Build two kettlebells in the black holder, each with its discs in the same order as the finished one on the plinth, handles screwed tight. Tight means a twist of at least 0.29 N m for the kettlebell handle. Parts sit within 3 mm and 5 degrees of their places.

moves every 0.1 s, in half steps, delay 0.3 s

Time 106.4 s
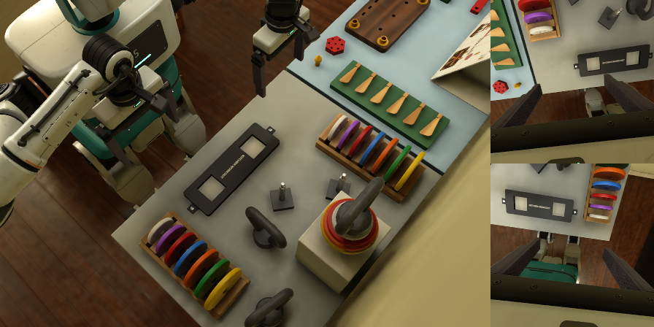C564 R441700364500600500432500427128e390650311 L512712412500600500432500427128e515644487

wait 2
L503500500498500499500
L510500498497502497500
L515500498494502498500e495498512
L521500497491502495500e493498517
L525500495488502492500e492500522
L532500494487504491500e490502523
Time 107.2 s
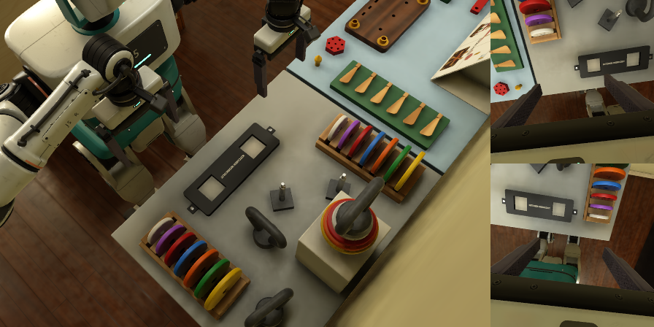C564 R441700364500600500432500427128e390650311 L514712411501600498431499427128e515644488

L538498493485506490500e489502528
L541496493484508488500e488504532
L546496493482508484500e485506535
L549494492480510483500e484510539
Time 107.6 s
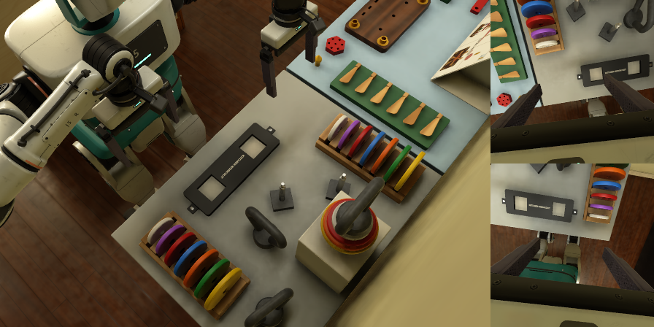C564 R441700364500600500432500427128e390650311 L520712410508599487429497430128e513645494

L550490491479512482500e484514542
L550488491476514479500e483518544
L549486490476516476500e485522545
L549484487476518476500e484524542
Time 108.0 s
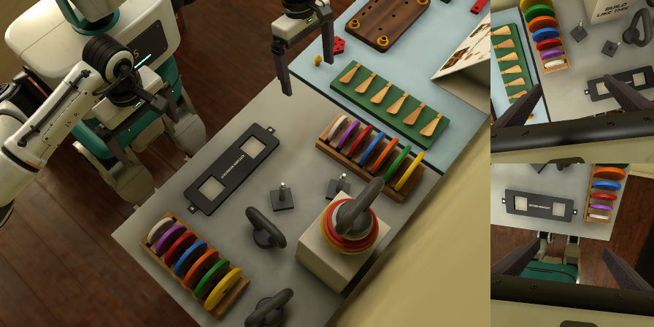C564 R441700364500600500432500427128e390651311 L531710408518594471423496436128e509647502

L546482484476520473500e486530541
L540478479474522469500e487538542
L532474475474526466500e488542538
L522470472472528465500e491546532
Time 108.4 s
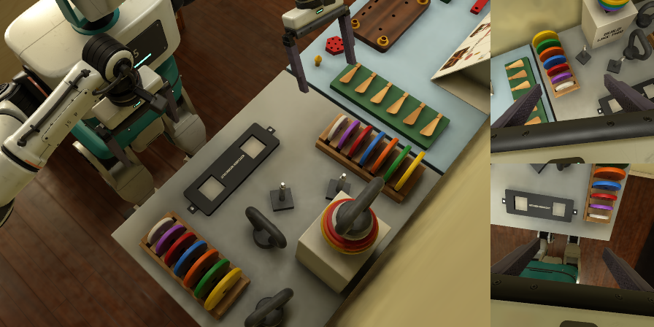C564 R441700364500600500432500427128e390651311 L543706405531580448413501451128e506653512

L514464462469526465500e495550530
L509448447456520472500e504564522
L504426432437510487500e515582513
L488408426424508502500e523590498
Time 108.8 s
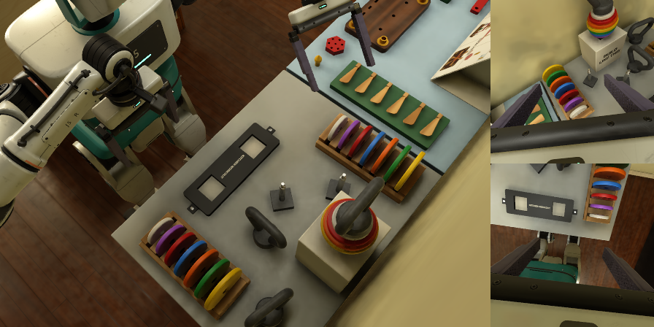C564 R441700364500600500432500427128e390650311 L547700399536560428407514466128e504663520

L464398429421516511500
L445394444427526508500
L443398468440530495500
L446412492452532482500
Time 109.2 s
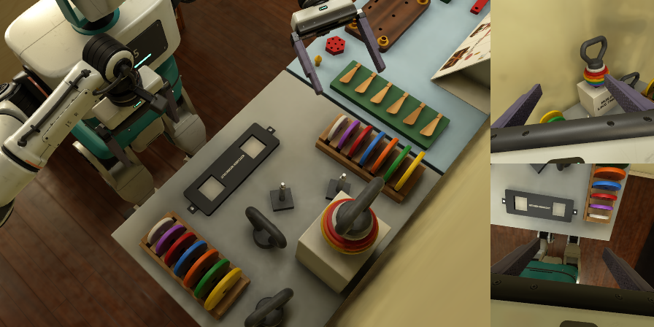C564 R441700364500600500432500427128e390651311 L544681383529513405404499471128e509682520

L440430508463534473500
L420454515472540468500
L395470520478546462500e511508491
L375478518480546450500e517512480
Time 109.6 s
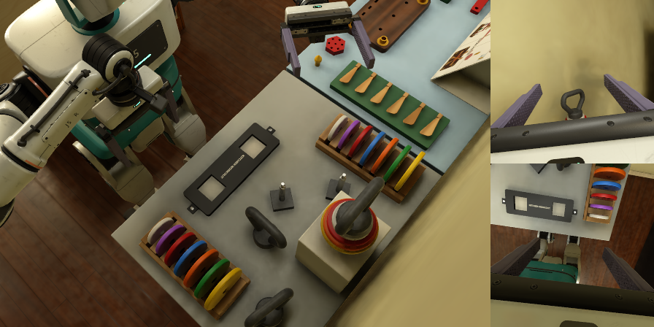C564 R441700364500600500432500427128e390650311 L531661380503474403400503496128e511689518

L365488518481544443500e522518472
L367508519485544441500e525516469
L375530521490542438500e526510464
L385548525494542437500e528500458
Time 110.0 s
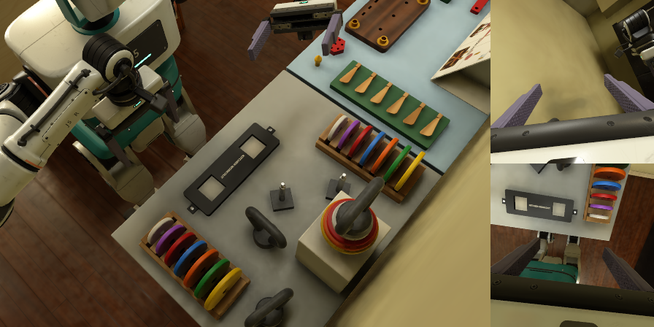C564 R441700364500600500432500427128e390650311 L501657384454468417415544529128e514691513

L401568528499540438500e526496459
L420582528503538439500e524490460
L440592530509536438500e523482462
L464596529510532437500e521476460
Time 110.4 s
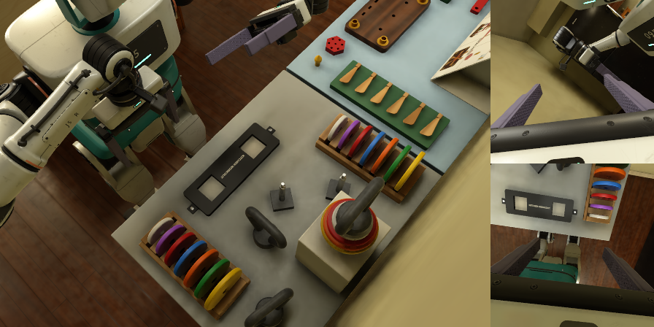C564 R441700364500600500432500427128e390651311 L479667389425492435452574546128e520692505

L486598528513528437500e519474463
L505596528516524439500e517472465
L523588528517522441500e512466465
L540578527519518442500e511466470
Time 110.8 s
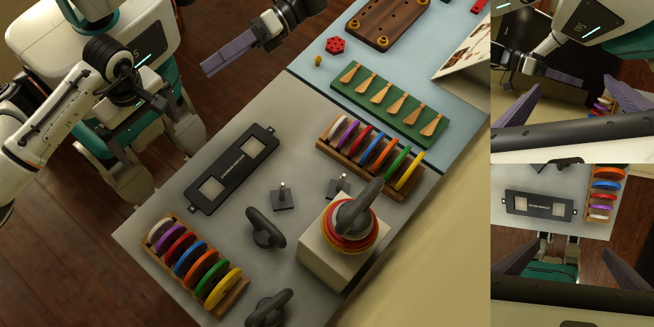C564 R441700364500600500432500427128e390651311 L470688396417535457503581558128e524687497

L554566523519512445500e507462474
L562554523518510446500e504460477
L567542524518508449500e503464479
L569532521517504454500e502470480
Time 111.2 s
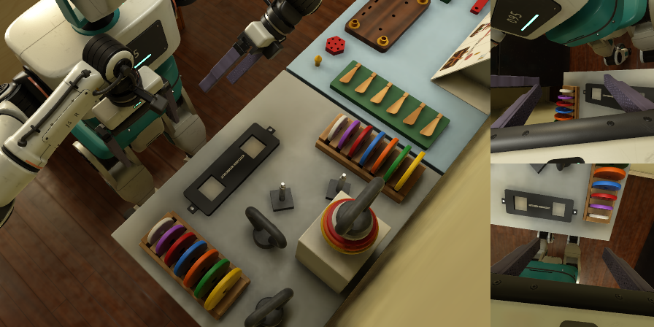C564 R441700364500600500432500427128e390650311 L478706402436573475544561566128e527680490

L569520518516502458500e499466483
L566510518514500459500e498468485
L561502519513500464500e498472487
L554498518511498470500e496476489
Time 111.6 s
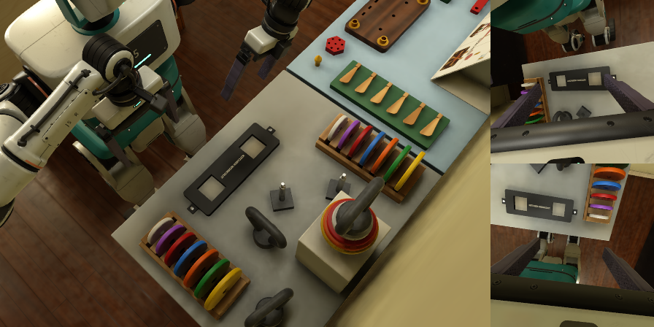C564 R441700364500600500432500427128e390650311 L494713406466593488564533570128e527672486

L548496512510498474500e497478492
L540494511508498478500e497482492
L532492509506498481500e497484495
L520494507503498487500
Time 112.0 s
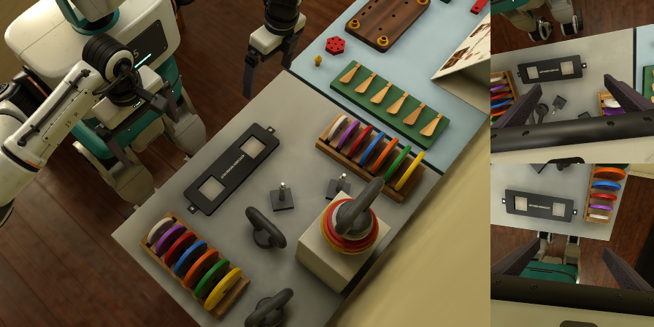C564 R441700364500600500432500427128e390651311 L506713410489599496568510572128e526667484

L512496505504500493500
hold
L501500498500500500500
hold
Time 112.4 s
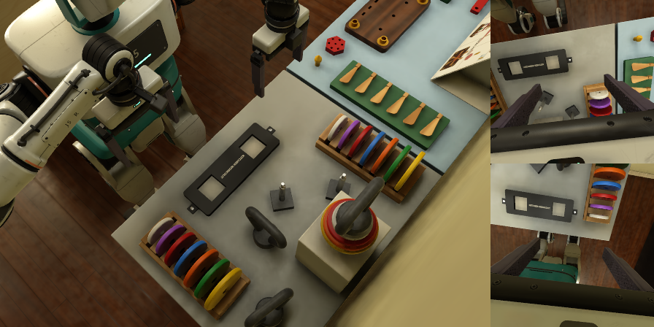C564 R441700364500600500432500427128e390650311 L511712412500600500568500573128e526664483

hold
R513508498500500500460 L508506494500500500460
R528518492500504500460 L519512485500504500460
R552532489504514498460 L531520471497512500460
R571546488508524497460 L541528459493524502500
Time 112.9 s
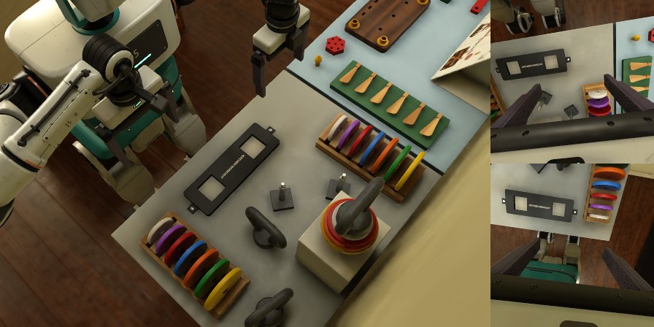C564 R442701364500600500432500427128e391651311 L512712411500600500568500573128e526664482

R587554486513544498460 L549538444487540502500
R598558485518562497468 L554546435480554501460
R604562485521568497500 L556552430476562500460e508528488
R605564483521570500500 L557554425476564497500
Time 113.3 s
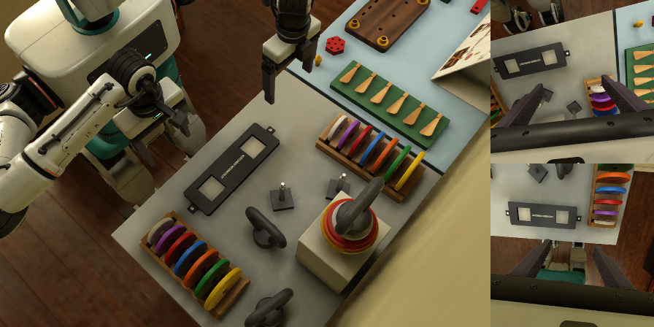C564 R456710361501600506419504442059e398656311 L521718402498600496581504559088e528668478

R605564483521568503500 L560554422476562495500
R605564483523566504500e545540513 L560554422474560493500
R604566485522562506500e549540519 L560552425474558490500
R600568486519556506500 L558550431475552489500
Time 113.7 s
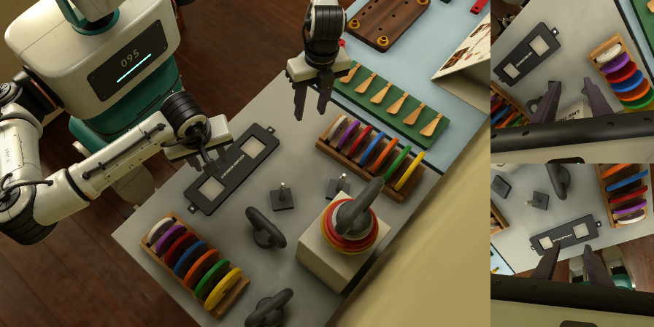C564 R477722358506598518401508486048e408665312 L532729388493598483598510520048e530675473

R591566487514540505500 L554544441482538490500
R578558486509526502500 L548538451490524494500
R556542491504514498500 L533528465494512495500
R536526495 L519518482497504497500
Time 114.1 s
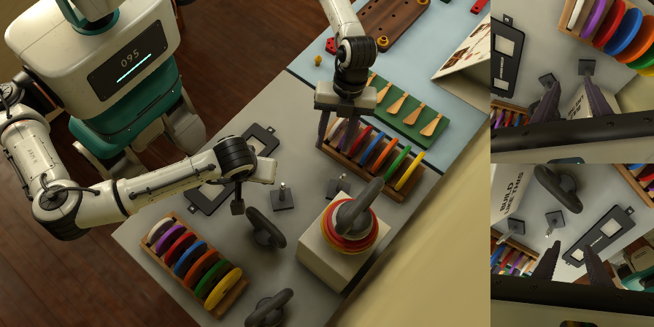C564 R501739354511595531405500532048e420675318 L546741372489594469597503475048e531683464

R517510499 L508506491
hold
hold
R501500498500500500500
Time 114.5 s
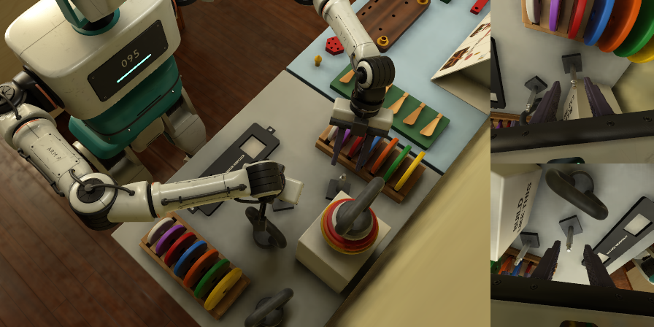C564 R510746353513594532407500538048e426681323 L551746367489594468595501469048e530685458

L502500501
hold
R500500503 L500502500
R500510506 L498510496
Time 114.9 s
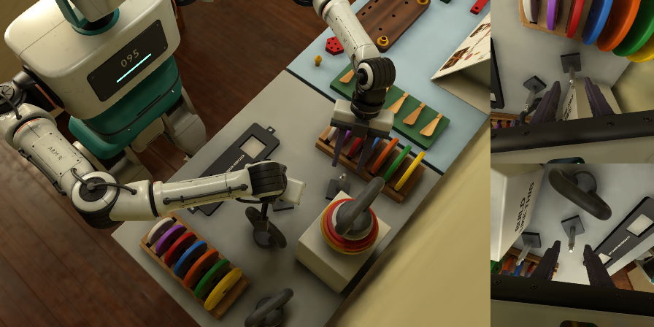C564 R510746353513594532407500538048e426681323 L551746366489594467595501469048e530685458

R503522508 L497522492
R508542512 L496540486
R508554515 L495554482501502498500
R507554517e511520509 L495554482
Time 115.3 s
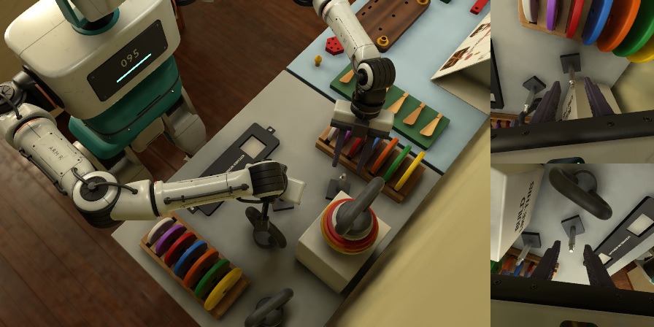C564 R510747353513594532407500538048e427682323 L551747366489594467595500469048e530686457

R505544515 L495542485498500499500
R505532512 L495532490
R503524508500500500460 L498522493500500500460
R503512503500500500460 L498512496500500500460
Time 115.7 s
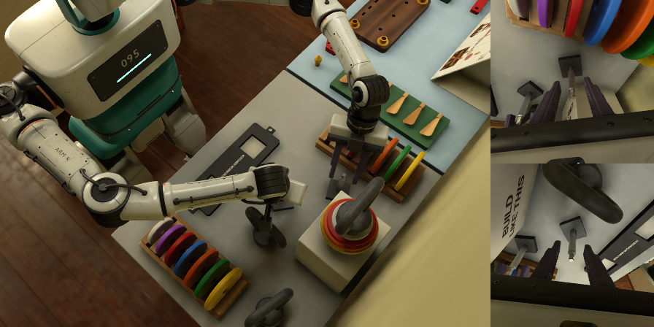C564 R512758357513594532407500537048e429687326 L550758362489594468595500468048e530691453

R500502500500500500460 L500502497500500500460
L500500500
R500500500 L500498500500500500460
R500500500500500500471 L500500500500500500477
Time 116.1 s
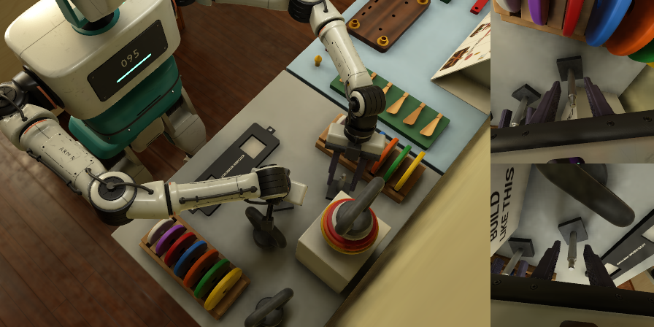C564 R512763358513594532407500538048e430689327 L550763361489594468595500468048e529693452

hold
hold
L500496500
R500490500 L500484500
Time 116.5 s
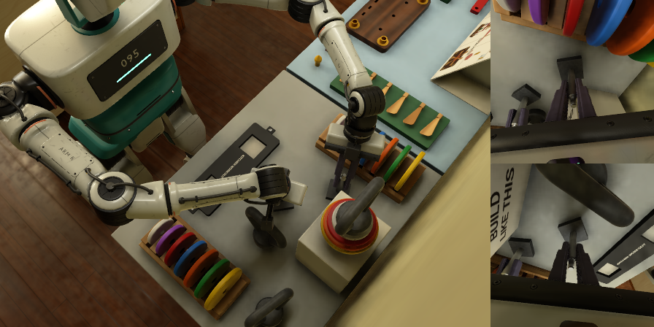C564 R512762358513594532407500538015e430689326 L550763361489594468595500468016e529693452

R499476502500498500500 L496468502
R488462508498496499500 L473454516498504499500
R468458515498492499500 L446450535498508499500
R442460521498478499500 L418458551500516500500
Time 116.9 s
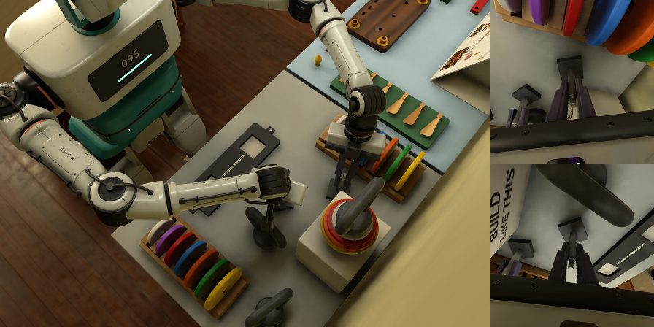C564 R512761358512594532407499537015e430688326 L550760361489594468595500468016e529691453

R422466525498464499500 L398470562500522500500e505478571
R405474526500454500500e459480464 L388478570502526501500
R393480526500448500500e457484465 L387484574500528503500
R389490520502446501500e457492467 L387494574500528503500
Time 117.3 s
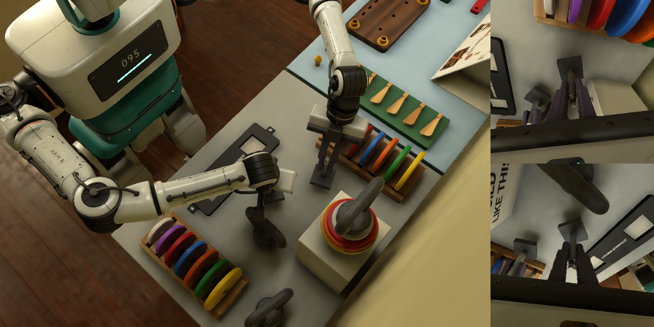C564 R501753363508595532402501522015e423683320 L533752371487594469591498458016e531687467

R392498514503448503500 L389502573500528503500
R404508509503460503500 L397510566500526503500
R421514508503474503500 L407516557500522503500
R444514507 L432516541502514501500
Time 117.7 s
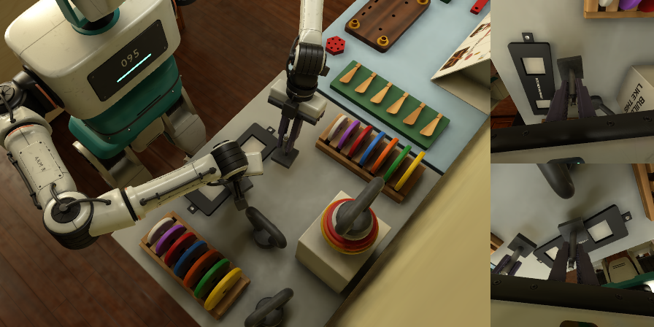C564 R477751367495594533402501482015e413681312 L508750387481594472580499440016e529686481

R468510504500496503500 L459512525
R486504501 L482506511
hold
hold
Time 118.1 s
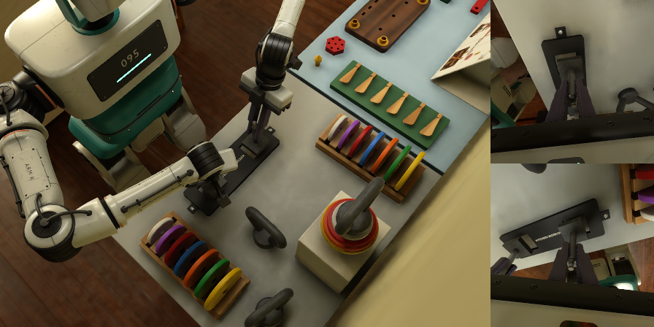C564 R464754368490594533404500471015e406683308 L492754397477594475573500432016e528688486

hold
R500506500 L500506500
R500514500 L500516500
R500518500 L499520502
R500520500 L499520502
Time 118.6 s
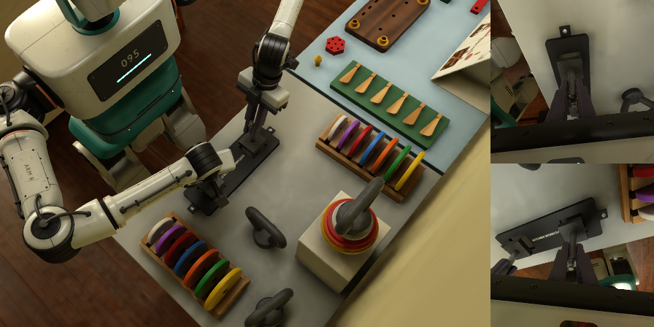C564 R464755368490594533404500471015e406683308 L492755397477594475573500432016e528688486

R498518499 L500518500
R498514499 L498514499
R500506500
hold
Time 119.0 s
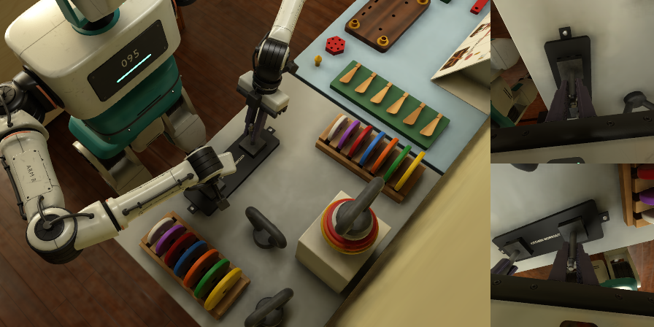C564 R464760368490594533404500470016e406686308 L492760397477594475573500432016e528690486

hold
hold
R499500502500500500533 L500500500499500502533
hold
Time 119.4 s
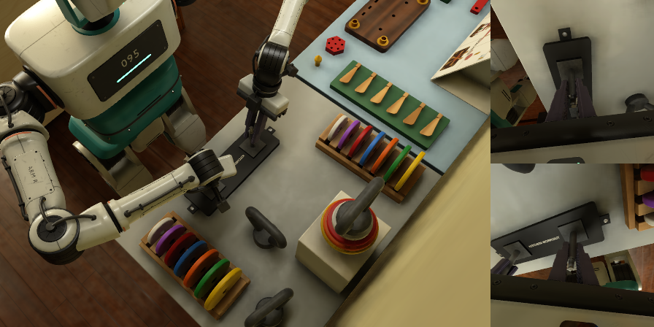C564 R464761368490594533404500471015e407687308 L492761397477594475573500432016e528690486

L499500502500500500500
hold
hold
hold
R502496494 L503494503
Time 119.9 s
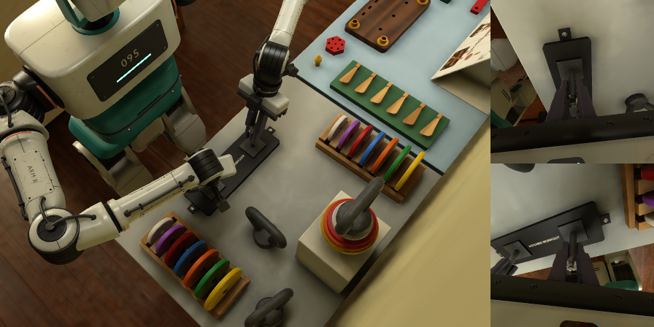C564 R464761368490594533404500471047e407687308 L492761397477594475573500432043e528691486

R505488486 L508486507
R510476474495494496500 L515472516
R516466461489486491500e496466499 L527454527
R518456452482472487500 L539438537
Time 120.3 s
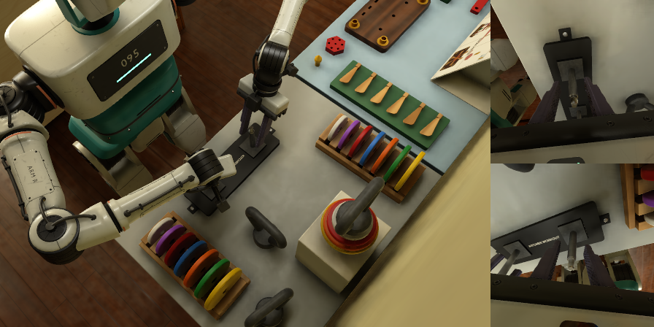C564 R464761367490594533404500470048e406686308 L492761397477594475573500432049e528690487

R517450451475456483500 L548428545
R511452460472450481500 L551430542
R502462473472452483500 L550438531
R499470483477464490500 L542454518
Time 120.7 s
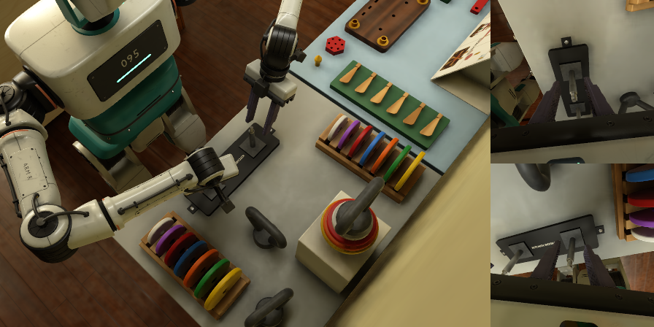C564 R467752358493597522411504455048e406678308 L499749404477594475573500432049e524686498

R496478489486478495500 L532472509
R495488493493488499500 L519486506
R497496497
hold
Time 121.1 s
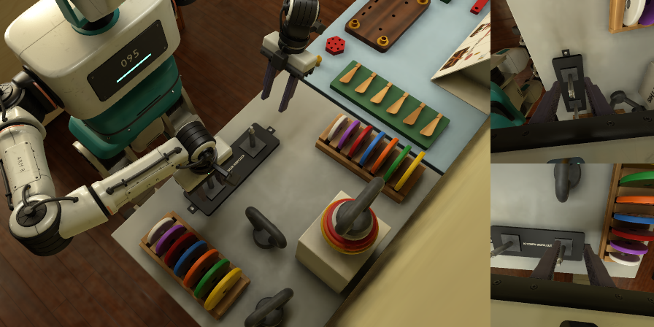C564 R468744353500600502430501429048e406671309 L510737410477594475573500432049e522684502

hold
B500500499
B500500493
B499500482
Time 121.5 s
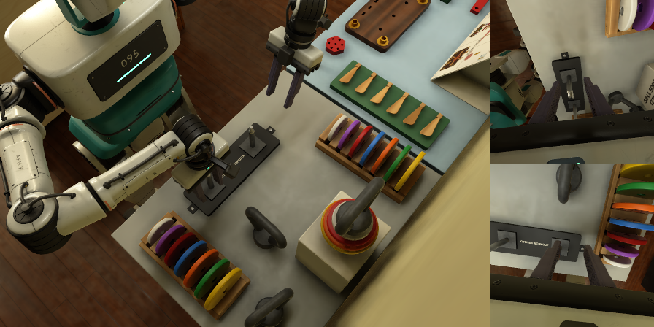C564 R467743352500600500432500426048e406671309 L511736411477594475573500432049e522684502

B498500469
R498500499 L500498497 B497500457
B497500446
R498500499 L500500497 B497500438
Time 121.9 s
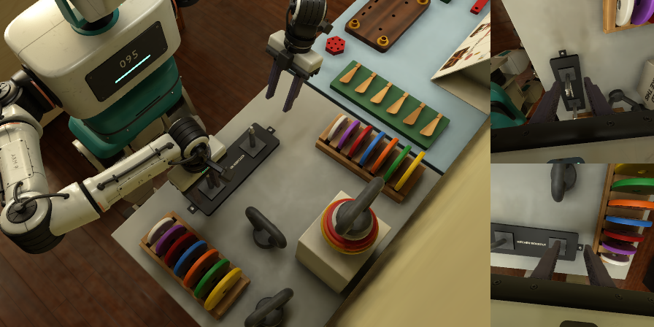C564 R461743348500600500427500432048e399671310 L509736404475594477568500427049e525684496

B496500432
B496500428
B496501427
B496501428
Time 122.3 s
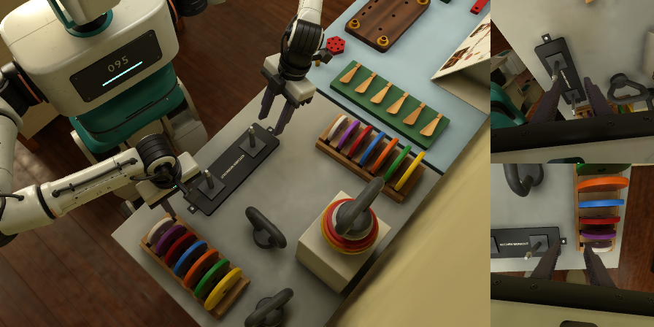C564 R446743340500600500417500445048e376671314 L502736386471594481555500416049e534684472

L500500500 B496500431
B497500437
B497500445
L502500501 B497500455
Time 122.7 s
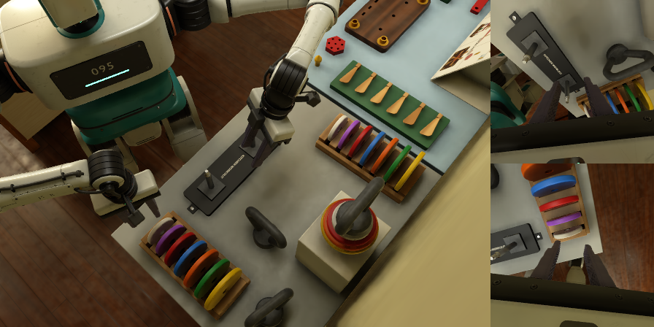C564 R423743335500600500406500465048e349671324 L489736367468594488535500406049e539684443

B498500466
B499500478
B500500490
R503500500 L502500501
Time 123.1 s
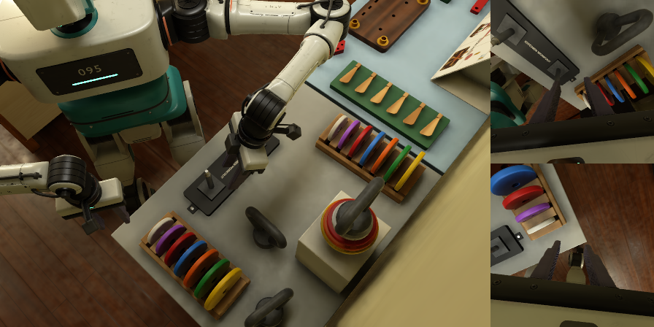C564 R408743334500600500402500479048e333671334 L478736356467594493521500402049e539684424

hold
L502500501
hold
hold
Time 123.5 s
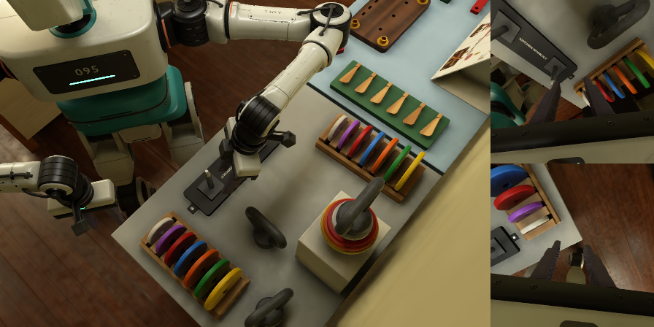C564 R407743333500600500402500480048e332671335 L477736355466594493519500402049e539684422

R511498502497496497540 L510502506500500500540
R524494503494490495540 L525506517500500500540
R538494502485476487540 L546512532498500499540
R551498499476462479540 L567514545497500495540
R560504502466450475534 L586514554493506486528
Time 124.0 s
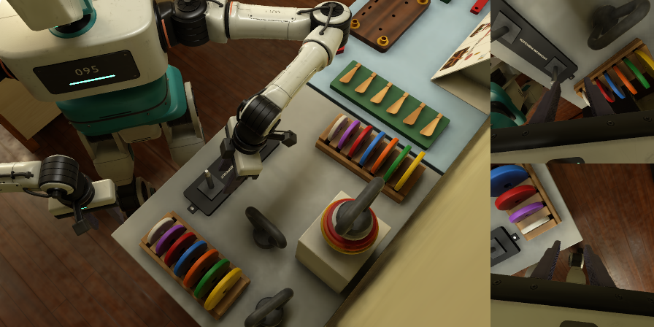C564 R409743334501600498402501478048e333671335 L478736356466594493519500402049e539684426

R567510503459446474500 L599516557489516477500
R563514504460450479500 L604514557482528469500
R551516505463458484500e513508498 L604512557481538464500
R539514505475474489500 L606510558483544459500e470506601
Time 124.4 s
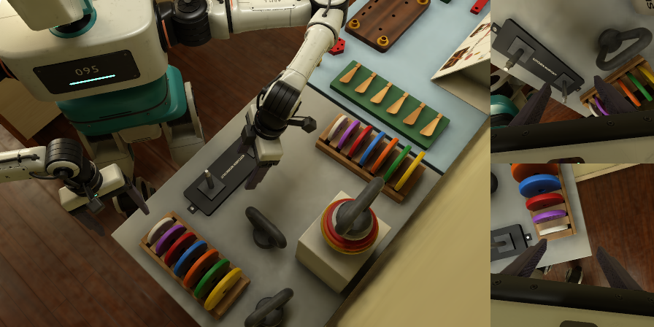C564 R423744334523595478418507443108e333672334 L498740368476596489513492401108e539685446

R529512504488488495500 L606508558486544456500e460510598
R514508502496496499500e513508498 L606508558489546455500e451508595
Re504500498 L605508560491548452500e441506595
L596510563497546449500e431504594
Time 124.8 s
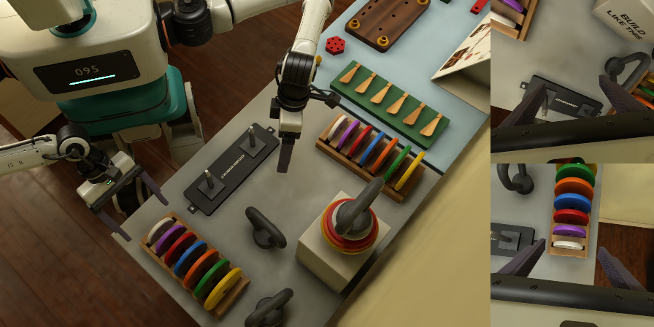C564 R431747335537587467432501426108e337675334 L518742379497598480482480404108e531686469

L588512564498542451500e422502586
L574512562499530459500e422502570
L558512559499518470500e430502556
L536512544500508484500e449504540
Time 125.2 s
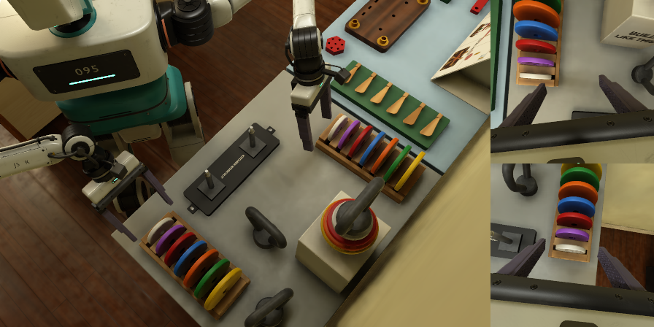C564 R432747335537587467433500426108e337675334 L543744395527592470441491420108e516687490

L518510529501500493500
L507506514500498497500
hold
hold
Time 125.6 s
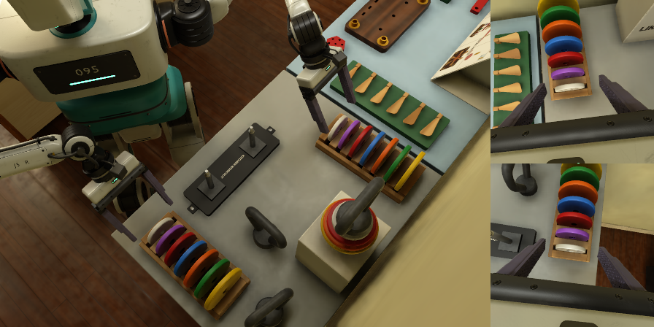C564 R432747335537587466433500426108e337675334 L552747405537587467434500425108e504688499

hold
R505512494 L505512497
R512526489 L511526491
R521544482 L519544482
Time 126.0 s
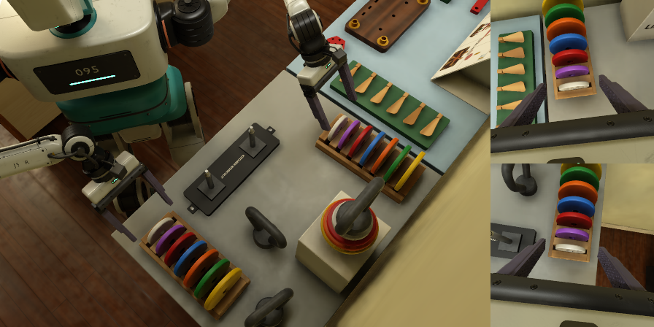C564 R432747335537587466433500426108e337675334 L552747405538587467434500425108e503688499

R525556477 L525554477e534510474
R525556477 L524556479e531516474
R523550480 L520548483e524510481
R517538486 L516536488e519506485
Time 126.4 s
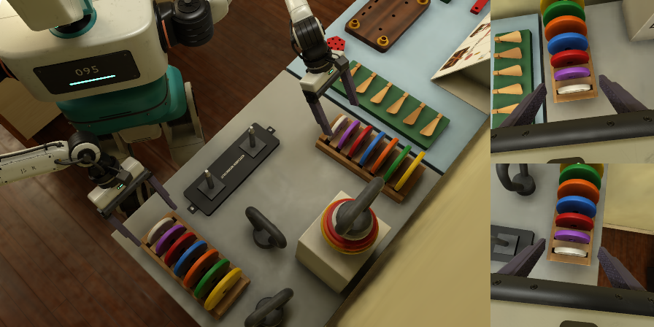C564 R436754332537587467433500426108e341681333 L555754403537587467434500425108e509689496

R509524489500500500460 L509524492500500500460e512506489
R505510494500500500460 L504510495500500500460e508502491
R501504498500500500460 L501502498500500500460e503500497
R500500500500500500460 L500500500500500500500e500500500
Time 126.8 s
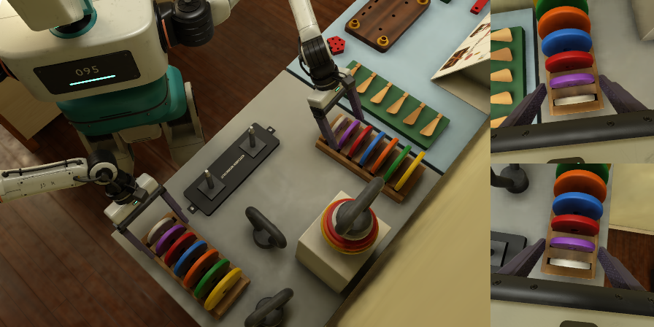C564 R440764328537587467433500426108e345686333 L559764399537587467434500425108e513691492

R500500500500500500490 L499500502500500500460e499500502
R500500500500500500490 L499500502500500500490e499500502
R500498500500500500490 L500500500500500500490e499502502
R500484500 L500494500502500501490e500504500
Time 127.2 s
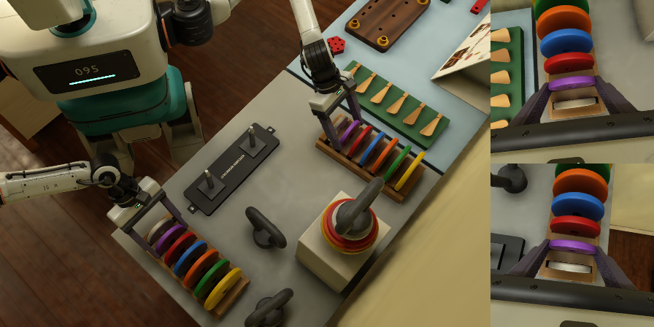C564 R441765328537587467433500426090e345686333 L560765399537587467434500425090e513691492

R500466500 L500486500e500500500
R502436501497498500500 L500470500
R502412507496490502500e492444503 L500456500
R507408517488468508500e496434507 L498444499
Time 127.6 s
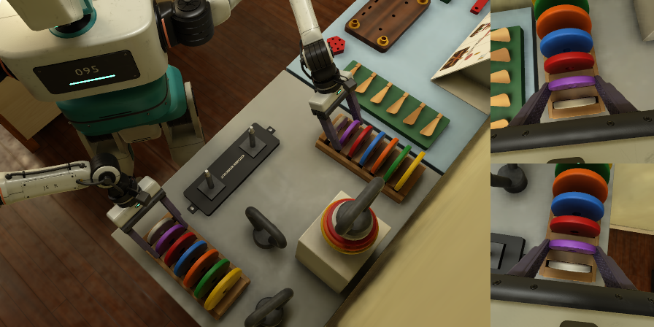C564 R440762328537587467433500426090e345684333 L560764399537587468434500425090e513692491

R512418526477446514500e498438509 L496436499499500502500
R513436530471432515500e496448510 L488432495496496510500
R515452532470428513500e492460509 L478430492493492520500
R515464532468426512500e491470508 L465434488491486532500
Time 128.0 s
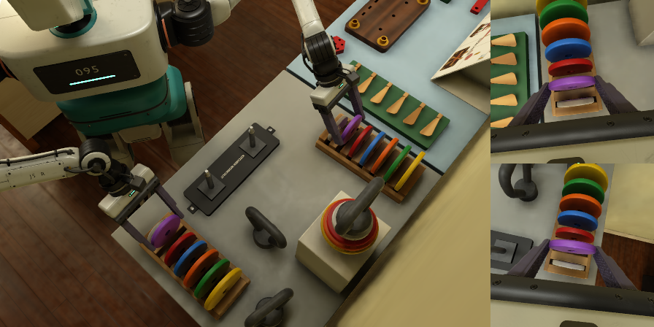C564 R442746330538586468447492415090e344671334 L559754399536587467434500425090e513690492

R516468533468424509500e491476508 L457442486489482540500
R516472533467426508500e486478507 L451452486490482545500
R516476533464428505500e489482506 L447460488493482547500
R518480531459428504500e492484506 L443466490498480548500
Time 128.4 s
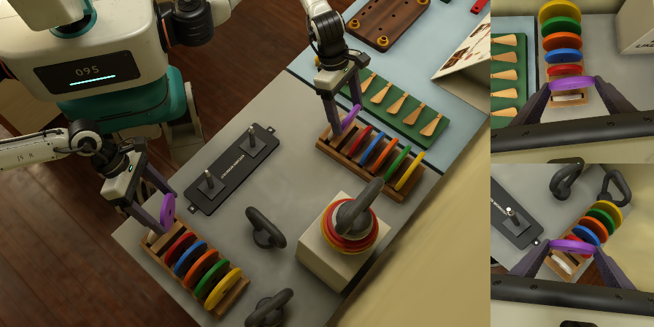C564 R445736337547584471502467406090e342664336 L553740397521591465442483420090e515690490

R518482534459428504500e495484506 L437472490500480548500
R518486534458430503500e496486505 L434478493502480547500
R519490533455432500500e499488504 L432484496503480548500
R519494533453434499500e502488504 L429490499506482548500
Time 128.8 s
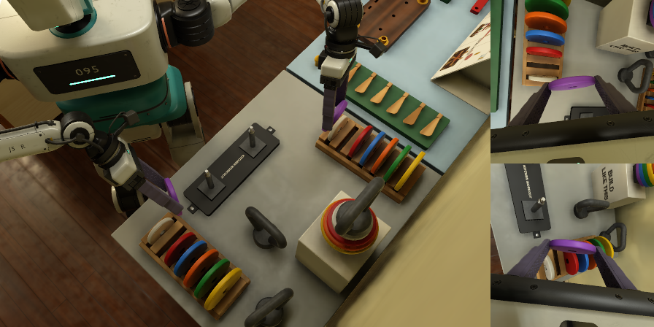C564 R449731345558579478551444435090e340660337 L541732394493593463464463414090e519690486

R518496531452434498500 L431496500509484548500
R516498530449436498500 L429502502512484547500
R516502530447438496500 L429504505514484547500
R518506529447438494500 L431510509517486547500
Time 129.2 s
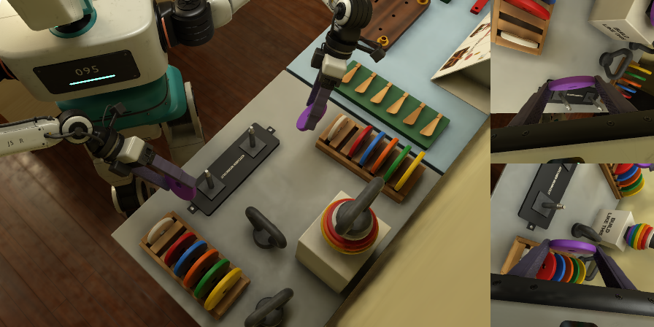C564 R454730353569571485572430499090e341658338 L524730393461585463496459409090e520690485

R516510524446440492500 L433514510517488547500
R516512522443442492500 L437518511519490546500
R516512522441444491500 L441520512521492543500
R517516520441446488500e505510494 L448524511521494537500e508502491
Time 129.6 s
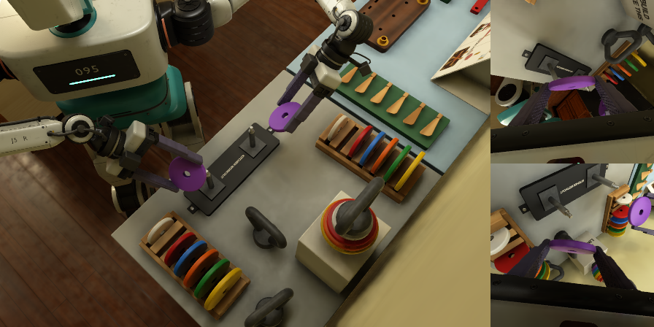C564 R458732359577563492555440559090e343658338 L508732395436570468519473405090e520688485

R515520519441448488500e509538489 L454528510518496529500
R518526519444456488500e512552484 L464526508511498518500
R520530517452462488500 L471524506506500511500
R514530515467474492500 L482520503503500505500
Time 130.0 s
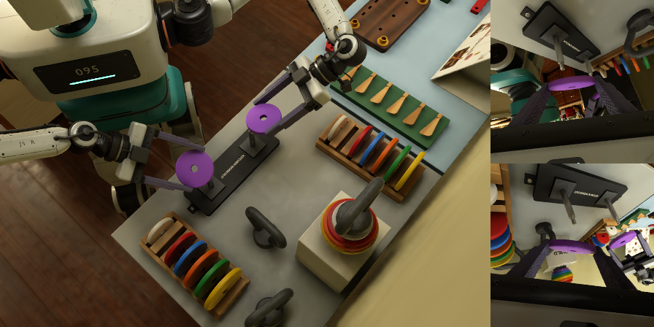C564 R461735363583556499522469592090e345663336 L497737397421555473528493404090e522688483

R511522509483488495500 L490512502
R505512507 L496504502500500500500
R500502503
hold
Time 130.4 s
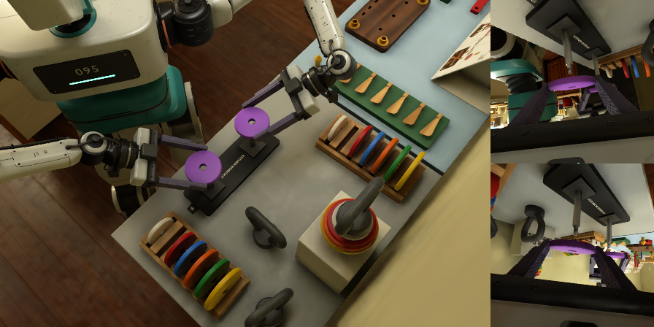C564 R465742367587550503496500600090e349672334 L492743397417550475529500404090e522687482

L502498501
R498498499 L502500501500500503500
R500506500498500499500 L500508500
R500518500 L498516499499500502500
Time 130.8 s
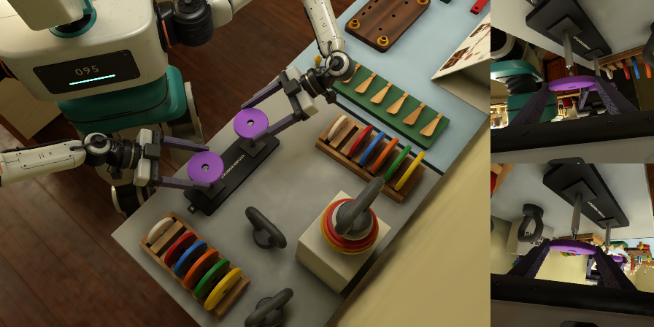C564 R466743367587550503496500600090e349672334 L491743398417550475529500404090e522687482

R500528500 L498526499e503508497
R498534499 L500534500e504510495
R499540502 L500540500
R500546500 L500546500
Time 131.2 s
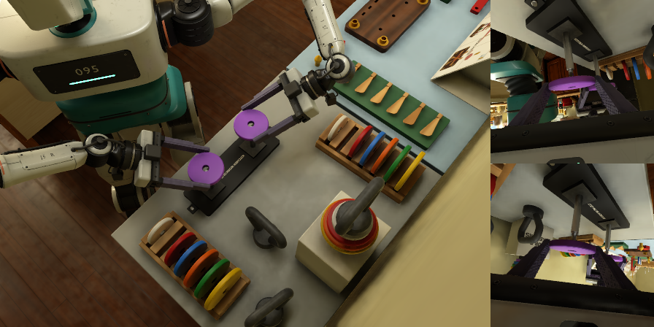C564 R466746367587550503496500600090e350677333 L491746397417549474529500404090e523688481

R498558499 L500556500
R498562499 L502562501
R497560500 L502560501
R499552502 L500552500
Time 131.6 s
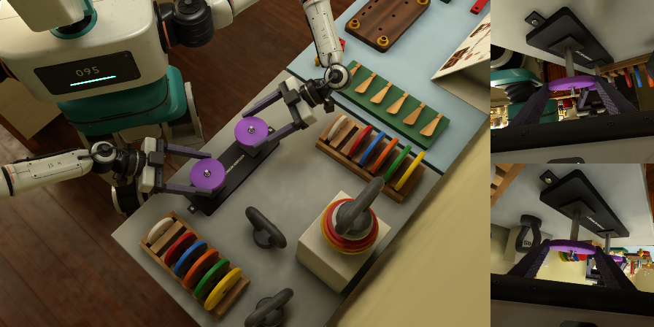C564 R466758367587550503496500600090e350688333 L491758397417549474529500404090e526689477

R499536502 L500538500
R500522500500500500514 L500524500501500498514e510492482
R500510500 L499510502e505492491
R499502502 L500504503500500500500e501496498
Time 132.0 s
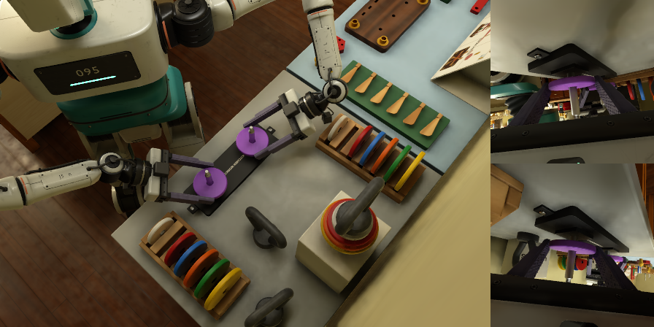C564 R466770367587550503496500600090e349700334 L491770397417549474529500404090e530691471

Le501496498
hold
hold
L500500503
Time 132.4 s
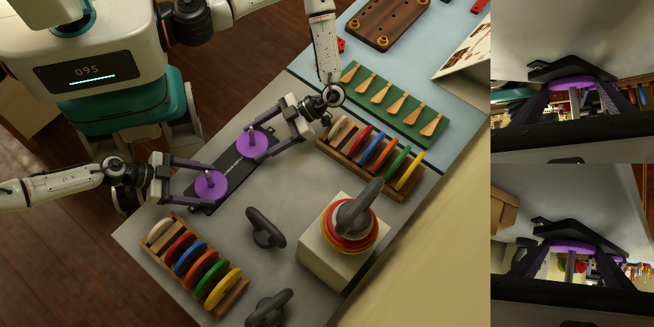C564 R466771367587549503496500600104e349701334 L491771397417549474529499404104e531689470

R497494500 L506490505500500497500
R493484499 L516476506495500493500
R486470495 L532460506489502482500
R478460492 L550450509482504471500
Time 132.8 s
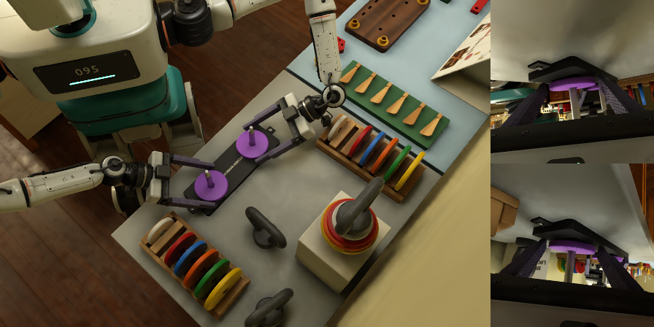C564 R465771367587549503496500600104e349701334 L492771398417549474529500404104e530689470

R469448484502502501500 L569444512474508454500
R464440474503508503518 L584442510470512440518e445490569
R462442461503518508500e481460497 L594444508473518431500e451494553
R460448449507528514500e491398508 L601450503475522428500
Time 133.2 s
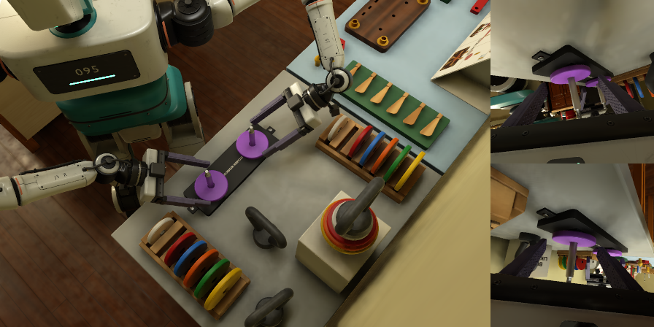C564 R460762365587550503497500600104e344691333 L503760400430564469524480405104e522686483

R457456436510538519500e515368516 L605456499480524429500
R462462425508546521500 L605462496485526429500
R468476419507548519500 L603470492492526427500
R473486415505550518500 L598478488498528426500
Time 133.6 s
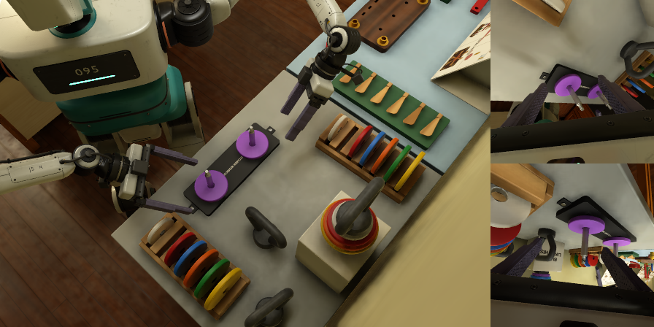C564 R453751355582556491514497599122e341670334 L522750401462585464496459409115e513684492

R479498423504548517500 L595488485504528429500e505492494
R486504434501540514500 L592498482508528430500e509494492
R489508445499530510500 L584506480510524440500e517492483
R491512455498520506500 L572514478510518455500e525492474
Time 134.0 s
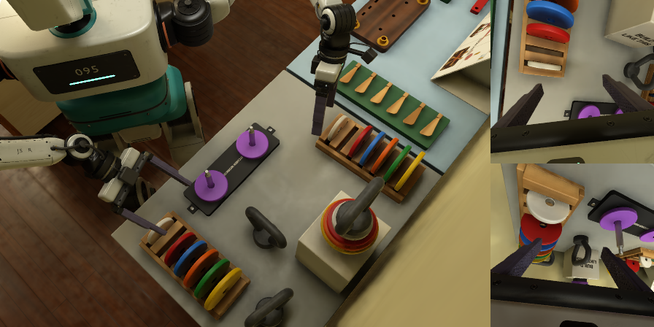C564 R445747336563569464553496585122e347654340 L547743399510593464451473417122e512682493

R492514469499512502500 L553518482507510474500e523498477
R497510482499504502500 L533516489504504490500
R498504490 L515508495
R498500499500500500500 L504504498
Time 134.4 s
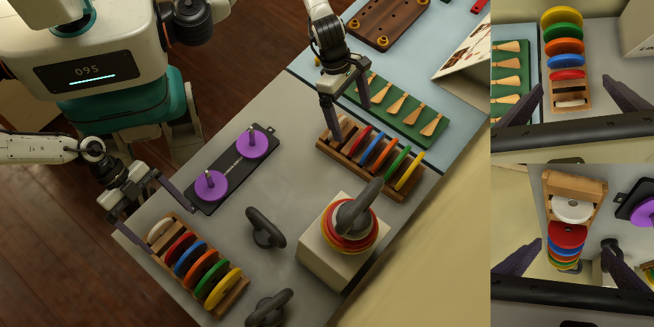C564 R443749326552572454567500574122e353653340 L563746394536587467434499425122e517681488

hold
hold
R508510494 L505512497
R517522486 L511526491
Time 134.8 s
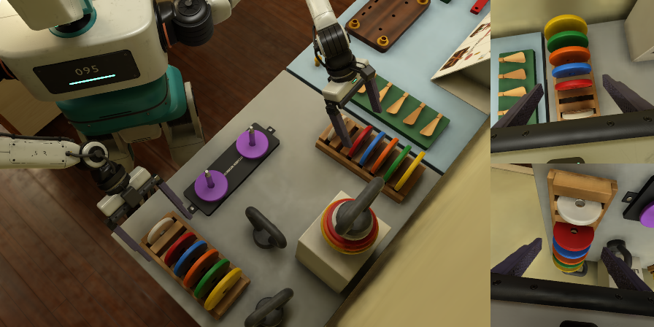C564 R443749325552572453567500574122e353653340 L565747394537587467434500425122e518681487

R527538476 L520544483
R533548471 L524558479
R533546471 L525558477e525512471
R530540475 L523548480498500499500
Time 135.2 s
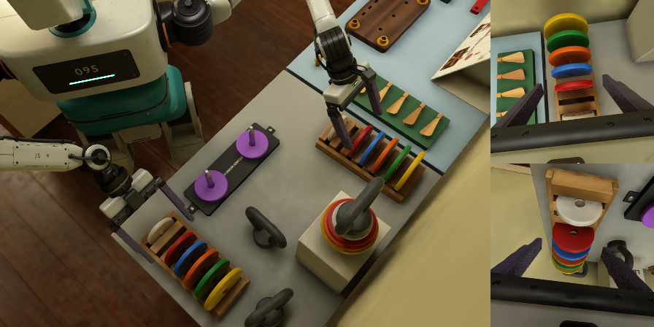C564 R446753323552572453567500574122e356658339 L567751392537587467434500425122e521681484

R520530480 L516534485
R515520486500500500460 L511524491500500500460
R508510494500500500460 L505514497500500500460
R501502498500500500460 L501504498500500500460
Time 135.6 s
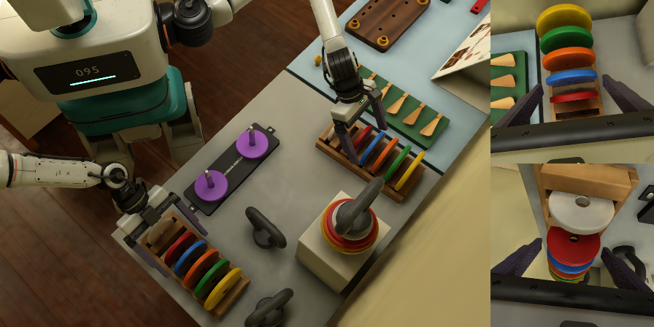C564 R453763317551572453567500574122e362666337 L573763388537587467434500425122e526683478

R499500502500500500460
R500500500500500500460 L499498502500500500460
R500500500500500500490 L499498502500500500490
R500498500500500500490 L499496502500500500490
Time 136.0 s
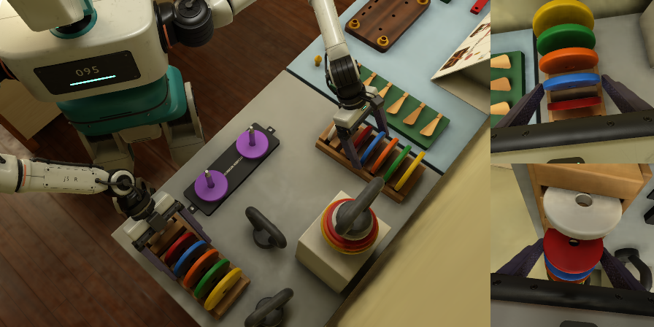C564 R454765315551572453567500574104e363667337 L573765387537587467434500425104e527683477

R500484500500500500490 L500486500500500500490
R500466500 L500472500
R502434501500500497500 L498446499
R505414504502504494500 L494422500497498500500e488504516
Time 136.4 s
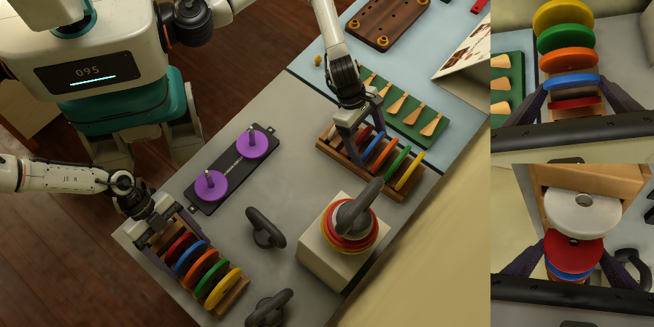C564 R454763315551573454567500574104e363666338 L574764387537587468434500425104e526683477

R517398517516514488500 L479408497495494512500
R531396535534524479500 L463404494492490525500
R538414544548530473500 L440414493489484540500
R540436551558534471500e485492502 L419426493487476555500e504512495
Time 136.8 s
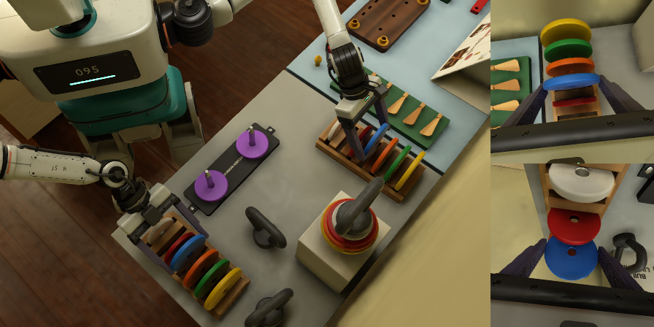C564 R457744318552574457572489568104e360653342 L570747386532589467437494423104e524683480

R538452557563536473500e482516490 L400440495492474564500e507512492
R537460561566538476500e485528484 L394452500495474567500e505508494
R531474565568538480500e493532483 L386466506500474567500e500504500
R524484566568538486500e498532485 L380476512506474569500e496502505
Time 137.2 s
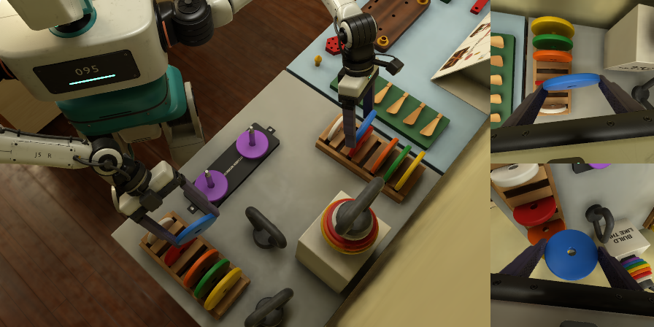C564 R464732329557578475580454538104e357650342 L555734386504593463456468416104e525684479

R519492567569538491500e499534486 L378488515512476569500e494502510
R511500566569536494500e499536486 L378498521516476567500e490500515
R503510566569536500500 L381508526520478568500e486500519
R497516564570536505500 L387516529524482566500
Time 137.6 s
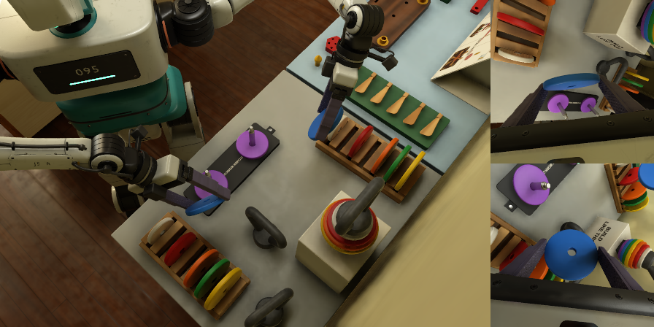C564 R471729345562578503577440476104e356657339 L526729388459584464497459409104e524685480

R490524560569536510500 L397524530530484563500
R485530556568534514500 L408532529529488558500
R482534551559530514500e495544490 L424536524524492545500
R482538545546524514500e497530495 L440538517519494530500
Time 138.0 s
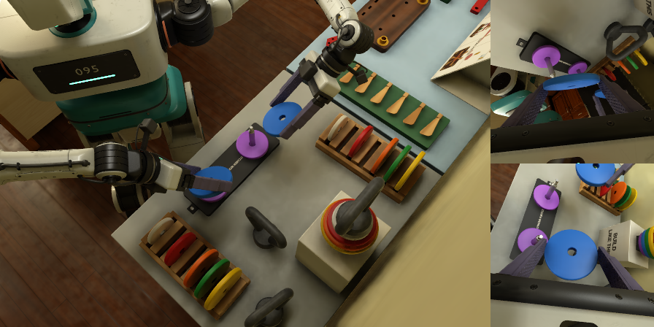C564 R470734359562574527565470430104e355667336 L502734394428562471525484404104e522684483

R484534534526516510500e495520496 L460532510511498515500
R490524521512508505500e498508499 L476522506505500507500
R495510509e500502500 L490510502
R497502503
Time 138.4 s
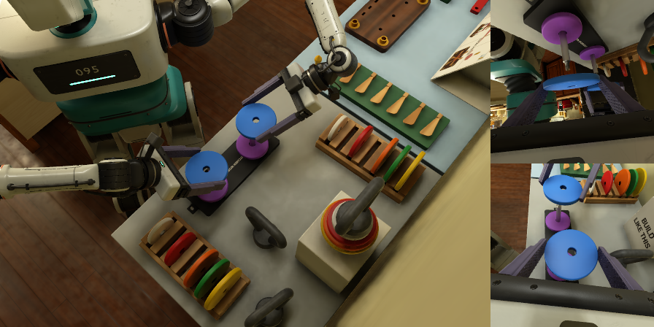C564 R467742368561570538554499416104e353675334 L490742397417550474529500404104e523684482

hold
hold
R499508502500500497500 L498508499499500502500
R499520502 L497520497497498503500
R498530499 L500530497
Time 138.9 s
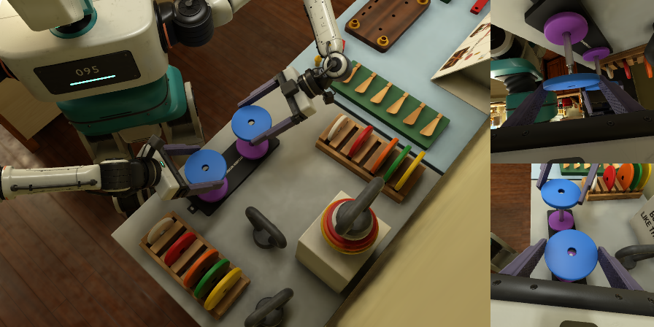C564 R466743368561570538553500415104e354675334 L490743397417550475529500404104e523684481

R498538499501500498500 L500540500
R500550500 L500550500
R498558499e508532499 L500558500
R497560500 L502562501
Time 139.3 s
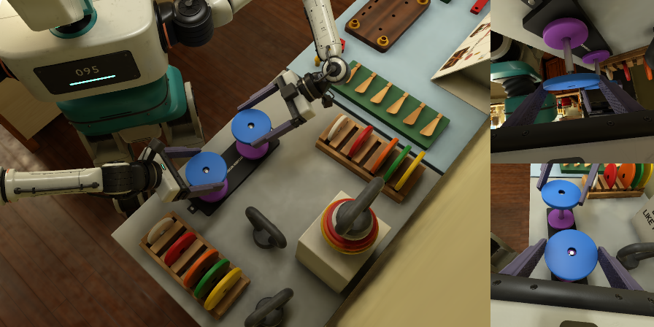C564 R466749368561569538553500415104e354681333 L490749397417548473530499405104e525685479

R498558499 L500560503
R498544499 L500546503
R499528502500500500514 L500530500501500498514
R499512502 L500512500
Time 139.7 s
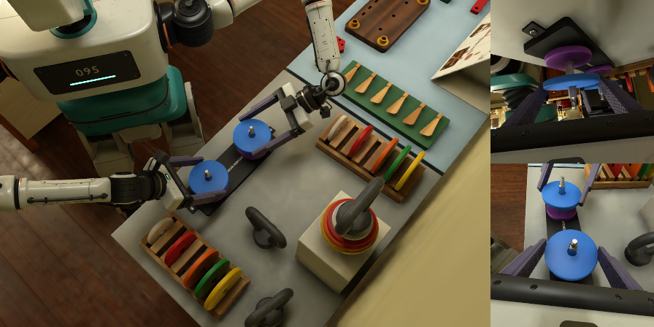C564 R466763368562569539553500415104e355689333 L490762397417548473530499405104e529687473

hold
L500502503
hold
hold
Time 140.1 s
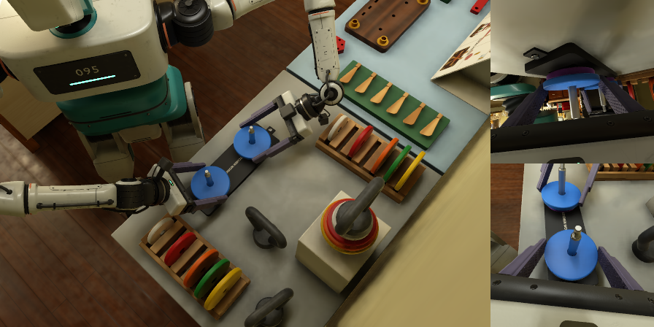C564 R466768368562569539553500415112e356692334 L489768397417549473530500405118e530687470

R500498500 L502498501
R498490499 L507486501
R495478496 L517470505497502497500e487502521
R491458489500504503500 L537452503489504488500
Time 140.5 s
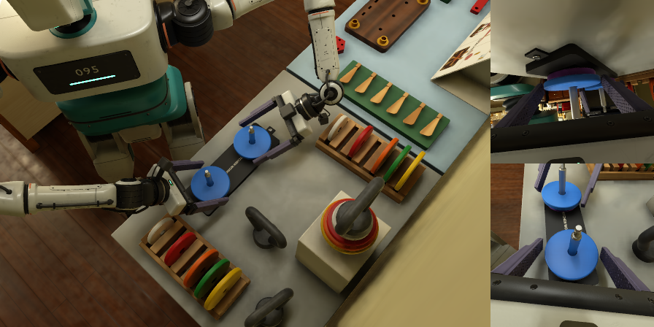C564 R466768368562569539553500415118e356692334 L489768397417549474530500405118e530687471

R486440480500508506500 L558440498481504473500
R481430464504520511500e483416501 L580436493474508454500
R477426448503534518510 L597438486469514438510
R476432431502546523500 L611444480468518430500
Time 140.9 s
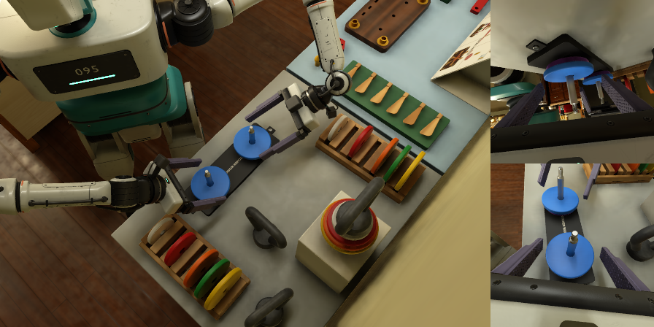C564 R464757365561570536549502413118e353685333 L500756397424558470526485405118e525686478

R479440418502554525500 L619450476472520425500e486500517
R482454408500560524500 L624460473478524425500e499502502
R485466402497562521500 L627468470484526425500e508496491
R491482401497564519500 L627478470491528423500e513498485
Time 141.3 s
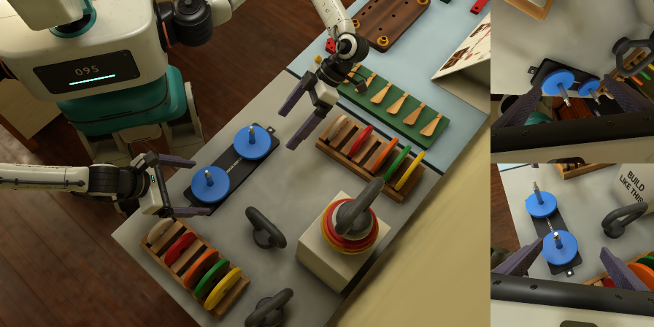C564 R459744351559579518518508402128e352659338 L522745393455582464501460409128e520684485

R496494401495566514500 L627486473496528422500
R501506408494564510500e576460553 L623498475503528423500
R506514417493560505500e572484542 L617508475511528427500
R507522432493548502500e561506524 L606518476512522441500
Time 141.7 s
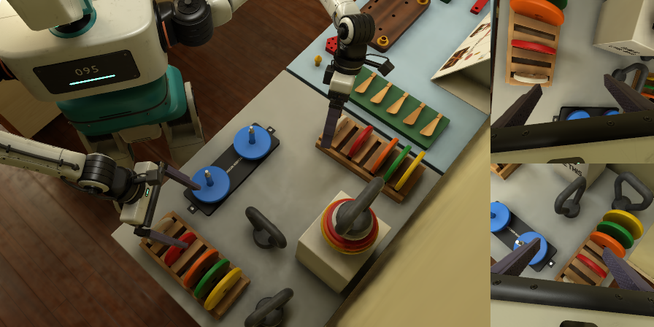C564 R457739326547587486463505407128e362640350 L554740387505592462453469417128e522684482

R509524447494534500500e547518510 L591528478510514458500
R509522465496520499500e530520499 L564528484505508476500
R507518480497508500500e514518493 L536524492
R504508490e505512494 L515516498
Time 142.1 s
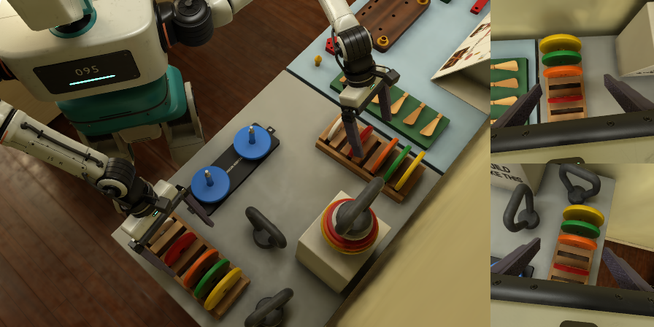C564 R459744312538587468435500424128e375641355 L576743382536587467434498425128e527682476

R500502497e501502498
Re500500500
hold
hold
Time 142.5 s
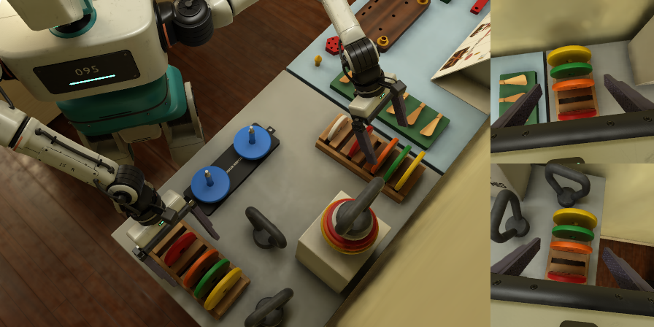C564 R459746310537587467433500425128e377643354 L579746381537587466434499425128e528682474

L500500500
R503506497 L503506497
R509518492500502500500e502522486 L508518494
R517536486e505544473 L516536488501500498500
R524552479e508564467 L523552480
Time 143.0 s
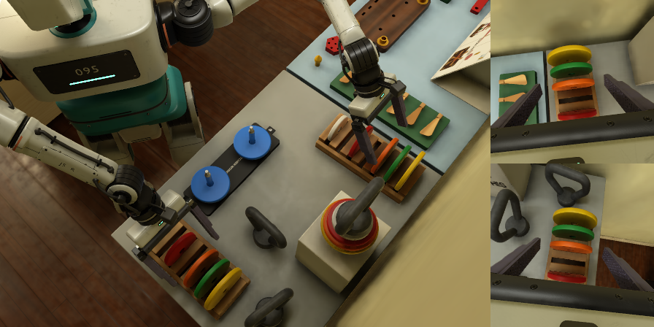C564 R460747310537587466433500425128e377644354 L580747381537587466434499425128e528682474

R525558474e509576465 L525558477
R525554477e505576470 L524556479
R519542482e503562479 L519544485
R513530488e501544487 L513530488
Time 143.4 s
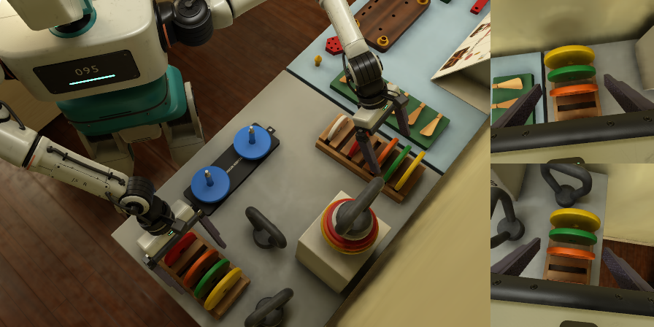C564 R464757306536587467433500426128e379657347 L584756377538587467434500425128e532683468

R508518491498500499460 L508518494500500500460
R503508497500500497460 L504508498500500500460
R502502501500500500460 L500500500500500500460
R500500500500500500500
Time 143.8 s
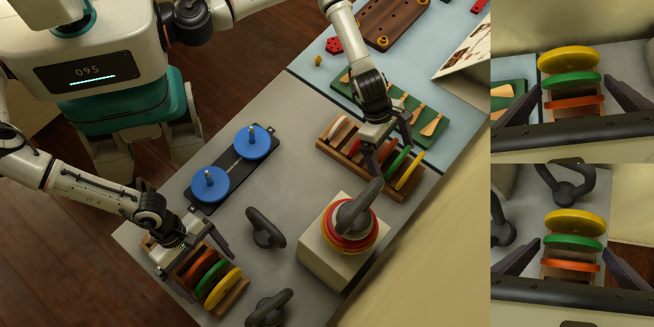C564 R467764303537587466433500426128e380668344 L587764375537587467434500425128e534684463

R500500500500500500460 L500498500500500500460
R500500500500500500490 L500500500500500500490
R500492500500500500490 L500492500500500500490
R500476500500500500490e485498492 L500478500500500500490
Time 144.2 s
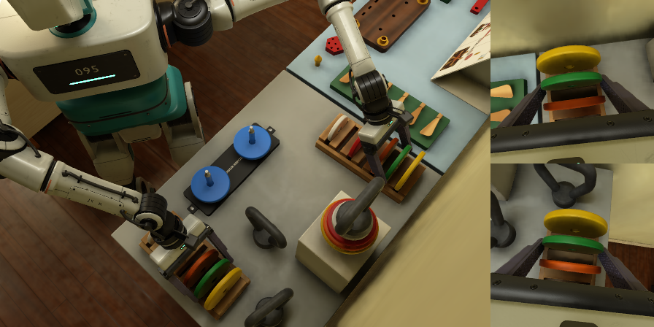C564 R468764303537587466433500426112e380668344 L587764374537587467434500425112e534684463

R502446501e472496486 L500450500
R502416501500500497500e467480489 L498420499
R509392511509508489500e471466496 L487398502497500500500
R526384528524518479500e473462500 L471388506497498503500
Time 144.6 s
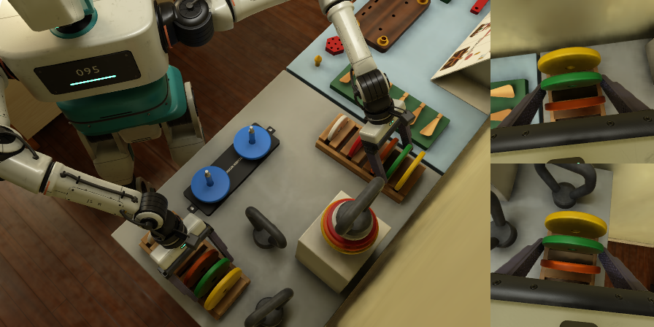C564 R468760303536587467433500426112e377668342 L588760375537587468434500425112e534683464

R536396544539530470500 L447394512494494516500
R536418553550542467500 L419410517490488536500
R534442562557546468500 L397432521488480553500
R529458568562546472500 L381452524490474566500e490512521
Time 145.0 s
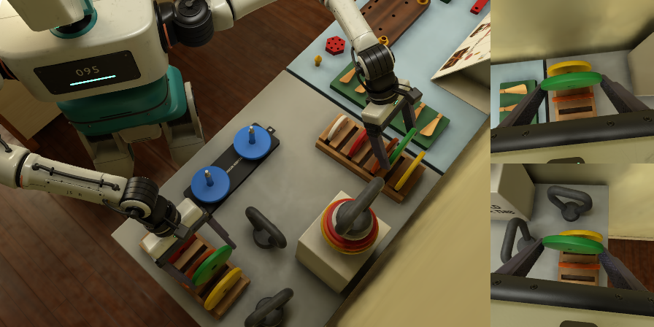C564 R472737309544587477425522438112e371662341 L581738376532589467436495423112e531683468

R521468574565544474500 L372472528493470571500e489516522
R512478577567544479500 L367486530499470574500
R504490581568542486500e471514488 L365498533505472573500
R496500584570540490500e467518487 L365508533512474571500
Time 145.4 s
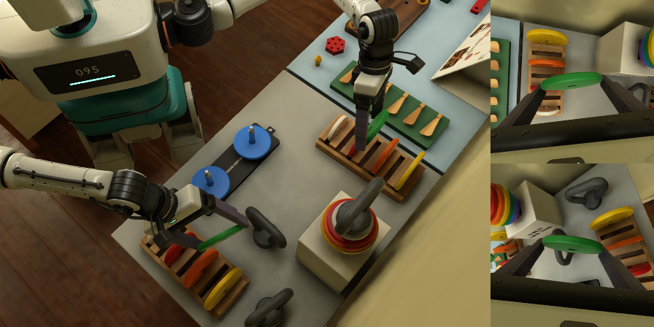C564 R479727326560580502420560494112e366664339 L553727382490592462467461414112e529685473

R486510583573538492500e459530483 L368514533519476572500
R477516584575534496500e455542482 L369520531523478574500
R469526581575532502500e456550483 L375526531527480572500
R464532580577530506500e457558486 L382530532533484569500
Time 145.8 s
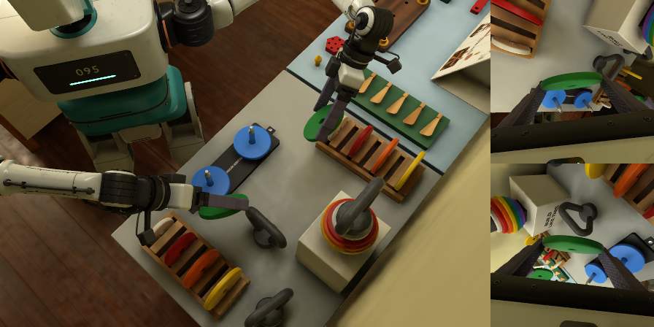C564 R479728342568570521429555544112e359668336 L527730388454582465502461408112e525686479

R463538576569524510500e461568490 L393532528531488556500
R464542569553516509500e461572495 L408536523525492541500e499494504
R470538556534510506500e470550498 L429532518517496526500
R480528538516506503500e484522500 L453524512508498512500
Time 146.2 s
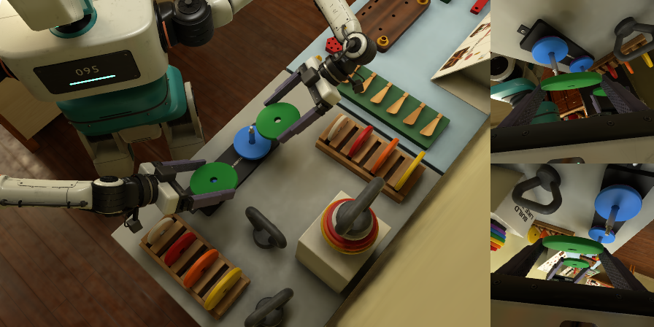C564 R471735359573555541443515581112e349681333 L501737394423558472527489404112e523686481

R489520522506502502500e494510500 L474514509
Re497504500 L490504505
R499498502
hold
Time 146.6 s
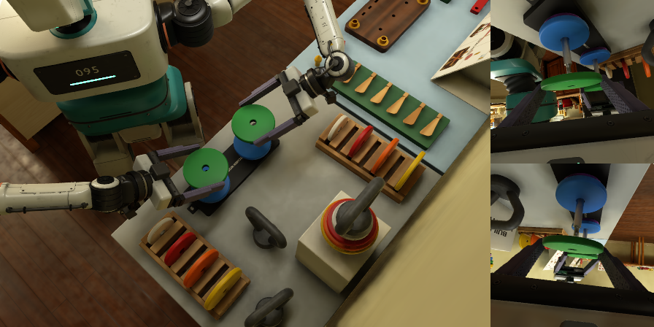C564 R467743368573551546447499585112e345688333 L490743397418550474529500404112e523685482

hold
R498506499500498497500 L497506500500500503500
R498518499 L497516497499500504500
R498528499 L500526497
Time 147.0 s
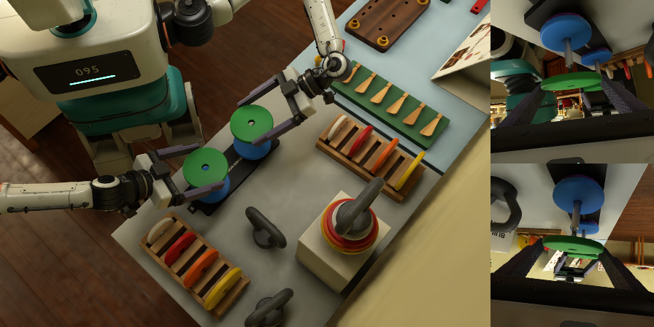C564 R467743369573551546447499585112e345689333 L490743397417550475529500404112e523684482

R498536499 L500536500
R499544502 L500544503
R499550502e505530504 L499548502
R498552499e506532505 L500552500
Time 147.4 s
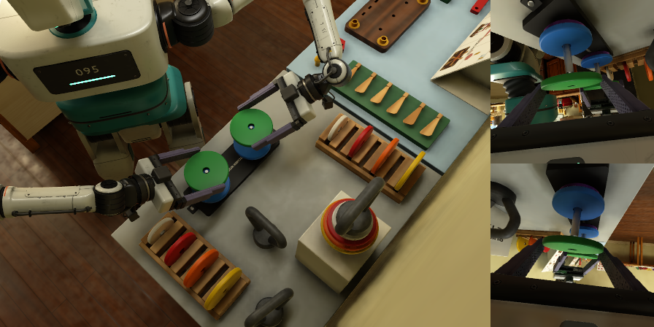C564 R467749368573550546446500584112e345695333 L490749397417549474529500404112e525685479

R498550499e503540508 L502552501
R499538502 L502538501
R499524502500500500514 L499524502500500500514
R499510502 L499512502
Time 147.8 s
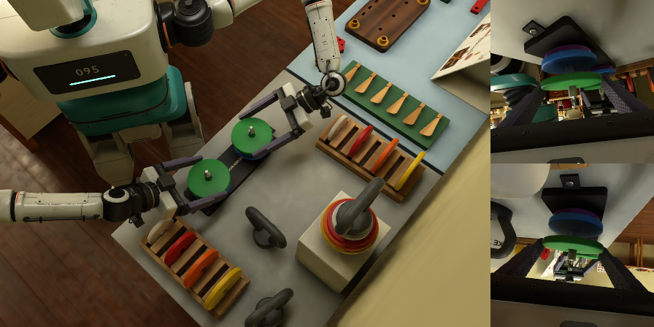C564 R467761368573550546446500584112e346703334 L490761397416549474529500404112e528687474

hold
R497500500500500500500
R498500499 L502500501
R496488499498500499500 L504490501
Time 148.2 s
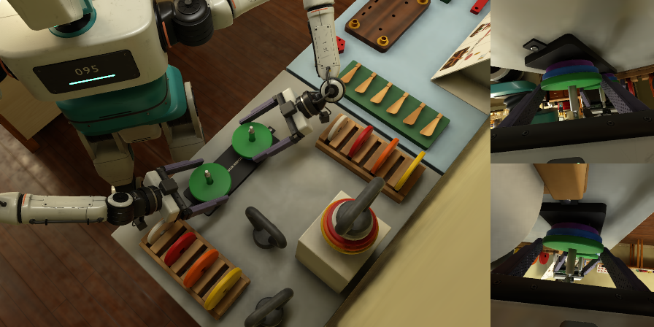C564 R467764369573550546446500584126e347705335 L489765397417549474529499404126e530687472

R494470498497498497500 L512480505500498497500
R491444489488492492500 L526466504497498492500
R487424481476484487500 L540452503493500483500e474498541
R488416465458478482500e488474495 L559448499485504468500e468494546
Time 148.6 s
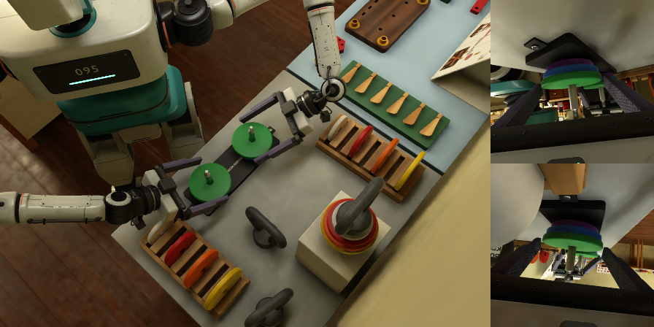C564 R466761368574550546446502584126e345703335 L491763397417549474530499405126e529686474

R489416455440474477500e477430493 L575448494477506456500e467490540
R488426447431478479500 L587452489475510446500e474492530
R492436442427480484500 L597456486475514441500e480498523
R494448437426480491500 L605462483478516441500e491500511
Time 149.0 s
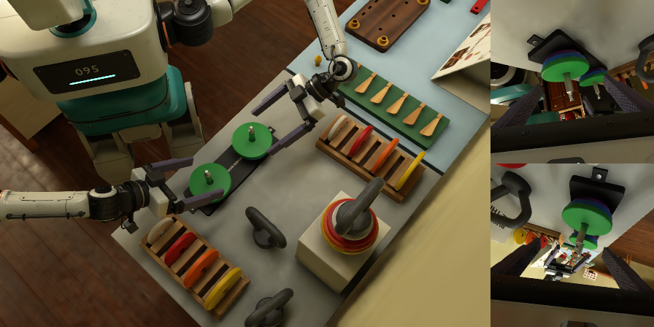C564 R463743361574553541436534569126e340692333 L504752397430564469526482405126e522685483

R495458429423482497500 L608468480482518442500e503500497
R497472428422480501500 L610476477485520441500
R495482427424478505500 L612482476489522440500
R496494425427476511500 L613488474493524438500
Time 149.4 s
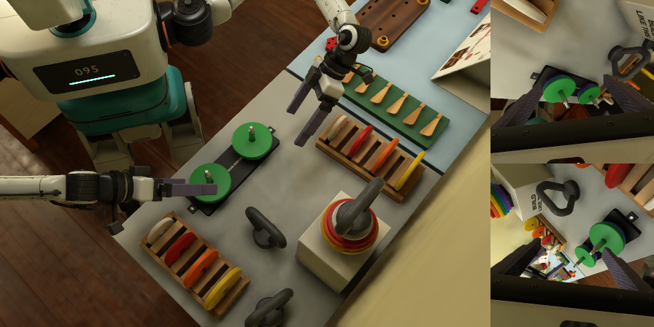C564 R462731345574566514432571520126e339670334 L530742393464586463496459409126e520684485

R498504424426476515500e537440522 L615492475496524438500
R499516425426476521500e548444524 L614500473501524438500
R499526428428474525500e554460520 L613506471507524437500
R501536429432474529500e562476517 L606510467509524441500
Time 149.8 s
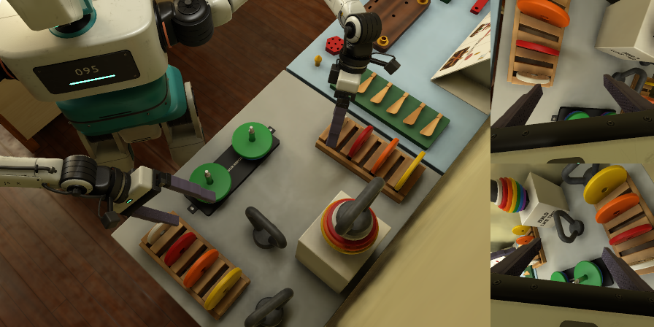C564 R461730330568572490428564473126e344656338 L552740388495592462465463414126e523683482

R504544432435478531500e570492514 L596516467511522448500
R506550441447482530500e569508510 L579520468509516463500
R510554453460486524500e560522505 L562522469507510477500
R511546467477490514500 L541518475505504488500
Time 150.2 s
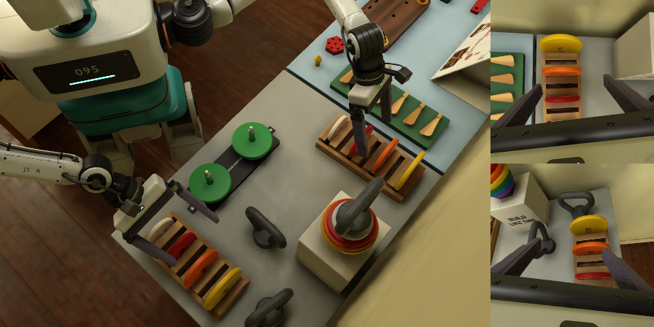C564 R462739313556573461430517431126e357651342 L578742380532589466437493423126e528682474

R509532481492496506500 L523512483501502496500
R504516493 L509506492
L501502498
R500500500500500500500 L500500500
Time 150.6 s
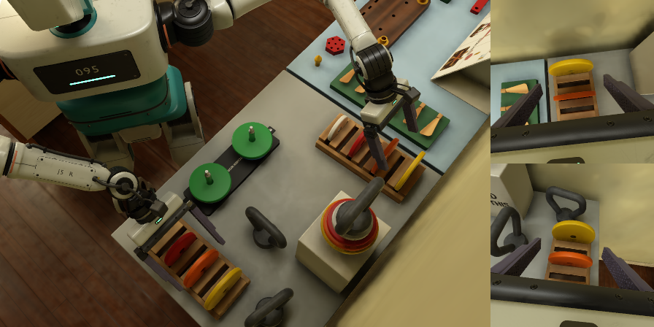C564 R464747306552572454433500426126e367656342 L586745376537587467434500425126e532682467

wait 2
R505508494 L507512495
R515520486e509532489 L512526489
R527538476e511564481 L519546482
R535548469e516580482 L527558478
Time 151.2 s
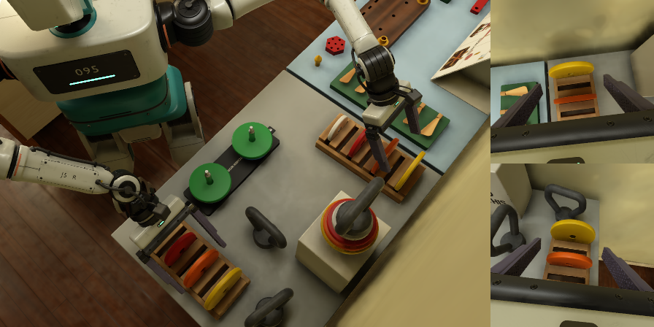C564 R464748306552572454433500426126e368657342 L586745375537587467434500425126e532682466

R535548469498502499500e518576489 L527558478
R529540473e519570493 L523550480
R521530479e515552498 L516536485
R515522486500500500460e513526503 L511524491500500500460
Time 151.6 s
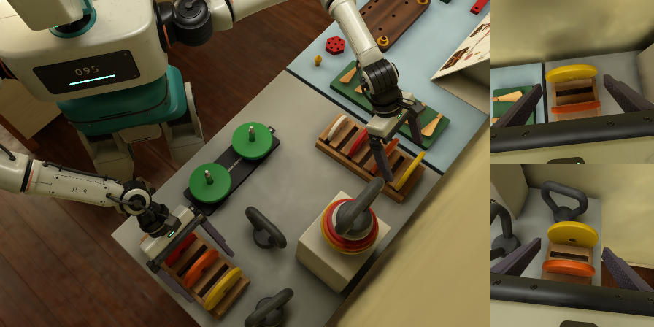C564 R470757301551572454433500426126e371672339 L591756371537587467434500425126e535684459

R508510494500500500460 L505512497500500500460
R501502498500500500460 L501502498500500497460
hold
L499500502500500500460
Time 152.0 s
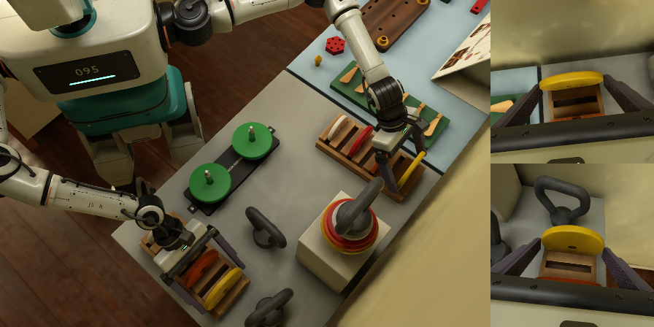C564 R475763296551572453433500426126e374680339 L594763368537587467434500425126e537685455

R501498498498500499460 L500498500500500500490
R501496498500500500490 L500496500500500500490
R500484500500500500490 L500484500500500500490
R500466500498500499490 L500464500
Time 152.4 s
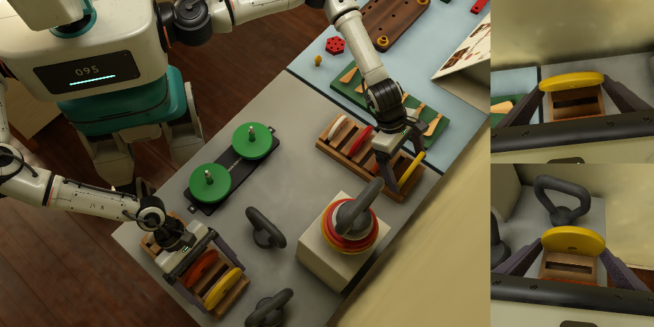C564 R475763296551572453432500426118e374680339 L594763368538587467434500425118e537685455

R500436500500500497500 L497430497
R499412507504502495500 L490402499
R505402525519508490500e479450500 L470390501497498500500
R513404546537516482500e479458500 L446392501497494503500e492502522
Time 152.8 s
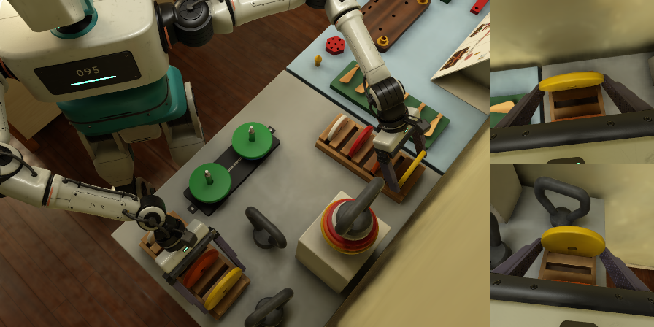C564 R475759296551573453432500426118e373676339 L595759368537587468434500425118e536684456

R514418560551524478500e479476497 L416410501494486513500e494506519
R513434570562530477500e481494494 L393432507491480529500
R511448579567534481500e483500495 L376458514495478551500
R506458587568534486500e487506494 L365474520500478567500
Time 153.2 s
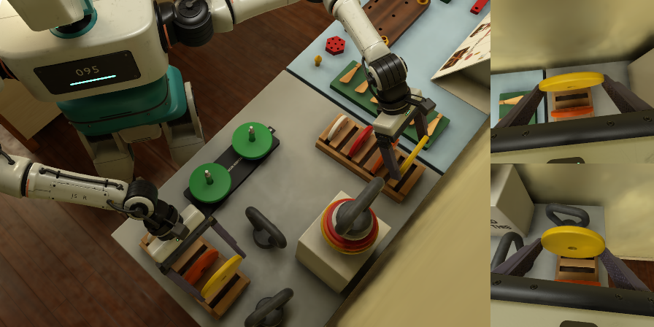C564 R477738305554578468426526438118e368667339 L583735368535588468439496421118e535684461

R500470591569536491500e487508494 L360486526506478575500
R493480593569536494500e490508494 L358494532511480576500
R488490596569534500500 L359502539516482575500
R482500596570534505500 L361508546522484572500
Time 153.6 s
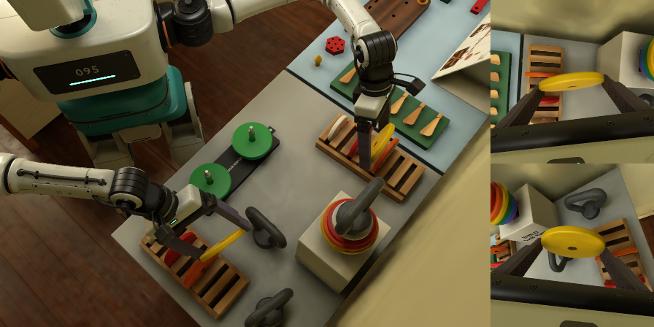C564 R478729324557582495418555482118e365668338 L554730373496596471461472412118e535685461

R478510592569534512500 L366512550527484572500
R473520591568534517500 L369516556533486571500
R470528586567532521500e488532492 L375520558536490568500
R469532581562528523500e488538492 L383524557535494563500
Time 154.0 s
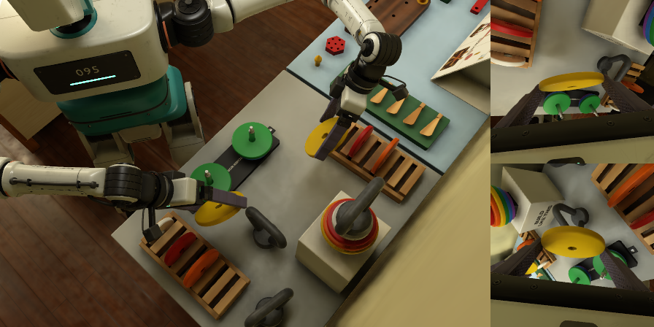C564 R475729342556580521418550527118e362673336 L528732380454586480486471405118e533684464

R471536573551522521500e487538494 L397528551527496548500e496500510
R473538561537516516500e488532495 L414530544519496530500
R482532542521508510500e494524498 L438524531511498515500
R489520528507502504500e496510499 L460514518
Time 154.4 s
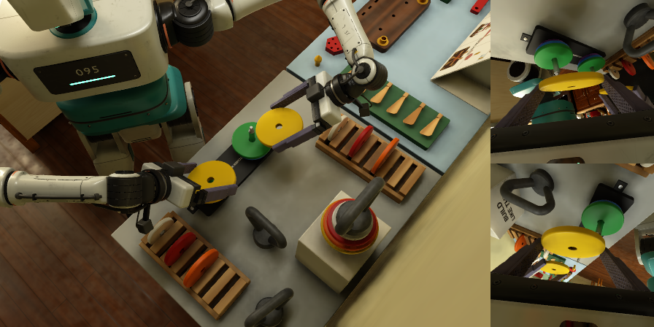C564 R469736360551573546423514563118e360681334 L502737392419558494502493400118e532683466

R495508514e503504500 L481506510
R497498503500500500500
L499498502
R498496499
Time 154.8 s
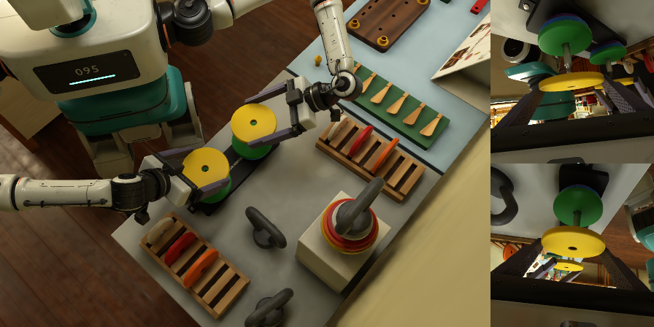C564 R466743369549570553426500568118e359685334 L490743398414551496504500400118e531683469

hold
hold
R500504500 L497504500
R500514500500500500500 L496514499
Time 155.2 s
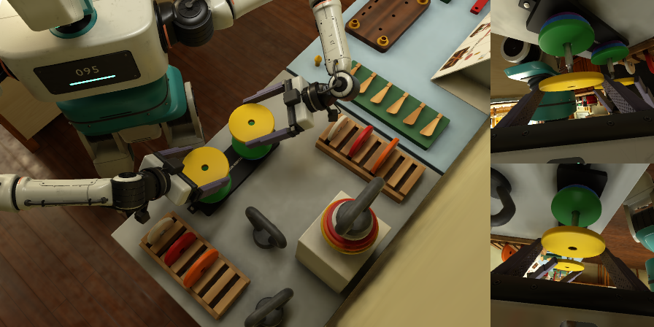C564 R466743369548570553426500568118e359685334 L490743398414550497504500400118e531683469

R500526500 L497526500
R500532500 L500532500
R498536499 L499536502
R498538499500502500500 L500540500
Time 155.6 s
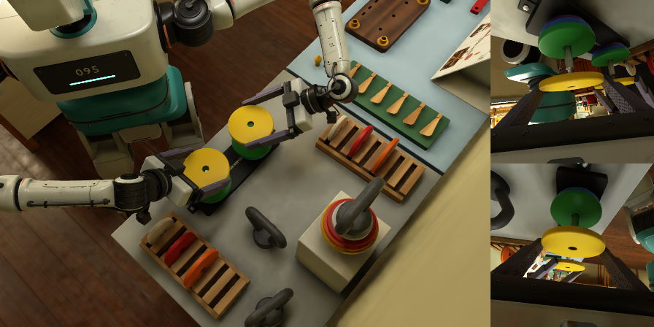C564 R466747369548570553426500568118e359687334 L489747398414550497504500400118e532684467

R497542500e509518502 L502546501
R499542502 L499544502
R500532500 L499534502
R497522500500500500510 L500524500500500500510
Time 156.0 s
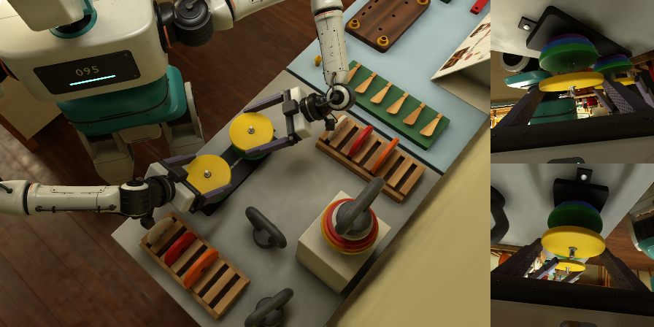C564 R466758369548570552427500568118e360692335 L489758398413550496504500400118e534684463

R499508502
L499502502501500498500
hold
hold
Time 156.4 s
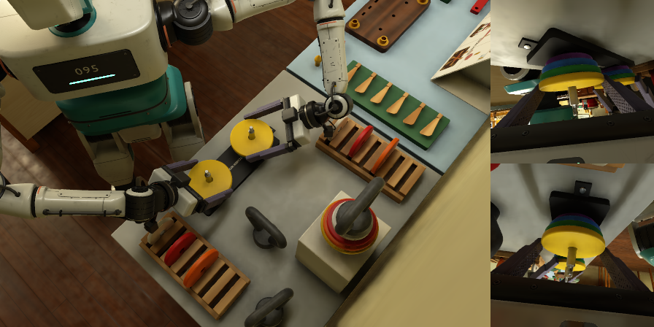C564 R466762369549570552427500568118e361695335 L489762398413550496504499400119e535684459

R498500499
R498498499 L503498500
R497484497498498499500 L504488501
R494468495496496499500 L511474502497500497500e492502522
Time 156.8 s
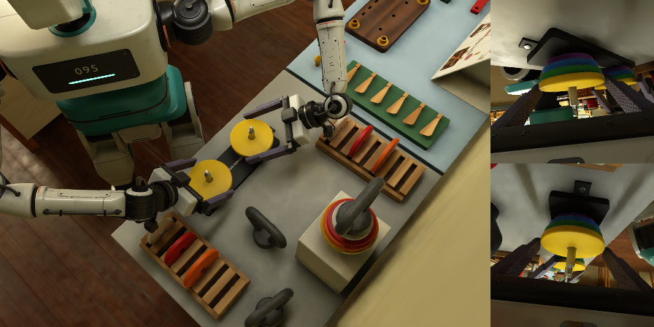C564 R466762369549570552427500568128e361695335 L489762398414550497504500400128e535684459

R489446488485488492500 L529460504492502488500
R487432478471480485500 L550450501483502477500
R485434466452470482500e481422497 L571450498473506461500
R483444456438462480500 L590456494465510448500
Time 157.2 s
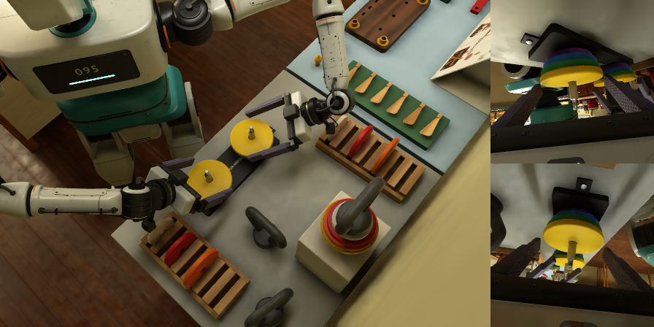C564 R465755368548572551424505565128e359691334 L492757398416554496503497400128e533684465

R482454447434458482500 L606464492465514440500
R482462439432456486500 L617470488466516436500
R483472432432456493500e491440511 L624478486470518434500e482504527
R482482429432454499500e497444513 L627484486474522432500e487506521
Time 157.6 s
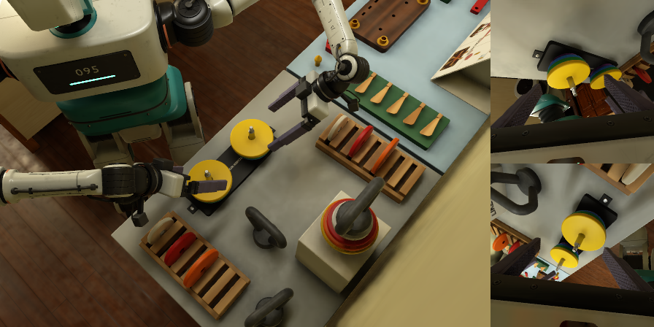C564 R461741356549583526413543525128e354675334 L515746397446582483487472405128e526682477

R481492425434454503500e501456511 L625490485481524430500e488502514
R482502420434454509500e504466511 L621494483485522429500e489500512
R482510420434452514500e514470512 L614500482490522430500e489498512
R483516422439454518500e518476510 L607504484494522431500e491496508
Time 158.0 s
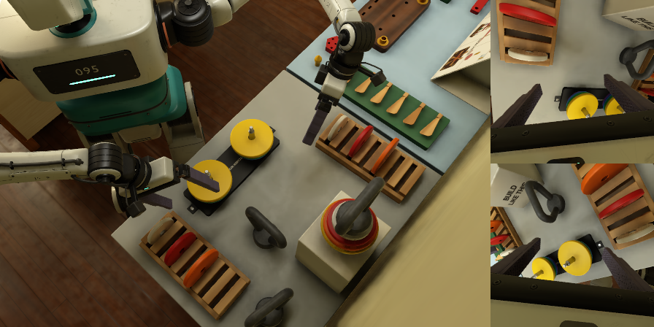C564 R457738342546589501414545476128e353663336 L540743394484595473459469414128e523683482

R485524426446460519500e519486509 L592510482498516442500e499494502
R487528433457468518500e519496506 L575514481501510456500e508496494
R492528451474482512500e513504501 L553516485501504474500
R496522468489494504500e507508498 L530516489499500489500
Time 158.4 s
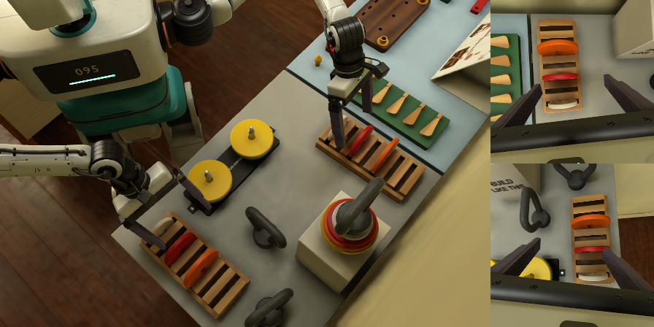C564 R453741325539588474427513433128e356658338 L564743391527591468436492423128e521682483

R498512485496498502500 L514510496
hold
R500500500 L500500500
hold
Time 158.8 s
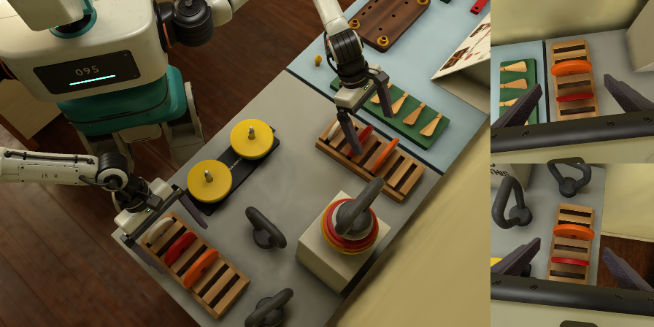C564 R452746317537587466433500426128e358660338 L572746388537587468434500425128e523682481

R500502500 L501502498
R505512497 L505512494
R511526491 L509526489
R520544483 L520544483
R525556477 L525556477
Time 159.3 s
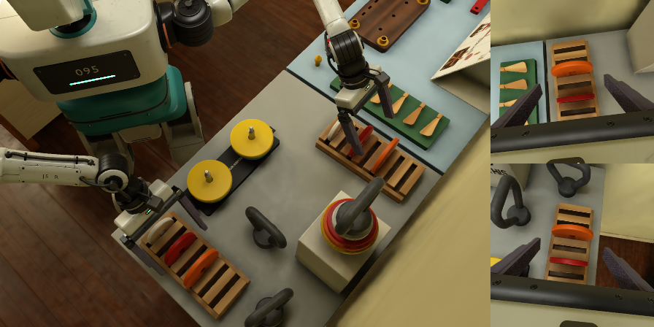C564 R453748316537587466433499426128e358660338 L573748387537587467434500425128e524682481

R525556477501500498500 L525558477498502499500
R523550480 L523550480
R516536485500500500500e523524501 L516536485
R511524491500500500460 L511524491500500500460e510506482
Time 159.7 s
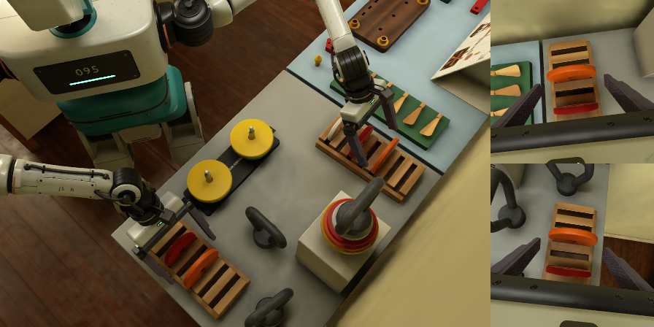C564 R458760311537587467433500426128e364670337 L578760383537587467434500425128e528682474

R505512497500500500460 L505512497500500500460e505510491
R500504500500500500460 L501502498500500500460
L499500502501500498460
L500498500501500498490
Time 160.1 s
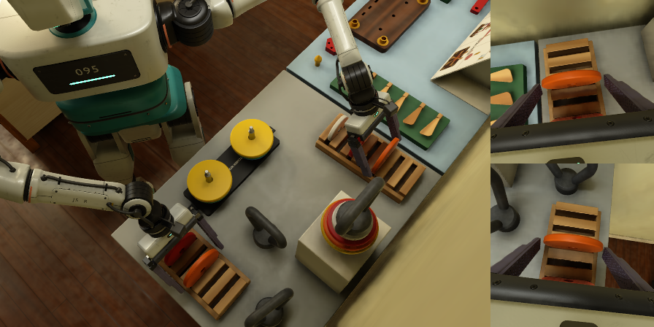C564 R460765310537587467433500426128e368674337 L580764381537587467434500425120e530683471

R500498500500500500460 L500498500500500500490
R501496498500500500490 L500496500500500500490
R501484498500500500490 L500486500
R500466500498502499490 L500472500
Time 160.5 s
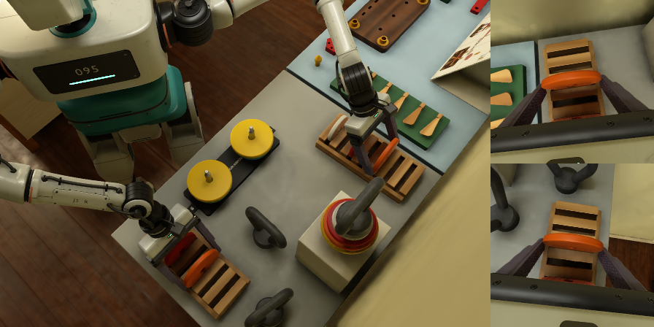C564 R460765310537587467433500426110e367674337 L580764381537587467433500425110e530684470

R500436503500502497500 L498444499
R502412510504504495500 L494418500497498500500
R508406528519518485500e475462502 L477406496496494505500
R514414547535532472500e466470499 L457406492495490514500
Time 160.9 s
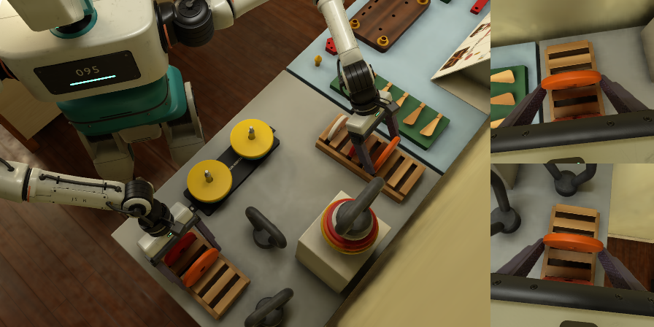C564 R460758310537587467432501427110e366671337 L580759381537587468434501425110e530683471

R517428557545540467500e461486495 L429420491495486533500
R517440563553544467500e463502491 L404434491496482550500
R516450570559544469500e463506491 L389452496500480561500
R513458573561544473500 L380464501505480568500
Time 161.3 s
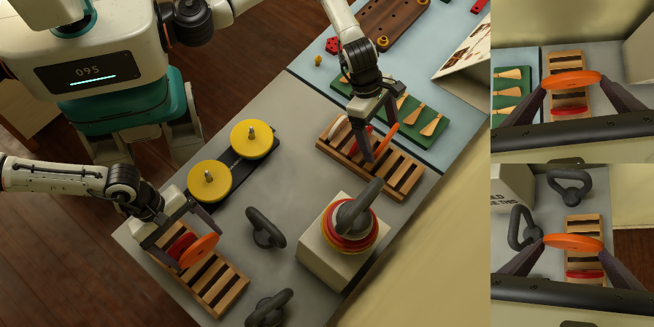C564 R464739321547586482420534451110e359665337 L568738379523592468442487420110e529683472

R511468576562542477500 L373476508510480567500
R509474575564540482500 L371482514514482566500e508504485
R505484573567538487500 L371490523520482565500e504506493
R502492574569536491500 L374498528523482565500e500504500
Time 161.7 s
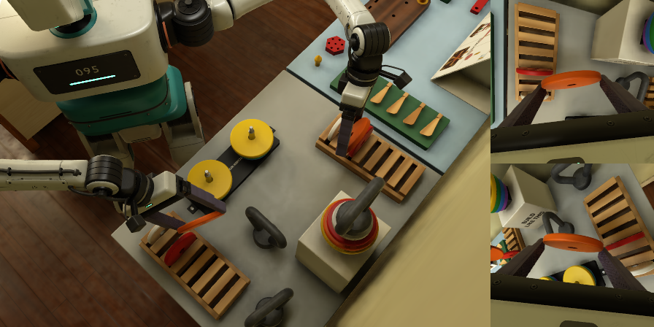C564 R466731335559581501420559496110e351667335 L545732380485595473464469412110e532684468

R500500569570534492500 L376506535528484565500
R499508565572532497500 L382510540531486565500
R497516561572530502500e486556495 L391514543532490560500
R495524557570526505500e486560498 L402520545532492555500e501502498
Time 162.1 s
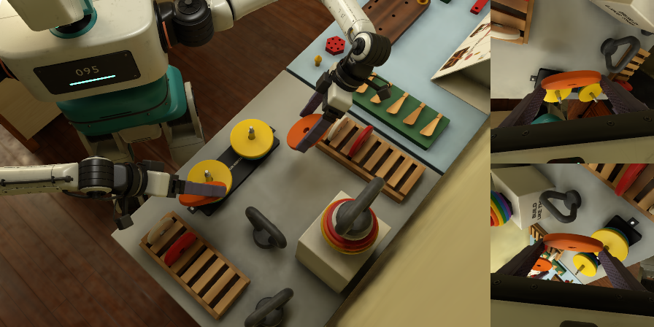C564 R467730351569569524431552550110e346676333 L517732386444581483491474404110e532684468

R495532551560522507500e489562501 L419526541527496542500e500496497
R496538544549516508500e495560503 L436528534519498527500
R498536533530508505500e500540503 L455526524511498515500
R501526520514504502500e503522503 L474518514
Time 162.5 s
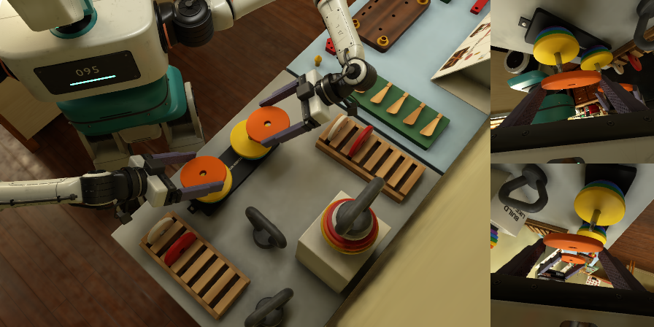C564 R467737365573553543445509583110e343689333 L495738395416553496503497400110e531684468

R501510508e502510501 L489508506
R499500502
hold
hold
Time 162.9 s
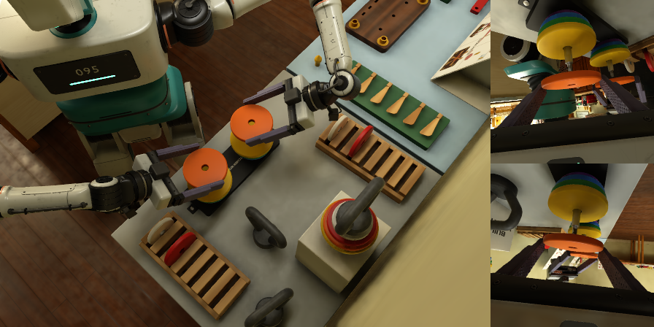C564 R467742369573550546447499585110e343696333 L490742398413550496504500400110e531683469

R499508502 L500508500
R498520499498500499500 L498520499
R498532499 L498532499
R500536500 L500540500
R499544502 L500544503
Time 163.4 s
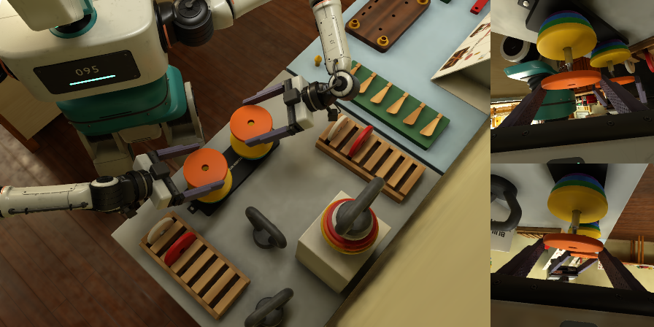C564 R467745369573550546447500585110e343698333 L489745398413550496504500400110e532683468

R498544499 L502546501
R499536502 L500536500
R499524502500500500514 L499526502500502500514
R499510502 L499512502
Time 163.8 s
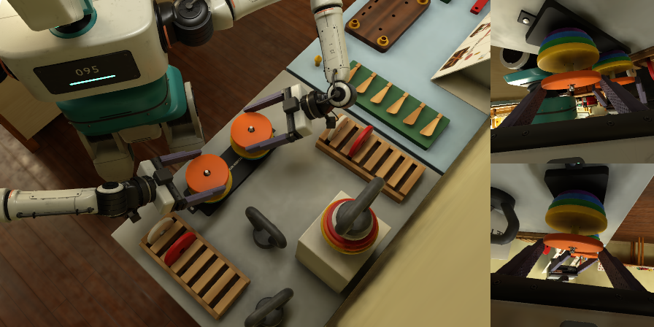C564 R467753368573550546447500585110e344705335 L489753398413550496504500400110e534684464

hold
hold
R497500500500500500500
R496488499498500499500 L506492500
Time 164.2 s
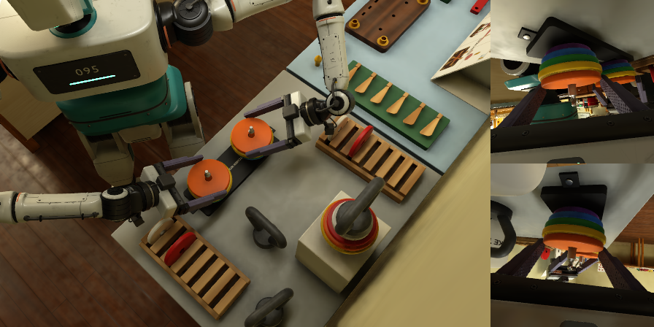C564 R467757369574550546447500585124e344707335 L489758398413549497503500400124e535684461

R493472496494498498500 L513482501497500497500
R484452491480494496500 L526470501494500492500
R473440485463488494500e483412486 L537460503488502484500
R469442478444482494500e486388488 L550458504477504472500e473496556
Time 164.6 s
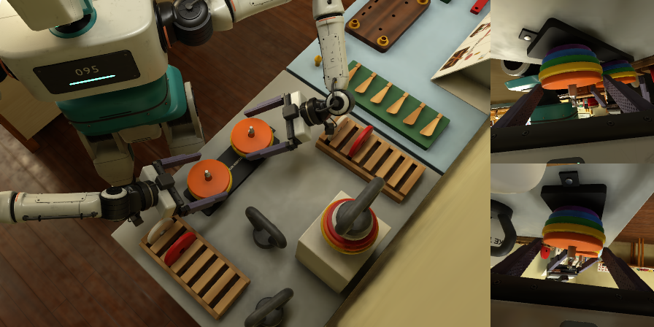C564 R466756368574550546447502585124e343705335 L490757398413550497503499400124e534684463

R468454472430476495492 L560462502470506458492
R470464468425470498500 L568466501470508450500
R468470464425468501500 L575472502470512447500
R466478460427466505500e498410517 L584482501471514442500
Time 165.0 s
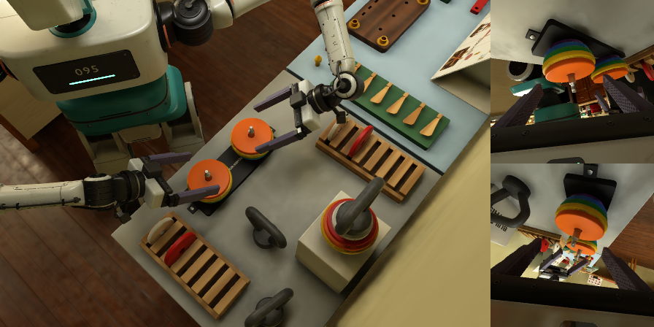C564 R460743363572562532437537568124e339682333 L501748398426567489498482402124e528683474

R464486456428464509500e501422520 L587488501475516441500e470504537
R466492454432462514500e507436519 L588492503478518441500e472508532
R467500453433460519500e513444519 L591496500482518439500e472504532
R468504451435458523500e520448520 L589502501486518437500e473500527
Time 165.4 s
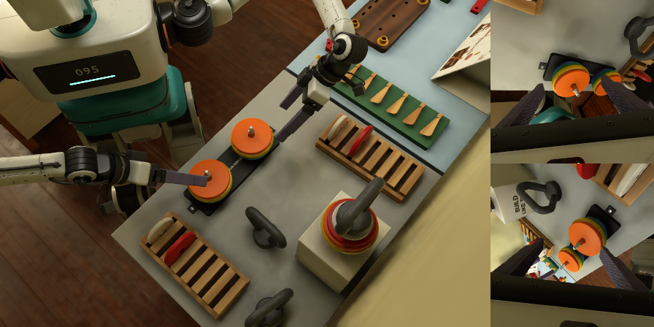C564 R453737356565575512425561526116e338663336 L517743399455587479480468408116e521682484

R468510451437458527500e525454520 L588506503489518437500e472500526
R471516451440456530500e534460519 L585510503493518438500e473500524
R474520451443456532500e540466519 L577512503498516442500e477498520
R477526451451460532500e538478514 L567510503500512452500e483496514
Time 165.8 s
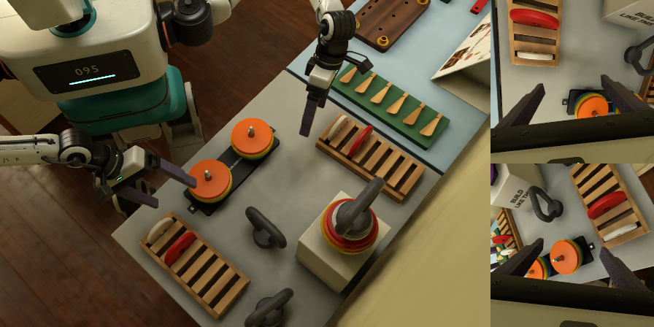C564 R446738345553584490418548471116e342651341 L537743399496596471452472417116e515683491

R480530453462466528500e533490508 L554510502502510462500e489498509
R485528463479476518500e520500502 L537510503501506474500
R491522476491488508500 L524508503501502487500
R496512489
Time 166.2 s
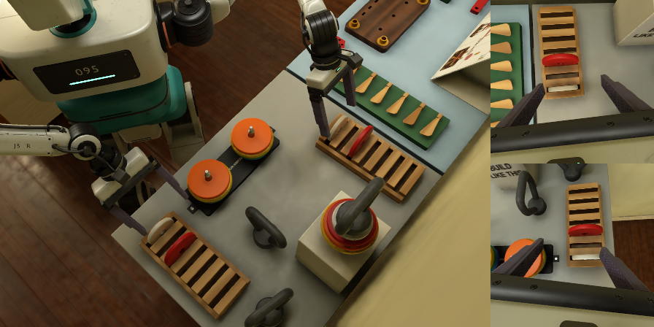C564 R440743334540587470427509432116e350647344 L553745400530590468436494424116e511682494

R500504497500500500500
L500500500
hold
R501502498 L501502498
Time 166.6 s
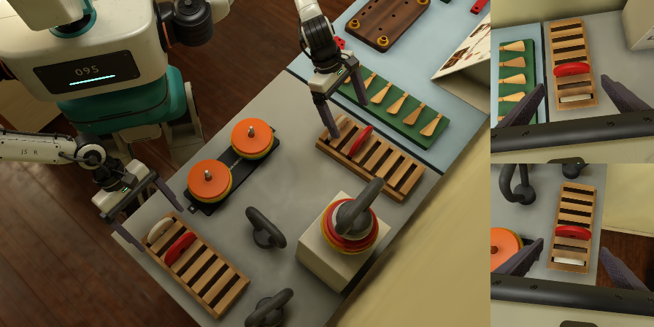C564 R438747329537587467433500426116e351648343 L558747400537587467434500425116e511682494

R505512494 L504512495
R511524491 L511526491
R519544485 L520542483
R525556477 L527556478
R525558477e536538489 L527558478e529514473
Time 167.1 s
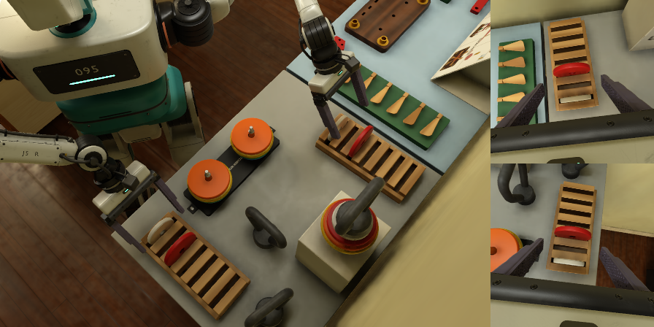C564 R440750328537587467433500426116e352650342 L559749399537587467434500425116e512682493

R523550480e533534492 L521550482498500499500
R516536485e522530493 L516536485
R511524491500500500460e512522495 L511524491500500500460
R504512495500500500460 L505512497500500500460
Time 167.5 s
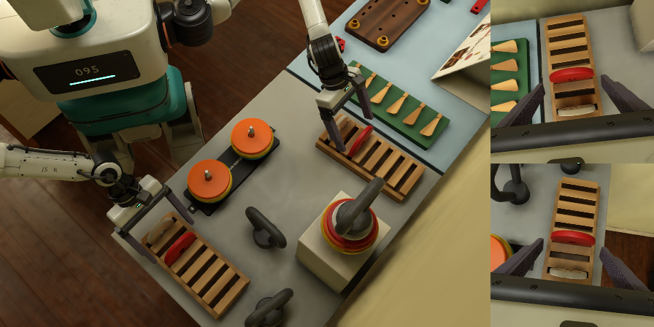C564 R445762323537587467433500426116e360659339 L565762394537587467434500425116e519685487

R501502498498500499460 L501504498500500500460
hold
R500500500500502500460 L500498500500500500460
R500500500500500500490 L500498500500500500490
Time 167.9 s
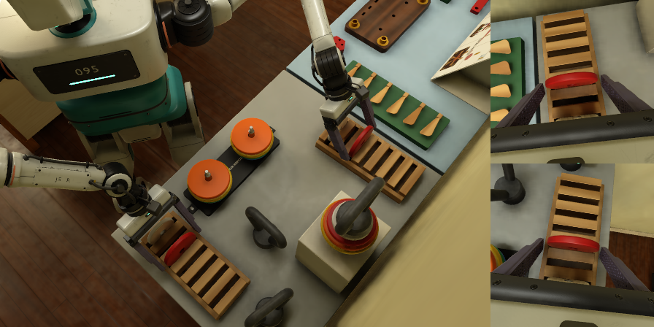C564 R447765322537587467433500426103e362662339 L566765393537587467434500425098e521685484

R500498500500500500490 L500496500500500500490
R500484500500500500490 L500486500500500500490
R500464500 L500470500
R502434501501502498500 L497444500
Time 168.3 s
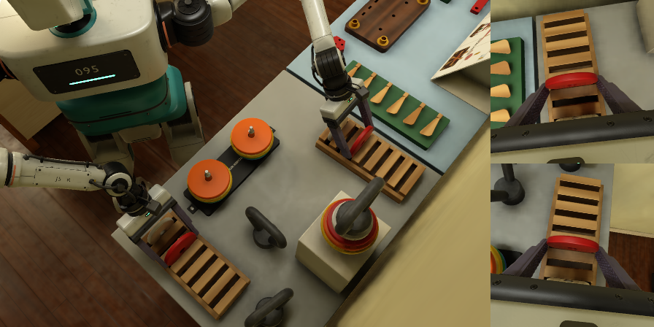C564 R447765322537587467433500426098e361662338 L566765393537587467434500425098e521685484

R505412510508506494500e474452514 L493422502497500503500e488498514
R514412526527518484500e458470506 L473412503497494519500e491502511
R524424542548532473500e450500493 L448414505498488536500e499502502
R529442552559538472500e455522485 L424426505499484552500e508500491
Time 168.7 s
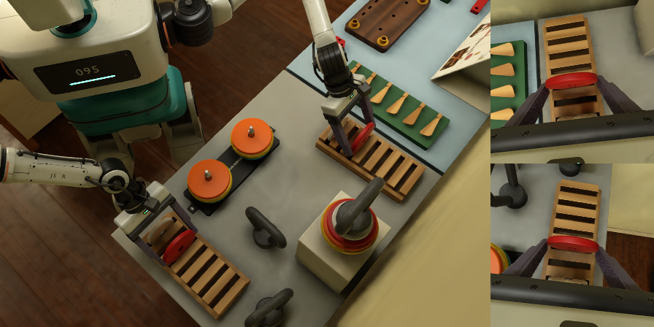C564 R447755322537587468432502427098e358654341 L566757393537587468434500425098e519684486

R529456558565540474500e465536483 L405438505502482565500e516500482
R530466560568542480500e476544482 L394452506506478569500e520500477
R528470562571542485500e483548483 L384462508512478569500e520500477
R527476563575538491500e492550485 L380474507517478568500
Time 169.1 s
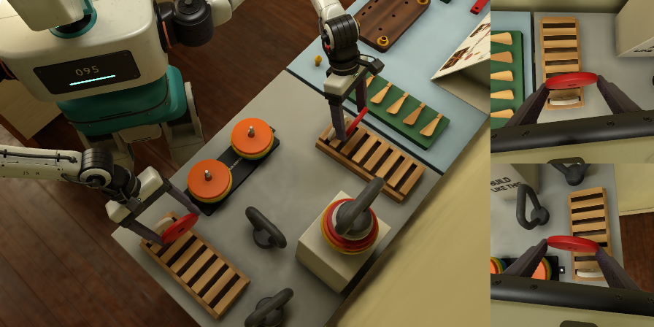C564 R452741332547588491420538453098e348658338 L553740394510595469445479419098e520684485

R524480564573536495500 L379484508522478569500
R521486564574534504500 L381494508527482569500
R518490564576532508500 L387502508531484567500
R517498560576530513500 L394512506535486563500
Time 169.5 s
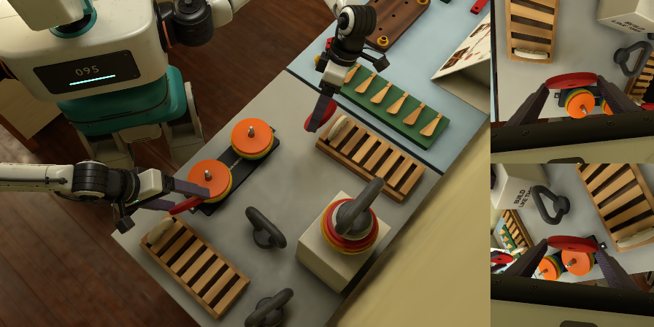C564 R459735348557577526418556514098e346669334 L524733396459589478479467408098e524684480

R514506554573526516500 L404518506537488559500
R515516550566520518500e516582500 L421526505533492547500
R513528543554516518500e517586505 L438532504525496535500e517506472
R511534530531510514500e513562506 L458530503514498520500
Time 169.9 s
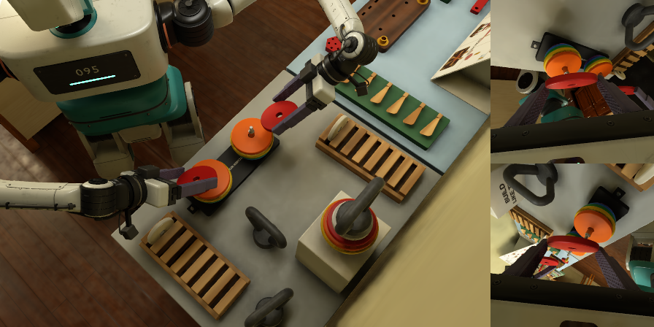C564 R463734360559562551422530554098e349684333 L503734397427567490498484401098e528682474

R508530518512504505500e509534505 L476520503506498508500
R505512510503502500500 L489508504
L496502502
hold
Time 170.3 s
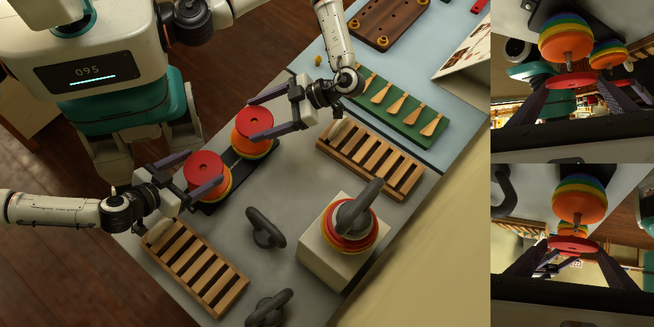C564 R465741368559550564426500568098e352697334 L491741398414550497504499400098e531683469

R498498499
R498500499 L500500500
R498508499500500500500 L498506499
R497516497499500502500 L498516499499500502500
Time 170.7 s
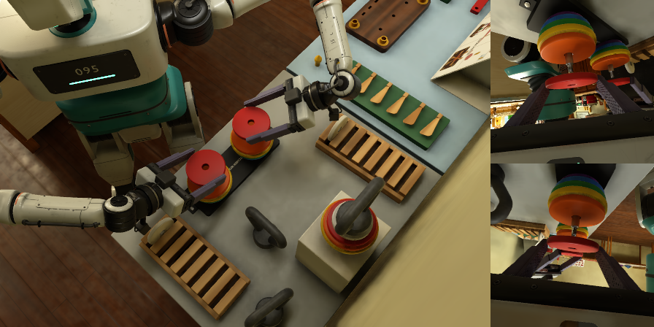C564 R466742369559550563427500568098e352698334 L490742398414550497504500400098e531683469

R498526499 L499526502
R500534500 L499534502
R500536500 L500536500
R498534499 L500534500
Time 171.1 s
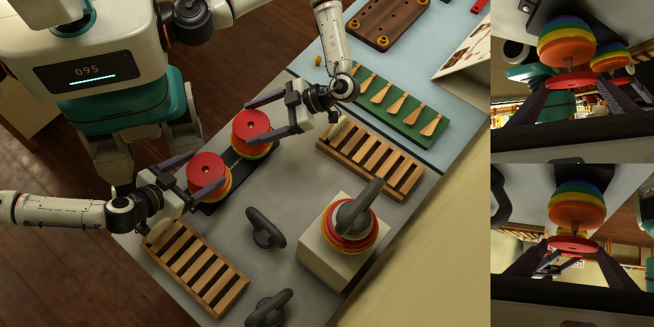C564 R466746368559551563427500568098e352699334 L490746398413550496504499400098e532683467

R498528499 L500528500
R499522502500500500514 L500520500500500500514
L500510500
hold
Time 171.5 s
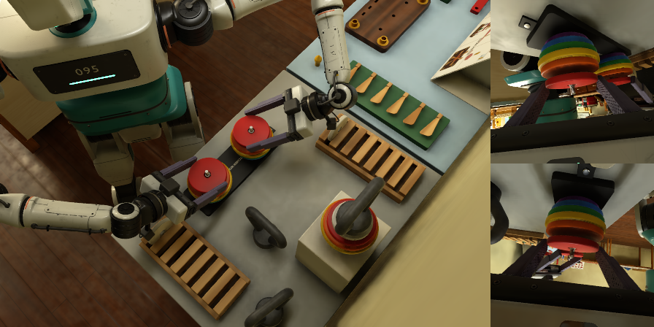C564 R466754368559551563427500568098e353705335 L490754398413550496504499400098e534683464

R500504500
hold
hold
R498498499 L502502501
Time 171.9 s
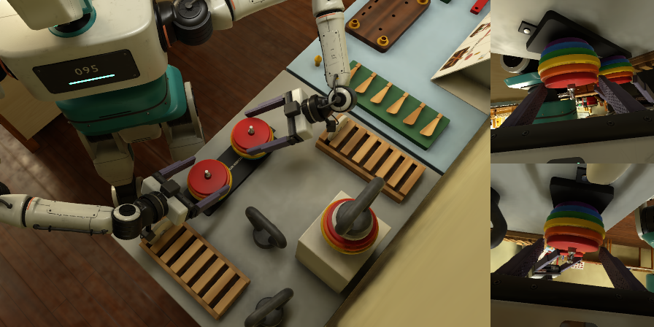C564 R466755368559551563427500568112e353705336 L490755398413549497504500400112e534684463

R491488498496498499500 L506494502
R484478494491496498500 L513482501497502495500
R472470489477490493500e474454488 L526472501492502488500
R461464484460484489486 L539466505489504479500
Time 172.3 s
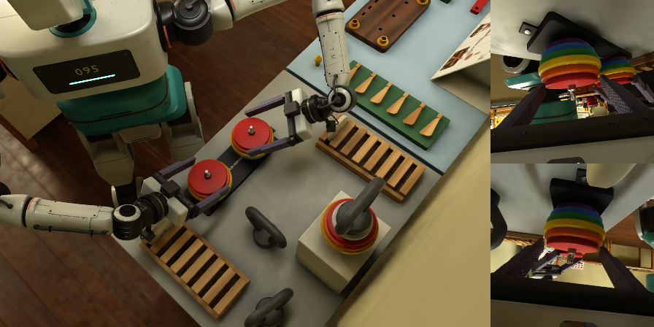C564 R465754368558551563426501568112e352705335 L490755398413549496504500400112e534684463

R453468478445476487500 L550466509481510467500
R450472472435468489500 L562468509473514455486
R448476471433462492500 L571474509471516448500
R450480469435460496500e480420504 L579478513474520445500e472502544
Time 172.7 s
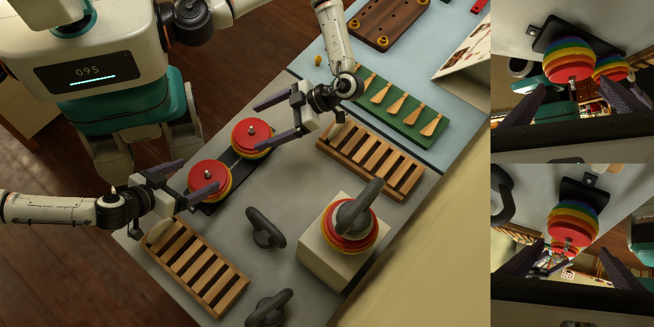C564 R455747364555566551419529550099e345692333 L500747399425566494497487401112e530682471

R451486465436458500500e488424508 L583484514478524443500
R452492461436454503500e494432510 L586490517481524443500
R456496459438452507500 L586496517485526441500
R458498460441452512500 L583500517488528441500
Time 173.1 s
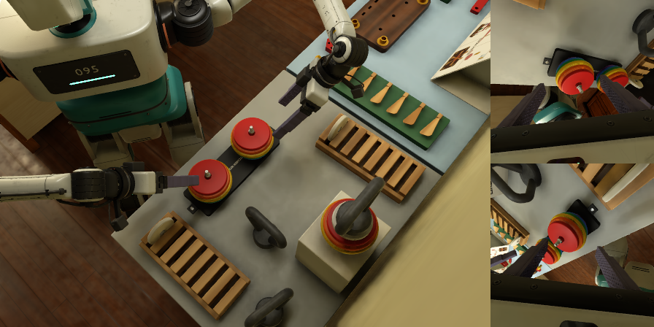C564 R444743356545585527411546502098e340675333 L518742402458590488472474408098e524682481

R462504459445450518500 L579506516492528442500
R465508458446448522500 L573508516495526445500
R467510458453452523500 L563510516498520453500e473502527
R470510461463460521500 L552510514499516465500
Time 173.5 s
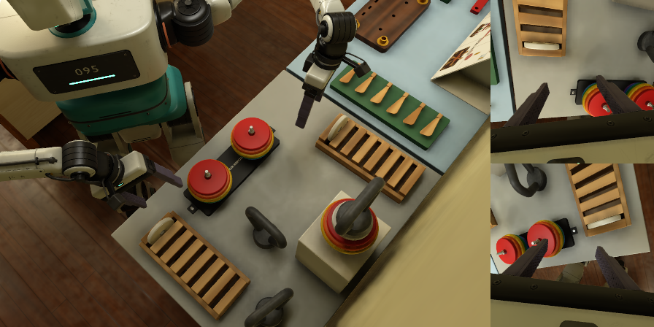C564 R436743348533594504416531456098e341663336 L535742405493599485447483417098e518681488

R477510469476474516500 L538510512500510479500
R482508479488488508500e503488505 L523508510501504490500
R491506489495496503500 L512504505
L503502503
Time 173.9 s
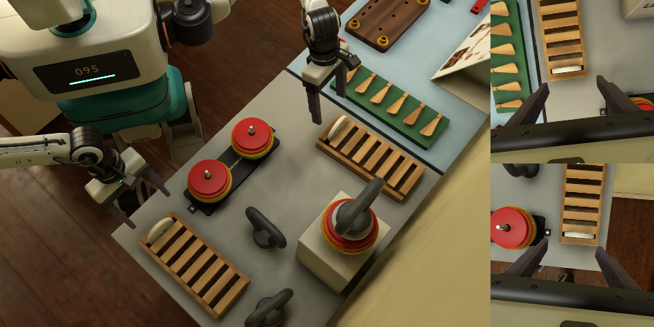C564 R430745340520597484431502427098e345658338 L546745409518597483434499425098e513681492

hold
hold
R501514498 L501514498
R505530497 L505530494
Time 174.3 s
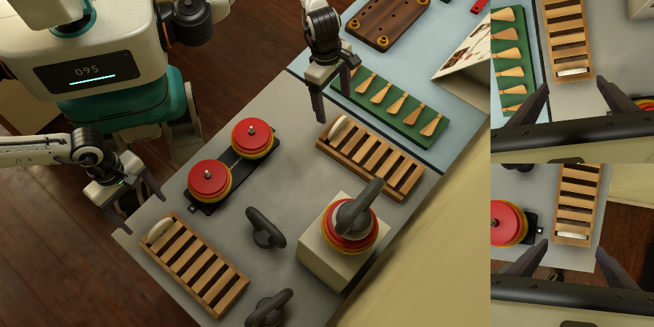C564 R429745338519597482433499426098e346657338 L548745409520597483434500425098e512681493

R511548491 L509548489
R513562488501500498500 L512562489e516506485
R512564489 L512564489e517510483
R511554491 L509554489e516510485
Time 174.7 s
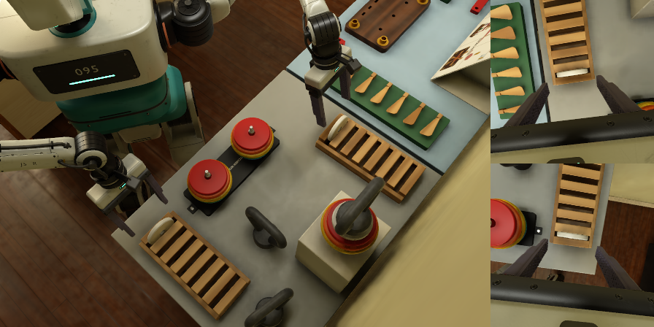C564 R430752337519597482433499426098e348660337 L549752408519597483434500425098e514681491

R508540491 L508540494
R505528494500500500460 L505528494500500500460
R501514498500500500460 L501514498500500500460
R500504500500500500460 L500504500500500500460
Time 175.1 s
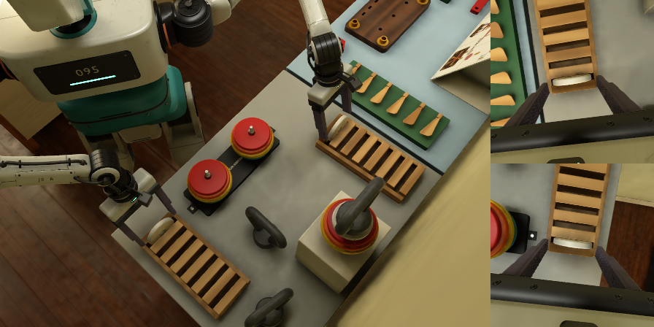C564 R432765335519597483433500426098e352668335 L551765406519597483434500425098e517683488

hold
R500498500500500500460 L500498500500500500460
R500498500500500500490 L500498500500500500490
R500496500498500499490 L500496500500500500490
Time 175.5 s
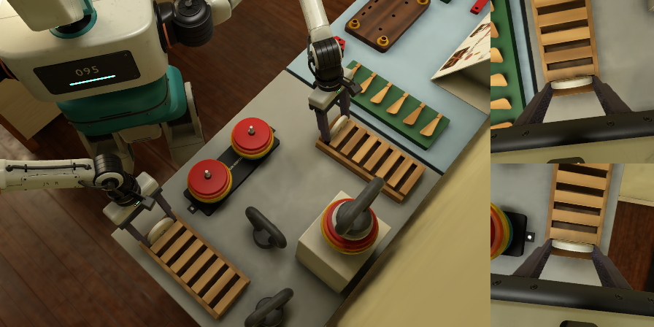C564 R432766335519597483433500426080e352669335 L552766406519597483434500425080e518683487

R501484498498500499490 L500486500500500500490
R501466498e496476505 L500472500
R502442501501502498500e488464508 L498450499e492500509
R503422505505508494500e476464509 L496430499497496503500e492504509
R511420518519524482500e456480504 L479422490490486518500e494506510
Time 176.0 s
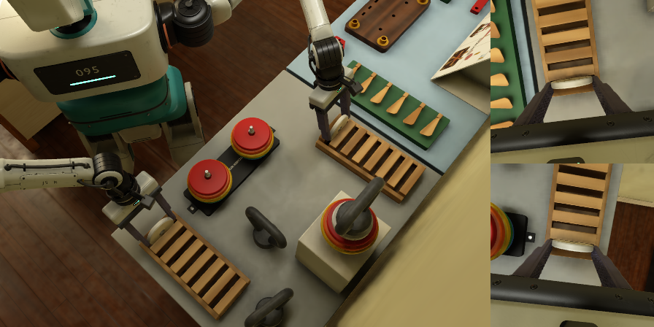C564 R433761335519597483433500426080e352667335 L552762406519597484434500425080e518682488

R522430527532540470500e442498500 L463426481482476532500e495510509
R526444531540548463500e439516497 L450440478479468545500e495516506
R528454535547550464500e443526495 L443454477480462554500e496518505
R531460538552548468500e451536495 L438462477481462558500
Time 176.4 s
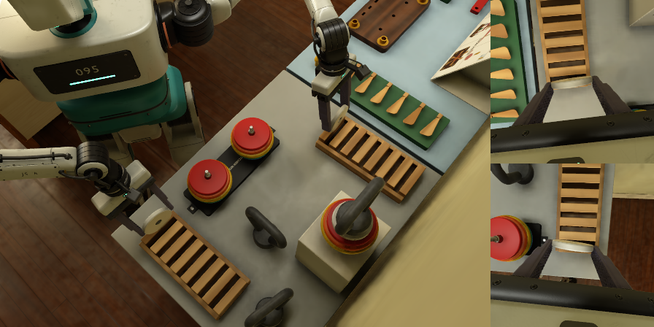C564 R436745339533594494420524445080e343662336 L546746403504597476446482418080e516684489

R532464539556546472500e463536497 L432466478484464561500
R535472542559544475500 L426472481490466563500
R535478542562542477500 L424476484496468565500
R535484542564538482500 L424480487500472567500
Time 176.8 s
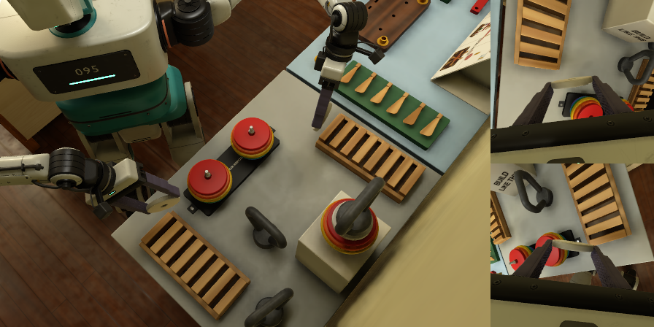C564 R442737346553584512417554487080e332669335 L533738398475589461481456412080e515688490

R537490543567536484500 L424484489503474566500
R538496541571532488500 L426490494507478568500
R535500539573528489500 L426496499509482569500
R536506534573522492500e508590507 L429502502513486567500e497516500
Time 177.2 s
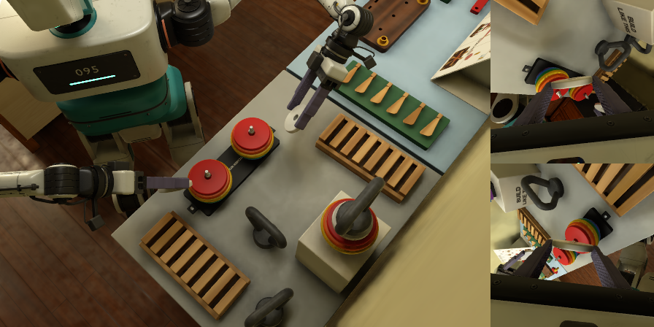C564 R450734356570564531429558541080e328682334 L516734395444567452524457413080e514689491

R535514533572518497500 L434508506516488564500
R534522527565514501500 L441520510516494551500
R533526523554510502500 L450530512512496535500
R527524515534506503500 L464528511505498518500
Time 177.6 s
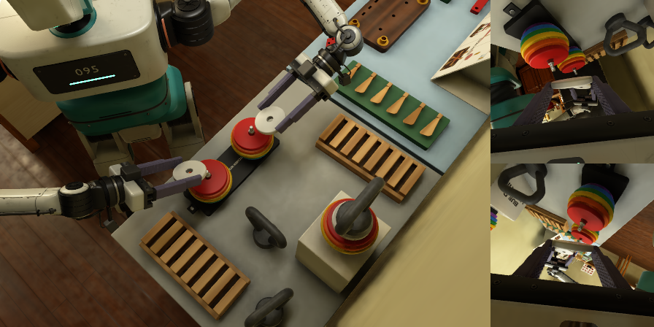C564 R459736365580535548443520580080e330702336 L499736396421533448552490415080e513692492

R517520507516504503500 L479520508502500507500
R509510502 L490510505
R502504501
hold
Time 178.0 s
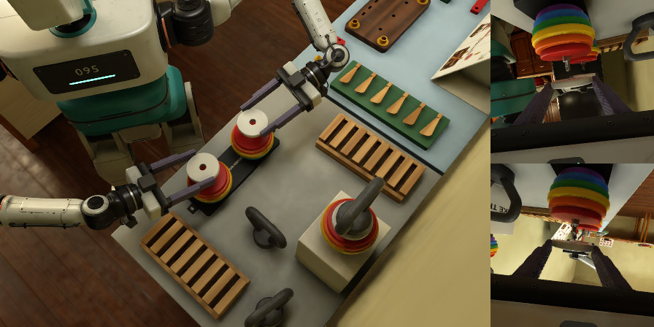C564 R465742367582526551447500585080e335715339 L492741397418525448553500415080e513693492

L500500500
hold
R500508500 L498508499
R500518500 L497518497
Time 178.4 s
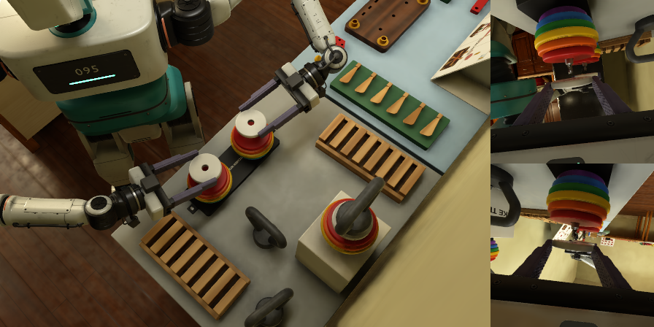C564 R465742367582526551447500585080e335715339 L492742398418526449553500415080e513693491

R500532500 L500532497
R500538500 L501540498
R500532500 L500532500
R500522500500500500514 L499522502500500497514
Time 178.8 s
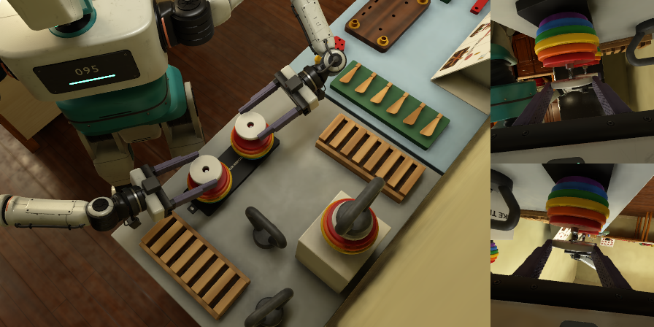C564 R465746367582526551447500585080e336718340 L492746397418526449553500415080e515694490

L498516499
R499502502 L500502500500500500500
hold
hold
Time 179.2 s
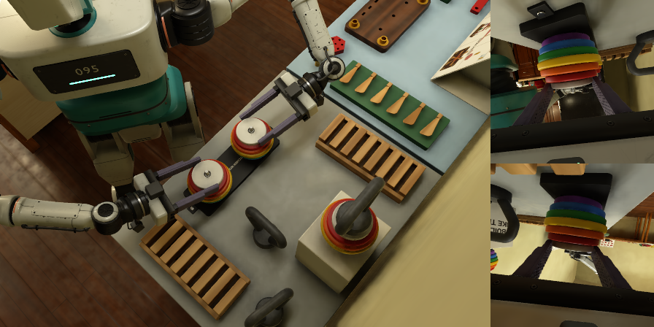C564 R465751367582526551447500585094e336721342 L492751397418526449553499415080e516696489

hold
L501498498
R495494496 L503486497
R491482492 L505468494
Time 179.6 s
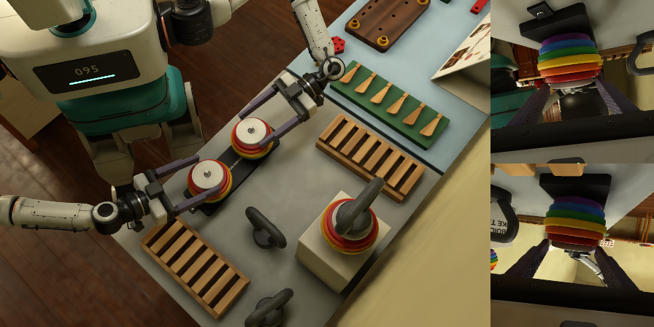C564 R465751368582526551447500585094e336721342 L492751397418526449553500415094e516696488

R485464490 L506440478
R479452487 L507422458e507490495
R476444487e475460486 L506426436e523498477
R481444491e479462487 L502442422
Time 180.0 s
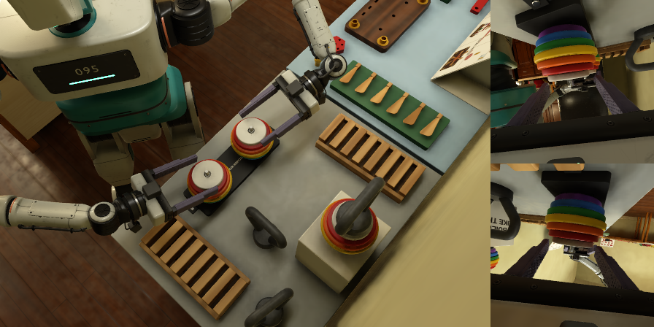C564 R463747366582526551447500585094e334719341 L493744395418526449553500415094e516694489

R490458494e487478494 L497464436
R494474495e491488498 L496480459
Re496494499 L497490482
R500498500
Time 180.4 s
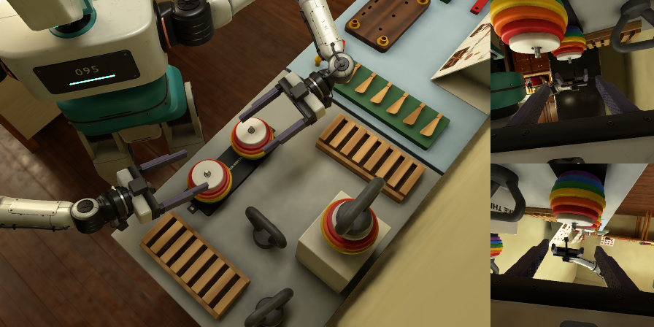C564 R459736364582526551447500585094e329712338 L493731380418527449552500415094e522693482

hold
hold
B500500501
B500500510
B500500526
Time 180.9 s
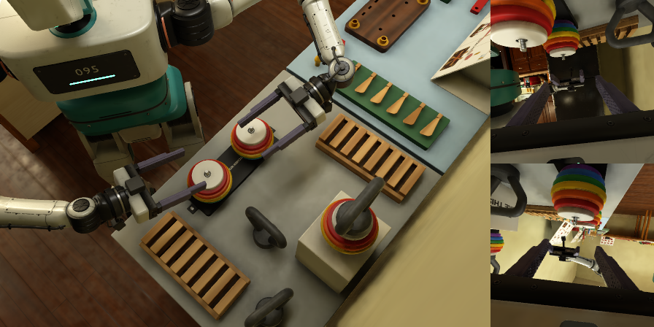C564 R459735364582526551447500585094e329711338 L493730378418526449553500415094e523693481

B500500543
L503500503 B500500555
R502500501 B500500561
B500500560
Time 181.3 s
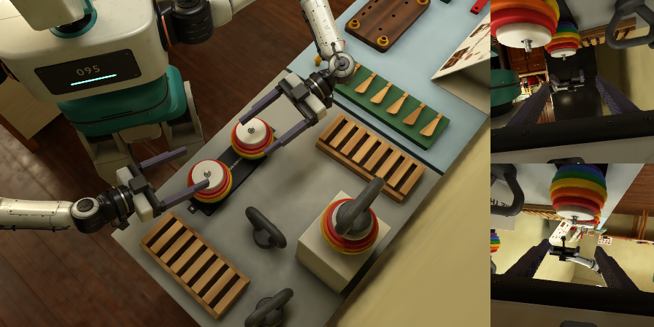C564 R464735368578526557441500580094e336711333 L497730385422526443559500419094e519693490

B500500553
B500500541
L498500499 B500500524
R498500499 B501500511
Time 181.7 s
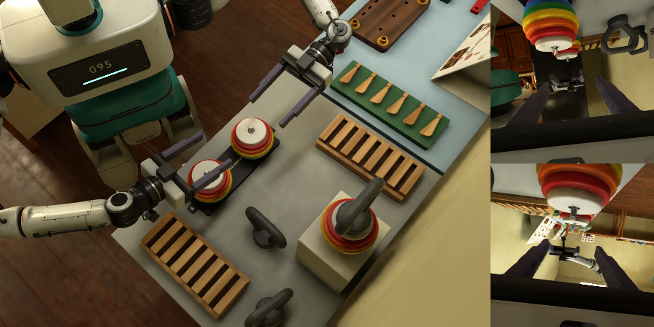C564 R475735381566526570427500568094e356711323 L504730404434526430573500432094e507693511

L498500496 B506500513
L500500497 B514500528
L503502500 B522501545
B527502557
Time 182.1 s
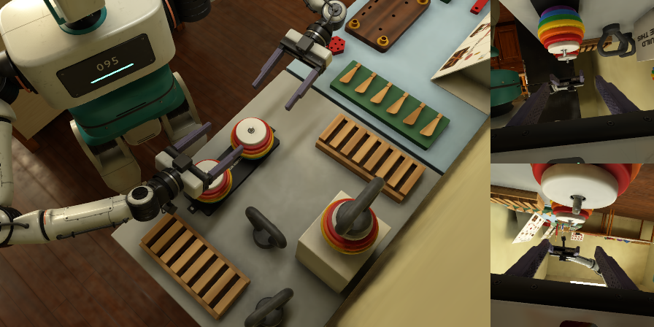C564 R477735384562526574424500565094e363711320 L506730409438526426576500435094e503693516

R502500501 B529502563
B529501563
L499500502 B527501557
B522501546
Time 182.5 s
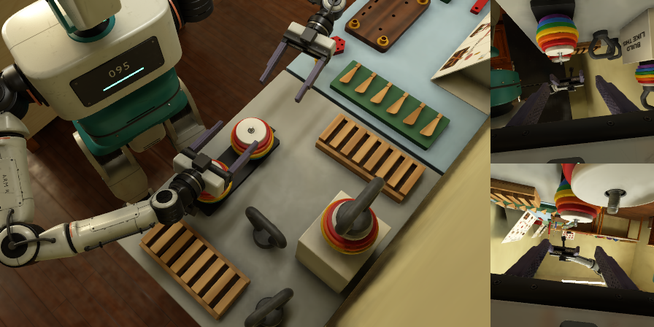C564 R491735389549526583414500550094e388711306 L515730417451526417586500449094e494693522

B514501532
B506500515
R498498499 L498498499
hold
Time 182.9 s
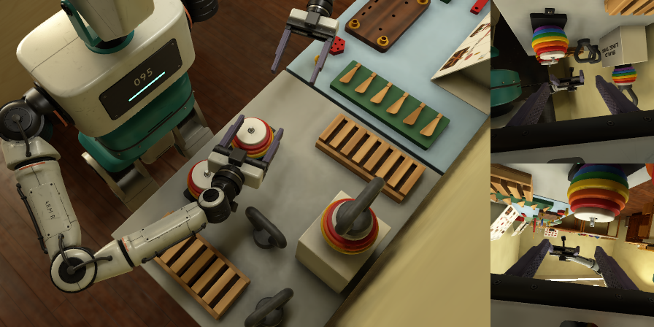C564 R502735393537526589408500538094e413711297 L522730425463526411592500462094e486693527

hold
hold
hold
R502498486498500499462 L501498490500500500462
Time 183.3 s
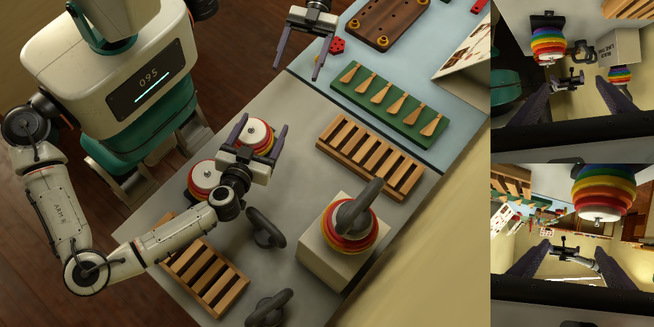C564 R503735394536526590407500537094e413711297 L522730426464526410593500463094e485693527

R506496468498498496500 L504496477
R509494444489494488500 L506496457504500498500
R508492424477490475500 L507496440510500498500
R505490412462484461500 L509496423518498500500
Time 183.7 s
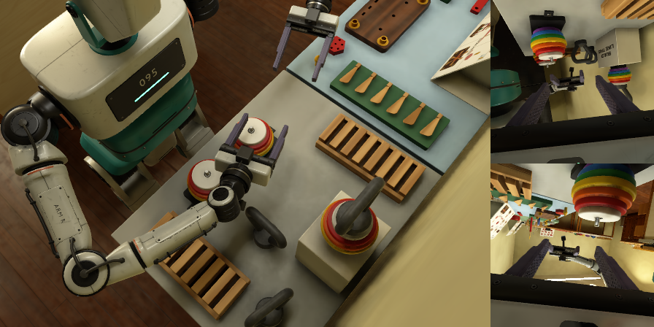C564 R503734392536526590407501537094e412711297 L522730424464526410593500463094e487693526

R501494408450476457500 L510498410527494502500
R501496408444470454500e503444487 L505502406537490506500
R500496409443466456500 L502504406545486510500
R498498408445462460500 L501504408546482511500
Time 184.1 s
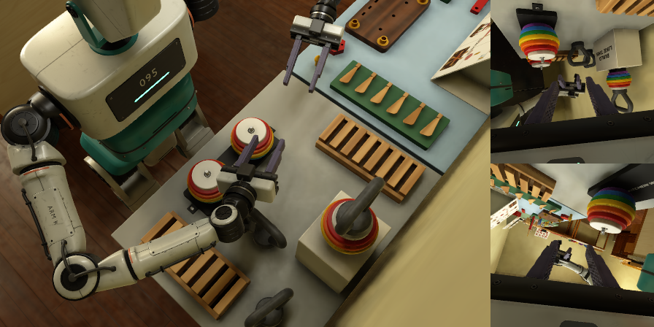C564 R504733372533541585408534520056e410705293 L524729407465538414593505464056e500689521

R497500407445460463500 L497504410546478514500
R498502405445454465500 L491506410546472514500
R498502402447450467500 L488508410546470511500e587478379
R498504402448446471500 L484510412547468507500e579464362
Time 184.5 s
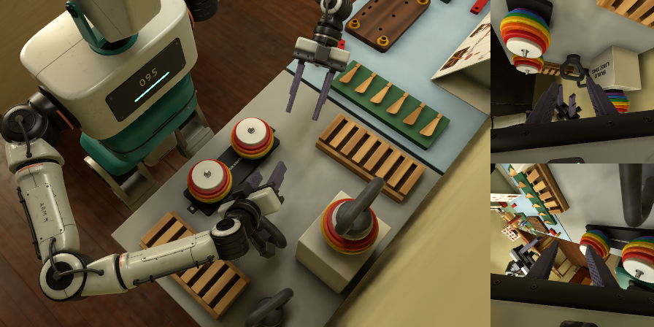C564 R504732354529562573422560480056e411694292 L524730389469560426595521478056e520686506

R496508401450444475500 L479512412549464505500e563452346
R496510404452440479500 L473512415549462505500e543446333
R496510404452436482500 L465512419548460502500e520444326
R497512407454434486500 L459516422547458498500e494444322
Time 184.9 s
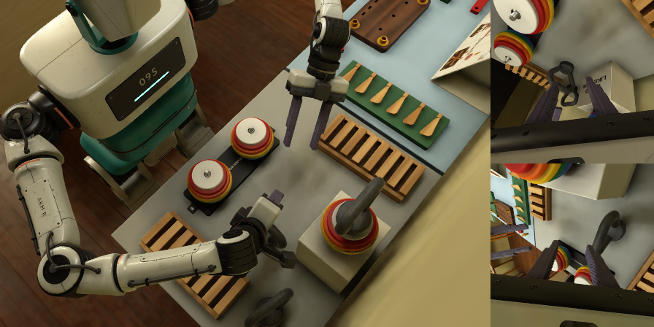C564 R504733332521582554456557431056e416687293 L521732369478582447595531509056e538679475

R497514410455434490500 L457516425545456494500e468450321
R497516412456432496500 L454516431542460492500e448460332
R498516414457432500500 L452516437535466491500
R499516419465440504500 L455516442524476491500
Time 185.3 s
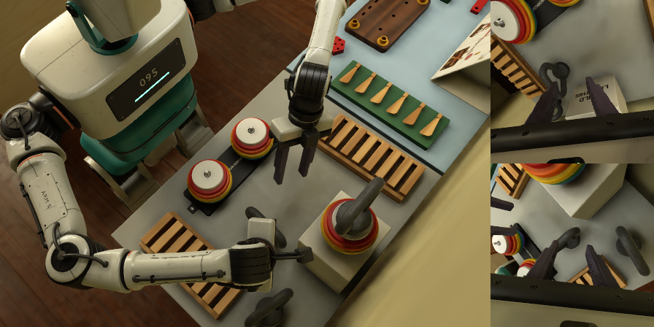C564 R503735311511595531503530405056e422681297 L513735351490596475585521547056e537667435

R496514425473452506500 L461514450515486495500
R495512442483470504500 L471512464507494498500
R496508462492484501500 L483508477
R497504482 L492504488
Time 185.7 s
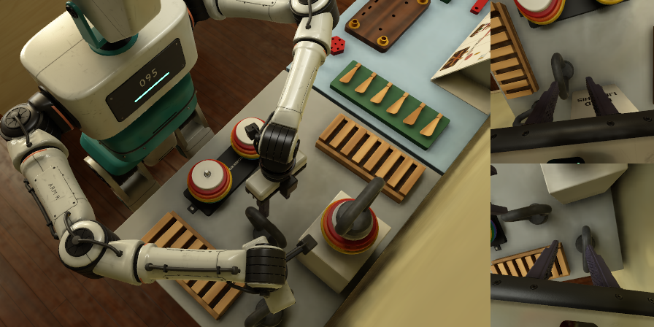C564 R502739290501600504552503415056e428679301 L503739336499600500572501569056e524664408

R500502494
hold
hold
R500516503e501500498 L500514500
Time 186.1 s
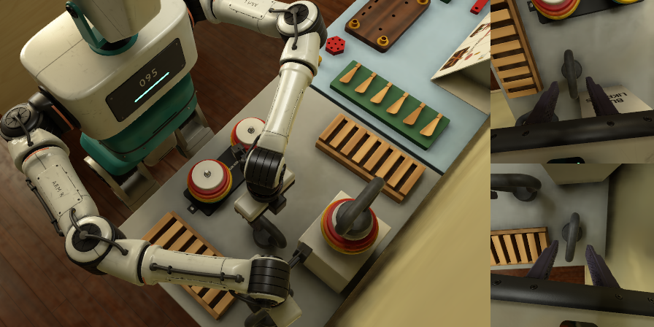C564 R501740284500600500558500418056e428679301 L500740333500600500572500570056e521665404

R500534503 L500532500
R500550500 L500550500501500498500
R499558502 L498558499
R499550502 L500550500
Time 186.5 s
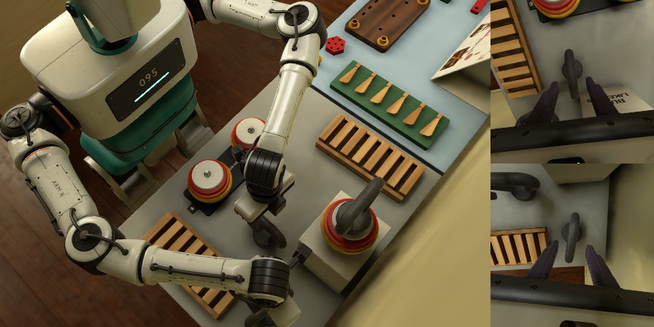C564 R501743285500600500558500418056e428680301 L500743333500600500572500570056e522667404

R500532500499500502460 L500532500497502500460
R500516500499500502460 L500516500498502499460
R502504501498500499460 L500506500500500500460
R500500500
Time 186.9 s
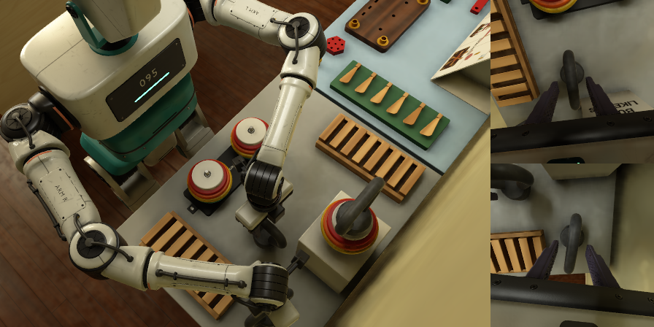C564 R501754285500600500558500418056e428685301 L500754332500600500572500569056e522672403

R498500499500500500460
R500500500500500500469 L500498500500500500461
hold
hold
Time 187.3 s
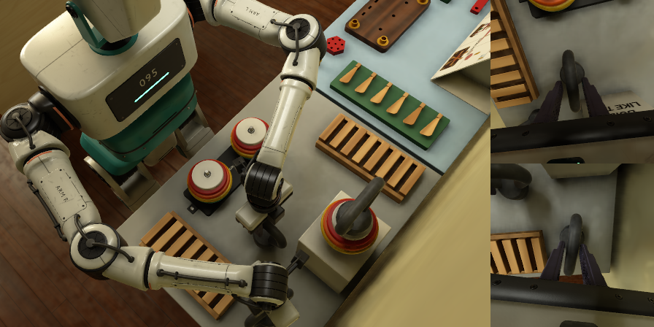C564 R501754285500600499558499418023e427685300 L500754332500600500572500569023e522672403

R500496500
R500484500 L500490500
R500466503502496501500 L502476501
R493436517500486500500 L501454508500498500500
R481418540498472499500e473454485 L501434520498496499500
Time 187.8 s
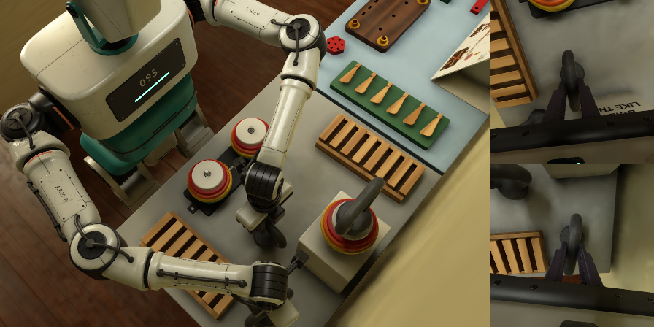C564 R501754285500600500558500418023e427685300 L500754332500600500572500569023e522672403

R466414560500450497500e462454477 L508422542498486499500
R456426578501432498500e452464476 L513424562500474500500
R447438591502424501500e456474480 L515434577500466500500
R442448600502422501500e461480484 L513442583500460500500
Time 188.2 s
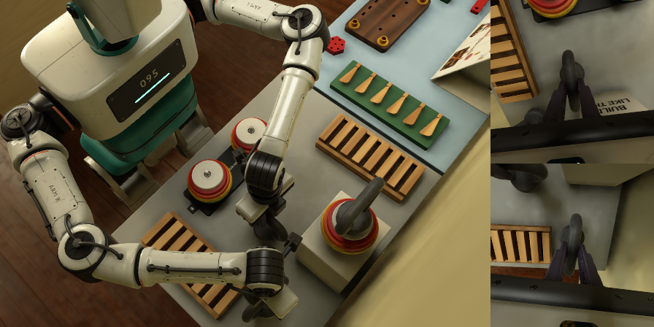C564 R496738295500600499579499439023e422678297 L502741339501600500566500575023e524665408

R440454605500422500500e468484488 L511448587500460500500
R438458605502424501500e475486492 L506452590502460501500
R438462605502424501500e484482497 L502456592502458501500
R438466605502424501500e490482499 L493460593500456500500
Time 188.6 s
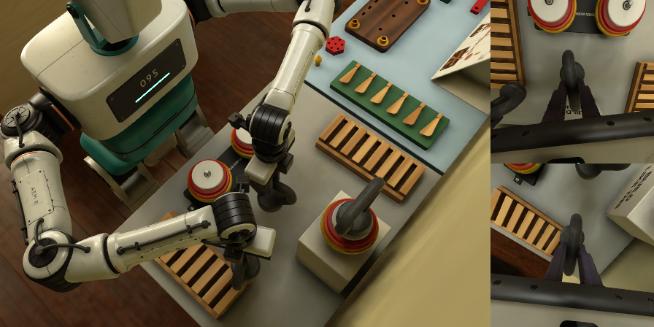C564 R485729314500600499599499487023e413673293 L504731355501600499545500589023e531657425

R438470605502422501500e500486503 L482466588501454498500
R442474600500424500500e512488508 L471472578503458500500
R448482593500440500500e521492510 L462480562502470501500
R456486581502458501500e524490513 L458484545500480500500
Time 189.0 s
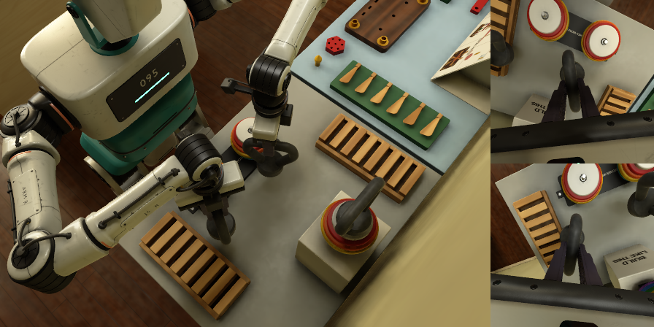C564 R469722339500600499586500552023e411670293 L502722377501600500509500600023e533651444

R469492560502476501500e519488511 L465490528
R481494540 L475494513502498501500
R493494520502498501500 L488496505
hold
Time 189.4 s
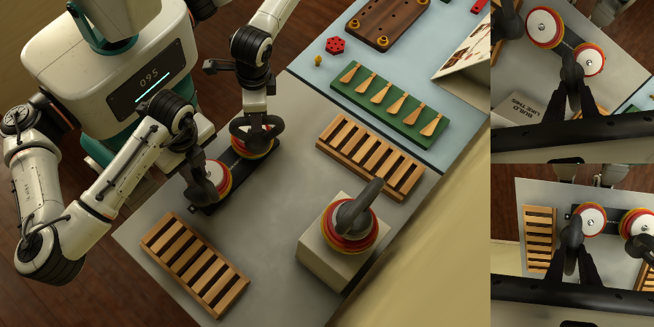C564 R460721354500600499568500573023e415667296 L494721386501600500497500600023e532648451

hold
R499494502
hold
hold
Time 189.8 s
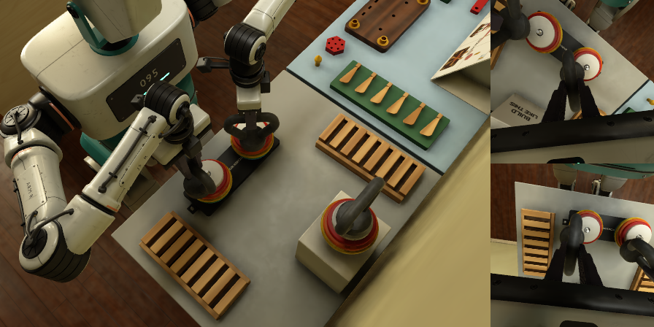C564 R460721356500600500568500573023e416667296 L494721386500600500496500600023e532648450

R499494502 L497494500
hold
hold
R499494502
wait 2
R504496511 L498494511
R507498525 L497496524
R514500542501500498500 L499498544
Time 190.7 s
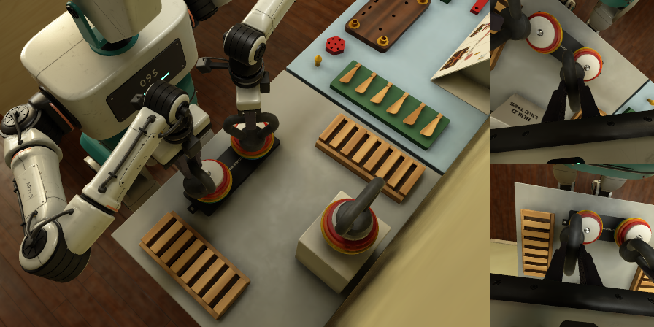C564 R460721356500600500568500573023e416667296 L493721386500600500497500600023e532648450

R519500548 L498500554
R514502539 L497502543500498500500
R507506525 L498504527
R502510510 L498508511e499500510
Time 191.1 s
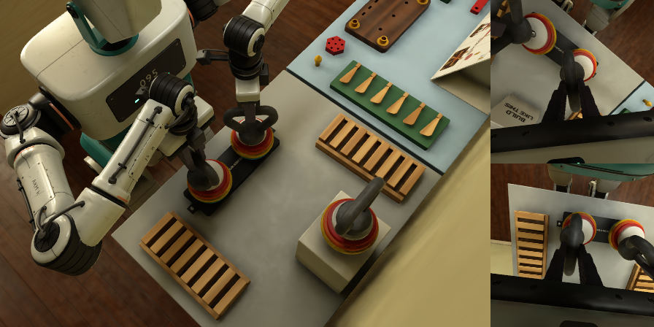C564 R463722364500600500568500573023e423666300 L493722394500600500497500600023e532650458

R500510503 L499512502e500498500
R500510500 L498512499
R498510499 L499510502
R497504500 L499504502
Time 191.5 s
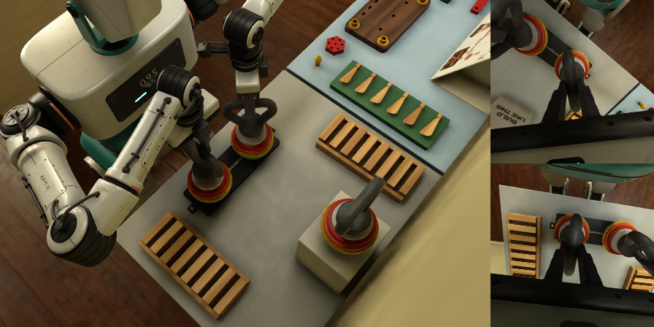C564 R464725367500600500568499573023e426667302 L493725398500600500496500600023e533651461

R499498502
hold
hold
R500494500501528498500 L500492500500528500500
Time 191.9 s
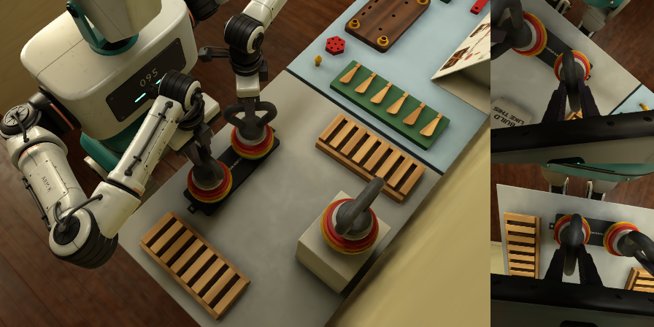C564 R464727367500600500568499573023e426669302 L493727398500600500496500600023e533651460

R500494500500560500500 L500492500500560500500
R500494500500586500500e492472503 L500492500500586500500
R499494502500604500500 L500492500500604500500e508518497
R499494502500612500500 L500492500499612502500e507518498
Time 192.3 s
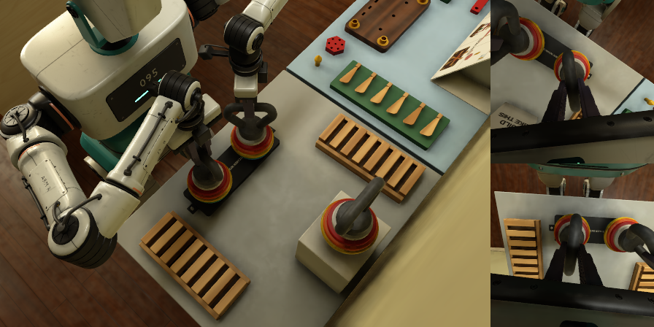C564 R464727367501600500583499556023e426667302 L493727398500600500518500598023e534653460

R500494500500612500500 L498492499499612502500e508518499
R499494502500612500500 L498492499499612502500e507518498
R497494500500612500500 L498494499499614502500e507520498
R497494500500614500500 L498494499499614502500
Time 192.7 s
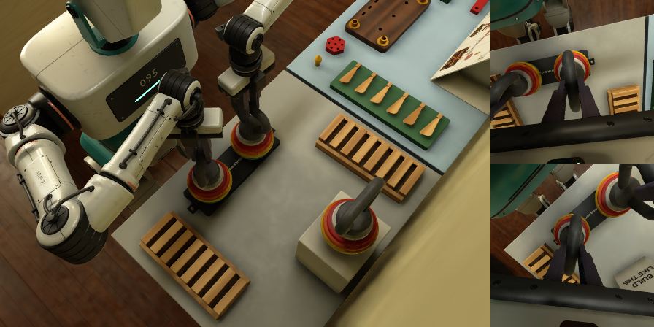C564 R464727367501600500597499476023e424660303 L493727398500600500585500552023e536658459

R499494502500614500500 L498494499499614502500
R499494502500612500500e492464515 L498494499499614502500e505516497
R497494500500612500500 L498494499499612502500
R497494500500614500500e490464518 L498494499499612502500
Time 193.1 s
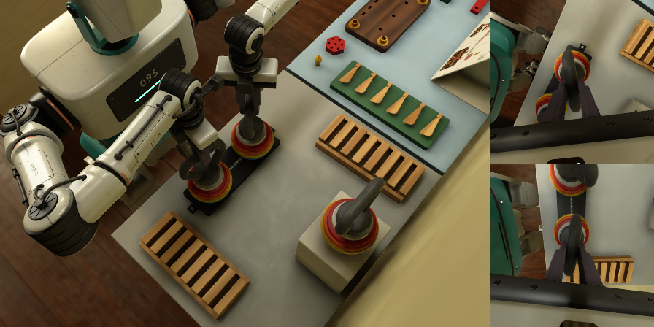C564 R464727367500600499534499406023e422654305 L493727398500600500590500457023e538663458

R499494502500610500500e489462519 L497494500499610502500
R499494502500592500500 L497494500499594502500
R499500502500570500529 L497498500499570502529e501508498
R499500502500540500500 L497498500499538502500
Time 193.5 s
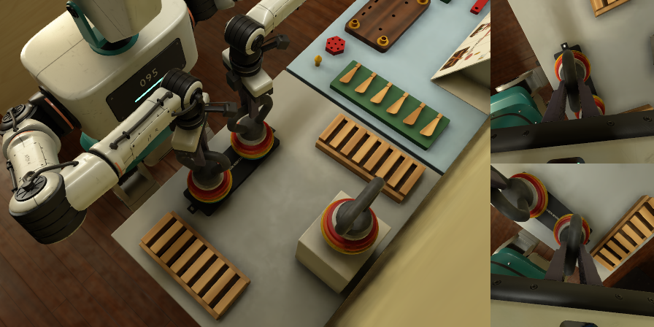C564 R464728367500600499460499408023e420646308 L493727398500600500537500407023e539667456

hold
hold
hold
L500502500
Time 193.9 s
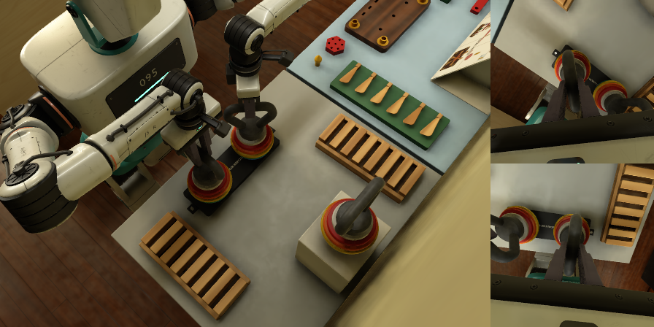C564 R464727367500600499431499427037e419643310 L493727398500600500504500400037e540668456

R498498499500498500500 L500500500500498500500
R498486499500486500500 L500486500500486500500
R500474500500470500500 L500472500500470500500
R500468500500438500500e498504496 L499468502501440498500
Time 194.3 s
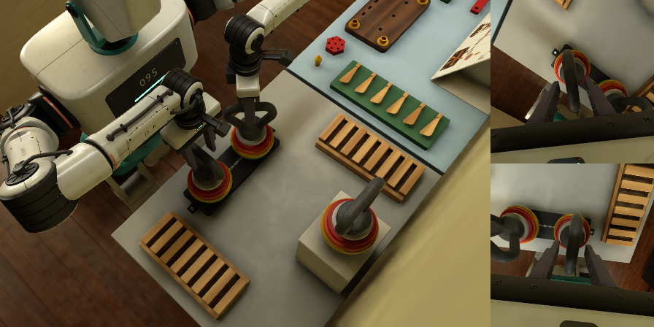C564 R464727367500600499432499427052e419643310 L493727398499600500505500400052e540668456

R500468500500410500500e502514491 L500468500501410498500
R500480500500394500500e509528487 L500480500500394500500
R500494500499388502500e515534486 L500494500500388500500
R500498500499386502500 L501498498500386500500
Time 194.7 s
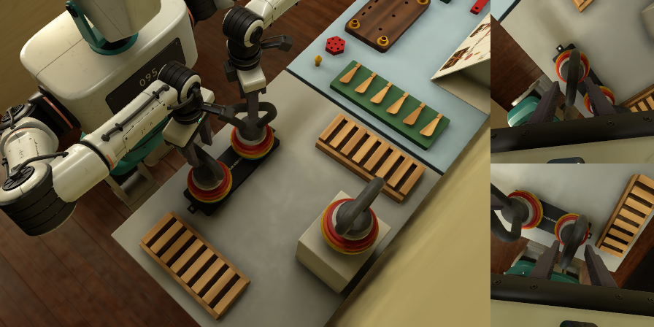C564 R464721367500600499471499404052e418645308 L493721398500600500548500412052e538663457

R500500500500386500500 L500498500500386500500e491476511
R500500500500386500500 L500500500500386500500
R500500500500386500500e512532492 L500500500500386500500e489476512
R502500501500386500500 L502500501500386500500
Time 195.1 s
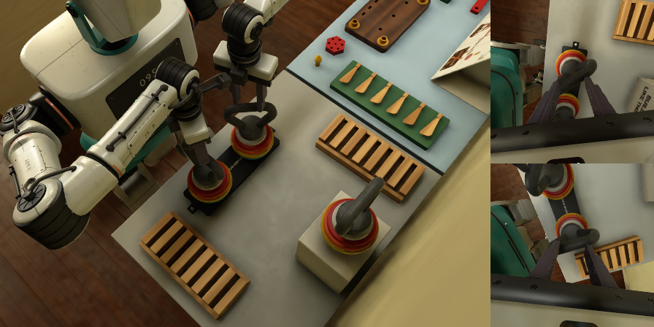C564 R464720367500600499563499423052e421653305 L493720398500600500600500491052e536657459

R500500500500386500500 L502500501500386500500
R500500500498386499500e512530495 L500500500498386499500e486474509
R500502500498388499500 L500502500500388500500
R500512500500400500500 L500512500500398500500
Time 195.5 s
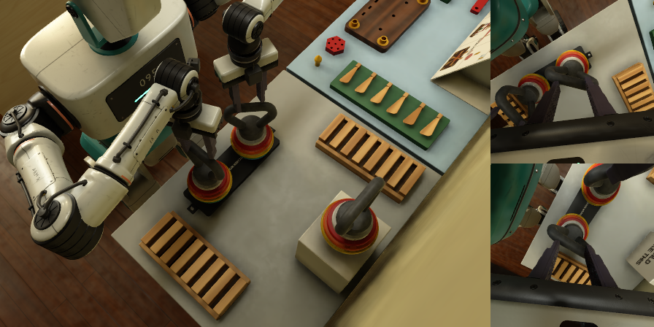C564 R464720367501600500599499489052e424661303 L493720398500600500578500562052e534653461

R501524498500416500500 L500524500500414500500e490484502
R500530500500440500500 L500528500500440500500
R499528502500464500460 L500526500500466500460
R500520500500484500460 L500520500500484500460
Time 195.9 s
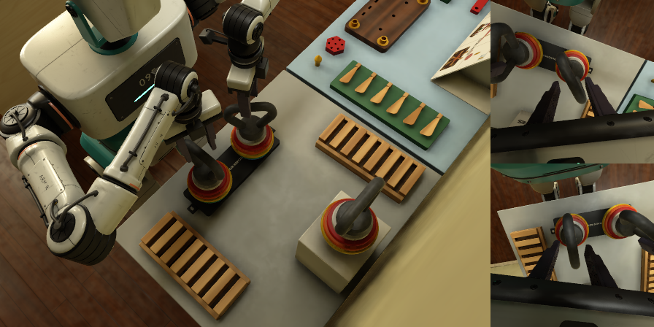C564 R464723367501600500579499561052e427669302 L493723398500600500512500599052e531648462

R500512500500496500460 L500512500500496500460
R500506500500500500460 L500504500
R500500500500500500477e497492500 L499500502500500500460
L500500500500500500477
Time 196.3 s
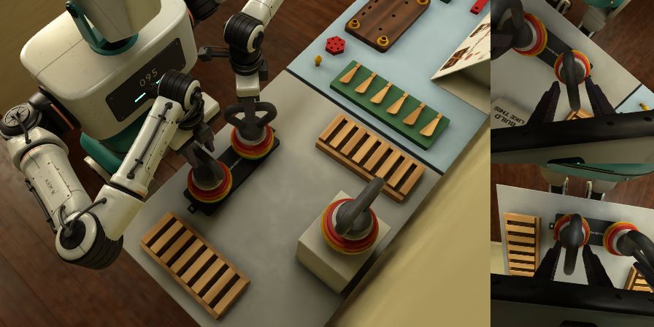C564 R464727367501600501568499573023e427673302 L493727398500600500496500600033e531648461

hold
hold
hold
R500500500500528500500 L500500500500528500500
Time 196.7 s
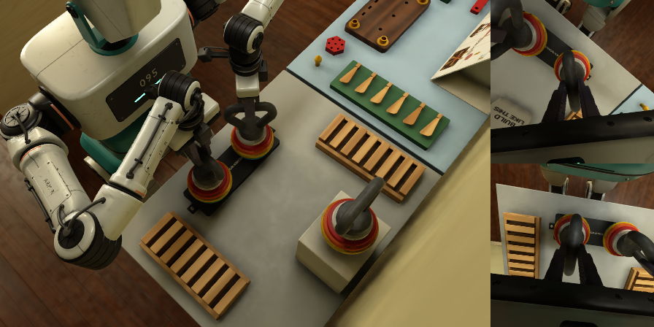C564 R464727367501600501568499573023e427672302 L493727398500600500496500600023e531648461

R500502500500560500500 L500500500500560500500
R500502500500586500500 L500500500500586500500
R500502500500604500500 L500500500500604500500e511518496
R500502500500612500500 L500500500500612500500
R498502499500614500500e493468508 L500500500500612500500
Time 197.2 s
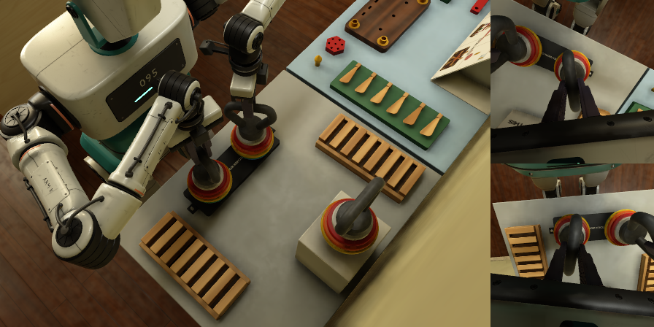C564 R464727367501600500595499530023e426670302 L493727398500600500546500589023e533652461

R498502499500614500500 L500500500500612500500
R498502499500614500500 L498500499500614500500e510520495
R498502499500612500500 L498500499500614500500
R497502500500612500500e492468509 L498500499500614500500e507518495
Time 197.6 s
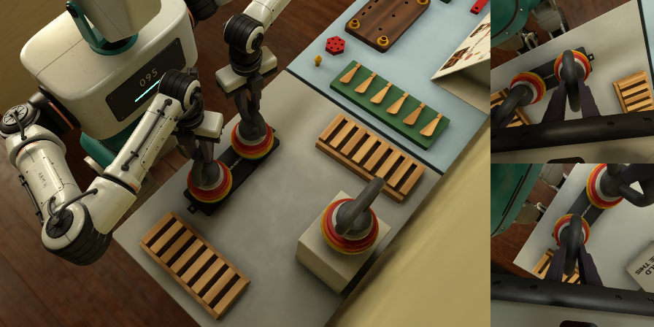C564 R464728367501600500589499455023e425663303 L493727398500600500595500533023e536657460

R497502500500614500500 L498500499500614500500
R497502500500614500500 L498500499500612500500
R497502500500612500500e492466512 L498500499500612500500e507518495
R497502500500610500500 L498500499500610500500
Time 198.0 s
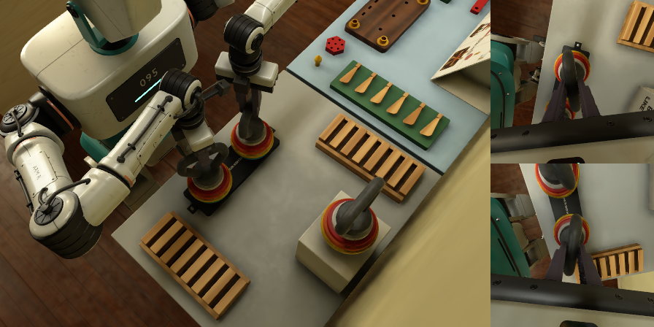C564 R464728367500600499512499401023e423656304 L493727398500600500579500439023e537661458

R499502502500592500500 L498500499502592501500
R499500502500568500529e492478509 L497500500502570501529
R499500502500538500500 L497500500500538500500
L497500500500512500500
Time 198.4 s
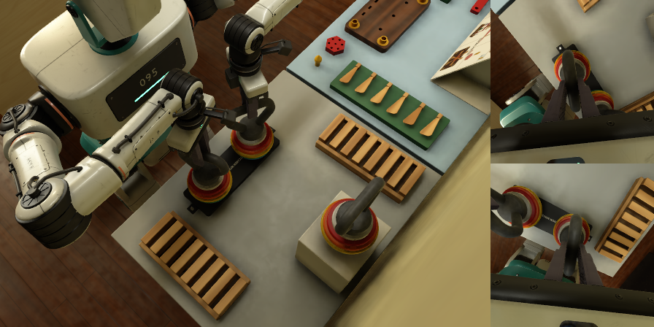C564 R464728367499600499445499416023e421650307 L493727398500600500521500402023e539665457

hold
hold
R500500500
R500498500500498500500 L500498500500498500500
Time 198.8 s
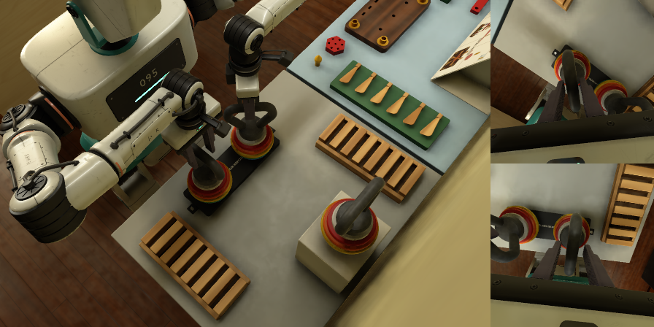C564 R464728367499600499432499427052e420648308 L492727398500600500504500400052e539666456

R500488500500486500500 L500486500500486500500
R500474500500470500500 L500474500500468500500e493476508
R500466500500440500500 L501468498500438500500e489466509
R500468500500410500500 L501468498500410500500
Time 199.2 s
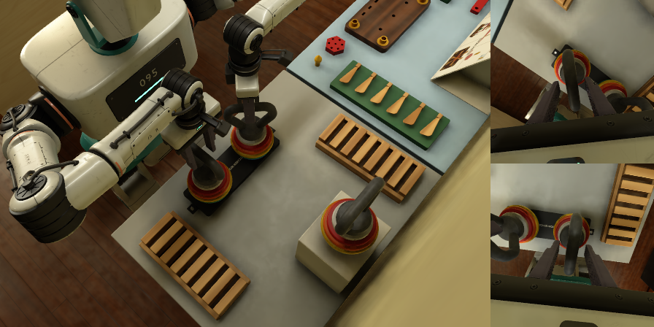C564 R464727367499600499435499424052e420648308 L492726398500600500508500400052e539665457

R500480500500394500500 L500480500500394500500
R500494500500388500500e512530489 L500494500500388500500
R500500500499386502500 L500500500500386500500
R500502500499386502500 L500500500500386500500e488474511
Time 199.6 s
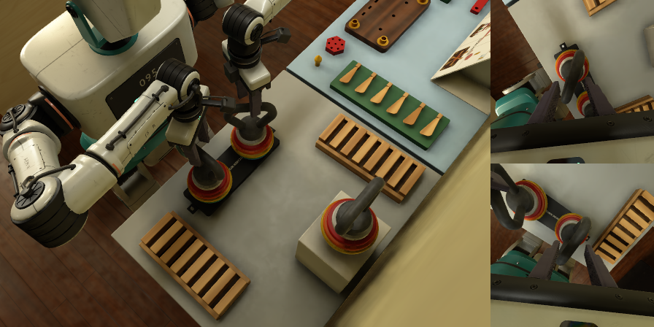C564 R464720367500600499503499400052e421652306 L493720398500600500573500432052e537659458

R500502500500386500500 L500500500500386500500
R500500500500386500500e509530492 L502500501500386500500
R500500500500386500500 L501500498500386500500
R500500500500386500500 L502500501500386500500e485474508
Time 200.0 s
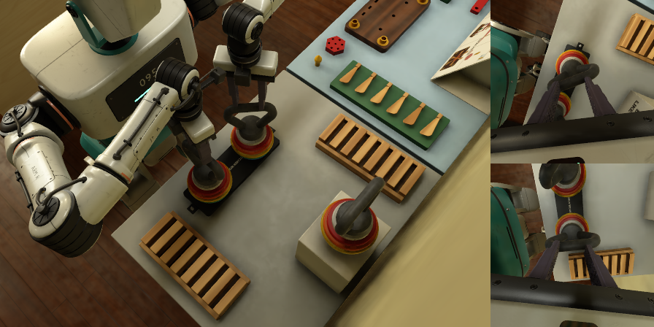C564 R464720367501600499571499430052e424660304 L493720398500600500600500502052e534654460

R500500500500386500500 L500500500500386500500
R500502500498388499500e507522498 L500502500500388500500
R500514500500398500500e497502497 L500512500500400500500
R500524500500414500500e498510496 L500522500500416500500
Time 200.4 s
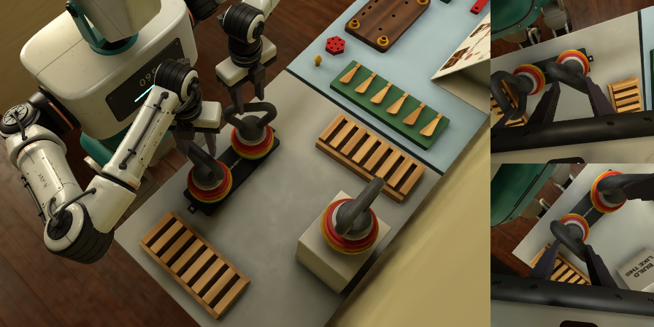C564 R464720367501600500598499521052e427667303 L493720398500600500553500585052e531648462

R500528500500440500500e503518497 L500528500501440498500
R500528500500466500460e504520498 L502528501501464498460
R500520500500484500460 L500520500500484500460
R500512500500496500460 L500512500500496500460
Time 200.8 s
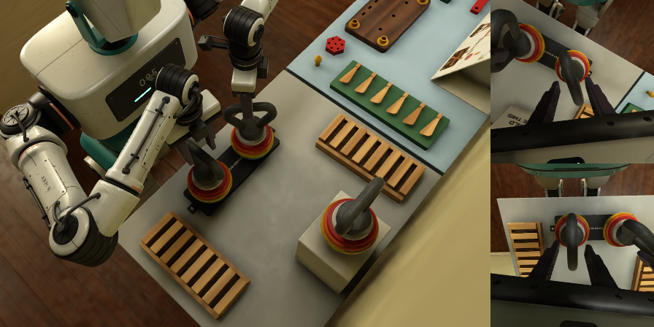C564 R464725367500600500571499570052e427670302 L493725398500600500500500600052e530645462

L499506502500500500460
R500502500501500498460 L499502502500500500472
R500500500501500498472
hold
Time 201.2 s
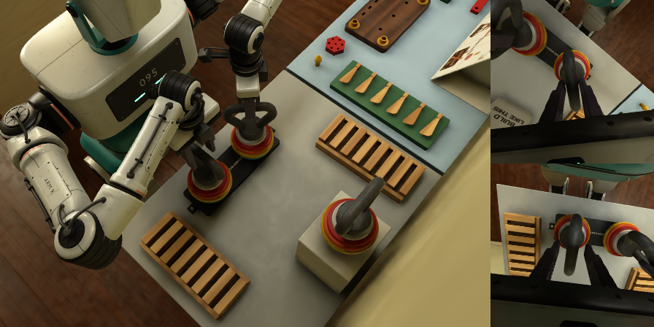C564 R464728367500600500568499573028e427672302 L493727398500600500495500600023e530646461

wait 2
R500500500500528500500 L500500500500530500500
R500500500500560500500 L500502500500560500500
R500500500500586500500 L500502500500584500500e510516501
R500500500500604500500 L500502500499604502500
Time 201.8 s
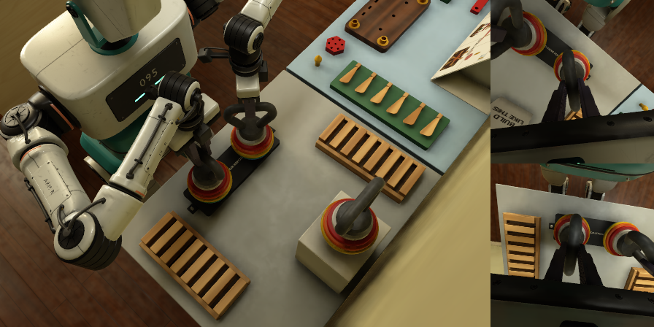C564 R464728367501600501570499571023e427671302 L493727398500600500499500600023e530646461

R498500499500612500500e492470503 L500502500499614502500
R498500499500612500500 L498502499499614502500
R498500499500612500500 L498502499500612500500e512522495
R498500499500614500500 L500502500500612500500
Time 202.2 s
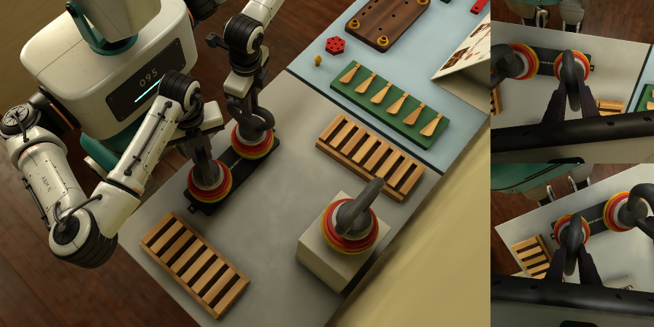C564 R464728367501600500600499509023e426666302 L493727398500600500564500577023e533651461

R498500499500614500500e492466509 L500502500499614502500e507522498
R497500500500614500500 L500502500500614500500
R497500500500614500500 L500502500500614500500
R497500500500612500500e491468511 L500502500500614500500e510522495
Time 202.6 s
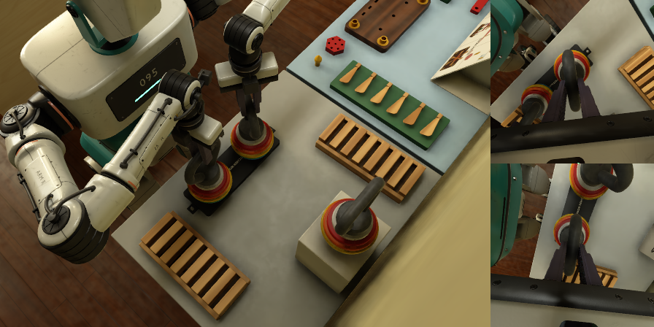C564 R464728367501600499570499429023e424660303 L493727398500600500600500500023e535656460

R497500500500612500500 L500502500502612501500
R497500500502610501500 L500502500502610501500
R499500502502592501500e489470512 L500502500500592500500e505514497
R499500502500568500529 L500502500500568500529
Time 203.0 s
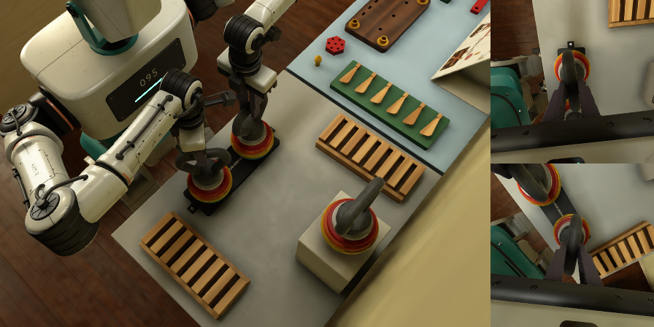C564 R464728367500600499490499400023e422653306 L493727398500600500564500423023e537661458

R499500502500538500500 L500502500500538500500
hold
hold
hold
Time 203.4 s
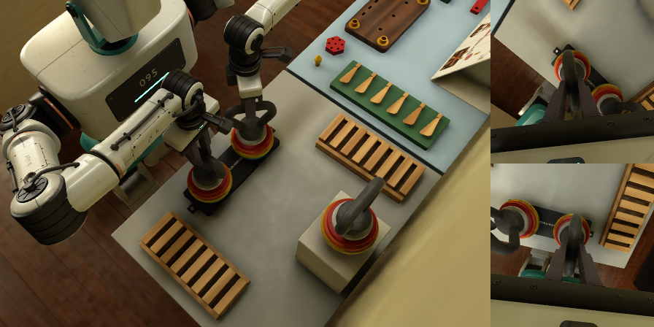C564 R464728367499600499432499427023e420648308 L493728398500600500504500400023e538663458

R500500500500500500500
R500498500500498500500 L498496499500498500500
R500488500500486500500 L498486499500486500500
R500474500500470500500 L500474500500470500500
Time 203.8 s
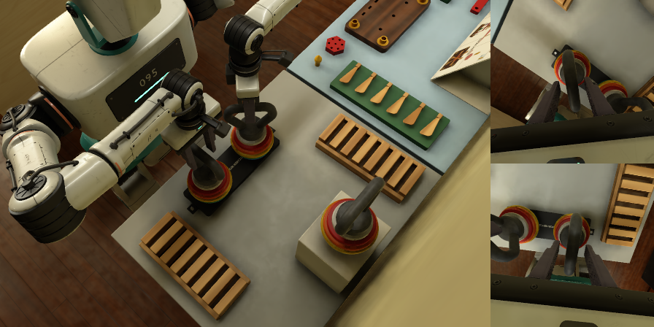C564 R464728367499600499432499427052e420648308 L493728398500600500504500400052e538664458

R500466500500440500500 L500466500500440500500
R500468500500410500500 L501466498500410500500e488466511
R500482500500394500500 L501480498500394500500e487466512
R500494500500388500500 L500494500500388500500e488474511
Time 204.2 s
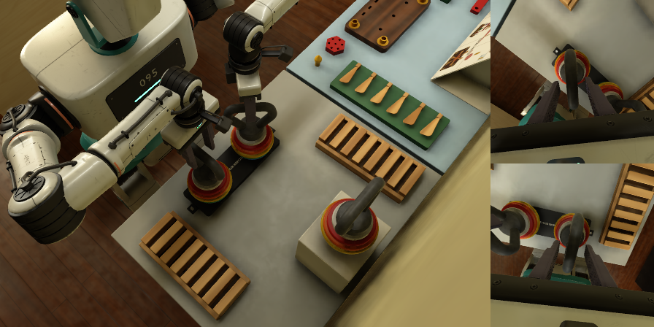C564 R464724367500600499446499416052e420649307 L492724398500600500522500402052e537660458

R500500500499386502500 L500500500500386500500
R500500500499386502500e514530493 L502500501500386500500
R500500500500386500500 L500500500500386500500e486474509
R500502500500386500500 L500500500500386500500
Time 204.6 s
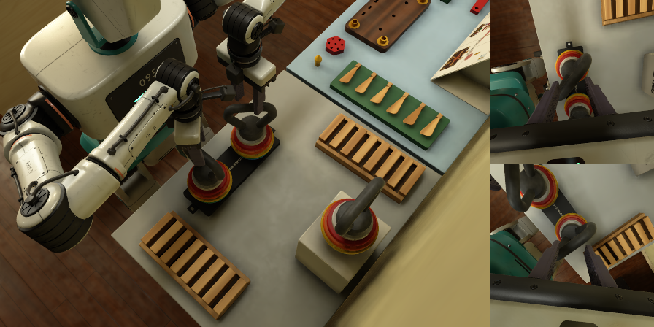C564 R464720367500600499524499403052e423656305 L493720398500600500586500449052e534654460

R500502500500386500500 L501500498500386500500
R500500500500386500500e510530495 L502500501500386500500e485472508
R500500500500384500500 L500500500500386500500
R500502500498388499500e507520498 L500502500500388500500
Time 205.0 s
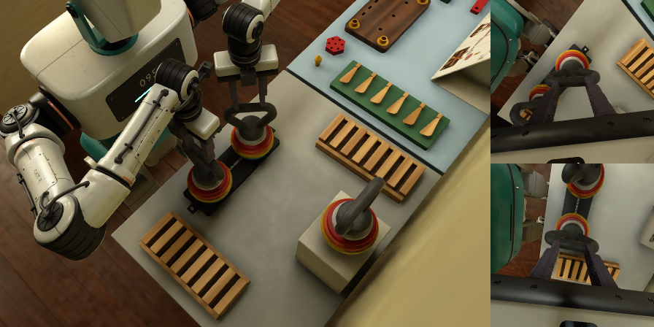C564 R464720367500600499590499457052e425663303 L493720398500600500594500534052e532649462

R500514500500400500500e497502497 L500514500500398500500
R500524500500414500500e497510495 L500524500500414500500
R500528500500440500500 L500528500501440498500
R500528500500466500460 L500528500501466498460
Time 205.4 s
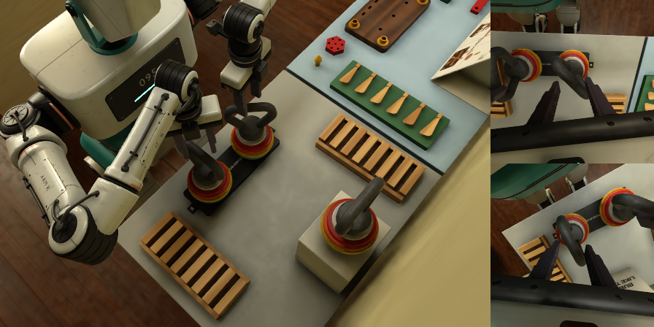C564 R464722367501600500588499548052e427667303 L493721398500600500527500596052e528644463

R500520500501484498460 L500520500500484500460
R500512500501496498460 L499512502500496500460
R500504500500500500500
R500502500500500500460 L500500500500500500465
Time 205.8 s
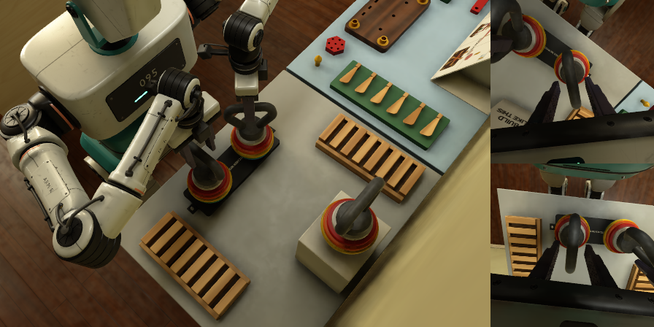C564 R464727367501600500569499573052e427672302 L493727398500600500497500600052e528643462

R500500500500500500476
hold
hold
hold
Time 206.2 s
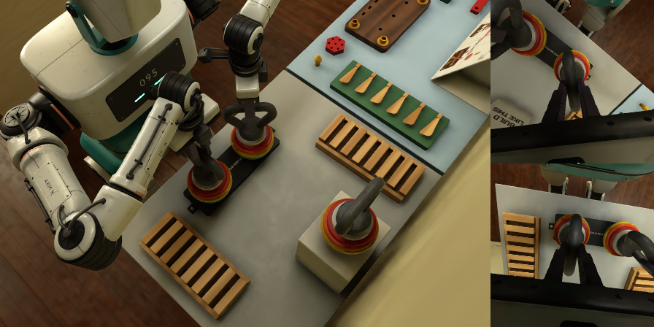C564 R464728367501600501568499573023e427672302 L493728398500600500495500600023e528643461

hold
hold
L503498500
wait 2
R500500500500528500500 L503498500500528500500
R500500500500560500500 L503498500500560500500e507510501
R500500500500586500500 L503498500500586500500
R498500499500604500500e492474501 L501498498499606502500
R498500499500612500500 L501498498499614502500
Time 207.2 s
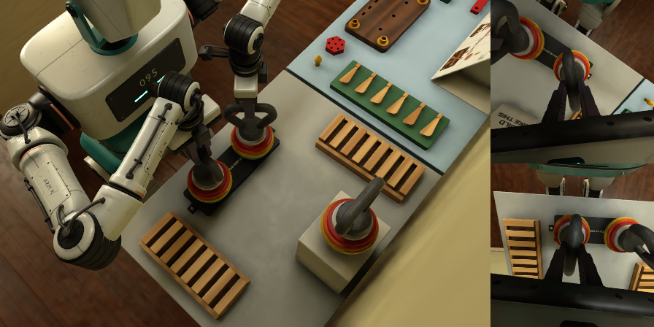C564 R464728367501600501583499556023e427671302 L493728398500600500518500598023e529644461

R498500499500614500500 L501498498500614500500e516524500
R498500499500614500500e493466508 L501498498500614500500
R498500499500612500500 L501498498499614502500
R498500499500612500500 L501498498499614502500e511526499
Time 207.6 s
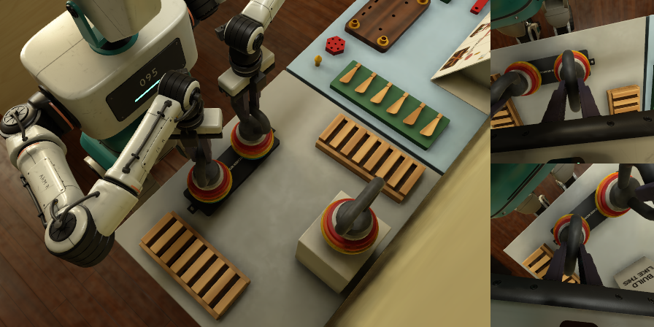C564 R464728367501600500597499476023e425665302 L493728398500600500585500553023e532650461

R498500499502614501500 L501498498500614500500
R497500500502614501500e491466511 L501498498500614500500e510522498
R497500500500614500500 L501498498500614500500
R497500500500614500500 L501498498500614500500e508520497
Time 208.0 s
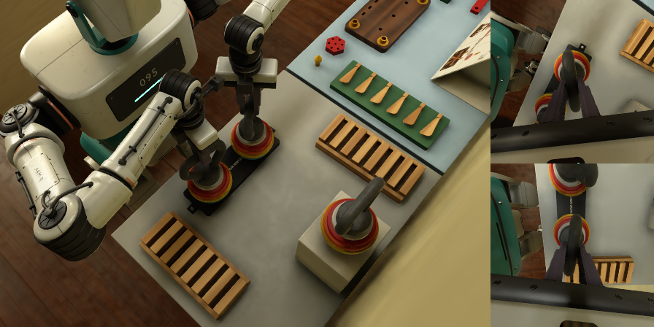C564 R464728367501600499543499410023e424659304 L493728398500600500595500468023e535655460

R497500500502610501500 L501498498500610500500
R497500500502592501500e491472511 L500498500500592500500
R499500502500568500529 L500498500502568501529
R499500502500536500500 L500498500502538501500
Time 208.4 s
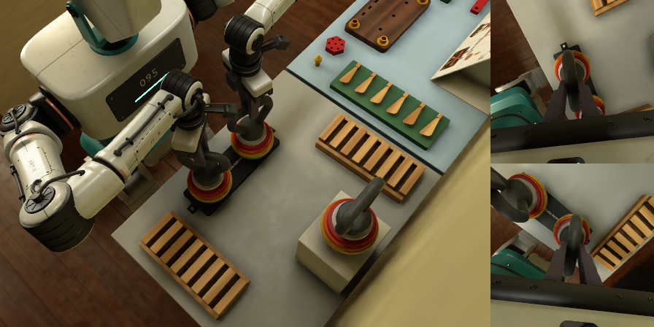C564 R464728367500600499459499409023e421651306 L493728398500600500536500407023e537660459

R499500502502512501500
L500500500
L500502500500500500500
R500500500
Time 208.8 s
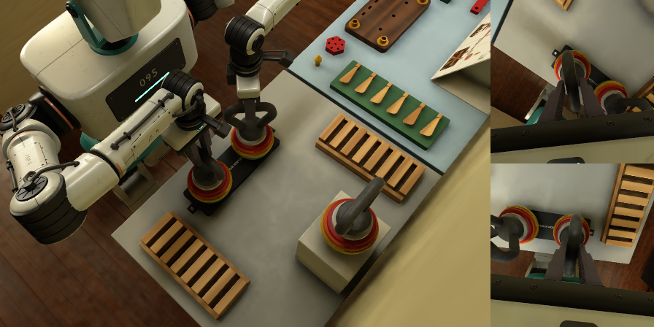C564 R464728367499600500431499427046e420648307 L493728398500600500504500400052e538662458

R500498500500496500500 L499498502500498500500
R500486500500486500500 L499486502500486500500
R500474500500470500500 L500474500500468500500e492478506
R500466500500438500500 L501466498500438500500e488470508
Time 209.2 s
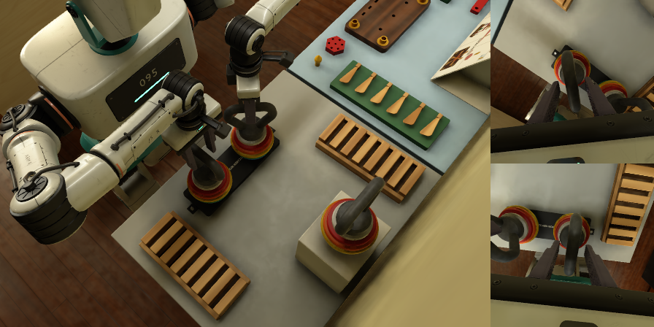C564 R464728367499600500433499425052e420648307 L493727398500600500506500400052e538662458

R500468500500410500500 L500466497500410500500e486468509
R500480500500394500500 L500480500500394500500e486470509
R500494500500388500500 L500494500500388500500e489476509
R500500500500386500500 L500500500500386500500
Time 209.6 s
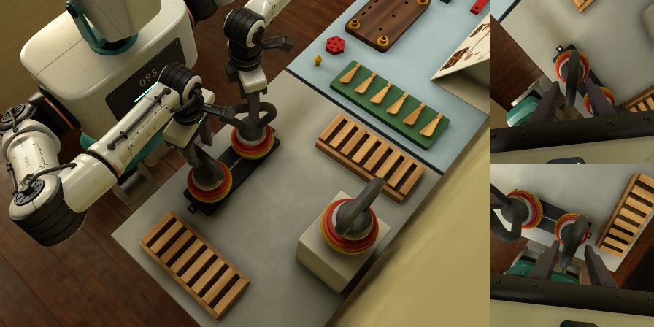C564 R464721367499600499481499402052e420650306 L493720398500600500557500418052e535656460

R500502500498386499500e512532492 L500500500500386500500e486476509
R500502500498386499500 L500500500500386500500
R500500500500386500500 L500500500500386500500
R500500500500386500500e511530496 L501500498500386500500e482472508
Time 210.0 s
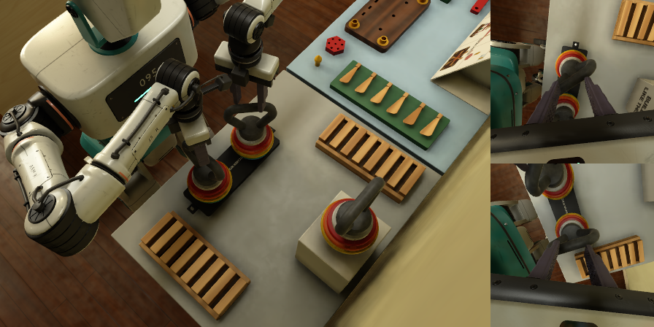C564 R464721367501600499563499423052e423657304 L493720398500600500600500491052e533651462

R500500500500386500500 L503500500500386500500
R500500500500386500500 L500498500500386500500
R501502498500388500500 L499502502500388500500e480470504
R500514500498398499500e501508498 L500514500501400498500
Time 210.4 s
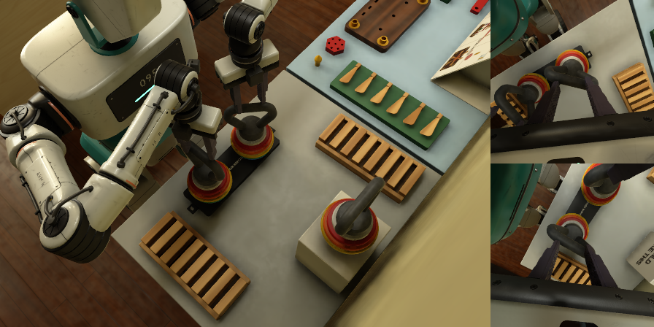C564 R464721367501600500600499500052e426665303 L493720398500600500570500571052e529645464

R499524502498414499500e497500497 L500524500501416498500
R500528500500442500500e500512497 L500528500500440500500
R500528500500466500460 L500526500500464500460
R500520500500484500460 L500520500500484500460
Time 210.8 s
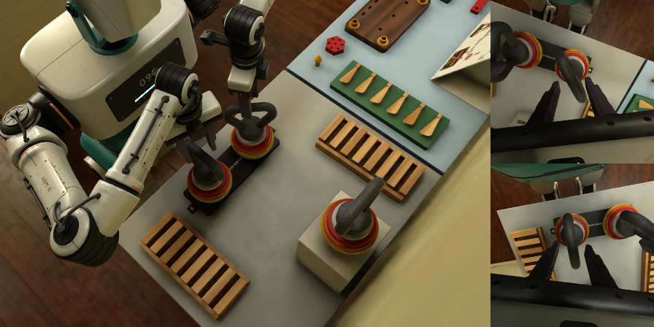C564 R464723367501600500579499561052e427669302 L493723398500600500512500599052e525640463

R500512500500496500460 L499512502500496500460
hold
R500502500500500500470 L502502501498502499463
hold
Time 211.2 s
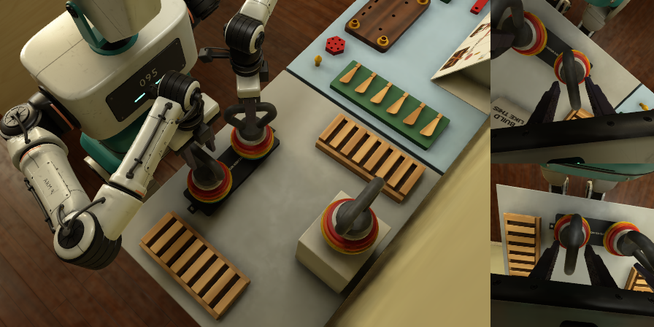C564 R464728367501600500568499573022e427672302 L493728398500600500495500600026e526639462

hold
L501500498500500500500
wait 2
R500500500500528500500 L501500498500528500500
R500500500500560500500 L501500498500560500500
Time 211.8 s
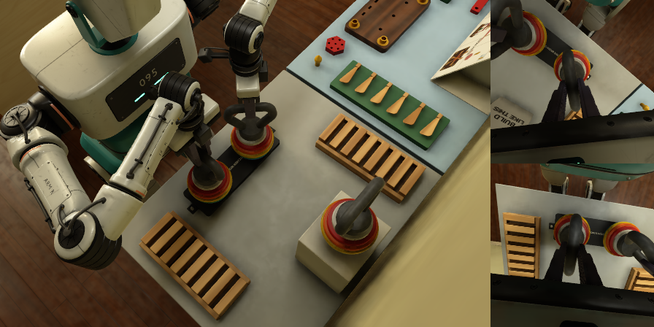C564 R464728367501600500568499573023e427672302 L493728398501600500496500600023e526639462

R500500500500586500500 L501500498500586500500
R500500500500604500500e492472501 L500500500500604500500e517524499
R498500499500612500500 L500500500500612500500
R498500499500612500500 L501500498500614500500
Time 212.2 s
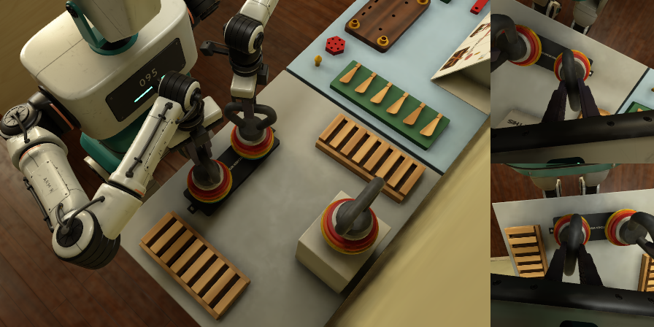C564 R464728367501600500595499530023e427670302 L493728398500600500545500589023e528643462

R498500499500612500500e492470506 L501500498500614500500e514526496
R498500499500614500500 L500500500500612500500
R498500499500614500500 L500500500500612500500e513522498
R498500499500614500500 L500500500500614500500
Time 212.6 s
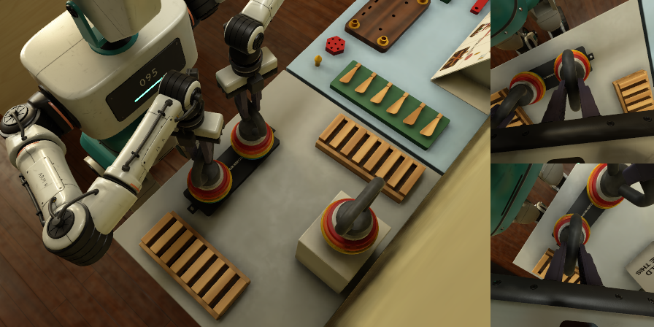C564 R464728367501600499590499456023e425663303 L493728398500600499595500532023e532649461

R498500499500614500500 L500500500500614500500
R497500500500612500500e491466511 L503500500500614500500e508522497
R497500500500612500500 L503500500500614500500
R497500500500610500500 L502500501500610500500
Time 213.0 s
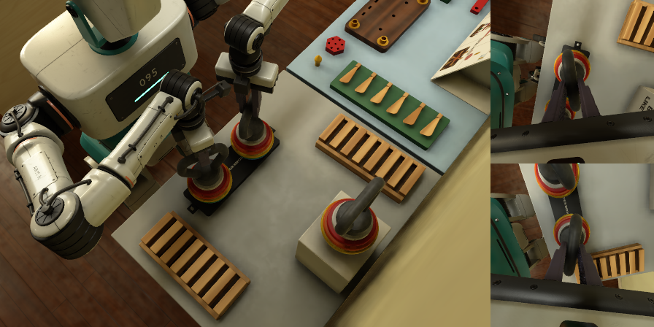C564 R464728367500600499523499403023e423657304 L493728398500600499585500448023e535655460

R497500500500592500500e489470512 L503500500500592500500e505514494
R499500502500570500529 L501500498500568500529
R499500502500538500500 L501500498500536500500
L501500498500512500500
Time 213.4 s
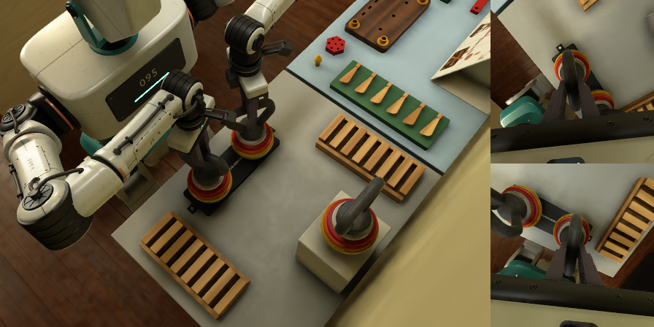C564 R464728367499600499440499420023e421650307 L493728398499600500514500401023e536659459

R499500502500500500500
hold
hold
R500498500500498500500 L500498500500496500500
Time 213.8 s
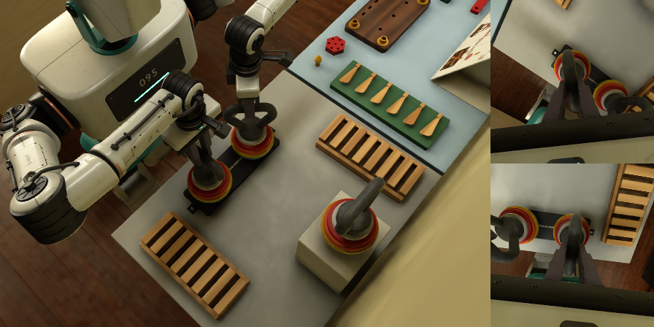C564 R464728367499600499432499427037e421648307 L493728398500600500503500400044e537660459

R500486500500486500500 L500488500500486500500
R500474500500470500500 L500474500500470500500
R500468500500438500500 L500466500500438500500e488472508
R500468500500410500500 L500468500500410500500e484466510
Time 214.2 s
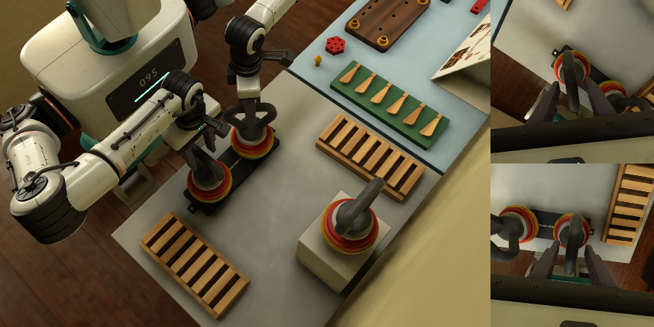C564 R464726367499600499438499422052e420648307 L493726398500600500512500401052e537659459

R500480500500394500500 L500480500500394500500e485470508
R501494498500388500500 L500494500500388500500e486474507
R500500500500386500500 L500500500500386500500
R500502500500386500500e514532493 L500500500500386500500e485476508
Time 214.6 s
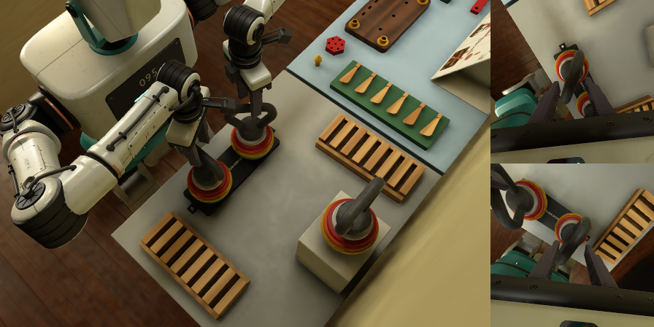C564 R464721367500600499492499400052e421652306 L493720398500600499565500424052e534653461

R500502500499386502500 L500500500500386500500
R500500500498386499500 L502500501500386500500e483474507
R500500500500386500500 L503500500500386500500
R500500500500386500500 L500500500500386500500e481472507
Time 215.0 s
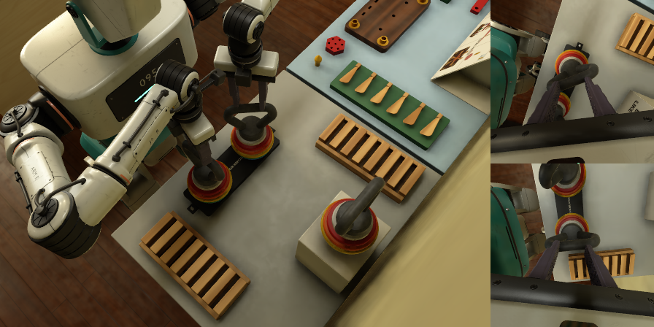C564 R464721367500600499571499430052e424659304 L493720398500600500600500502052e531647463

R502500501500386500500 L500500500500386500500
R500502500498388499500e510524501 L500502500500388500500
R500512500500398500500e503516497 L500512500500400500500
R500524500500414500500e497504497 L500524500500416500500
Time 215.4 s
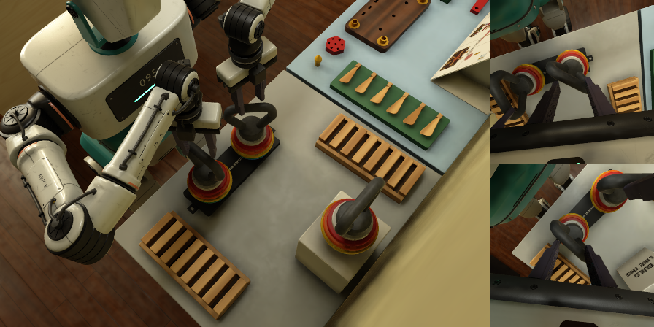C564 R464721367501600500599499511052e427667303 L493720398500600500562500578052e526641464

R500530500500440500500e495508493 L500528500500440500500
R500528500500466500460 L500526500500464500460
R500520500500484500460 L500520500500484500460
R500512500500496500460 L500512500500496500460
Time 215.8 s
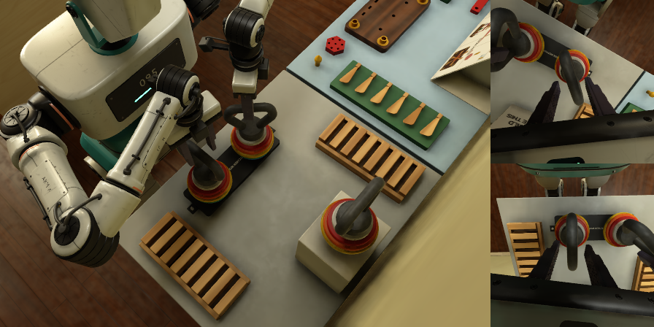C564 R464725367501600500573499568052e427670302 L493725398500600500503500600052e524637463

L500506500
R500500500500500500460
R500500500500500500474 L499500502500500500470
hold
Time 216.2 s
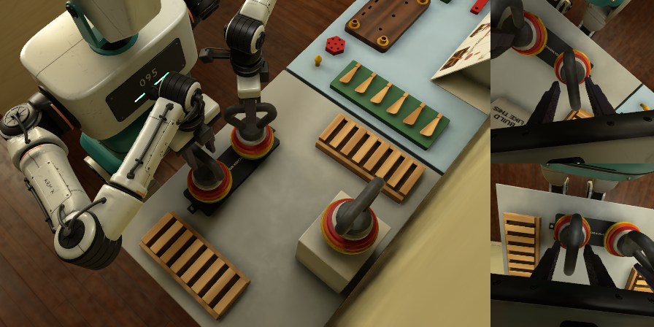C564 R464728367501600500568499573026e427672302 L493728398500600500496500600031e524637462

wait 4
R500500497
hold
hold
R500500497500528500500 L500500500500528500500
R500500497500560500500 L500500500500560500500e508512499
R500500497500586500500 L500500500500586500500
R500500497500606500500 L500500500500604500500
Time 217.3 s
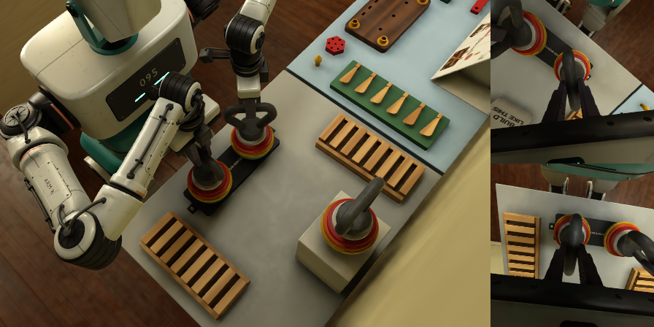C564 R464728367501600500574499567023e427672302 L493728398500600500504500600023e525638462

R500500497500614500500e492468503 L500500500500612500500e520528499
R500500497500614500500 L500500500500614500500
R500500497500614500500 L500500500500612500500
R500500497500616500500 L500500500499612502500e516526500
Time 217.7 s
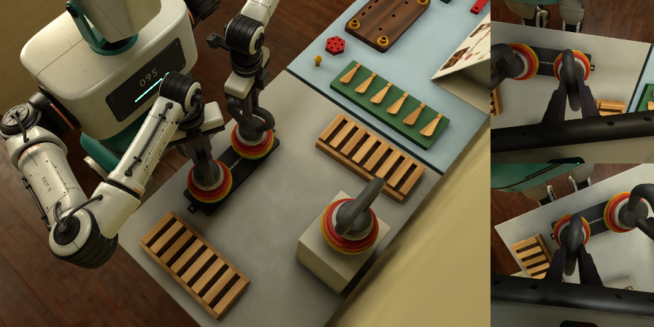C564 R464728367501600500600499498023e425667302 L493728398500600500572500569023e528643462

R498500499500616500500 L502500501499614502500
R498500499499614502500e492464509 L502500501500614500500
R498500499499614502500 L502500501500614500500
R498500499499614502500 L502500501500614500500e510522498
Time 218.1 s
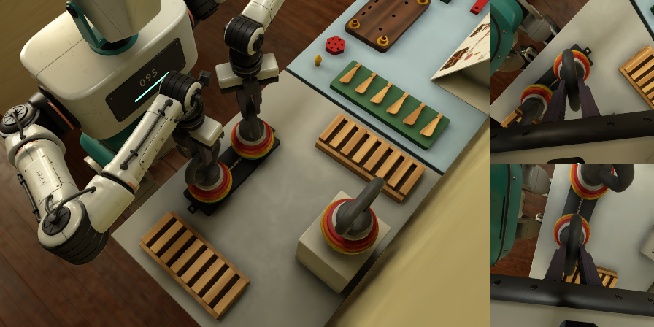C564 R464728367501600500571499429023e424661303 L493728397500600500600500500023e532649461

R498500499499614502500 L503500500500612500500
R498500499500612500500e489466512 L503500500500608500500e510520498
R498500499500594500500 L503500500500592500500
R498500499500572500500 L503500500500572500500
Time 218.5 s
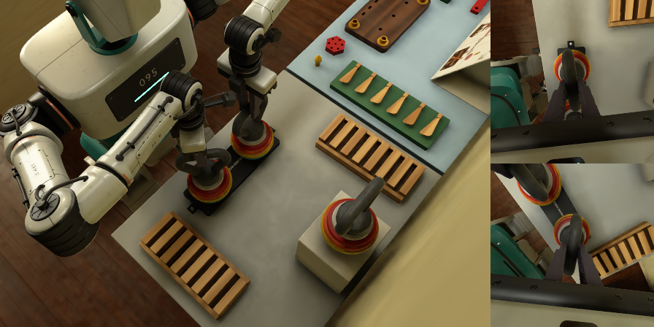C564 R464728367500600499491499400023e422654305 L492728398500600500563500423023e535655460

R498500499500554500500 L503500500500554500500
R500500500500540500500e495484509 L504500498500542500500
R500500500500532500500 L504500498500532500500e500502503
R500500500500526500500 L504500498500524500500
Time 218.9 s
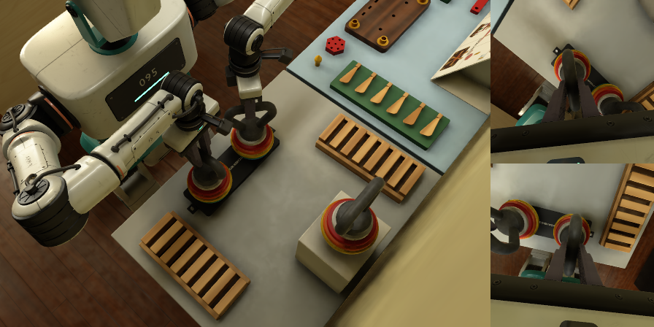C564 R464729367500600499431499427023e420649307 L492728398500600500504500400023e536658459

R500500500502516501500 L504500498500516500500
hold
hold
R500500500500504500533 L503500497500502500533
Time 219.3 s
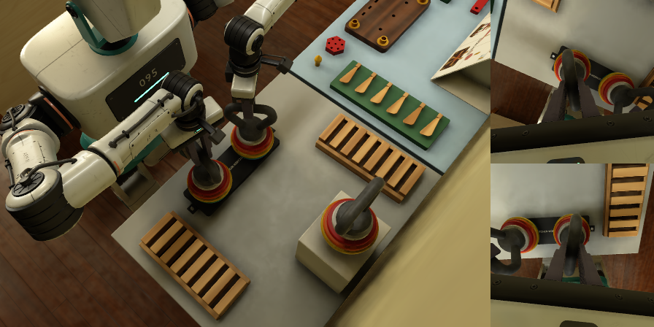C564 R464729367499600500417499444023e420647308 L493728398500600500482500402023e536659459

hold
hold
hold
hold
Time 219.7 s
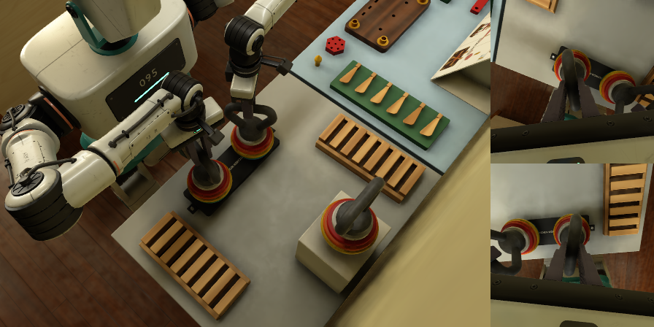C564 R464729367499600500417499444023e420647308 L493728398500600500481500402033e536659459

hold
R500498500 L500498500
R500488500 L500488500
R500472500 L500472500
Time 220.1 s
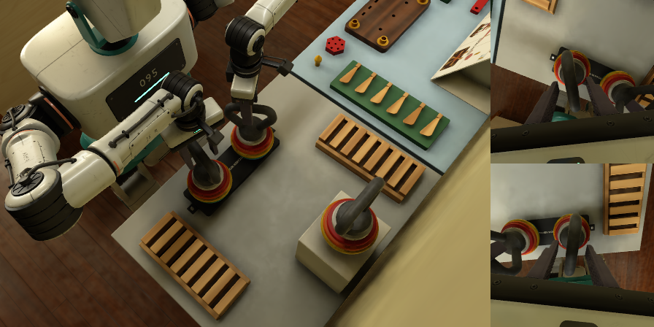C564 R464729367499600500416499445056e420646308 L493728398500600500480500402056e536659459

R500448500 L500448500
R497426497 L502426504
R479414487 L510414522e485472532
R460416476 L521416543e485484553
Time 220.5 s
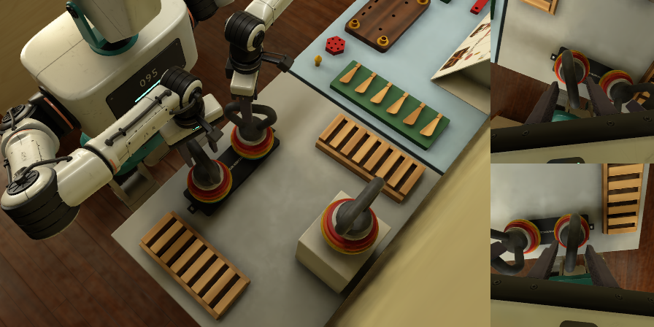C564 R464722367500600500416500445056e418644309 L493722398499600500480500402056e535657460

R444440467 L528438559e489506567
R437466463 L533466566e492522570
R451482471 L527484551
R470492482 L518492531
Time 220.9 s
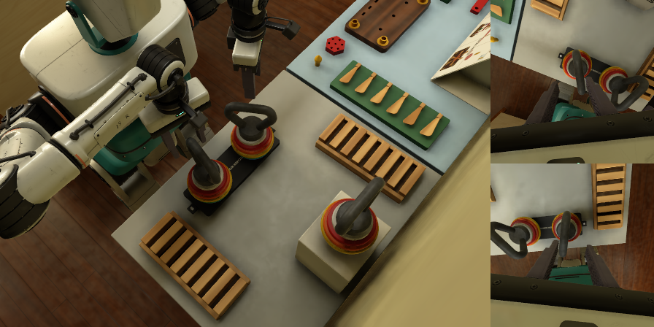C564 R454704361500600500416500445056e406640306 L498704408499600499480499402056e532654471

R487498491 L508498515
R495500496
hold
hold
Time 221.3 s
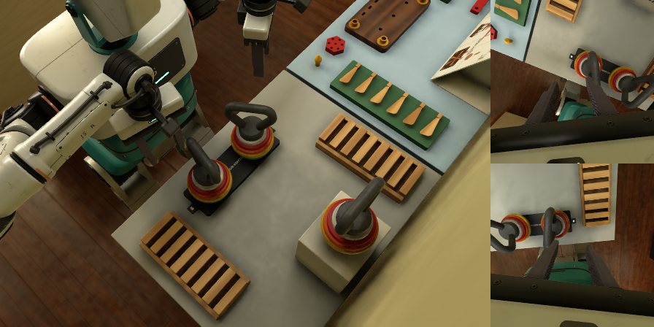C564 R448702357500600500416500445056e397641302 L501702414499600500480500402056e532658479

hold
hold
R502500501
hold
hold
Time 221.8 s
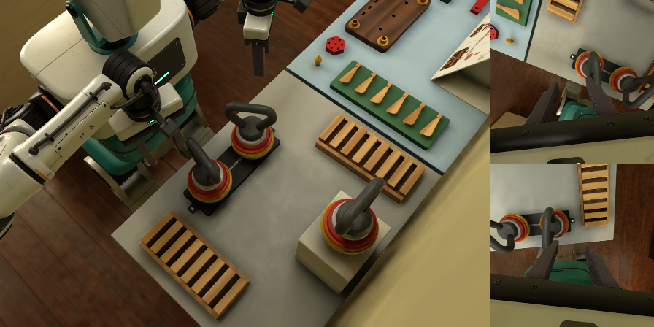C564 R448702357499600500416499445056e398641302 L501702414500600500481500402056e532658479

hold
hold
hold
hold
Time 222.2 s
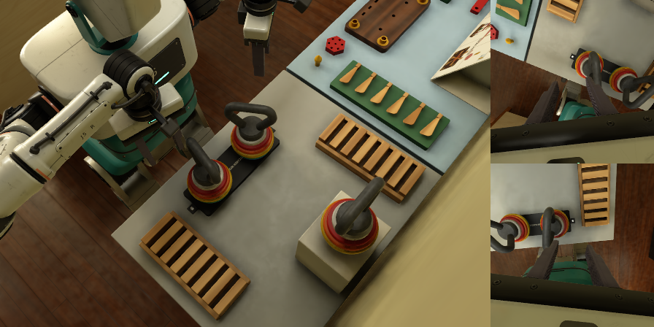C564 R449702357499600500416499445056e398641302 L501702414500600500481500402056e532658479

hold
hold
hold
hold
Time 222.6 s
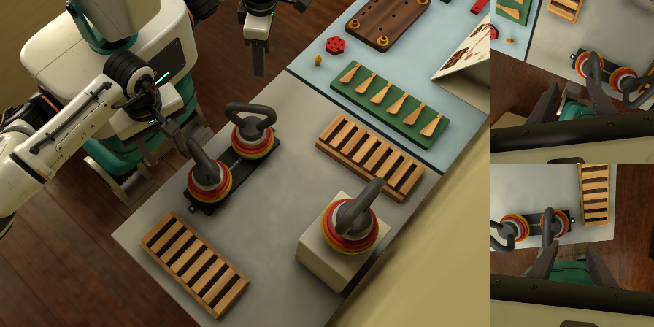C564 R449702357499600500416499445056e398641302 L501702414500600500481500402056e532658479

hold
hold
hold
hold
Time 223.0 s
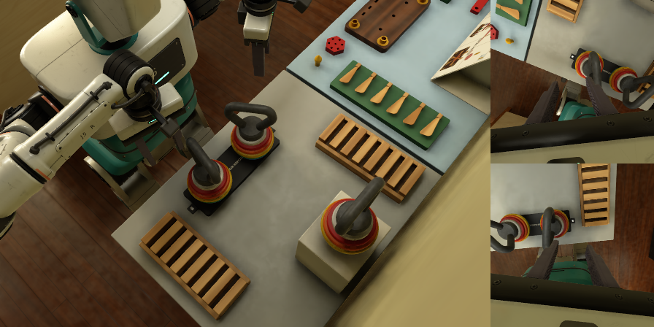C564 R448702357499600500416499445056e398641302 L501702414500600500481500402056e532658479

done
